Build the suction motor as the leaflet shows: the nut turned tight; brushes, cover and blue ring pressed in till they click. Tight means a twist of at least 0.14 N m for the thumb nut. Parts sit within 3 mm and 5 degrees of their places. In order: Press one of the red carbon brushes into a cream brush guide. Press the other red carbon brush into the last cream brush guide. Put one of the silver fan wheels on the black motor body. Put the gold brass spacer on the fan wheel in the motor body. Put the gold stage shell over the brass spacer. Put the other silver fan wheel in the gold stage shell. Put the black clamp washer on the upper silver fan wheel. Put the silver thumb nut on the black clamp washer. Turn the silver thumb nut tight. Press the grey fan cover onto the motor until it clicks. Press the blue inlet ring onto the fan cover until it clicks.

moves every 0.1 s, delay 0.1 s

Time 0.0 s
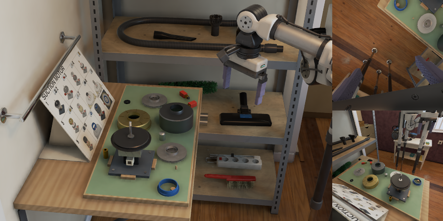C533 R555670535496600500433497574110e631630488

hold
R499501507
R497503518499500501496e486498500
R494508532498500502500e475495500
R491516543497501503484e459500499
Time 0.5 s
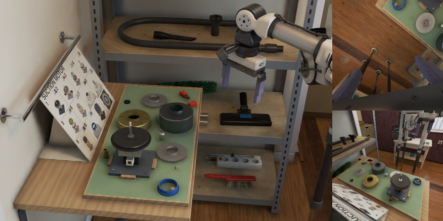C533 R554671542495600499433497574106e626629488

R490522550496501504500e449499502
R489524552496501504487e440502505
R489524552496500504500e435501511
R490525552496501505488e429505516
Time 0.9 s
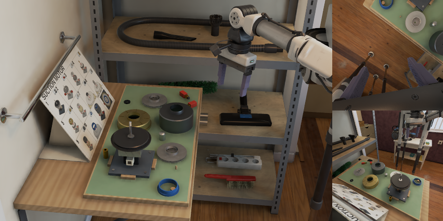C533 R549680562490599494433498575081e603629490

R490526552496501506500e426509523
R489526551496501506488e428505532
R489527551495501506500e428507540
R489526551495501506488e431506549
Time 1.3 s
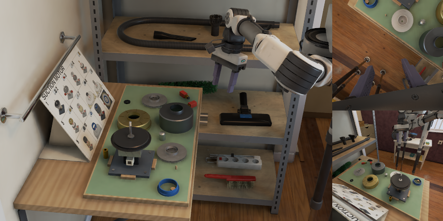C533 R545691583483598487434499575056e574631502

R489527551495501506500
R488527550495500506492e443507559
R489527550495501506500e448514562
R489527551496501506500
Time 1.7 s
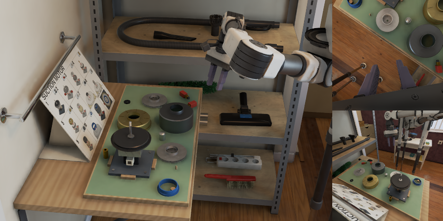C533 R540702603475595480435499576036e550635525

R489528551496501506500
R489528551496501506500
R489529550495501506500
R488529550496501506500
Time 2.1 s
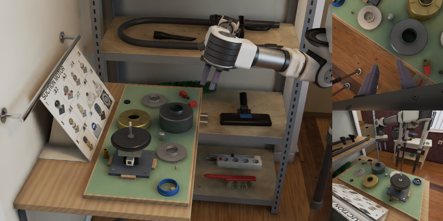C533 R536713623468591474436500577036e537639552

R489530549496501505500e488516564
R489531549497501505500e493517562
R490532547497501504500
R490534545497500504500
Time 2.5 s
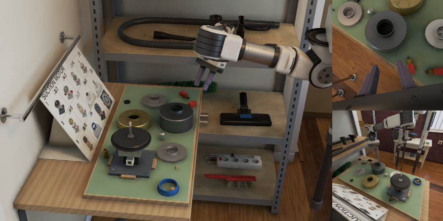C533 R532726643462587469437500577036e533646577

R492532537498500503500
R494527525499501502500
R496517513500501501500
hold
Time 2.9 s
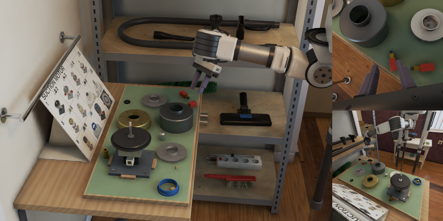C533 R530737654459585466437501578036e534655591

hold
hold
hold
R500501500
R498509500500501500500
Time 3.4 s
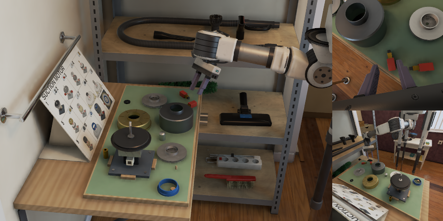C533 R529738654459585467437500578036e534655591

R495519500500502500500e500507503
R494528499500503500500e499511501
R494530500501503500500e499515501
R497527499e500513503
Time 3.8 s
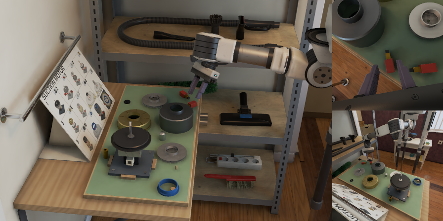C533 R528745654458585468439500579036e534660591

R499520500e500512502
R500510500e500507501
R500503500e500502500
hold
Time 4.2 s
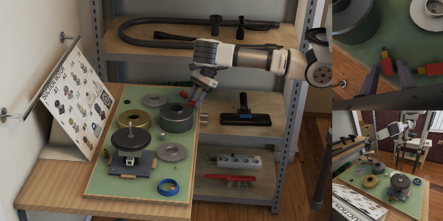C533 R527752654458585469440499580036e534663592

R500500500500500500464
R500500500
hold
hold
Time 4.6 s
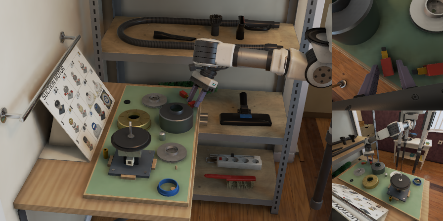C533 R527752654458585469440499580032e534662592

hold
hold
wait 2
R500488499
R499476496
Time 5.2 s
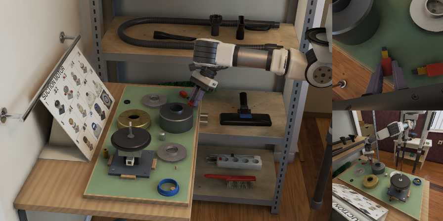C533 R527752654458585469440499580019e534662592

R497461488
R495455478e498469472
R492455466e499465462
R492463456499500500500e501468455
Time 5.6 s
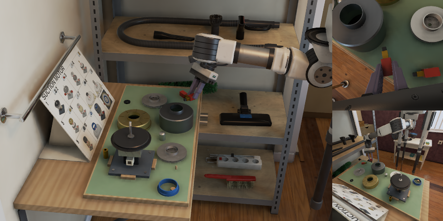C533 R526737648457585469440499580019e533650581

R493472448e503474448
R494479445e506477445
R494484443e510479444
R494489442499499500500e513482444
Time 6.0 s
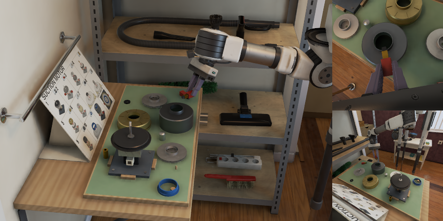C533 R523726627457585469440499580019e535640559

R495493443499494500500e515486449
R495496447500489500500
R496497456500483500500
R497499465500480500500
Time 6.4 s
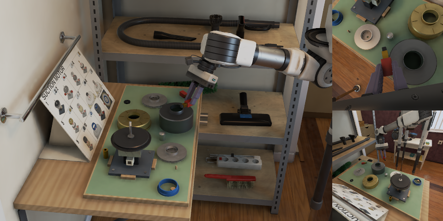C533 R521723605460585465433499574019e541637541

R498500472500479500500
R499501474500479500500
R499500475500479500500e504500490
R499500476500479500500e504500491
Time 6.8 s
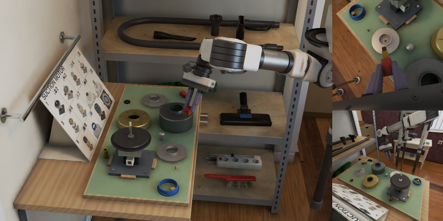C533 R520723594472585456415499552019e543638536

R498500477499479500500e504500490
R499502478500479499500e504503490
R498501479500478500500
R498501480500478500500
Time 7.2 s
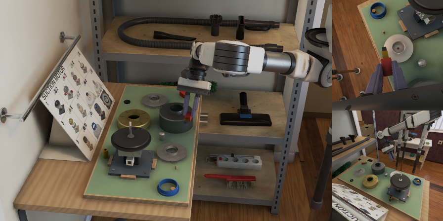C533 R520723585487585449403500525019e545638532

R498501481500479500500
R498502481500480500500
R498502482500479500500
R498502482500479500500
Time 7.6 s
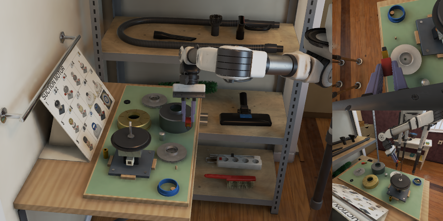C533 R519724577502585448400500496019e546641528

R498502483500479500500e504503492
R497502484500479500500e504502492
R497502484500479500500
R496502485500479500500
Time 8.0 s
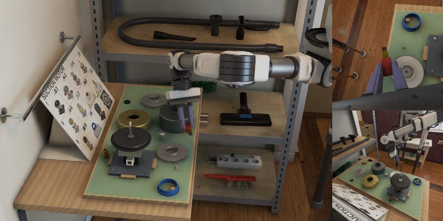C533 R518724570517585451406500467019e548642524

R496503485500479500500
R496503486500479500500
R496503486500479501500e505505491
R495503486500479501500e505503492
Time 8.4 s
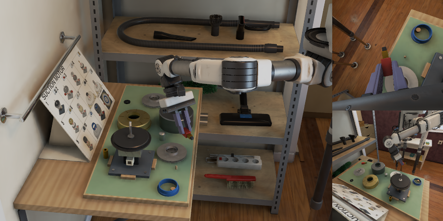C533 R517726564531585458419500441019e550645520

R495503486500479500500e505504492
R494503487500479500500e504506492
R494503487500479500500e504507492
R493503488500480500500e504506493
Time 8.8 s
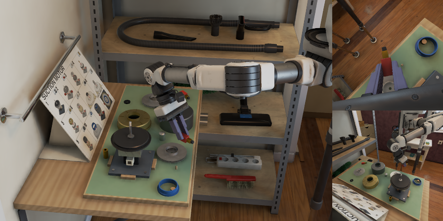C533 R514727559542585468440500420019e551647517

R493503488500480500500e504507493
R492503488500479500500e504506493
R492503488501479500500e504506493
R491504489500479501500
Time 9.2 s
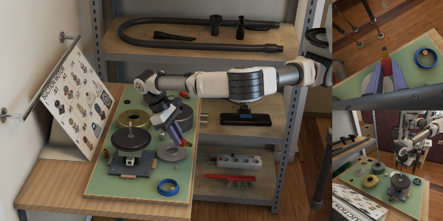C533 R512728554550585482466500406019e553650514

R490504490500479501500
R490504490500479500500
R490504489501479500500
R489504490500479500500
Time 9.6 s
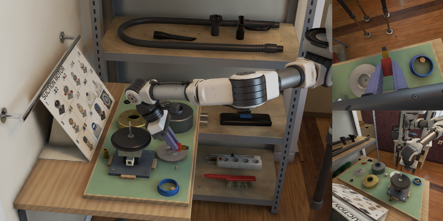C533 R508730550552585495490500400019e554652513

R488504490500479500500e502504497
R487504491500479500500e502506497
R486504490500479501500e502507496
R486505491500479501500e502508496
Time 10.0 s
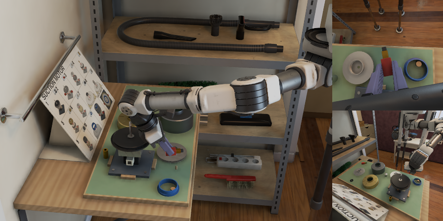C533 R504731546552585510520500402019e555655511

R485504491500479500500e502508497
R484505492501479500500e501508498
R484505492500479500500
R483505492500479501500
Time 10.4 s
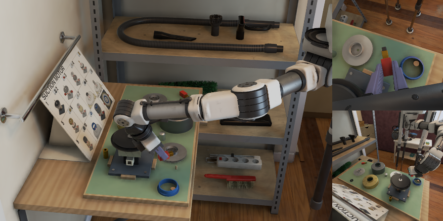C533 R497733542546585527550500414019e556659510

R482505492500479501500
R481506492501479500500
R480506493500479500500
R479506494500479500500
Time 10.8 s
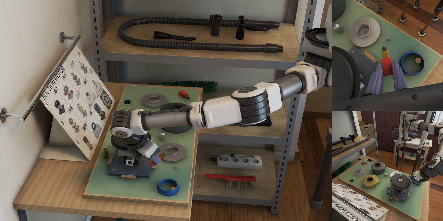C533 R490736539536585539573500432019e556663509

R478506494500479501500
R477507494500479501500
R476508495500479501500e495505504
R474508496500479500500e495505507
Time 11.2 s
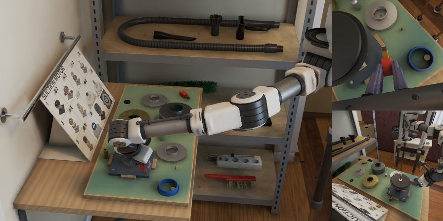C533 R481739537523585547590500456019e555667510

R473509498500479500500e494507508
R474512498500480500500e494511508
R479509500501484501500
R486508501501489501500
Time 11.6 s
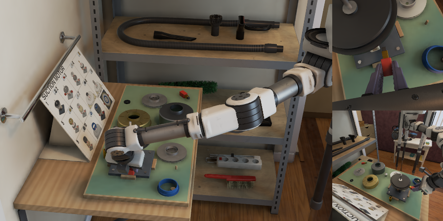C533 R471743536510585552598500482019e553670513

R493505502500494501500
R497503501
hold
hold
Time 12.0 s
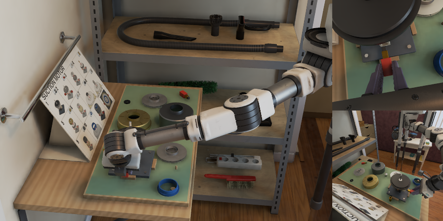C533 R468744536505585553599500490019e553671513

hold
R502501503500499499500
R504502507500499498500
R505502510
R503501511
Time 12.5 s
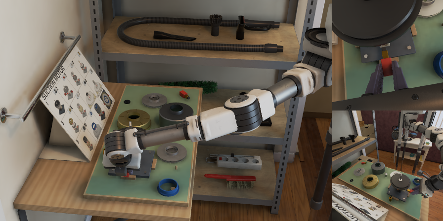C533 R469745538506585553600499491019e553671513

R502500511
R501500511
R501500508
hold
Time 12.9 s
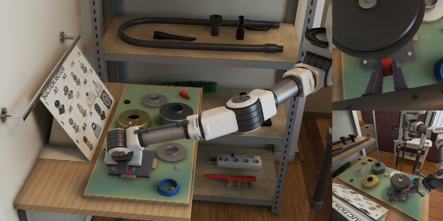C533 R470745541505585552600499492019e554670512

hold
hold
hold
R501500503
R501500507
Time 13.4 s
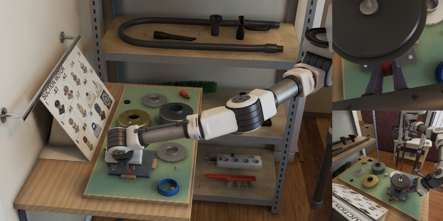C533 R470745543506585553600499491019e554670512

R501500509
R502500509
R502500511e498496501
R502500513
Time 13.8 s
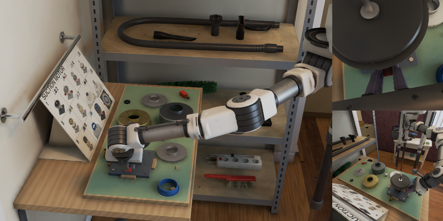C533 R470745544505585552600499492019e554669512

R502501512
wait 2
R501501507
R501500503
R500500500
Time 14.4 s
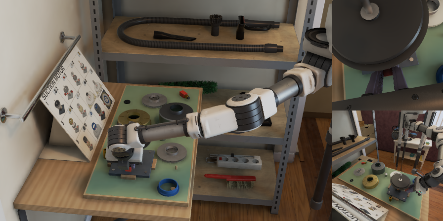C533 R470745544505585552600499491019e554669512

R500500497
hold
R500500498
hold
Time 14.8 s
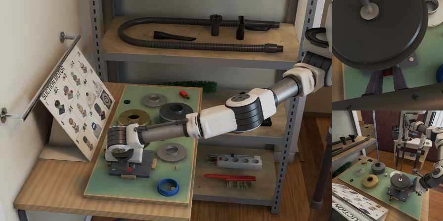C533 R470745544506585553600499490019e553670512

hold
R500500499
R500500501500499500513
hold
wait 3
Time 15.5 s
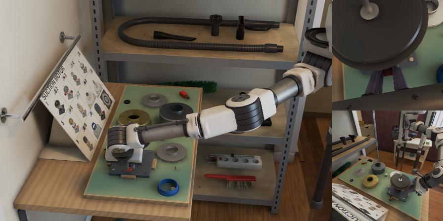C533 R470745544506585553600499490022e554670512

hold
hold
hold
R499490494
R499478488
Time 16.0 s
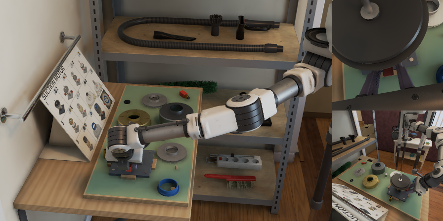C533 R470745544505585553600499491032e554669512

R498463482
R500454481e503476496
R503447489e506468494
R507445501e510466492
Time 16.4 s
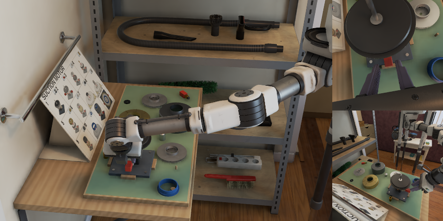C533 R469730537505585553600499491032e556660510

R512450520e512466491
R516460533
R518470546
R518478550501500500503
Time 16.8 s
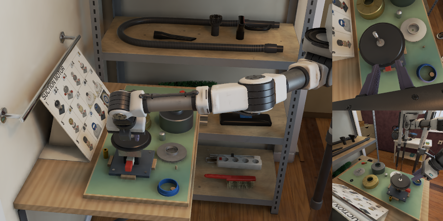C533 R474711546505585552600500491032e561648506

R518485554e506491497
R518490555500501499500e502495500
R519493556500506500500e495495506
R519496554500511500500e490495511
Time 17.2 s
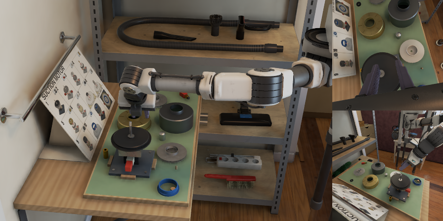C533 R481705567506585552600499490035e562644507

R519499550500516500500e485498516
R517501546500519500500e481502519
R516502542500520500500e480504521
R515503539499520500500e479505523
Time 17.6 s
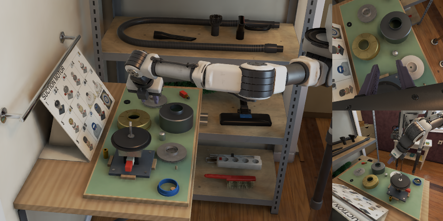C533 R488704587517585549595500468035e555644514

R514503536499521500500e480505524
R513503534499521500500e480505526
R512504532500521501500e481505526
R512505531500521501500e482505527
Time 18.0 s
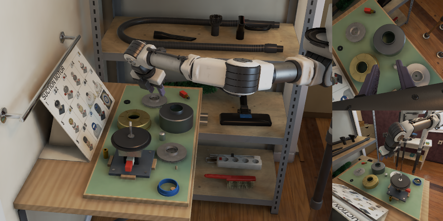C533 R494706601530586542582499443035e547646524

R512505531499521501500
R512506530499520500500
R511506529499520500500
R510506528500520501500
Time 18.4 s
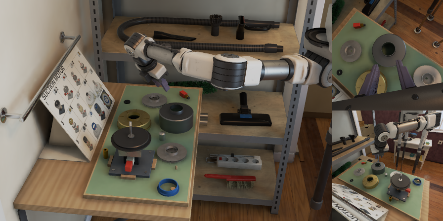C533 R498708612538586532565500424035e542648532

R510506528500521501500e487503533
R510507527500521501500
R510507527499521501500
R510507527500520501500
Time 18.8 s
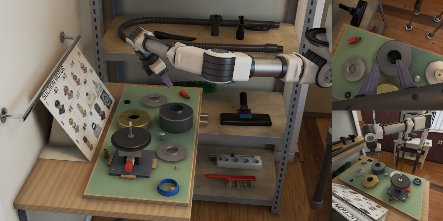C533 R502711624546587518537500407035e535651548

R509507527500520501500
R509508526500520501500
R509509527499521501500e495503539
R509509527500521501500
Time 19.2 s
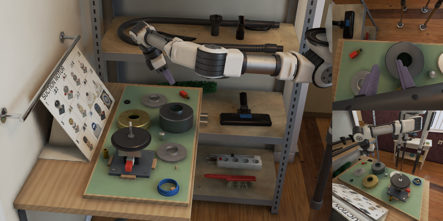C533 R506714635548587505510500400035e532653563

R508509527500521502500
R508511526500520501500
R508511527500520501500
R508512528500521501500
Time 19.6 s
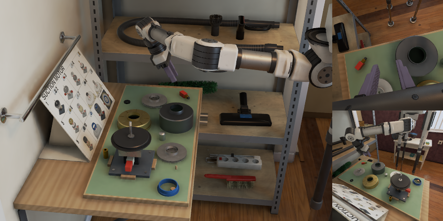C533 R509718646547588491481500402035e532656578

R508513528500521501500e505506541
R508514528500521501500e507506541
R508516529501520501500e509506539
R508518530501521501500
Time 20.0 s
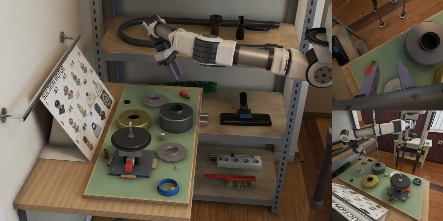C533 R513723657541588478454500411035e535659594

R508520530501521501500
R508523531500521501500
R508529529501520502500
R507533526501519502500
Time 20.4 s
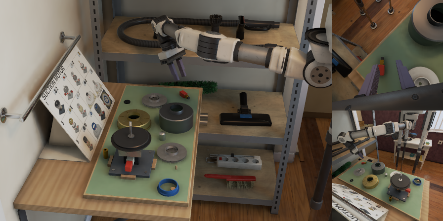C533 R516732669533589468430500428035e541665611

R504531518501515501500
R502525511500511500500
R500515504500506500500
hold
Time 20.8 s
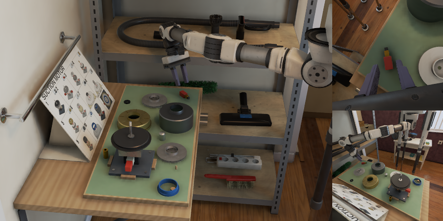C533 R517742675526589463419500442035e545671619

hold
hold
hold
R501506498500501501500
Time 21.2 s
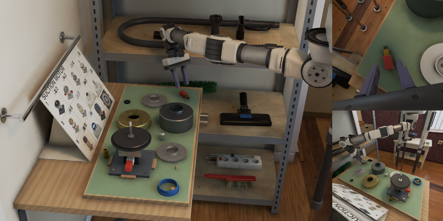C533 R518744675525589463417500444035e546672620

R503512496e496502495
R503519495500502500500e498505496
R502520497
R501518498
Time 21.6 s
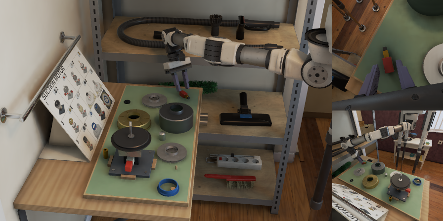C533 R518750674524589462416500446035e545673619

R501513499
R500507500
hold
hold
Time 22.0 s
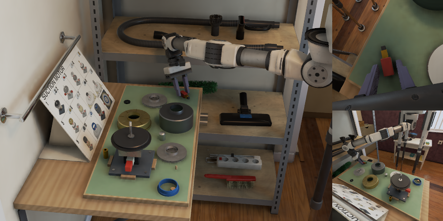C533 R519754674524589462416500446035e546676619

R500500500500500500465
hold
hold
hold
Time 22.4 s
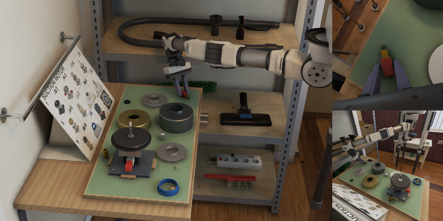C533 R519754674524589462416500446019e546676619

hold
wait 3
R499489498500501500500
R497478495500503500500
R491466485500505500500
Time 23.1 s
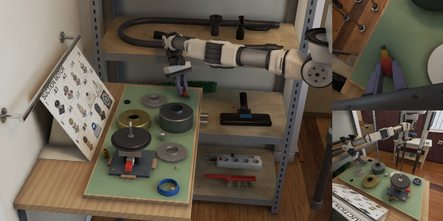C533 R518750673523590462415500447019e544673617

R487462475500507500500e483471470
R480464463500508500500
R478472456500509500500
R475482451500510499500e484482457
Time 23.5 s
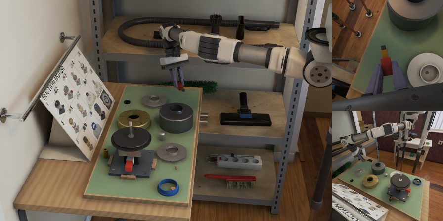C533 R511736660519590461410500456019e537663603

R474487450500511499500e488481458
R473492449499511500500
R473495448499511500500
R473498448500511500500e494490459
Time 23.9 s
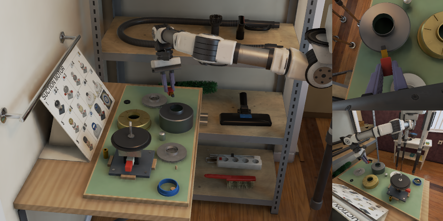C533 R502732643514590458405500469019e534658590

R473501448500512500500e496490461
R474503449499512500500e499492462
R474505449499511500500e500495464
R473507449500511500500e501497464
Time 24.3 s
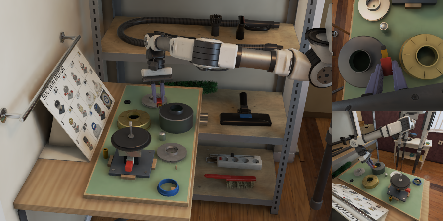C533 R491733619507590456401501486019e532654571

R473509449500511501500e502498465
R475512449500510501500e503500466
R475513449500510500500e504501468
R477516451500509500500e504504471
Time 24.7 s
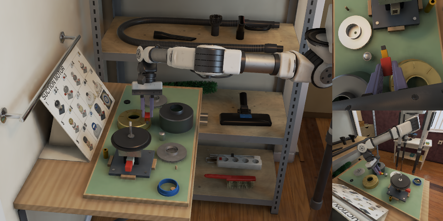C533 R482737602500590456400500499019e533654560

R479519455499508500500e504507476
R485519466500505500500e503509482
R490516477500504500500e502506489
R495509489e501503495
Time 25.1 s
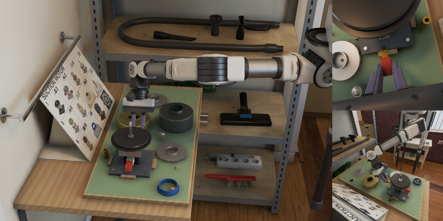C533 R474745585497590457400501509019e534657550

R498503496e500501499
Re500501500
hold
hold
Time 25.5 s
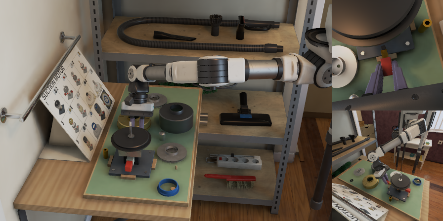C533 R473746584496590457401500510019e534657549

R500499496
R500499492
R500499488
R499499488
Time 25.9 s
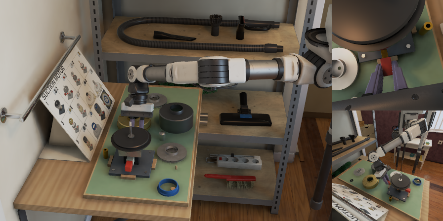C533 R474745581496590457401500510019e535657547

R499500488
R499500490
hold
R500500497
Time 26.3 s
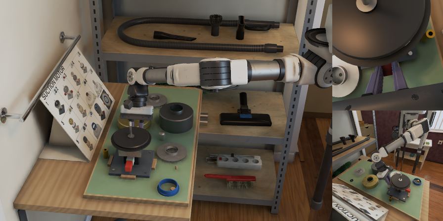C533 R473745577496590457401500510019e536657545

hold
hold
R500500496
R499500493
R499499491
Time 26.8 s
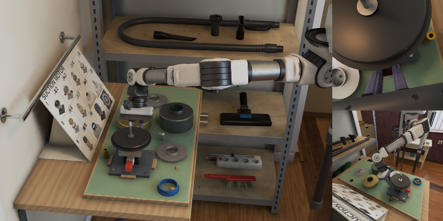C533 R473745576496590457401500510019e536657544

R499499492
R499499489
R498500487
R499500487
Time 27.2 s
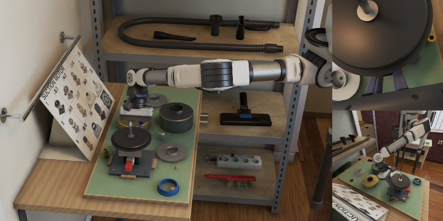C533 R473745575496591458401500511019e537657543

hold
R499500488
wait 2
R499500492
R500500496
R500500500e498498506
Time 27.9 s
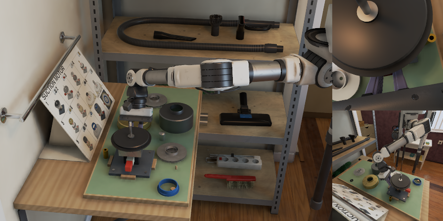C533 R473745575496591458401500511019e536657542

R501500502
R501500502
hold
hold
R500500500
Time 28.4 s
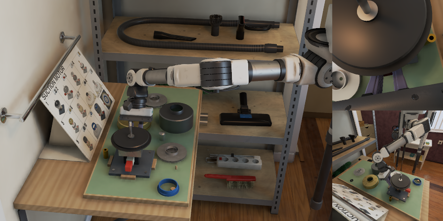C533 R473745575496590457401500511019e536656544

R500500499500499500513
hold
hold
hold
hold
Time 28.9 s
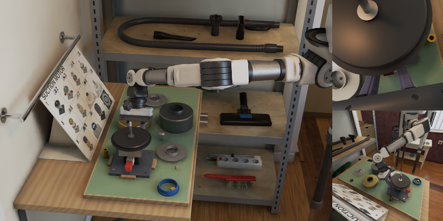C533 R473745575496590457401500510032e536656544

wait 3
R501491505
R502482510500501500509
R507480511500507500500
R513485507499513500514
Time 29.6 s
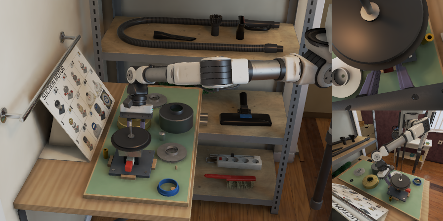C533 R473741578495590457401500511032e536653544

R515492501499517500500e508482485
R514496499500519500518e509484483
R513500498500520500500e509487483
R513501498500520500504e509491483
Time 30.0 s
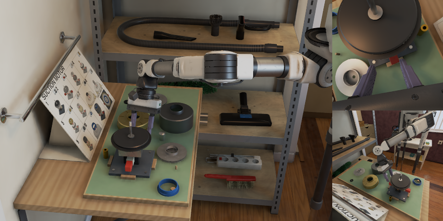C533 R478738579486590458405500531050e539648539

R512501498499519500500e510490483
R512501498500519500504e510491484
R511501498500520500500e510490485
R511501498500520500504
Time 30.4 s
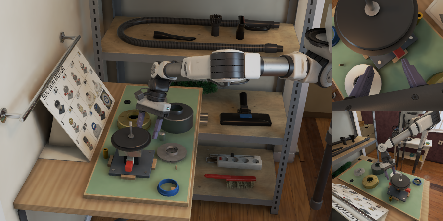C533 R484738578474590464419500559058e544643531

R511501499500520500500
R511501499499519500503
R511501498499519500500
R511502498500519500500e513501480
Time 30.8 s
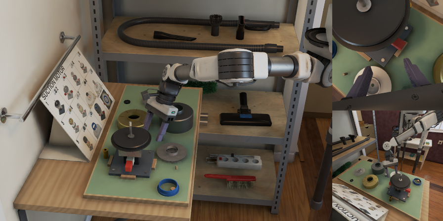C533 R488738578464589472438500578065e548640525

R511503498500520500500e515508474
R512502499500520500500
R512502499500520500500
R513502498500519501500
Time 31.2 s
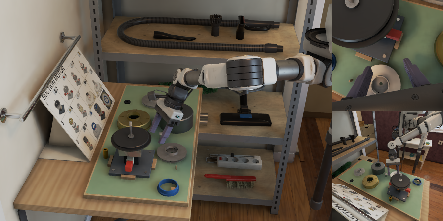C533 R492739577458589483462500592065e554642516

R514503497500519500500
R515503497500519500500
R516503497500519500500e519503479
R519504497500518500500e521509476
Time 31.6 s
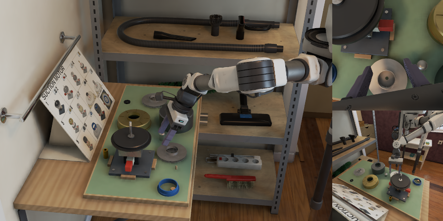C533 R498740576454589495488499599065e561641509

R520504496500512500500e518510480
R520504495500506500500e515504485
R513503497e507501494
hold
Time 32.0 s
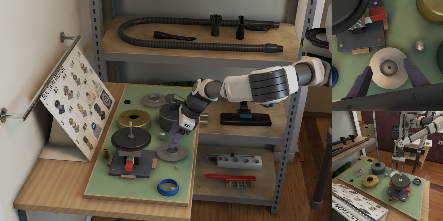C533 R505741575453588501502500600065e566643503

hold
R500500499
hold
R498503500
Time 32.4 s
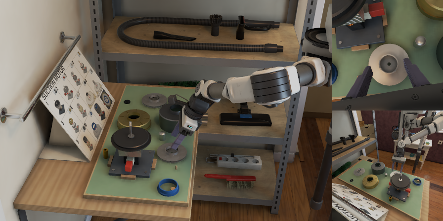C533 R506741575454589502502499600065e567643503

R494508500
R492514500
R493519499
R495519500
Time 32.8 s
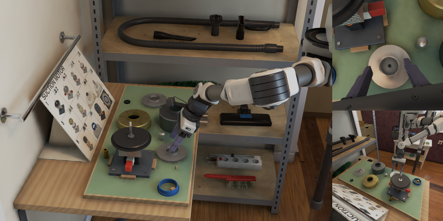C533 R504744575454589502502499600065e566645503

R498516500
R499509500
hold
hold
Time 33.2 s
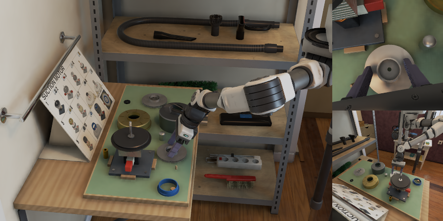C533 R503751575454589502502499600065e564651504

hold
R500500500500500500460
R500500500500500500460
R500500500500500500460
hold
R500500500500500500460
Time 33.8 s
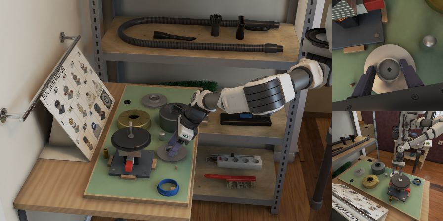C533 R503751575454589502502499600048e564651504

R500500500500500500490
R500500500500500500490
R500500500500500500490
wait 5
R500489500500499500500
R500475500
R500458499500498500500
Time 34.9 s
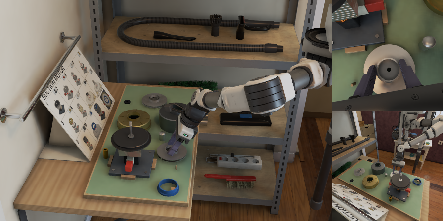C533 R503746574454589501501499600047e564647504

R500448499500497500500e516470496
R498442499500497500500e520485489
R494442498500497500500e519493488
R485445494500497500500e514499490
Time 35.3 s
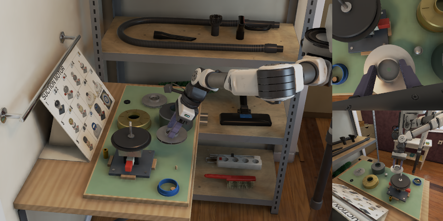C533 R502724574454589500497499600047e571639501

R475449490500497500500e508500494
R466456486500497500500
R461464483500497500500
R464475485500497501500
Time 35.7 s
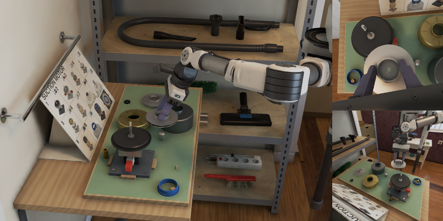C533 R490706568454589498493499600047e573638500

R473485489
R485494495
hold
hold
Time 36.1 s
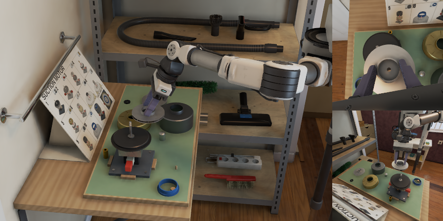C533 R483703565454589497492499600047e571638501

hold
R492501496
R483502492
R474503489e490504506
R471503489
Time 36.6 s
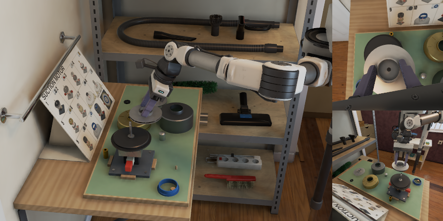C533 R479703563454589497492499600047e569640502

R474501490
R480502492
R488505495
R495508498
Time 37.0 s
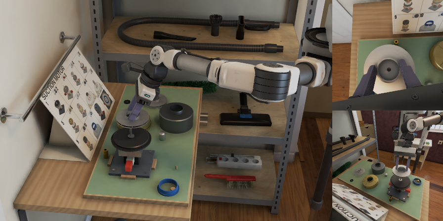C533 R469704560454589497492499600047e566642504

R499510500
R500511500
R500511500
R500510500
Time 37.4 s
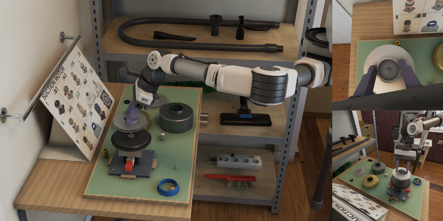C533 R469709559454589497492499600047e565644504

R501506500
hold
hold
hold
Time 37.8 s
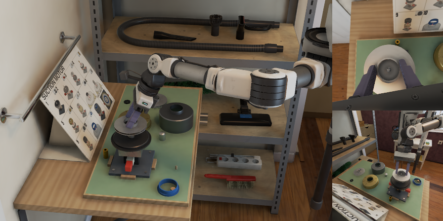C533 R469711559454589497492499600047e565645504

hold
R500506500e498500502
R500514500e498503501
R500520500
R500521500
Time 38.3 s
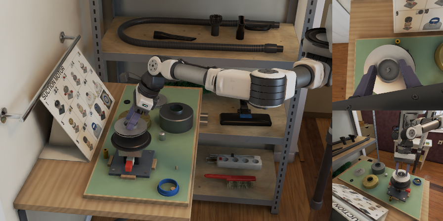C533 R469714559454589497492499600047e564647504

R500517500
R500512500
R500506500
hold
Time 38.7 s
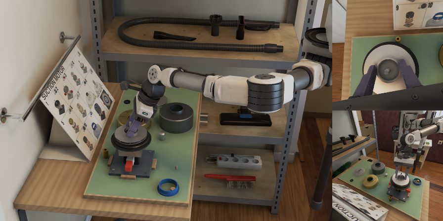C533 R469721559454589497492499600047e564650504

hold
R500500500500500499515
hold
hold
hold
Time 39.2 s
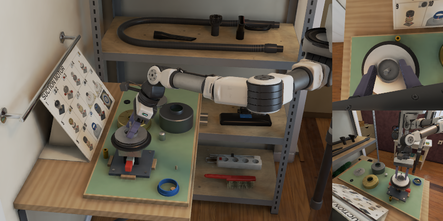C533 R469721559454589497492499600047e563650504

hold
hold
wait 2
R496492501500496502500
R490484502499492503495
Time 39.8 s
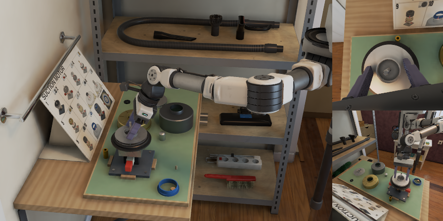C533 R469721559454589497491499600062e563650504

R480482504499487504500
R471486504499484505489
R466492504499481506500e474497529
R466495504498480506489
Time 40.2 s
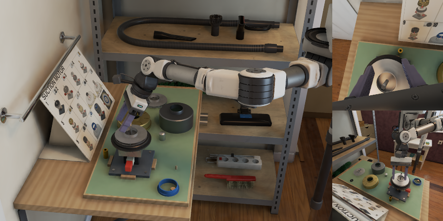C533 R460714561451586487473499596051e558648509

R469498504497480506500
R471500504497481506494
R473502504496481506500
R474503504496481506495
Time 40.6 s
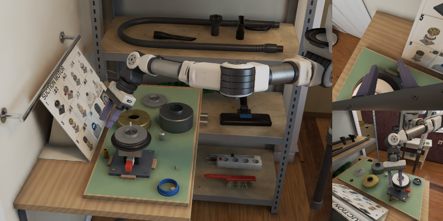C533 R448714562450582470448500585040e548649522

R475506505496480505500
R477509507496480505497
R483513510495481505500
R490517511495481505500
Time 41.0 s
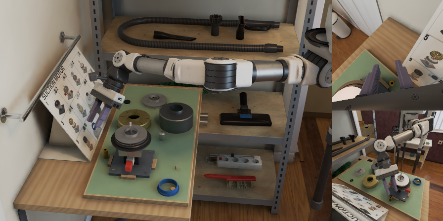C533 R438717564456576452427500568032e538654539

R499520512495481504500e487519545
R507523511494481503500e490518544
R514524511494481503500
R518525509494480503500
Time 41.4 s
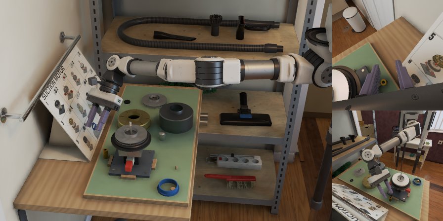C533 R440727569469569434410501543032e532664561

R521527508494481503500
R520529506494482502500
R515527504495486501500
R509521502497489501500
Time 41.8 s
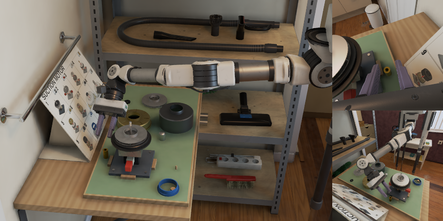C533 R447738571485562423402501520032e532674574

R504512501
hold
R500500500
hold
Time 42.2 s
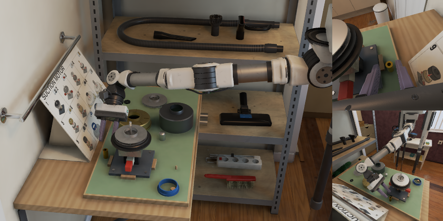C533 R448741572488561422401500515032e533678579

hold
R498503494500500499500
R497507488
R497513486
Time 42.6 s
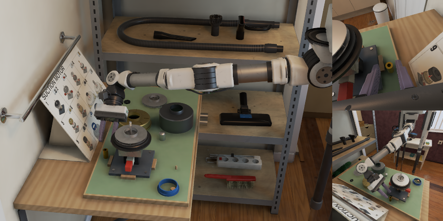C533 R448742570488561422401501515032e533678579

R498517489
R499517494
R499513498
hold
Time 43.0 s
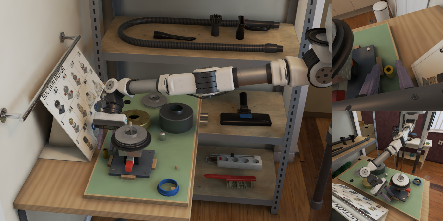C533 R447748566489561422401501515032e534683580

R500503501
hold
R500500500500500500468
hold
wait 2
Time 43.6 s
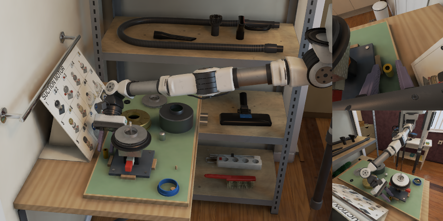C533 R447749566489561422401501515032e534684581

hold
hold
hold
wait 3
R499490500500503500500
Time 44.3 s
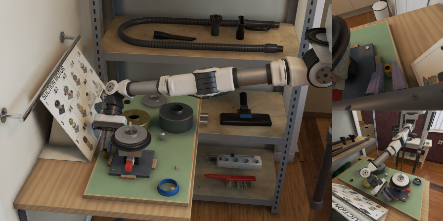C533 R447749566489561422401501515016e534684581

R498479501500506500500
R497463500500510500500e494462457
R498455501500514500500e497456453
R500450499500517500500
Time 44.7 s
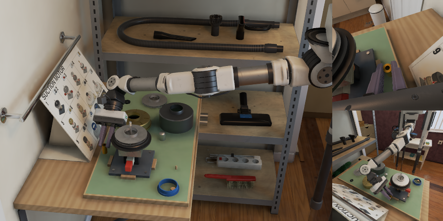C533 R446742567482562423403501523016e532676571

R502452500500519500500
R507455498500519500500e510456454
R514459498500519500500e515455455
R520463496500519499500
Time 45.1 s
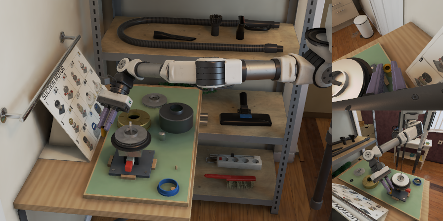C533 R447722567463562430412500547016e534658551

R524465495500519499500
R527466494500519499500
R531469494500519500500e531473453
R535472493500518500500e533484452
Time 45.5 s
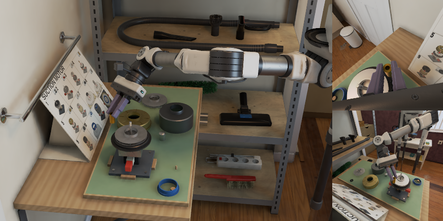C533 R456707565446562443427500568016e543642533

R536479493500516500500e534494452
R528492494500512499500e525507463
R518505497500508499500e515512476
R507509499500504500500
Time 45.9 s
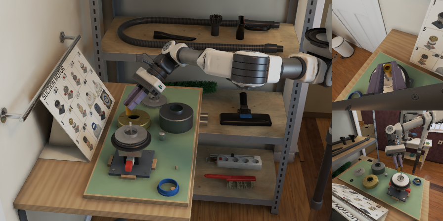C533 R470699563434562457445500584016e557640514

hold
R500501500
hold
hold
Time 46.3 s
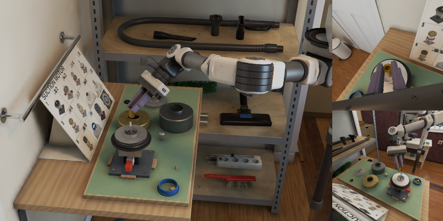C533 R471700563433562458447500585016e557641513

R498501496
R497502492
R496502490
R497503491
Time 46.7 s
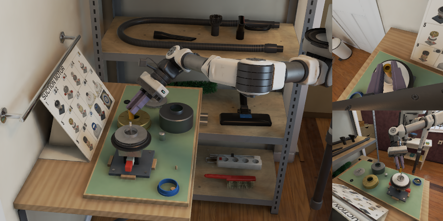C533 R470701560433562458447499585016e558641512

R498505495
R499509498
R500511500
R500511499
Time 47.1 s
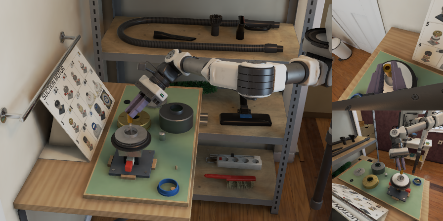C533 R469704559433562458447499585016e558643511

R500510500
R500509500
R500507500
hold
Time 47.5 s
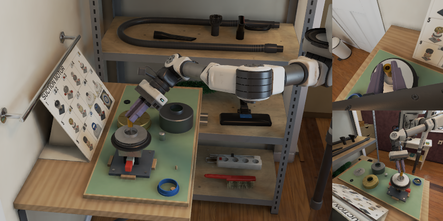C533 R469708559433562458447499585016e557645511

R500500500
hold
hold
R500506500
R500513500
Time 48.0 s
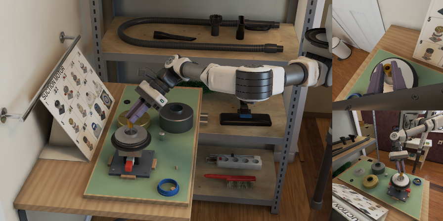C533 R469708559433562458447499585016e557646511

R500519500
R500519500
R500516500
R500511500
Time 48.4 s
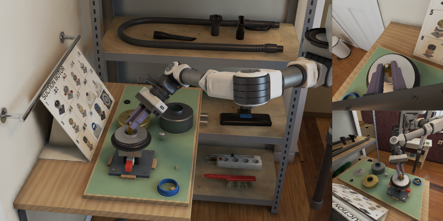C533 R469716559433562458447500585016e556650511

hold
hold
hold
R500500500500500499516
hold
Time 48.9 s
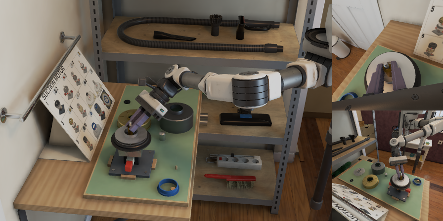C533 R469717559433562458447500585016e556651511

R500500500500500500500
hold
hold
hold
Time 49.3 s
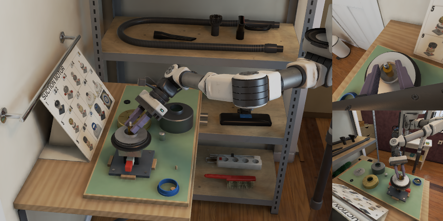C533 R469717559433562458447500585032e556651511

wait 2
R500489500e502490500
R500478501500500500510
R500468509
R500470520500500500522
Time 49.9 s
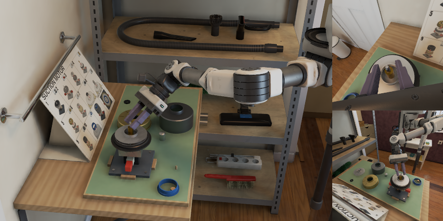C533 R469710560433562458447500585032e556646512

R499486536500502499500
R499507547501504498519
R499520551502509496500e480510523
R499522547503515495507
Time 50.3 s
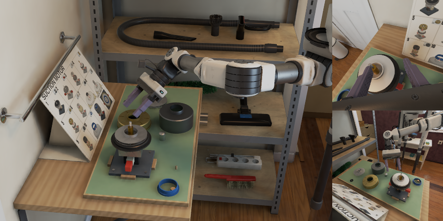C533 R469708574433563462450500587063e551646518

R500519541503518493500
R500519537503519492500
R500517535503519492500
R500518533502519492500
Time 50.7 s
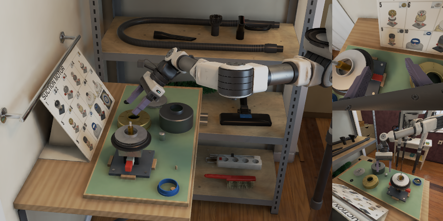C533 R469717592433572483476500597070e547651523

R501517532502519492500
R501517531501519492500e495505507
R502518531501519492500
R502520532500519492500
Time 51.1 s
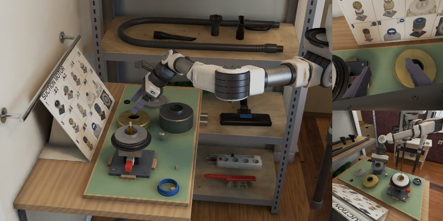C533 R469724605439579501502500600070e544654526

R502522532500519492500
R502523532499518492500
R502522526499514494500
R501518519499510496500
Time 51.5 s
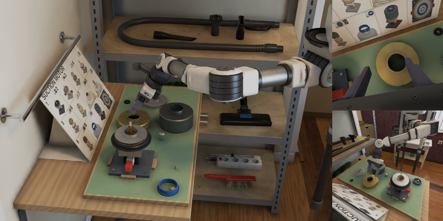C533 R470732616449585513523500597070e542657530

R500511509
R500504503500502499500
hold
hold
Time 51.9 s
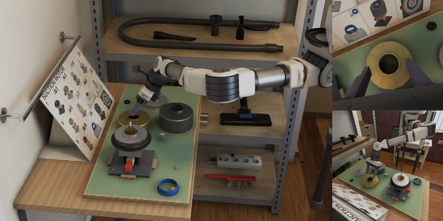C533 R470736619452586516530499595070e540660533

hold
R496505501
R492511502
R491517502
R494519502e497510506
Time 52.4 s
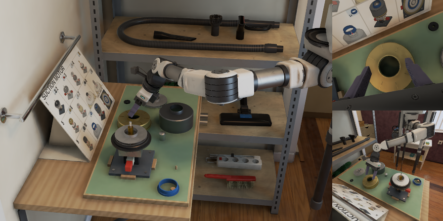C533 R468740620452586516530499595070e539663535

R497517501e497508506
R499513500e498505504
R500508500
hold
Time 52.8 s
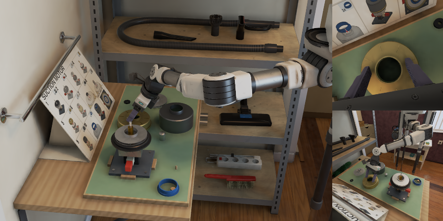C533 R467745620452586515530499595070e538665536

hold
R500500500500500500460
R500500500500500500460
R500500500500500500460
hold
R500500500500500500460
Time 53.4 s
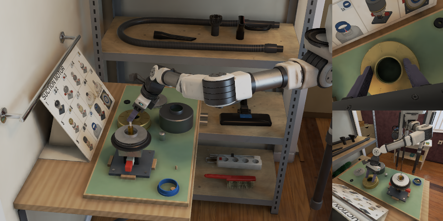C533 R467745620452586516530499595054e538665536

R500500500500500500490
R500500500500500500490
R500500500500500500490
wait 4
R500489498500499500500
R500478495500498500500
R500463488500496500500
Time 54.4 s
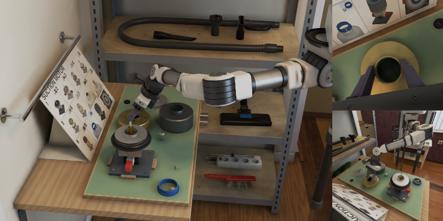C533 R467741619452586515529499596053e539663535

R501456480500495500500
R501452472500494500500e513469479
R501454467500493500500
R501456464500492500500
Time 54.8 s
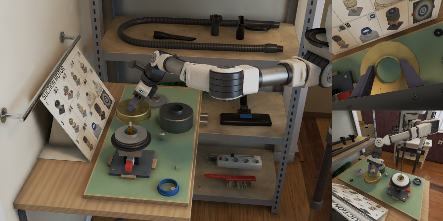C533 R467723609450586511521499598053e544652528

R502458462500492500500
R501460459500492500500e521475477
R501461458500492500500
R502464456499491500500
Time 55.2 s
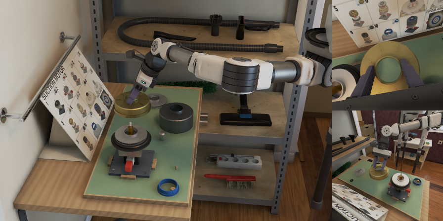C533 R468707593449586506510499600053e552643518

R502466455499492500500
R502469452500492500500e525483479
R502473450500492500500e527485479
R503483449500493500500e526491479
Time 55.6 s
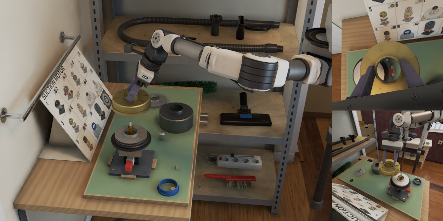C533 R469694574449586500499499600053e562636510

R502495452500494500500e523499480
R501508466500496500500
R501516482500497500500
R500513495
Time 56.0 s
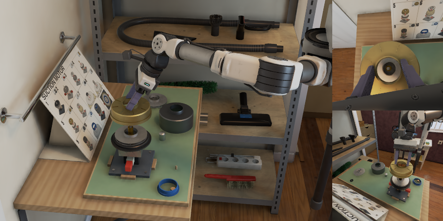C533 R470696560449586497492499600053e568637504

hold
hold
hold
R499507499
R498515497
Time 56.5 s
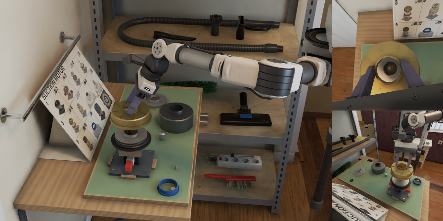C533 R470697560449586496492499600053e568638504

R498521497
R499522499
R500523500e496509500
R500524500e497508500
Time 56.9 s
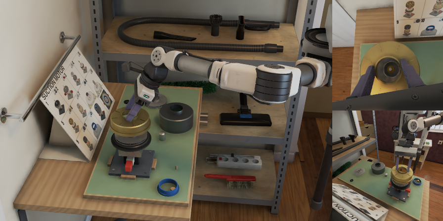C533 R469704559449586496492499600053e567642503

R500523500
R500522500
R500517500
R500512500
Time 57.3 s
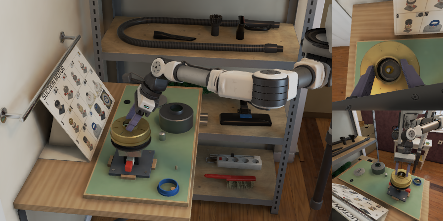C533 R469715559449586496492499600053e566647503

R501506500
hold
R500500499
hold
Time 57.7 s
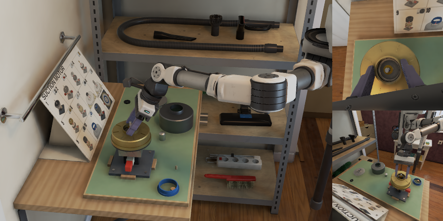C533 R469717559449586497492499600053e565648503

hold
R500500499500500500516
hold
hold
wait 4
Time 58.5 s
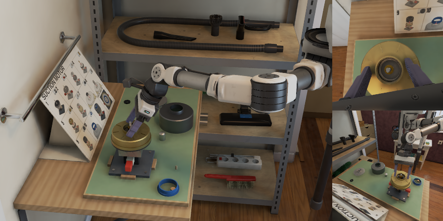C533 R469717559449586497492499600069e566648502

hold
R500490501500501500500
R500479503500503500500
R502470514500505500500
R505470528500506500500e496482509
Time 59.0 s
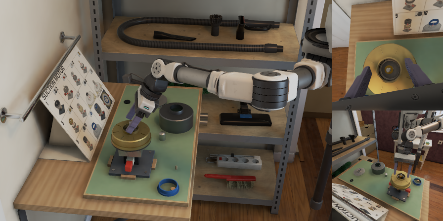C533 R469710560449586498495499600069e566645503

R508481543500507500500e489485514
R510494551500508500497e483492518
R511506556500509500500
R510510555500510500500
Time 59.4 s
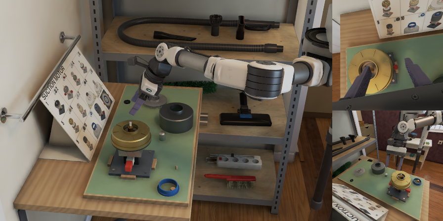C533 R473706579449586503506499600069e560641509

R510514555500510499500
R510515554500511500500e477507525
R511518554500511500500e478507525
R511518553500511500500e478510527
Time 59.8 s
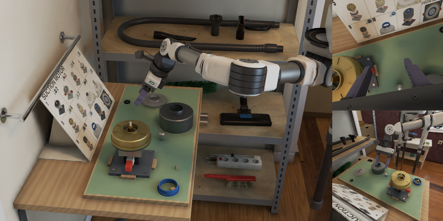C533 R477712601450586511521500598066e551644518

R510519553500510500500e478513528
R510520553500511500500e479513530
R510521553501511500500e480514531
R511522552501511500500e481515533
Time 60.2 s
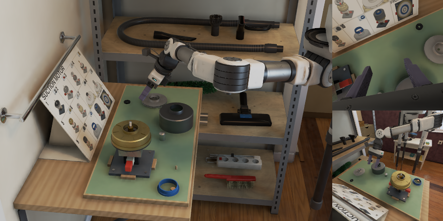C533 R481720623453586518535500594066e543650530

R511522551500510500500
R510523551500510500500
R510524551500509500500
R510525550500508500500
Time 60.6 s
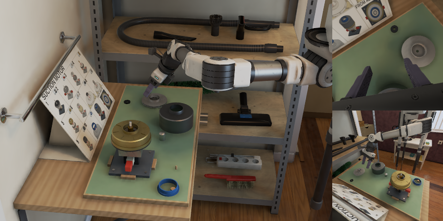C533 R485729643456586524547500588066e536657545

R510525547500508500500e490515537
R509525544500507500500
R506522534501505501500
R505518522500503501500
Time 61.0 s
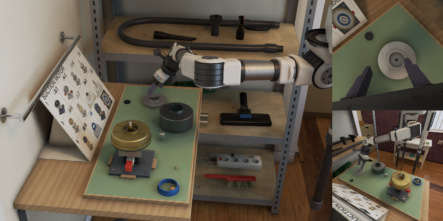C533 R488738659458587527555500584066e533662556

R502510510500502500500
R501503504
hold
hold
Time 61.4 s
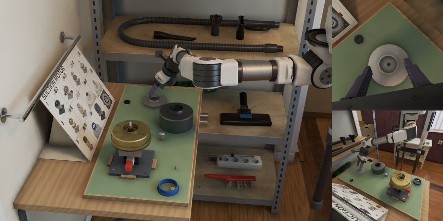C533 R489742663459586528557500582066e532665561

hold
R496504502
R492510504
R492516504
R494519502
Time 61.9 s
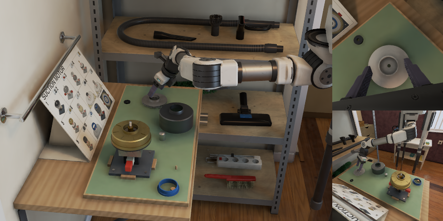C533 R487745664459586529557500582066e532668563

R497517501
R499513501501500500500
hold
R500502500
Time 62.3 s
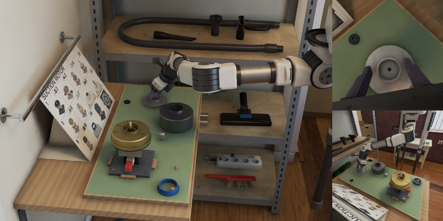C533 R486750664459586529557500582066e532671564

R500500500
R500500500500500500460
R500500500500500500460
R500500500500500500460
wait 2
R500500500500500500460
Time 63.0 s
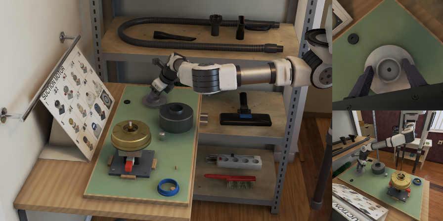C533 R486751664459586529557499582052e532671564

R500500500500500500490
R500500500500500500490
R500500500500500500490
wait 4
R500491497500499500500
R500480492500497500500
R499469481500495500500e501478483
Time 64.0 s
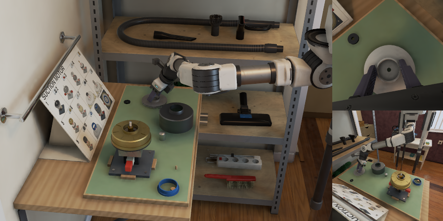C533 R486749664458586529556499583047e532670563

R498464470500493500500
R496464460500491500500
R497468455500490500500
R497471452500490500500e511476462
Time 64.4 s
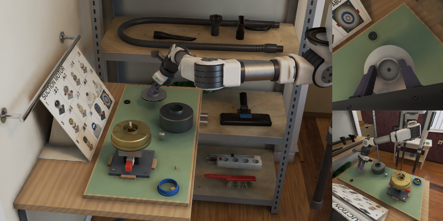C533 R485735651455586525547499588047e534660550

R497473451500490500500
R497475450500489500500
R497477449499488500500
R497478448499488500500
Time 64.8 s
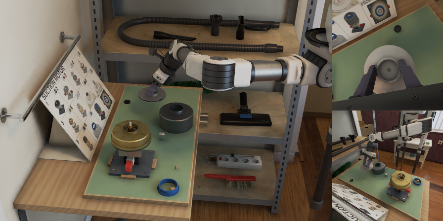C533 R484724632452586518534499594047e540652535

R497479448500488499500e520483466
R497480447500488500500e522482467
R497481447500488500500
R497481447500488500500
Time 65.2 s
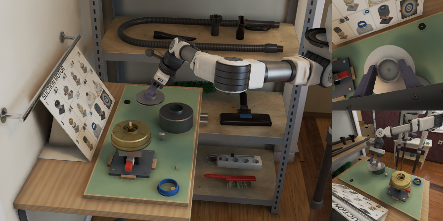C533 R483716611450586510518499598047e549646522

R497481447500489500500
R497483447500490500500e527487472
R497483447500490500500
R498484448500491500500
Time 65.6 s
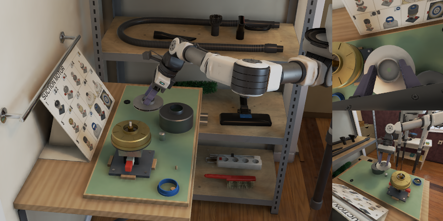C533 R482709589449586503503499600047e559641510

R498485450499492500500
R498489460499494500500
R498492472500496500500e515494490
R499496487
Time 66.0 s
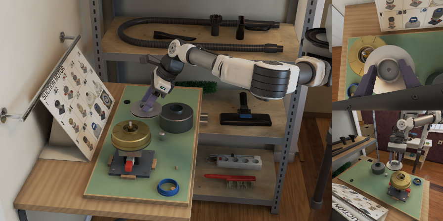C533 R481703571449586497493499600047e568639503

hold
R500500500
hold
hold
R493500494
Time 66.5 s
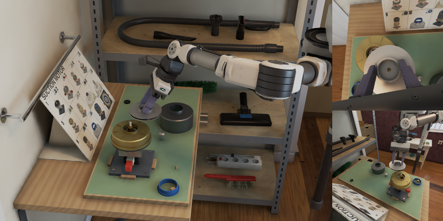C533 R481703569449586497492499600047e569638503

R485501488
R478502482
R476503481
R478502482
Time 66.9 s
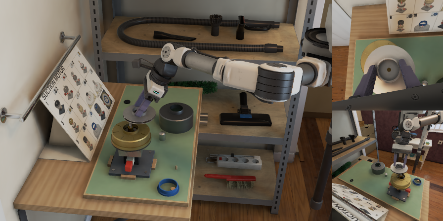C533 R473703563449586497492499600047e568641503

R482503486
R490505492
R496509497
R500511500e498502501
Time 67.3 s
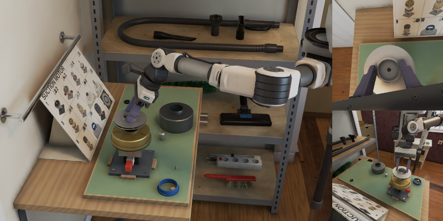C533 R469705559449586497492499600047e567643503

R500512501
R500511501
R500511500
R500507500
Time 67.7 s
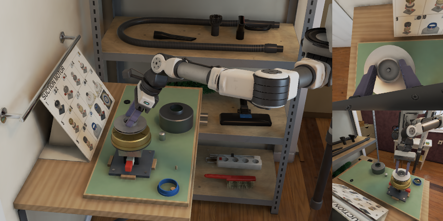C533 R469710559449586497492499600047e566645503

hold
R500500500
hold
hold
R500500500500500500516
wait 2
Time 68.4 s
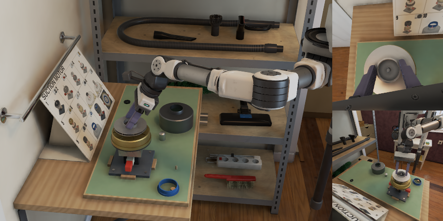C533 R469711559449586497492499600052e566646503

hold
hold
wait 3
R500490505500501499500
R499481513500503499497
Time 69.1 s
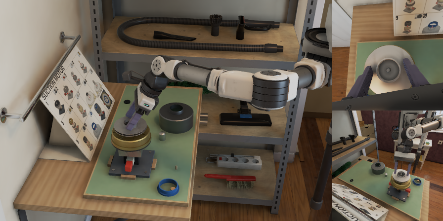C533 R469710560449586497492499600063e566645503

R497479531500505500500
R496486546500506500500e479492522
R494495558500507500500e472496529
R494502560500508499493e471499532
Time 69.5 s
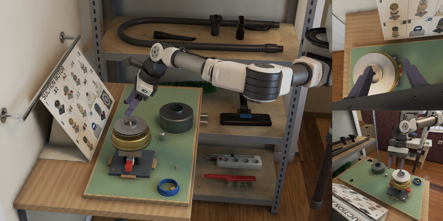C533 R467704576449586501500499600060e559642510

R495508560500509499500
R495510559500509500496
R495514558500509500500
R495516558500510500496e475510536
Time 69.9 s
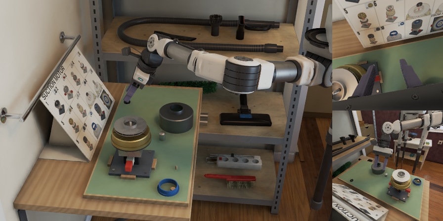C533 R465708599451587507512499599050e547646524

R495518558500510499500
R495519557500510499500
R495521556500510500500
R496523555500510500500e483516540
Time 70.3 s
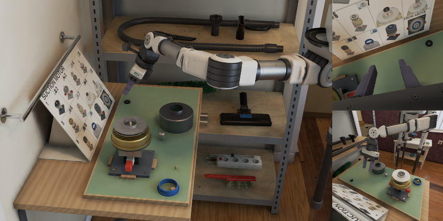C533 R463715620453588512524499597046e540650535

R496524555500510500500e485515542
R496526554500510500500
R496529552500509500500
R496533549500508500500
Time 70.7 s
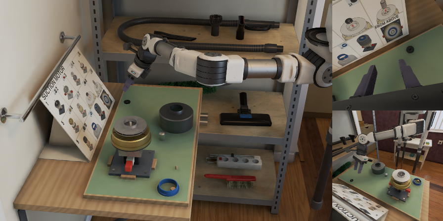C533 R461727644456588519539500592046e533659556

R496536545500508500500
R497538539500507500500e498524538
R498535526500505500500e499519530
R499527514500503500500
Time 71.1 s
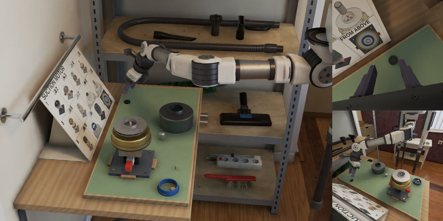C533 R460740658459588522547500589046e531667569

R499515504
hold
hold
hold
hold
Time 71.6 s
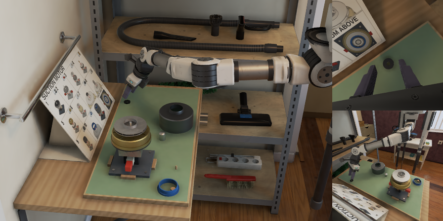C533 R460745661459588523548500588046e532671573

R496504502
R492510504
R491516505
R493519503
R496517501
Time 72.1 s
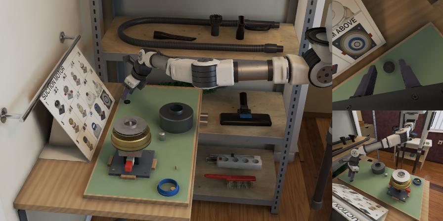C533 R457750662459588523548500588046e532675578

R499513501
R500506501
R500502500
hold
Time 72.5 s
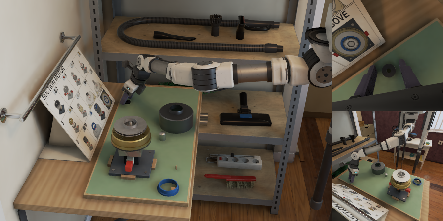C533 R457754662459588523548500588046e533677579

R500500499500500500477
hold
hold
hold
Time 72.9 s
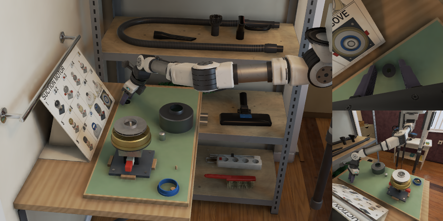C533 R457754662459588523548500588035e533677579

hold
hold
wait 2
R501493493500499500500
R503484484500498500500
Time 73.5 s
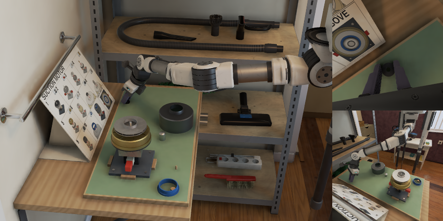C533 R457754661459588522548500588025e532677578

R505475470500496500500e497478465
R506471460500494500500
R507470453500492500500
R508470451500492500500
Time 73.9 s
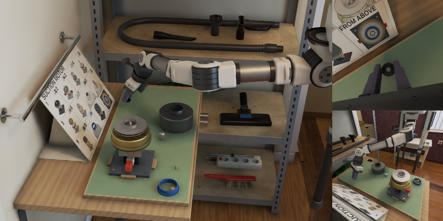C533 R459743647457588519541500591025e532668562

R508471450500491499500
R508471449500491499500e510477456
R508472448500490499500e512475459
R508473448500490500500e514476461
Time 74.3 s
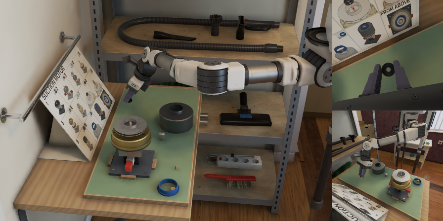C533 R462732630455588515531500595025e534662548

R509474448500490499500e517478461
R508473449500490499500
R508474448499490499500
R508475448499490500500
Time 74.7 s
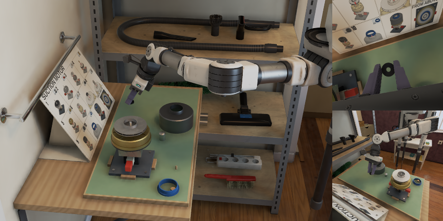C533 R466720607454588508516499599025e543651529

R509476448500490500500
R509477447500490499500e526482468
R509478447500491499500e527481471
R508479447500492500500
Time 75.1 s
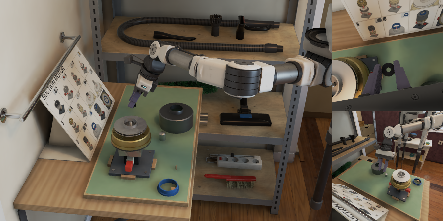C533 R469710586453588502503499600025e554644516

R509482447500492500500
R509486449500493499500
R507495460500495499500e521495482
R504503473499497500500
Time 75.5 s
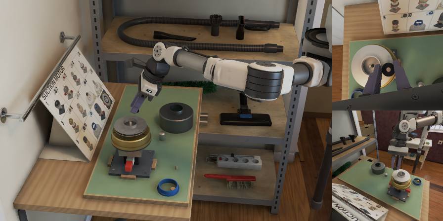C533 R473705566453588498493499600025e565641505

R502506487499498500500
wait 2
R500500500
hold
R497500498
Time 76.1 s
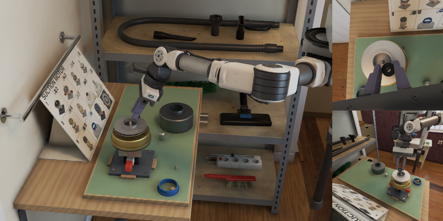C533 R473706563454588496492500600025e566641504

R493501494
R490502492
R489502491
R492503494
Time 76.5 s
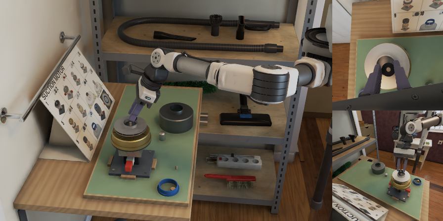C533 R470707560454589496492500600025e565643504

R496505496
R499507499
R500507500
R500505501
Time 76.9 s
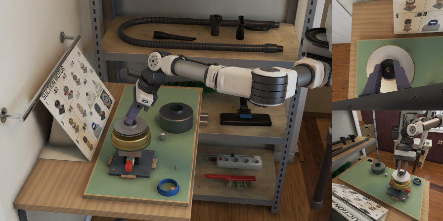C533 R469709559454589496492500600025e565644504

R500503500
R500501500
hold
hold
R500501500500500500514
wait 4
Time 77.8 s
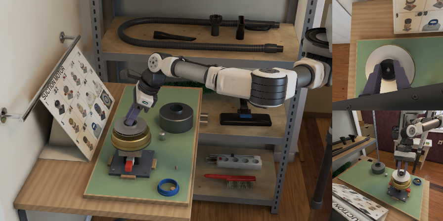C533 R469710559453588496492500600025e565645504

hold
hold
hold
R504494505501499498500
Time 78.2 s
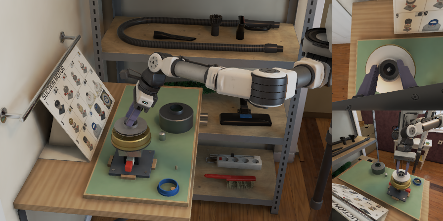C533 R469710559453588496492500600039e565645504

R509487512501498496500
R518488526501496493500e492485512
R527497538501493491500e486486518
R532509544502491488500e481493521
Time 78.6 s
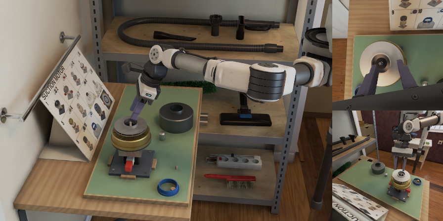C533 R475706568461592495486499599039e562640508

R533517544502490487500e479502521
R532524542503490486500e477507523
R531530540503490486500
R528537536504490486500
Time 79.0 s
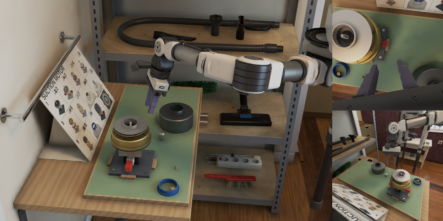C533 R488715585479598495473499596039e553643516

R524542531504490487500
R518547522505491488500e484528514
R512547515504492490500
R506540507503494493500
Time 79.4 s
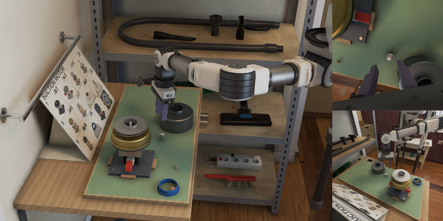C533 R496733595496600499460500592039e547653522

R503529503502497496500
R500515500501499498500
hold
hold
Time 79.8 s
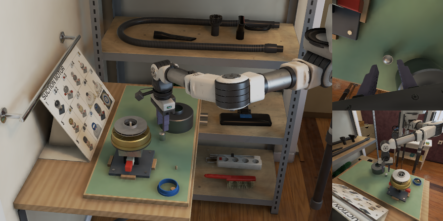C533 R497741596501600500458500591039e546659523

R500500500
hold
R500503500
R499509500
R499516500
R499520500e499509501
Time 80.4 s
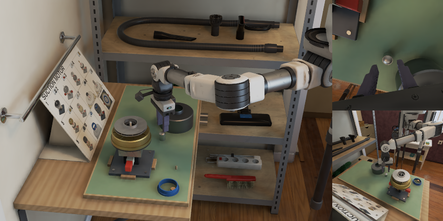C533 R497742596500600500458500591039e545660523

R499519500e499509501
R500515500e500506500
R500510500e500504500
hold
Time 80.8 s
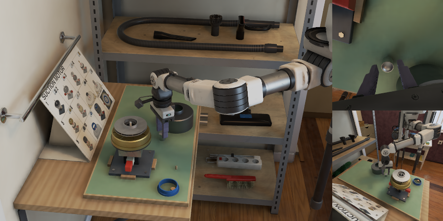C533 R497750596500600500458500591039e545664524

hold
R500499500501500500461
hold
hold
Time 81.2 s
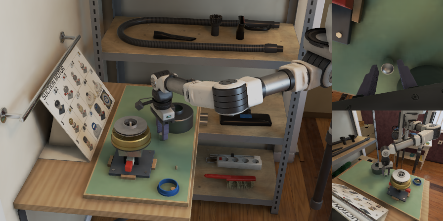C533 R497750596500600501458500591039e545664524

hold
hold
hold
hold
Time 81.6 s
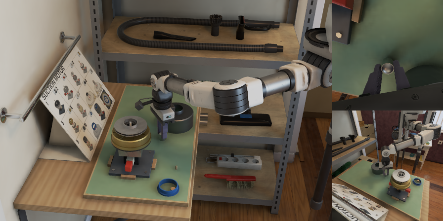C533 R497750596500600501458499591024e545664524

hold
R500490500500497500500
R500477500500493500500
R499461499500488500500e503477497
R498452498500484500500
R495450493500482500500
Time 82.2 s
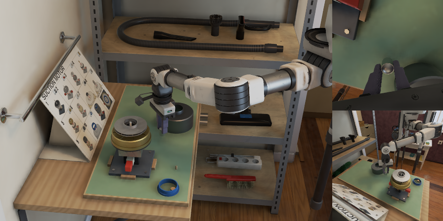C533 R496740596500600501448499585024e546657522

R491454487500481500500
R488459482500480500500e508477494
R485463479500480500500e508478495
R484466477500480500500e507481496
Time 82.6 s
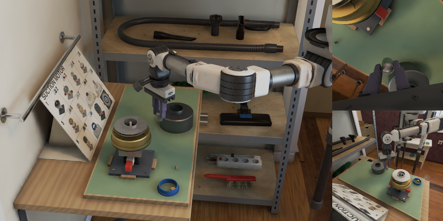C533 R493722590500600501427499568024e549648520

R482469475500480499500e506487496
R481471474500480500500e506488496
R480473471500480500500e506488497
R478474469500480500500e505487499
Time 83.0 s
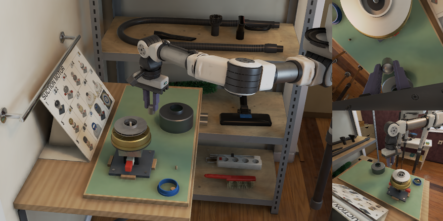C533 R486711581500600501413500549024e551644518

R476476466500480500500
R473481463500481500500
R473488462499483500500
R478500470499487500500e499502502
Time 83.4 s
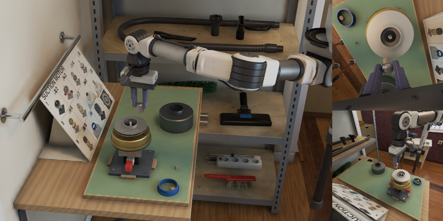C533 R476701566500600501402500520024e552641518

R487509481499491501500
R494509492500496501500
hold
hold
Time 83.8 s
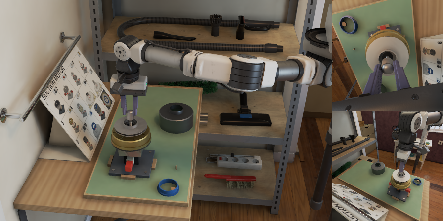C533 R471704559500600501400500509024e552642518

hold
R500503501
R501507501
R501510501
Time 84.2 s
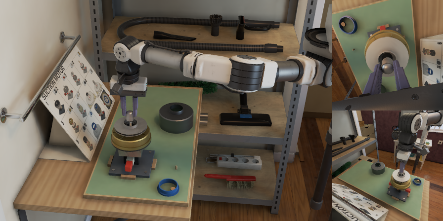C533 R471704559500600501400500509024e552643518

R500509500
R500508500
R500507500
R500505500
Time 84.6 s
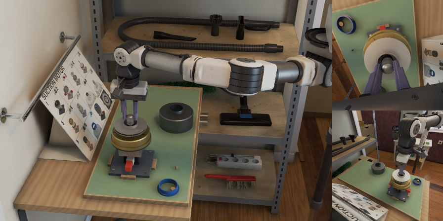C533 R471708559500600501400500509024e552645518

hold
hold
R500500500500516500500e500500500
R500500500500534500500
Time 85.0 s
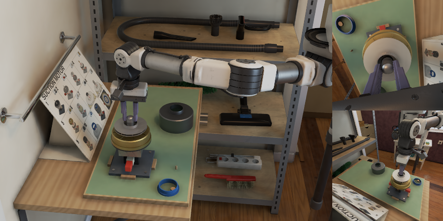C533 R471709559500600501401500510024e552645518

R500500500500549500500e500504499
R500500500499554500500
R500500500499557501500e500506498
R500500500499558501500e500506498
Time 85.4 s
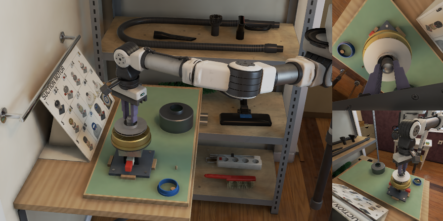C533 R471709559500600501428500570024e551647518

R500500500499558500500
R500500500500557500500e500505499
R500500500500553500500
R500500500499545501500e500502499
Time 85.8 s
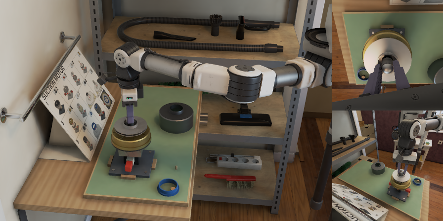C533 R471709559500600501507499600024e551650517

R500500500500528501500
hold
R500500500500502500500
hold
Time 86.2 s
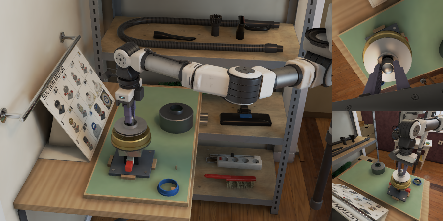C533 R471709559500600501532499595024e551650517

hold
R500501500500500500510
R500501500500500500509
hold
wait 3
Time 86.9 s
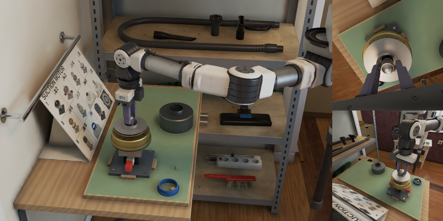C533 R471709559500600501532499595033e551651517

R500499500500491500500
R500500500500474500500e500496501
R500500500500457500500
R500500500500446499500e500495502
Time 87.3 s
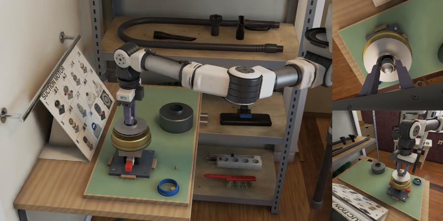C533 R471709559500600501517499598033e551650517

R500499500501441500500e500493501
R500499500501440500500
R500500500501439500500e501492501
R500501500501439499500
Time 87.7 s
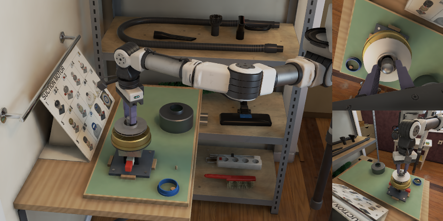C533 R471709559499600501444499583033e551648517

R500500500500439499500e500492503
R500500500500439499500
R500499500500439500500e501491502
R500500500501439500500
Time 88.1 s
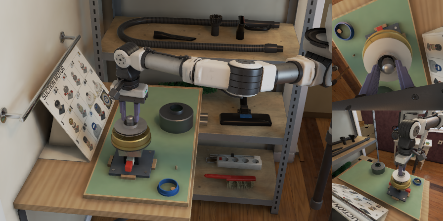C533 R471709559500600501400500503033e552645518

R500500500501439500500e501489503
R500500500501439499500
R500499500500439499500e501489504
R500500500501439500500
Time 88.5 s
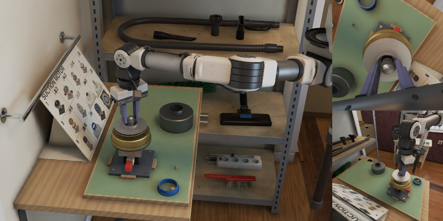C533 R471709559500600501431501428033e552641519

R500500500501439500500e501489504
R500500499501439499500
R500499500500439499500e501488506
R500500500500439499500e500498501
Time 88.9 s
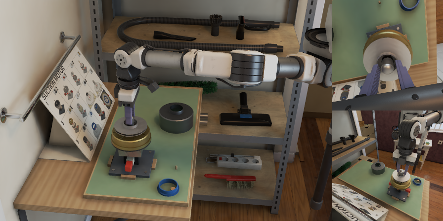C533 R471709559500600501497501400033e552638520

R500500500500439500500
R500501500501439500500
R500500500501439500500e501500499
R500500500501439500500
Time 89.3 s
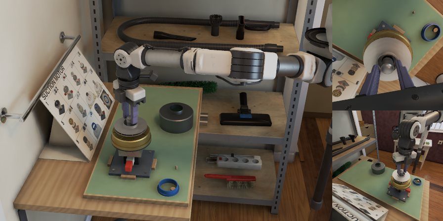C533 R471709559500600501579501439033e552637521

R500500500501439500500
R500500500501440499500e500500500
R500500500501443499500
R500500500500448499500
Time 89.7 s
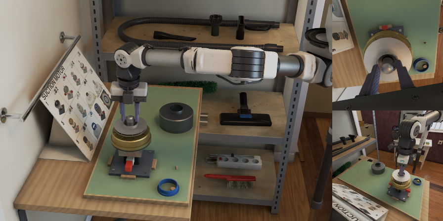C533 R471709559500600501600500507033e552637521

R500500500500461500500
R500500500500480500500
hold
hold
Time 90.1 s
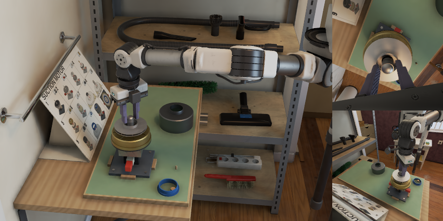C533 R471709559500600501581499558033e552636521

R500500500500500500467
hold
hold
hold
hold
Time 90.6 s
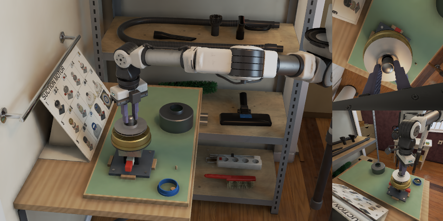C533 R471709559500600501581499558024e552636521

hold
R500500500500510500500
R500500500500526501500
R500500500500543501500e500507496
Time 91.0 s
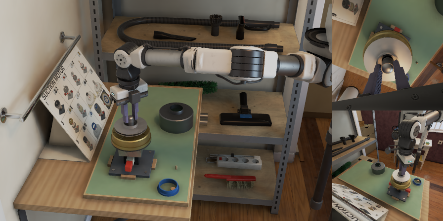C533 R471709559500600501589500545024e552637521

R500500500499554501500
R500500500499559501500e498509497
R500500500499560501500
R500500500499561501500e499508497
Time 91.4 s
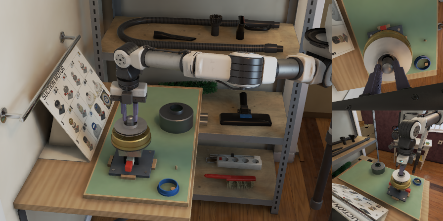C533 R471709559500600501596500471024e552641519

R500500500499561501500
R500500500500561501500e500507497
R501500500500561501500
R501500500500561501500e500506497
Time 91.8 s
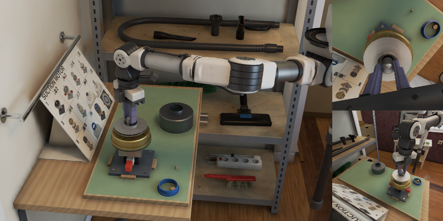C533 R471709559500600501542501409024e552644518

R501500500500561500500
R501500500499561500500e499507499
R501500500499561500500
R501500500499561501500e500505498
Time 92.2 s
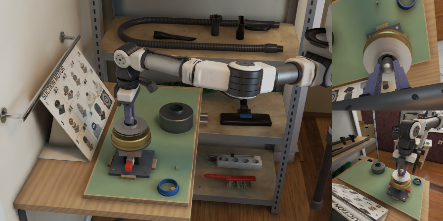C533 R471709559500600501471501404024e551647518

R501500500499561501500
R501500499499561501500e499504499
R501500499499561500500
R501500499499561501500e500502499
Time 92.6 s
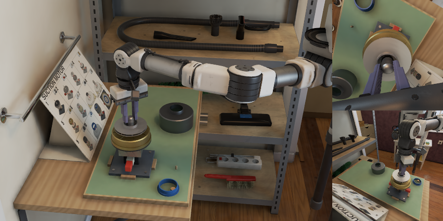C533 R471709559500600502405501468024e551650517

R500500499499561501500
R500500499499561501500e499503500
R500500499499561501500
R500500500499561501500e501502499
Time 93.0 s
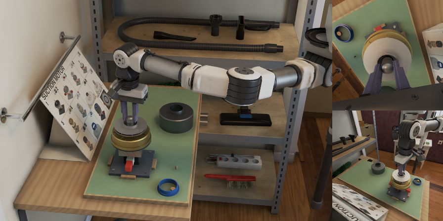C533 R471709559501600501413500549024e551652517

R500500500499561502500
R500500500500561502500e502503497
R500500500500561501500
R500500500500558500500e501502499
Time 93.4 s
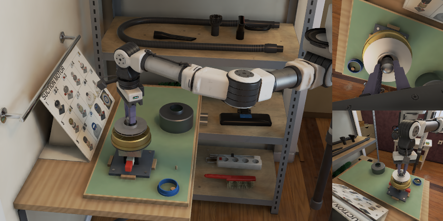C533 R471709559500600501468499595024e551653516

R500500500500553501500
R500500500500539501500
R500500500500520500500
hold
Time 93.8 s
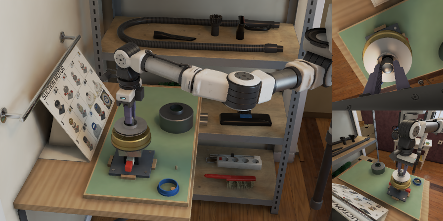C533 R471709559500600501530499595024e551655516

hold
hold
R500500500500500500510
R500500500500500500509
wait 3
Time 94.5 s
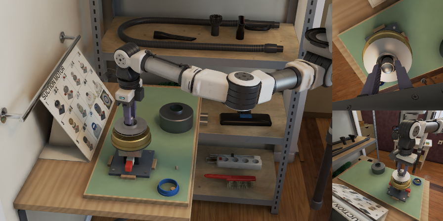C533 R471709559500600501532499595033e551655516

hold
R500500500500490500500
R500500500500474500500e501495500
R500500500500457500500
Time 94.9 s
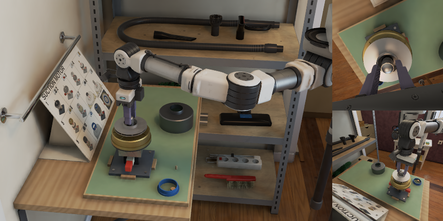C533 R471709559500600501524499597033e551655516

R500500500501446500500
R500501500501441500500e500497500
R500501500501440499500
R500499500500439499500e500493502
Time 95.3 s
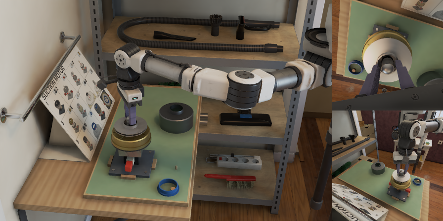C533 R471709559500600501444499583033e551653516

R500500500500439499500
R500500500500439500500e500494501
R500500500501439500500
R500499500501439500500e501493500
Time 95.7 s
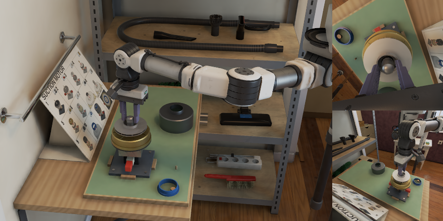C533 R471709559500600501401500513033e551651517

R500500500501439500500
R500500500500439499500e500493502
R500500500501439499500
R499500500501439500500e500492502
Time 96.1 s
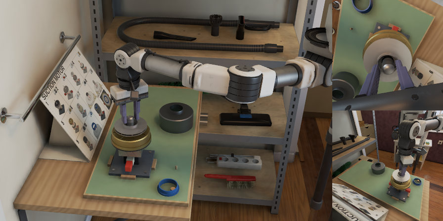C533 R471709559500600501417501444033e551650517

R500500500500439500500
R500500500500439499500e500492503
R500499500501439499500
R500500500501439500500e500492502
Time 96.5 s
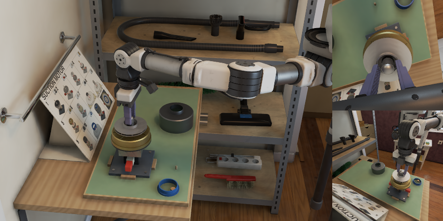C533 R471709559500600501497501400033e551646518

R500500500501439500500
R500500500500439500500e500491503
R500500500501439499500
R500500500501439499500e501490503
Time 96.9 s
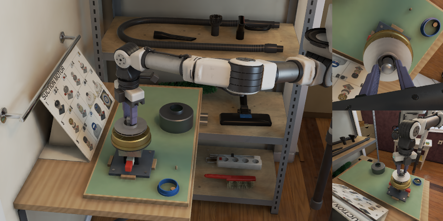C533 R471709559500600501572501431033e552643518

R500500500501439500500
R500500500500439500500e501489504
R500500500501440500500
R500500500501443499500e501490504
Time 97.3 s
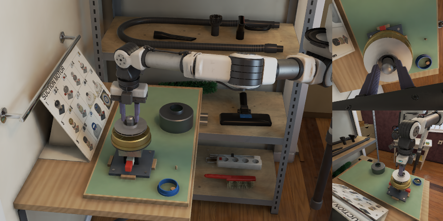C533 R471709559500600501600500497033e552640519

R500500500501448500500
R500500500500461500500
R500500499500480500500
hold
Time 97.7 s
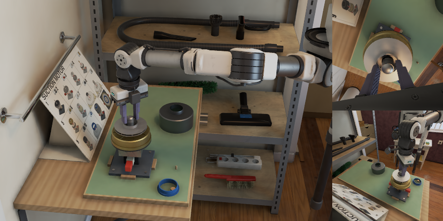C533 R471709559500600501582500558033e552637521

R500500500
R500500500500500500467
hold
R500500500
hold
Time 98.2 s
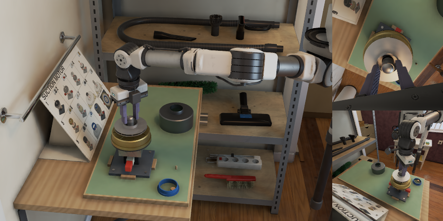C533 R471709559500600501581500558025e552637520

hold
hold
R500500500500510500500
R500500500500526500500e500502499
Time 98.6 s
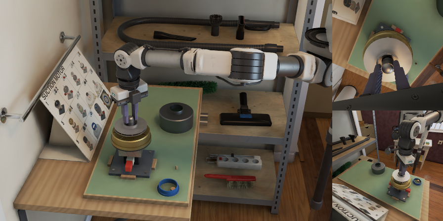C533 R471709559500600501584500555024e552638520

R500500500500543500500
R500500500499553500500e499507498
R500500500499559501500
R500500500499561501500e500507497
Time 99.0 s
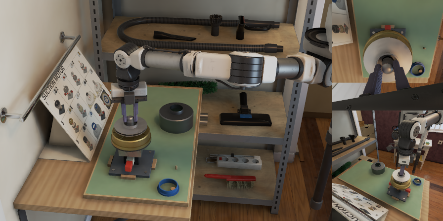C533 R471709559500600501600500491024e552640519

R500500500500561501500
R500500500500561501500e500507497
R500500500499561501500
R500500500499561501500e500508497
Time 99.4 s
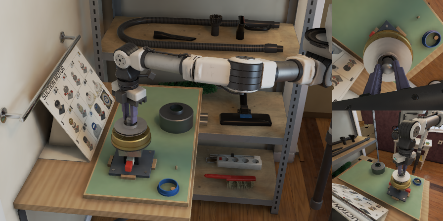C533 R471709559500600501568501427024e552643519

R501500500500561501500
R501500500500561500500e500506498
R501500500500561500500
R501500500499561500500e500505499
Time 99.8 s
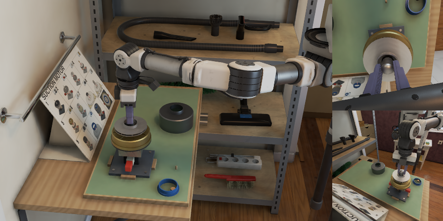C533 R471709559500600501491501400024e551646518

R501500500499561501500
R501500500499561501500e500505498
R501500500499561500500
R500500500499561500500e498504501
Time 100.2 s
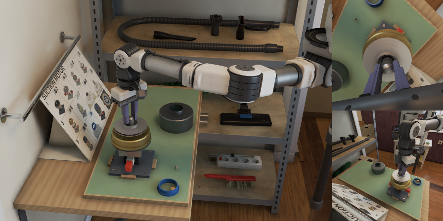C533 R471709559500600501414501449023e551650517

R500500500499561500500
R500500499499561501500e500503499
R500500500500561501500
R500500500500561501500e500503499
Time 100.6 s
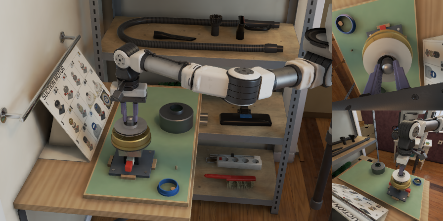C533 R471709559500600501404500529023e551652517

R500500500500561501500
R500500500499561501500e501501499
R500500500500561501500
R500500500500561501500e501504498
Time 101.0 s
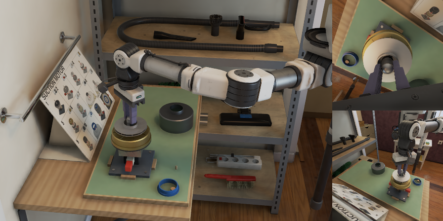C533 R471710559500600501458500591023e551653517

R500500500500558501500
R500500500500553501500e500502499
R500500500500539500500
R500500500500520500500
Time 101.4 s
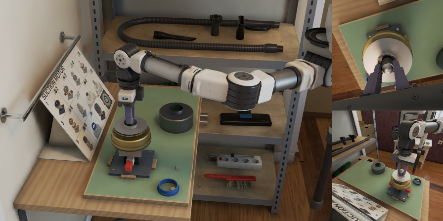C533 R471710559500600501527499596023e551655516

hold
hold
R500500500500500500510
hold
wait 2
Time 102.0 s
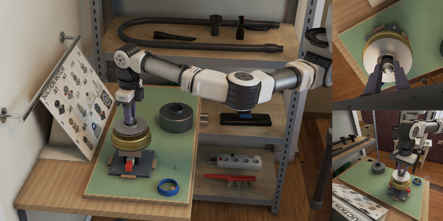C533 R471710559500600501532499595023e551655516

hold
hold
R500500500500497500500
R500500500500482500500
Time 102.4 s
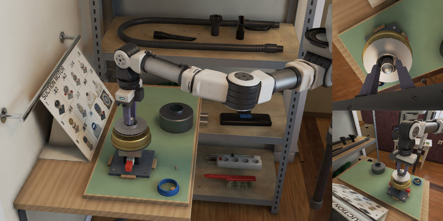C533 R471710559500600501531499595033e551655516

R500500500500465500500e501495500
R500500500501451500500
R500500500501444500500e502495499
R500500500501440499500
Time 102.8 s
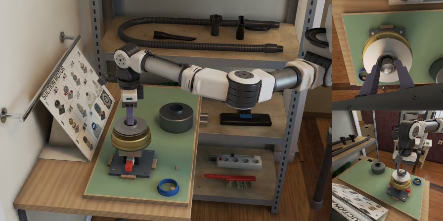C533 R471710559500600501472499596033e551654516

R500500500500439499500e501494501
R500500500500439499500
R500500500500439500500
R500500500501439500500e500497500
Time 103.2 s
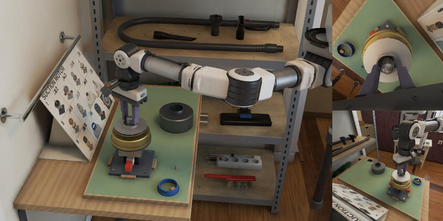C533 R471710559500600501410500544033e551652517

R500500500501439500500
R500500500501439500500e500492501
R500500500500439499500
R500500500500439499500e501491502
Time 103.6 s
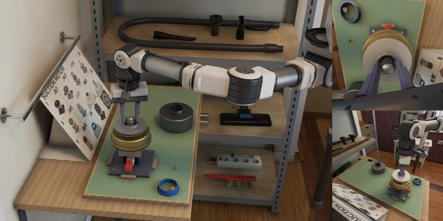C533 R471710559499600501404500472033e551651516

R500500500501439500500
R500499500501439500500
R500500500501439499500e500494502
R500500500501439499500
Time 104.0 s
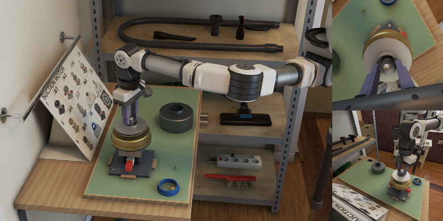C533 R471710559500600501466501406033e551648517

R500500500500439499500e501492502
R500500500500439500500
R500500500500439500500e501491502
R500500500501439500500
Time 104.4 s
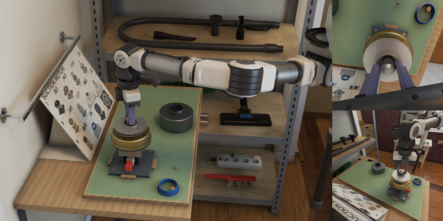C533 R471710559500600501547501412033e552645518

R500500500501439500500e501489503
R500500500501439499500
R500500500501439499500
R500500500501439500500e501492502
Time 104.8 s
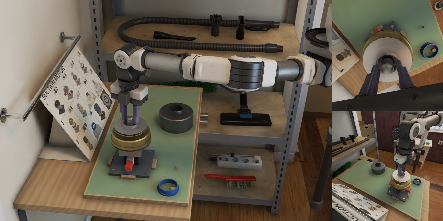C533 R471710559500600501597500476033e552642519

R500500500500440500500
R500499500500445500500e501488505
R500500500501453500500
R500500500501471500500
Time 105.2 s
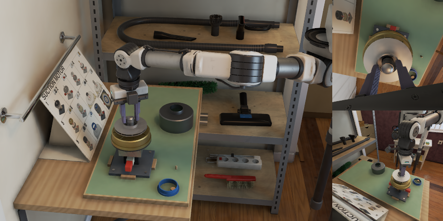C533 R471710559500600501587500549033e552638520

hold
R500500500500498500500
R500500500500500500466
hold
hold
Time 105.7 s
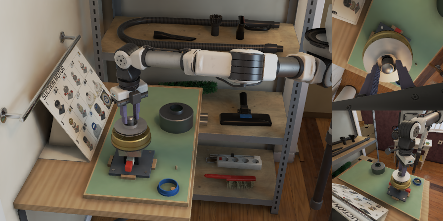C533 R471710559500600501581500558033e552638520

hold
hold
hold
R500500500500503500500
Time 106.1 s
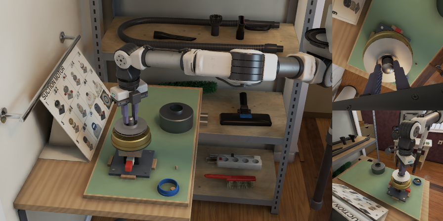C533 R471710559500600501581500558023e552638520

R500500500500517500500
R500500500499535500500e500504498
R500500500499549500500
R500500500499557500500e499507498
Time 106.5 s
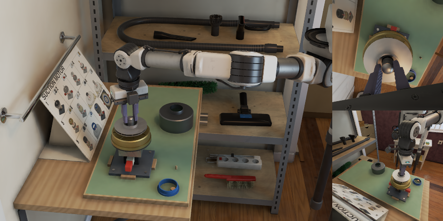C533 R471710559500600501595500530023e552639520

R500500500500560501500
R500500500499561501500e500507497
R500500500499561501500
R500500500499561501500e500507497
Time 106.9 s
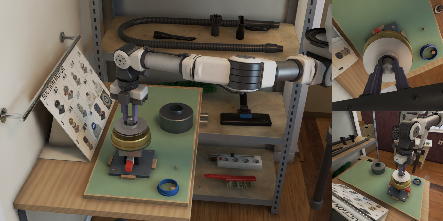C533 R471710559500600501582500442023e552643518

R500500500500561501500
R500501500500561501500e499507498
R500501500499561501500
R500501500499561501500e499505499
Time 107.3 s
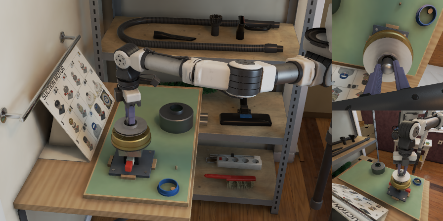C533 R471710559500600501512501401023e551647518

R500501500500561500500
R500501500499561500500e500505499
R500501500499561501500
R500501500499561501500e500504499
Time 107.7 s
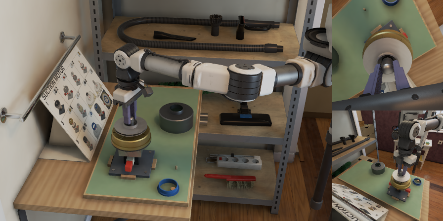C533 R471710559500600501434501425023e551649517

R500501500499561501500
R500501500499561501500e500504499
R500501500499561501500
R500501500499561501500e500503499
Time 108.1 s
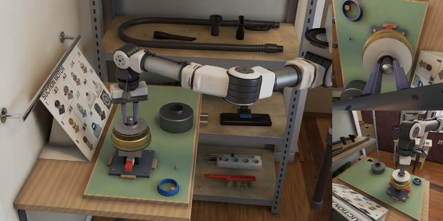C533 R471710559500600501401501488023e551651517

R500501500500561501500
R500501500500561501500e501504498
R500501500500561501500
R500501500500561501500e502501498
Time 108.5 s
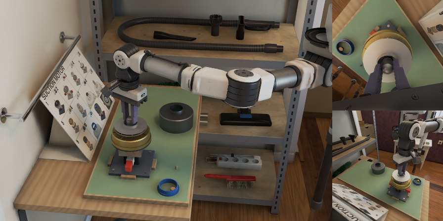C533 R471710559501600501424500566023e551653517

R500501500500561501500
R500501500500561501500
R500501500500556501500e501504498
R500501500500547501500
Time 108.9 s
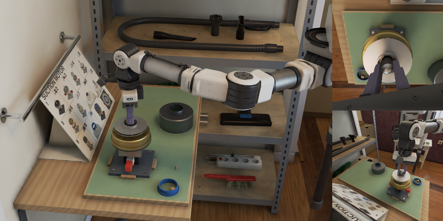C533 R471710559500600501507499600023e551655517

R500501500500529501500
hold
hold
hold
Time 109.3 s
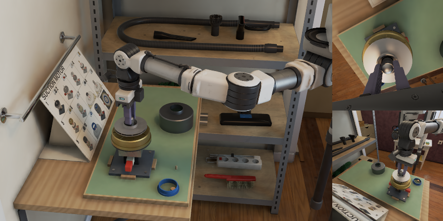C533 R471710559500600501532499595023e551655516

R500501500500500500510
hold
hold
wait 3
R500499500500490500500
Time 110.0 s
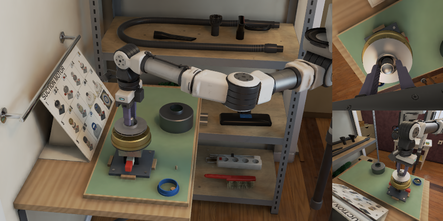C533 R471710559500600501532499595033e551655516

R500499500500474500500e501496500
R500500500500457500500
R500500500500446500500e501495500
R500500500501441500500
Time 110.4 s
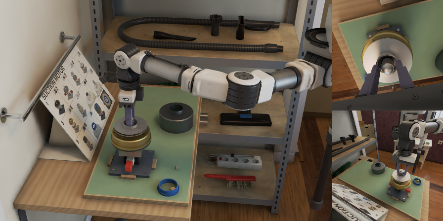C533 R471710559500600501492499600033e551654516

R500499500501439500500e500496500
R500500500501439499500
R500500500500439499500e501494501
R500501500500439499500
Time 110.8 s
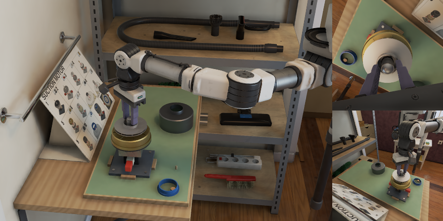C533 R471710559500600501421499561033e551653516

R500500500500439500500e500494501
R500499500501439500500
R500499500501439500500e501493500
R500500500501439500500
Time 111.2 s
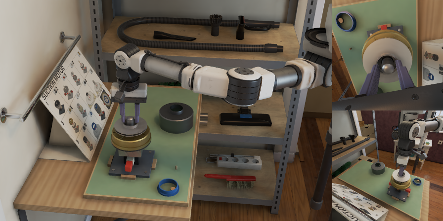C533 R471710559500600501400500493033e551651517

R500500500500439499500e501491502
R500501500500439499500
R500500500500439499500
R500500500501439500500e500494501
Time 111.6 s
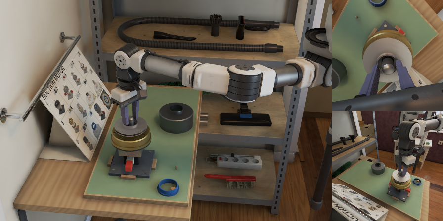C533 R471710559500600501447500415033e551649517

R500500500501439500500
R500499500501439500500e501492501
R500500500501439500500
R500500500500439499500e501491503
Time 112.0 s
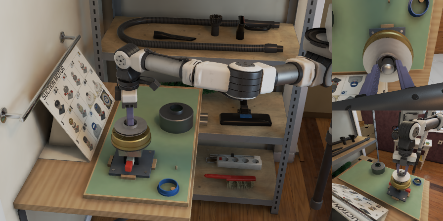C533 R471710559500600501528501404033e552646517

R500500500501439499500
R500500500501439500500e500490503
R500500500501439500500
R500500500500440499500e501489504
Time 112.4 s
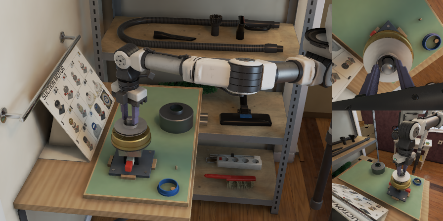C533 R471710559500600501585501448033e552644518

R500500500501440499500
R500500500500442500500
R500500499500447500500e501491503
R499499500500462500500
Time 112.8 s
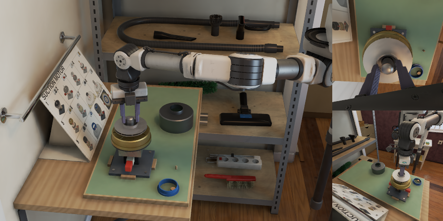C533 R471710559500600501594500535033e552639520

R500499500501480500500
hold
hold
R500500500500501500467
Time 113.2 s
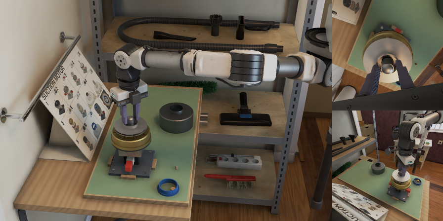C533 R471710559500600501581499558033e552638520

hold
hold
hold
hold
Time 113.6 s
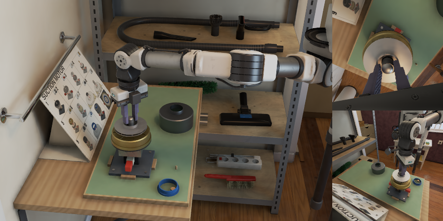C533 R471710559500600501582499558024e552638520

hold
R500500500499509500500
R500500500499526500500
R500501500499543500500e500506498
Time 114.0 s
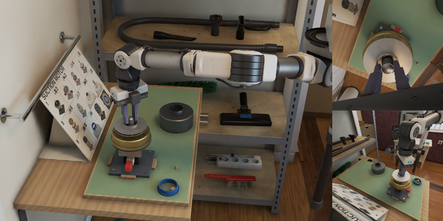C533 R471710559500600501589500545024e552639520

R500501500500554501500
R500501500500559501500e500507497
R500501500499560501500
R500501500499561501500e500507497
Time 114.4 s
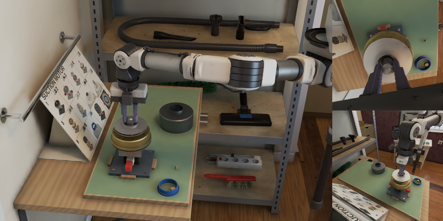C533 R471710559500600501595500470024e552642519

R500501500500561501500
R500501500500561500500e500508497
R500501500500561501500
R500501500500561501500e499507498
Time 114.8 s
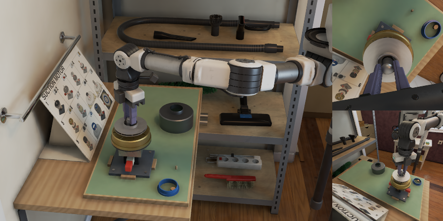C533 R471710559500600501542501409024e551646518

R500501500499561501500
R500501500499561500500e500506499
R500501500499561500500
R500501500499561501500e499506499
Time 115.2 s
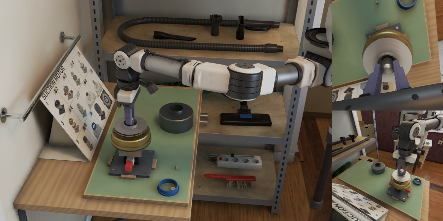C533 R471710559500600501461501408024e551649517

R500501500499561501500
R500501500499561501500e500503499
R500501500499561501500
R500501500499561501500e500504499
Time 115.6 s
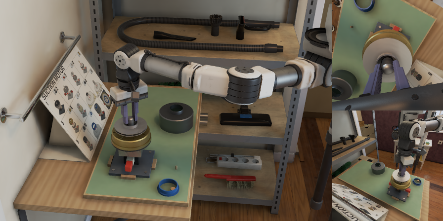C533 R471710559500600501405501468024e551651517

R500501500499561501500
R500501500499561501500e499503500
R500501500500561501500
R500501500500561501500e500502499
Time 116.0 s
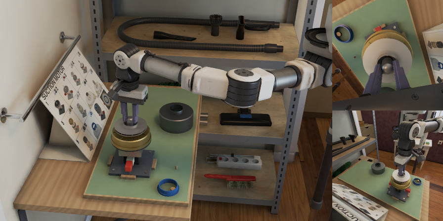C533 R471710559500600501413500549024e551653517

R500501500500561501500
R500501500500561501500e500502499
R500501500500561501500
R500501500500558501500e500503499
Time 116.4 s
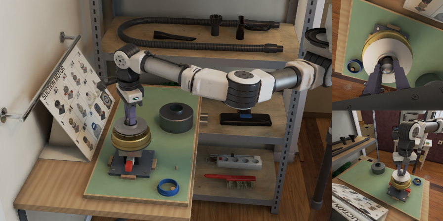C533 R471710559500600501477499597024e551654516

R500501500500553501500
R500501500500539500500
R500501500500520500500
hold
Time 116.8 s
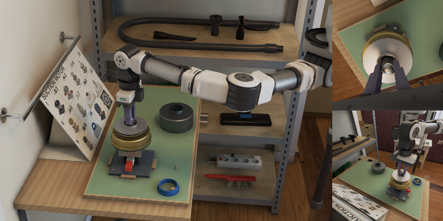C533 R471710559500600501531499595023e551656516

hold
R500501500500500500510
hold
hold
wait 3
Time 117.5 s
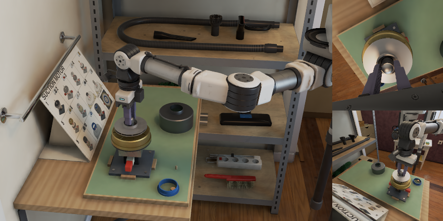C533 R471710559500600501532499595033e551656516

R500499500500497500500
R500499500500484500500e501494500
R500500500500469500500
R500500500500457500500
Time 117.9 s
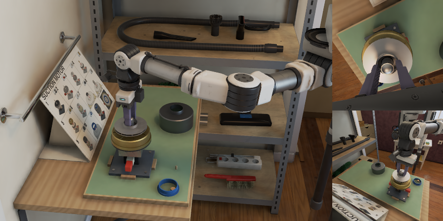C533 R471710559500600501525499597033e551655516

R500500500500450500500e500499500
R500500500500447499500
R500500500501447499500e500495501
R500500500501451500500
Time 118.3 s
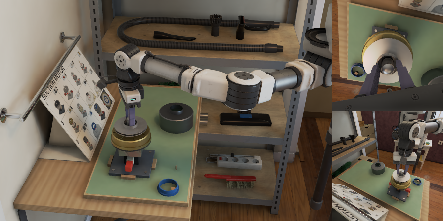C533 R471710559500600501453500588033e551654516

R500499500500458500500
R500500500500474500500
hold
hold
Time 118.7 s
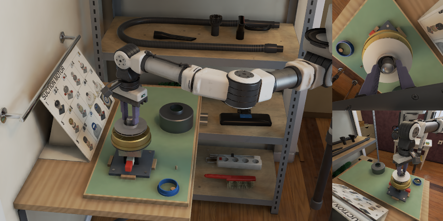C533 R471710559500600501417499556033e551654516

R500500500500500500466
hold
hold
hold
hold
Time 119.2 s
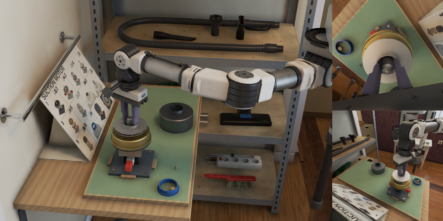C533 R471710559500600501417499556024e551654516

hold
R500500500500503500500
R500500500500516500500e499498501
R500500500500531500500
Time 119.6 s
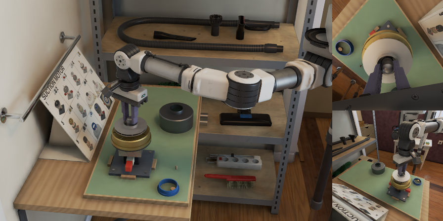C533 R471710559500600501422499562024e551653516

R500500500499544500500e500502500
R500500500499551500500e500502500
R500500500500554501500
R500500500500554500500e501504499
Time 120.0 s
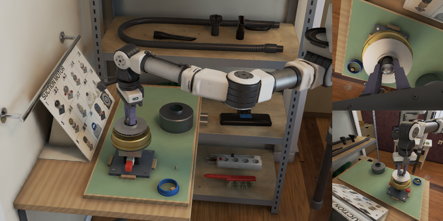C533 R471710559500600501475499597024e551654516

R500500500500550500500
R500500500500544500500e500501500
R500500500500528501500
hold
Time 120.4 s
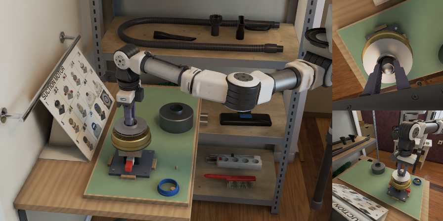C533 R471710559500600501532499595024e551655516

R500500500500502500500
hold
hold
R500500500500500500510
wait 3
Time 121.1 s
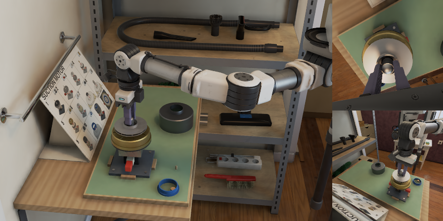C533 R471710559500600501533499594023e551655516

hold
hold
R500500500500491500500
R500500500500474500500
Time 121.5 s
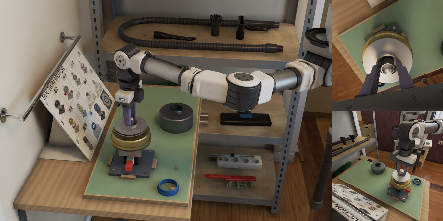C533 R471710559500600501533499594033e551655516

R500500500500457500500e501496500
R500500500501446500500
R500500500501441500500e502495499
R500500500501440499500
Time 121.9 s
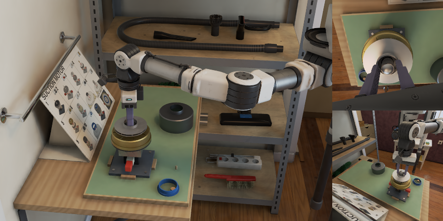C533 R471710559499600501473499596033e551654516

R500500500500440499500e501494501
R500500500501439499500
R500500500500439500500e501495500
R500500500501439500500
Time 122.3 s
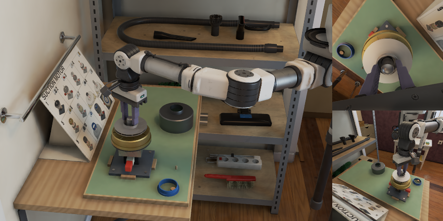C533 R471710559500600501411499545033e551653516

R500500500500439500500e500494501
R500500500501439499500
R500499500501439499500e501493501
R500500500501439499500
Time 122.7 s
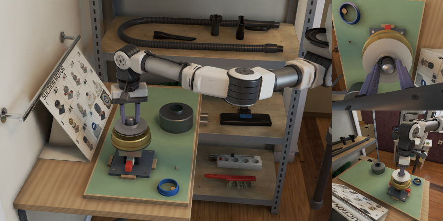C533 R471710559500600501407500464033e551651517

R500500500500439500500e501492501
R500500500500439500500
R500500500500439500500e501492501
R500501500501439499500
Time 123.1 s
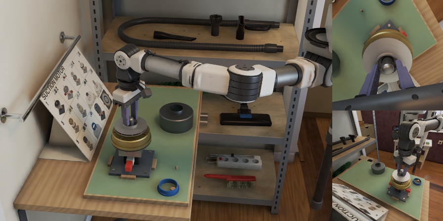C533 R471710559499600501455500411033e551649517

R500500500501439499500e501492502
R500500500501439500500
R500499500500439500500e501491502
R500500500501439500500
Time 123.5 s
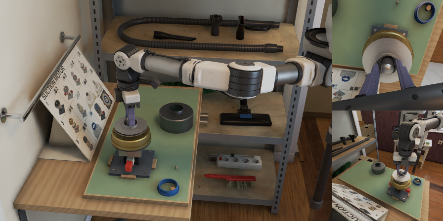C533 R471710559500600501546501411033e552646518

R500500500501439499500e500491503
R500500500501439499500
R500499500501439500500e501489503
R500500500500439500500
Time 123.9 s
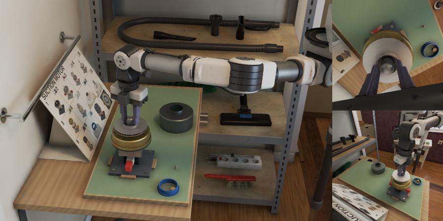C533 R471710559500600501597500474033e552642519

R500500500500442500500
R500500501501448499500e500492504
R500500500501462500500
R500499499500480500500
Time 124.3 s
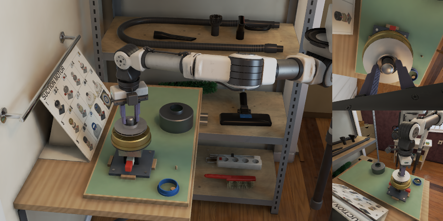C533 R471710559500600501588499548033e552639520

hold
hold
R500500500500501500466
hold
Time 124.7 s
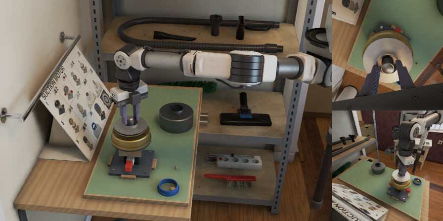C533 R471710559500600501582499557033e552639520

hold
hold
hold
hold
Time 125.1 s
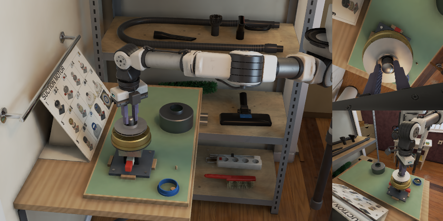C533 R471710559500600501583499556023e552639520

R500501500500507500500
R500501500500519500500
R500501500500533500500
R500501500500542500500e500505498
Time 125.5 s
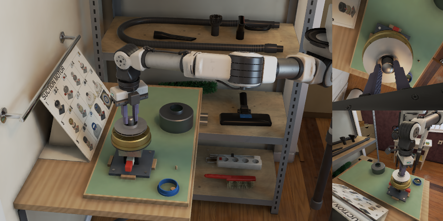C533 R471710559500600501590500543024e552640520

R500500501500543501500
R500500501499540501500
R500500501499530500500
R500500500500517500500
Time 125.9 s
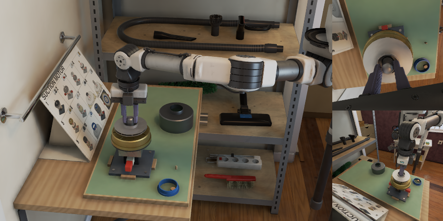C533 R471710559500600501599500487024e552643519

hold
hold
R500500500500501500512
hold
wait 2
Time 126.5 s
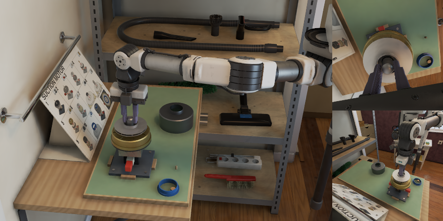C533 R471710559500600501598500482024e552643518

hold
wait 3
R500500500500500500464
hold
hold
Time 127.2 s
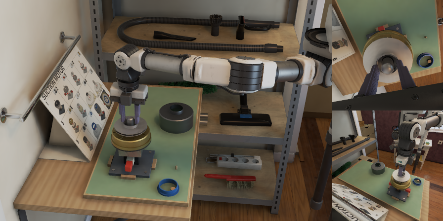C533 R471710559500600501598500481035e552643518

hold
hold
hold
R500500500500508500500
R500500500499523500500e500501500
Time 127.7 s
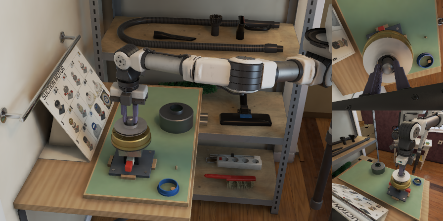C533 R471710559500600501598500481024e552643518

R500500500499539501500
R500500501499549501500e500505498
R500500500500551501500
R500500500500548500500e500504499
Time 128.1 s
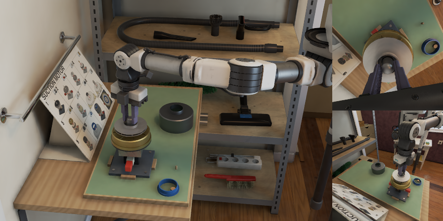C533 R471710559500600501575500434025e551645518

R500500500500536501500
R500500500500519500500
hold
R500500500500502500500
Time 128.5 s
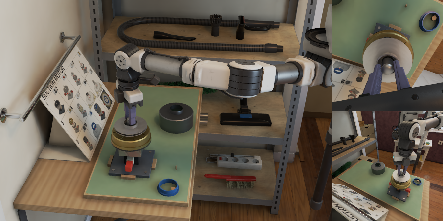C533 R471710559500600501544501410024e551646518

hold
hold
R500500500500501500512
hold
hold
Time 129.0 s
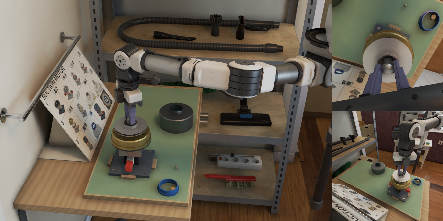C533 R471710559500600501543501410025e551646518

hold
hold
hold
R501489500
R502480503500501500505
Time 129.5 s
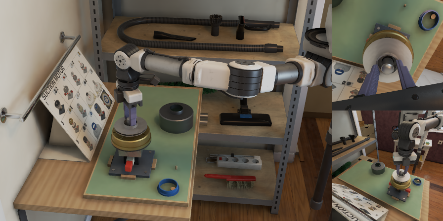C533 R471710559500600501543501410036e552646518

R509480513500503500500
R516491522500507499507e503491500
R518499523501513498500e501495500
R514502518501518498509
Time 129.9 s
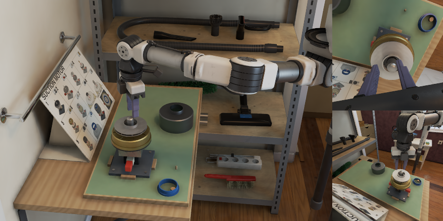C533 R475704565501600501537501407040e552642518

R510503513501520498500
R509504511500521497500
R509504511500521497500
R508504511500520497505e496502505
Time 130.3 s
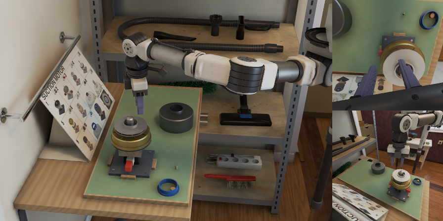C533 R479705570504600501510501400045e551645518

R508503510500520498500e496500505
R507503509500520498500
R507503508499520498500
R507504508499520497503
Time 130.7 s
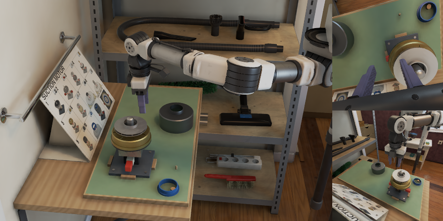C533 R482706574507600500482501402050e550645520

R507503509499521497500
R507503509499521497500e496501506
R507503508499520498500e497499505
R506503507499520498504e497499505
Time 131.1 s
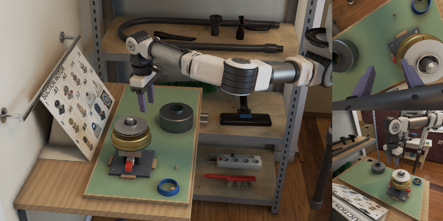C533 R485708577510599496458501409053e548646522

R506503507498520498500
R506504507498520498500
R506504507498520498500
R506503506498520498503
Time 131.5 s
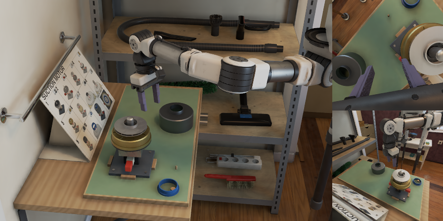C533 R487709581511599491432501427057e547647524

R505502506498520499500e497499505
R505503507498520499500e498497505
R505503507498521499500e498499504
R505503507498521499503e497499505
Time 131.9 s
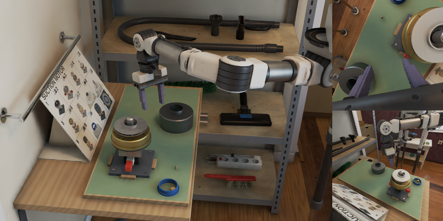C533 R489710583510599486416501446060e546646526

R504503506498520499500e498498504
R505503506497520499500
R505503507497520499500
R504503507498520500503
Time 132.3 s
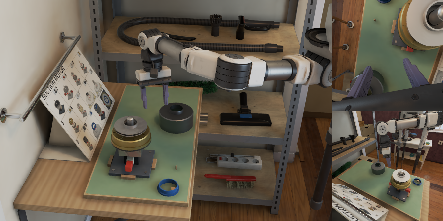C533 R492711586506598480403501475063e545646528

R504503507498520500500
R504503506498520500500
R504503507497520500500e499497503
R504504507497520500503e500496502
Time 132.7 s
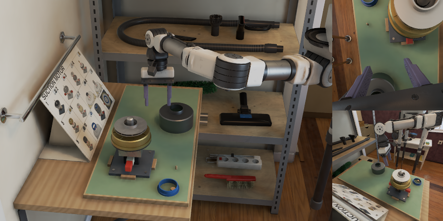C533 R493712588500597476400500503066e544646528

R504503507497521500500e500496502
R504503507498521501500e500498501
R504503507498520501500e501498499
R504503507498520501500e501498499
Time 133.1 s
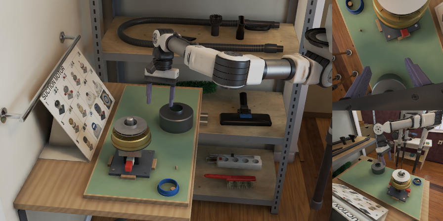C533 R495714592491596474405500531069e544645529

R504503507498520501500e501497500
R503503508498520501500e501498499
R503504508498520501500
R504504508498520502500
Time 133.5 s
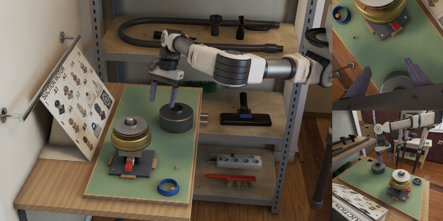C533 R496715594483595475417500556069e545644529

R504504508498521502500
R504503508498520502500
R504503509498520502500
R504504509499520502500e503497496
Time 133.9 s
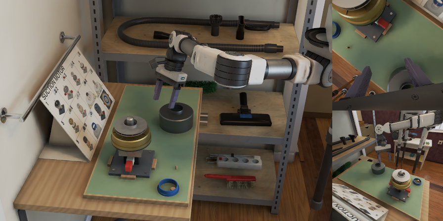C533 R498716598473594478436500577069e545645527

R505504510499521502500
R505503510499520502500
R505504510499520502500
R505505510499520502500
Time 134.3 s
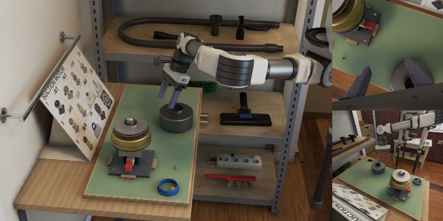C533 R499717601466593484458500591069e546644526

R505505510499521502500
R505504511500520503500e504500494
R506504511500520503500
R506504511500520502500
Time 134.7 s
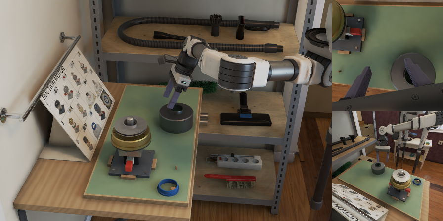C533 R501719606459591496488499599069e548645523

R506505512500521502500
R507506512501521502500
R507506513501520503500
R509507514501520502500
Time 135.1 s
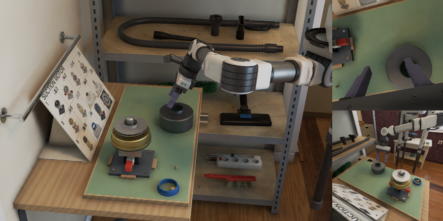C533 R504721610457590506513500599069e549646521

R512510518501518502500e499504501
R514513521500516502500
R514515521500510501500
R511515516
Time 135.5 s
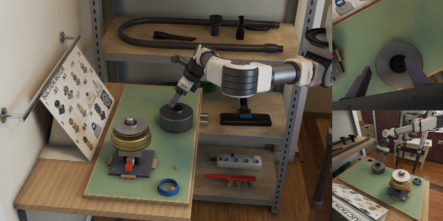C533 R509725618457588519540500592069e548649522

R507511509
hold
hold
hold
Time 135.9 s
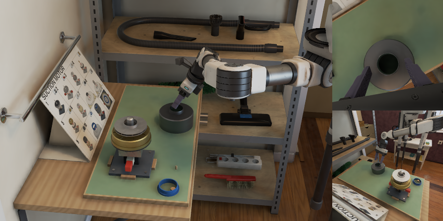C533 R511729622457588519541499591069e546651524

R496505501
R492510502
R491516503
R493518502
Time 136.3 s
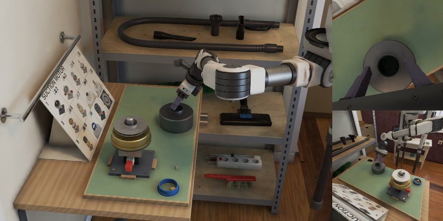C533 R509732622458588519541500591069e545653524

R497517501
R499512500
R500506500
hold
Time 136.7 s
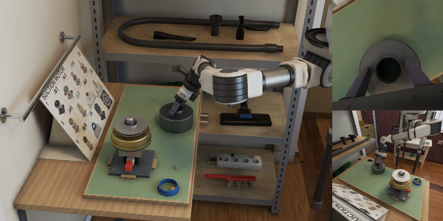C533 R508738623458588519541499591069e544657526

hold
R500500500500500501460
R500500500500500501460
R500500500500500500460
R500500500
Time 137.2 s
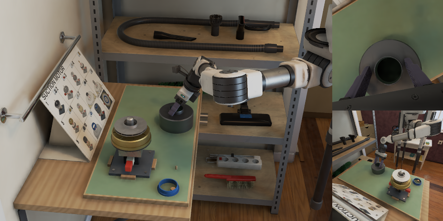C533 R508738623457588519541500591069e544657526

hold
R500500500500500500460
R500500500500500500490
R500500500500500500490
R500500500500500500490
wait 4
R499490498500499500500
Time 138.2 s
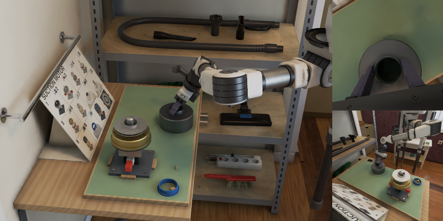C533 R508738623457588519541500591054e544657526

R497479495500497500500
R492465488500494500500
R488457480500491500500
R484453473500489500500
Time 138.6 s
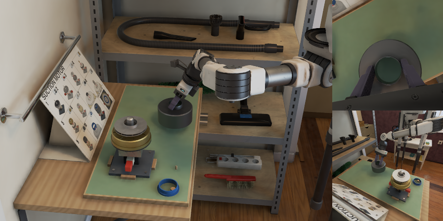C533 R505726618456588516534500594054e547650523

R482455470500488500500e518472484
R479458467500487500500e518474485
R479460466500486501500e518477486
R478461464500486501500e518480487
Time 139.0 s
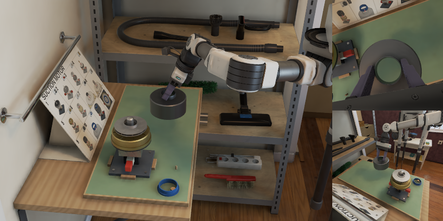C533 R497709605454588508517499599054e554640516

R478463463500486500500e517485487
R476464461500487500500e513500486
R476467460500489500500e511505486
R475469460500491500500e512500488
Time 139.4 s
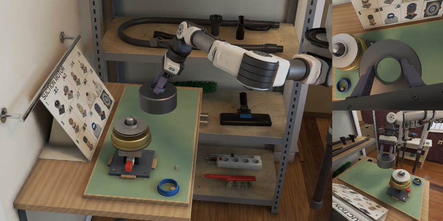C533 R488695590453588500499499600054e560638511

R474470459500493500500e513493490
R474472458e512495491
R473476457499498501500e511499490
R473486456e509503491
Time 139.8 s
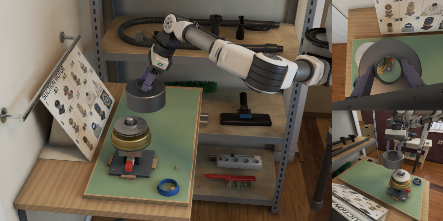C533 R479685575454589497493499600054e564636508

R475496459e507507491
R482508471500500500500e504509493
R490515485e501510495
R497513495e500506498
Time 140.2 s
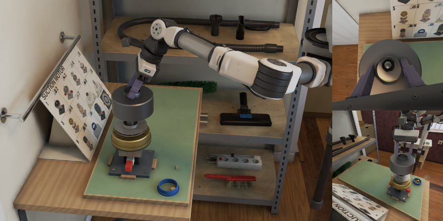C533 R470686560454589497492500600054e567640504

hold
hold
hold
hold
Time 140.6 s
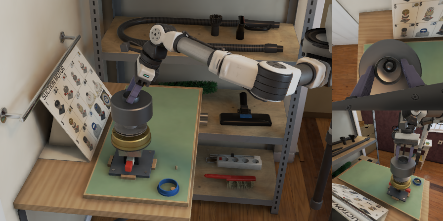C533 R470687560454588497492500600054e567640504

R497506498
R495513497
R495521497
R498523499
R500524499
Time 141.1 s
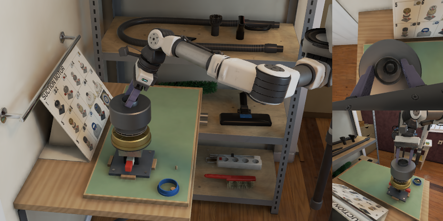C533 R469693559454588496492500600054e566644503

R501524499e500509497
R500525500e499509498
R500523500e498510499
R500519500e499509499
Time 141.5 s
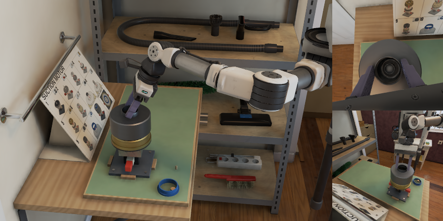C533 R469703559453588496492500600054e565649503

R500513500
R500506500
hold
hold
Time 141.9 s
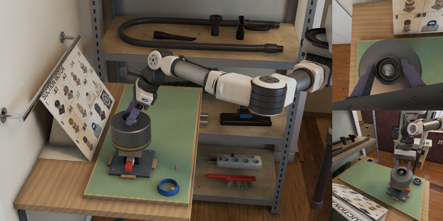C533 R469708559453588497492500600054e565650503

R501504500
R501508500
R501512500
R500517500
R500521500
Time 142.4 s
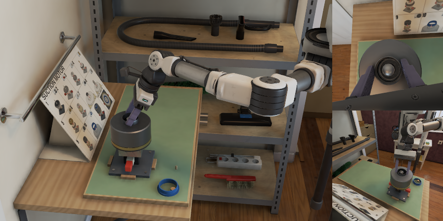C533 R469708559452588496492500600054e565651502

R500524500
hold
hold
R500516500
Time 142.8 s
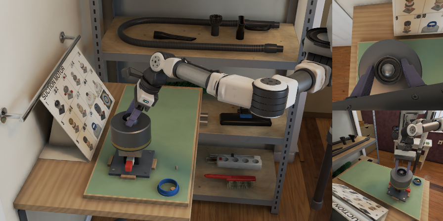C533 R469708559451587497493500600055e565652502

R500509500
R501503500
R501497500
R501496500
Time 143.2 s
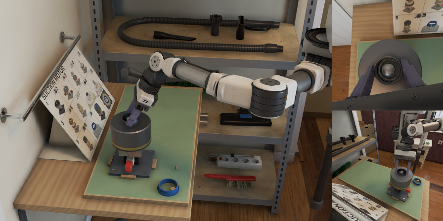C533 R469708559452588497493500600054e565652502

hold
hold
R500497500
R500499500500499500515e499497501
R500500500e500495501
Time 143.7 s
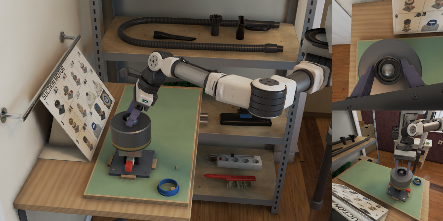C533 R469708559453588497493500600054e565651502

Re499498501
hold
hold
hold
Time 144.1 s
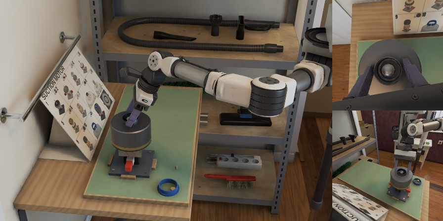C533 R469708559453588497492499600068e565651502

hold
hold
R504492497500499500500
R509483492
R520479481500497500500
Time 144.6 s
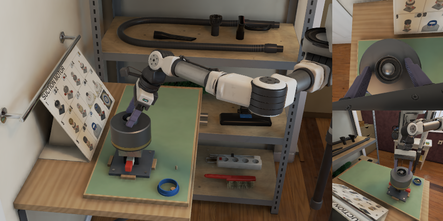C533 R470706559453588496491499600069e565650502

R531483471500496500504e534487479
R538494465500494500500e542491475
R540505463500494500507e545497475
R539517465500494499500
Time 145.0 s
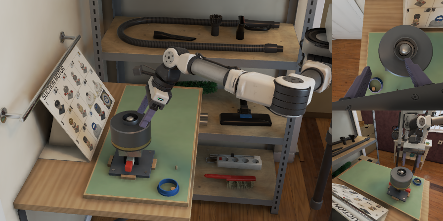C533 R484702545453588493484499599076e582646492

R537526466500493499500
R532536471500493500500
R527542475500493500500
R522548480500494500500e520520491
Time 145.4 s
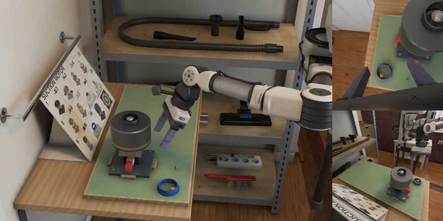C533 R497714534454588489475499597076e596652486

R517551484500494500503e513522494
R512553489500494500500e506527496
R507550493500495500500
R504541496500496499500
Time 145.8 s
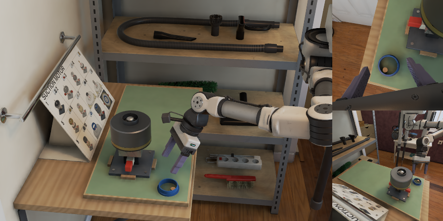C533 R502732529454588486468499595079e599660484

R502529499
R501515500500499500500
hold
R500500500
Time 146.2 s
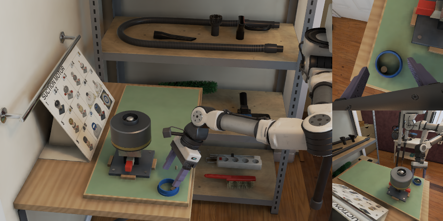C533 R503742529455588484466499594079e599667484

hold
hold
R496505499
R493510497
R492517497
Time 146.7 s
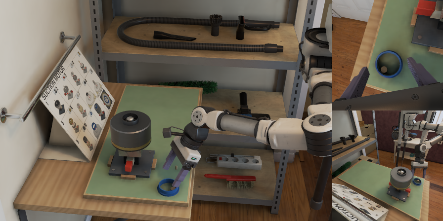C533 R503743528455588484466499594079e598668484

R494519497
R497517499
R499512500
R500506500
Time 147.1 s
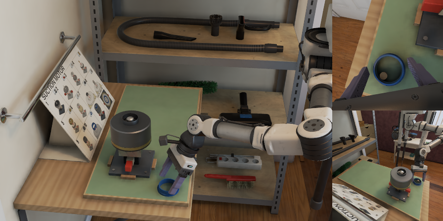C533 R500750528455588485466499594079e596673485

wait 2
R500500500500500500460
R500500500500500500460
R500500500500500500460
hold
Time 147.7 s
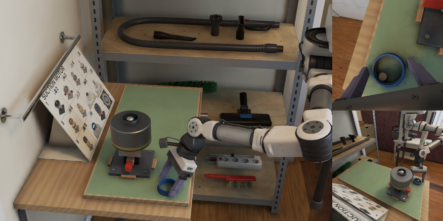C533 R500751528455588484466499594079e596673485

hold
R500500500500500500460
R500500500500500500490
R500500500500500500490
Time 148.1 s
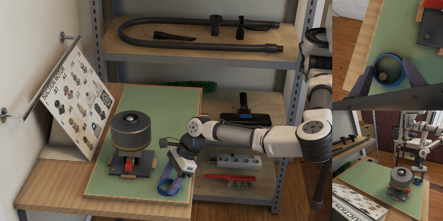C533 R500751528455588485466499594060e596673485

R500500500500500500490
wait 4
R500489500
R500476500500501500500
R499460501500503500500
R498451502500503500500
R494445506500504500500
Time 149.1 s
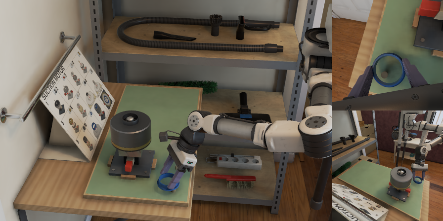C533 R500740528455588486468499595060e597664484

R491445511500504500500
R486446515500505500500
R483448517500505500500
R480449520500505500500
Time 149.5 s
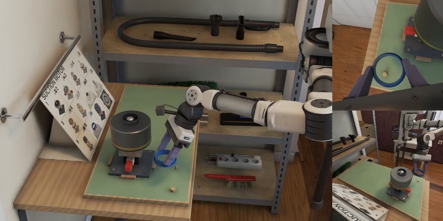C533 R496719532454588488473499596060e594653486

R479450522500505500500e480474512
R477452524500505500500e476475515
R476454525500505500500e475477517
R474456528500505500500e472481519
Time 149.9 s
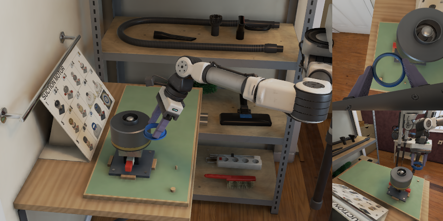C533 R487699541454588491480499598060e585643492

R471461530500505500500e469483522
R468473534500505500500
R467489534500505501500
R475516526500504501500
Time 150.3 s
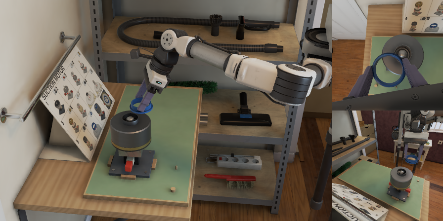C533 R476685553454588495487499599060e571639501

R486537514500503500500e484518506
R495541505500502500500e494518499
R499531501500502500500e499512497
R500516500e501507497
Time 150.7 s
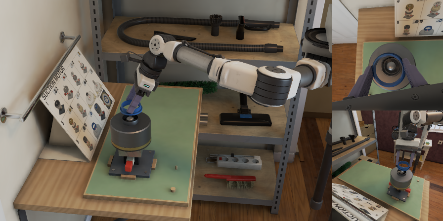C533 R470696558454588496491499600060e567644503

hold
hold
hold
R498503502
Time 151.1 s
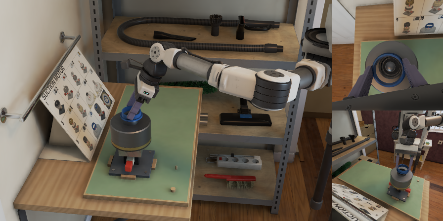C533 R470701558453588497492499600060e567646502

R496507503500500501500
R496510503
R499509501
R500509500
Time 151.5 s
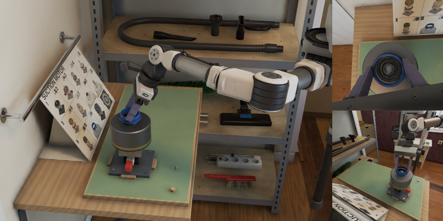C533 R469703559453588497492499600060e566647503

R500508499
hold
R500502500
hold
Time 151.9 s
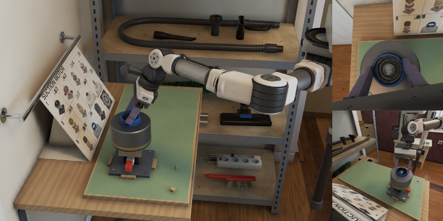C533 R469706559453588497492499600060e566649502

hold
R500504500
R500508500
R500512500
R500517500
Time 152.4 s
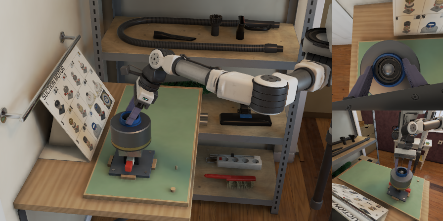C533 R469706559452588497492499600060e565649502

R500521500
R500524500
R500525500
hold
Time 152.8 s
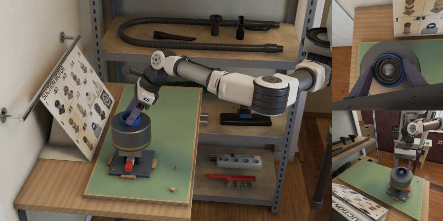C533 R469706559449586497492499600060e566650502

hold
R501517500
R501510500
R501503500e499495502
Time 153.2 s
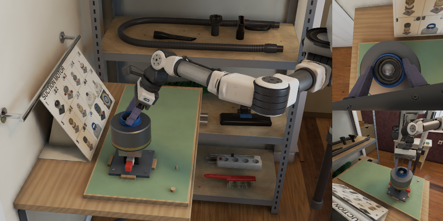C533 R469706559450586497492499600060e566650502

R501497500
R501496500
hold
hold
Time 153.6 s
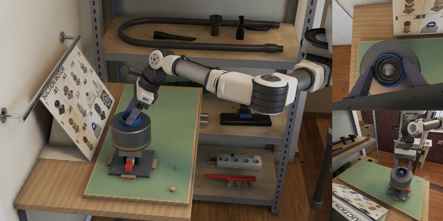C533 R469706559452588497492499600060e566649502

R501497500
R501499500500500499516
hold
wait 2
R500502500
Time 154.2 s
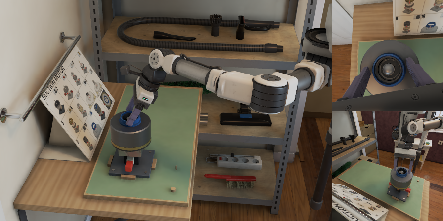C533 R469706559453588497492499600076e566649502

hold
hold
hold
R501492500
R503482500
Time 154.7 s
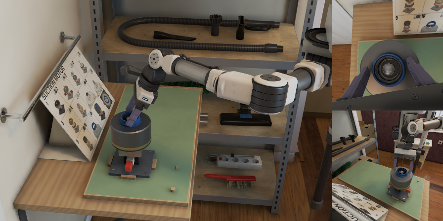C533 R469706559453588497492499600076e566649502

R513472501
R524469502
R533470503e521478491
R536474502
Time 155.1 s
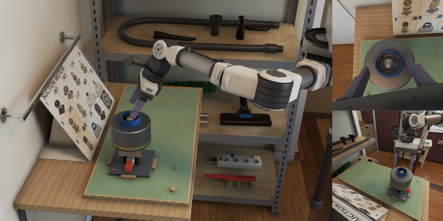C533 R475695560453588497492499600076e571642500

R530481502
R521487502
R511494501
hold
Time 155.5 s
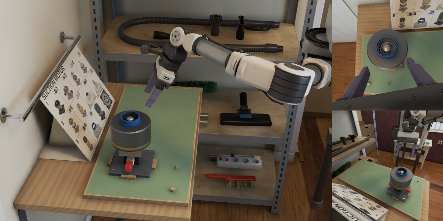C533 R486688560452588497492499600076e577638497

hold
hold
hold
hold
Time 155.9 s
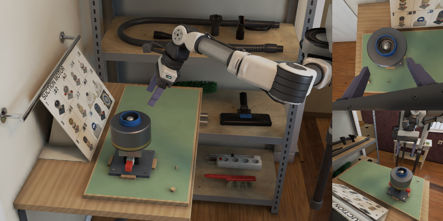C533 R487688560453588497492499600076e577638497

hold
hold
hold
hold
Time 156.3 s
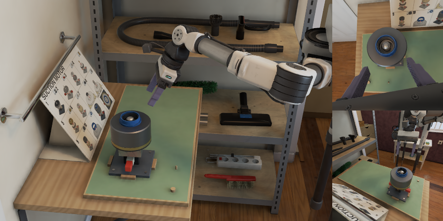C533 R487688561453588497492499600076e577638497

hold
hold
hold
hold
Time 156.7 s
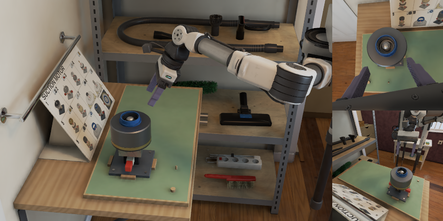C533 R487688560453588497492499600076e577638497

done
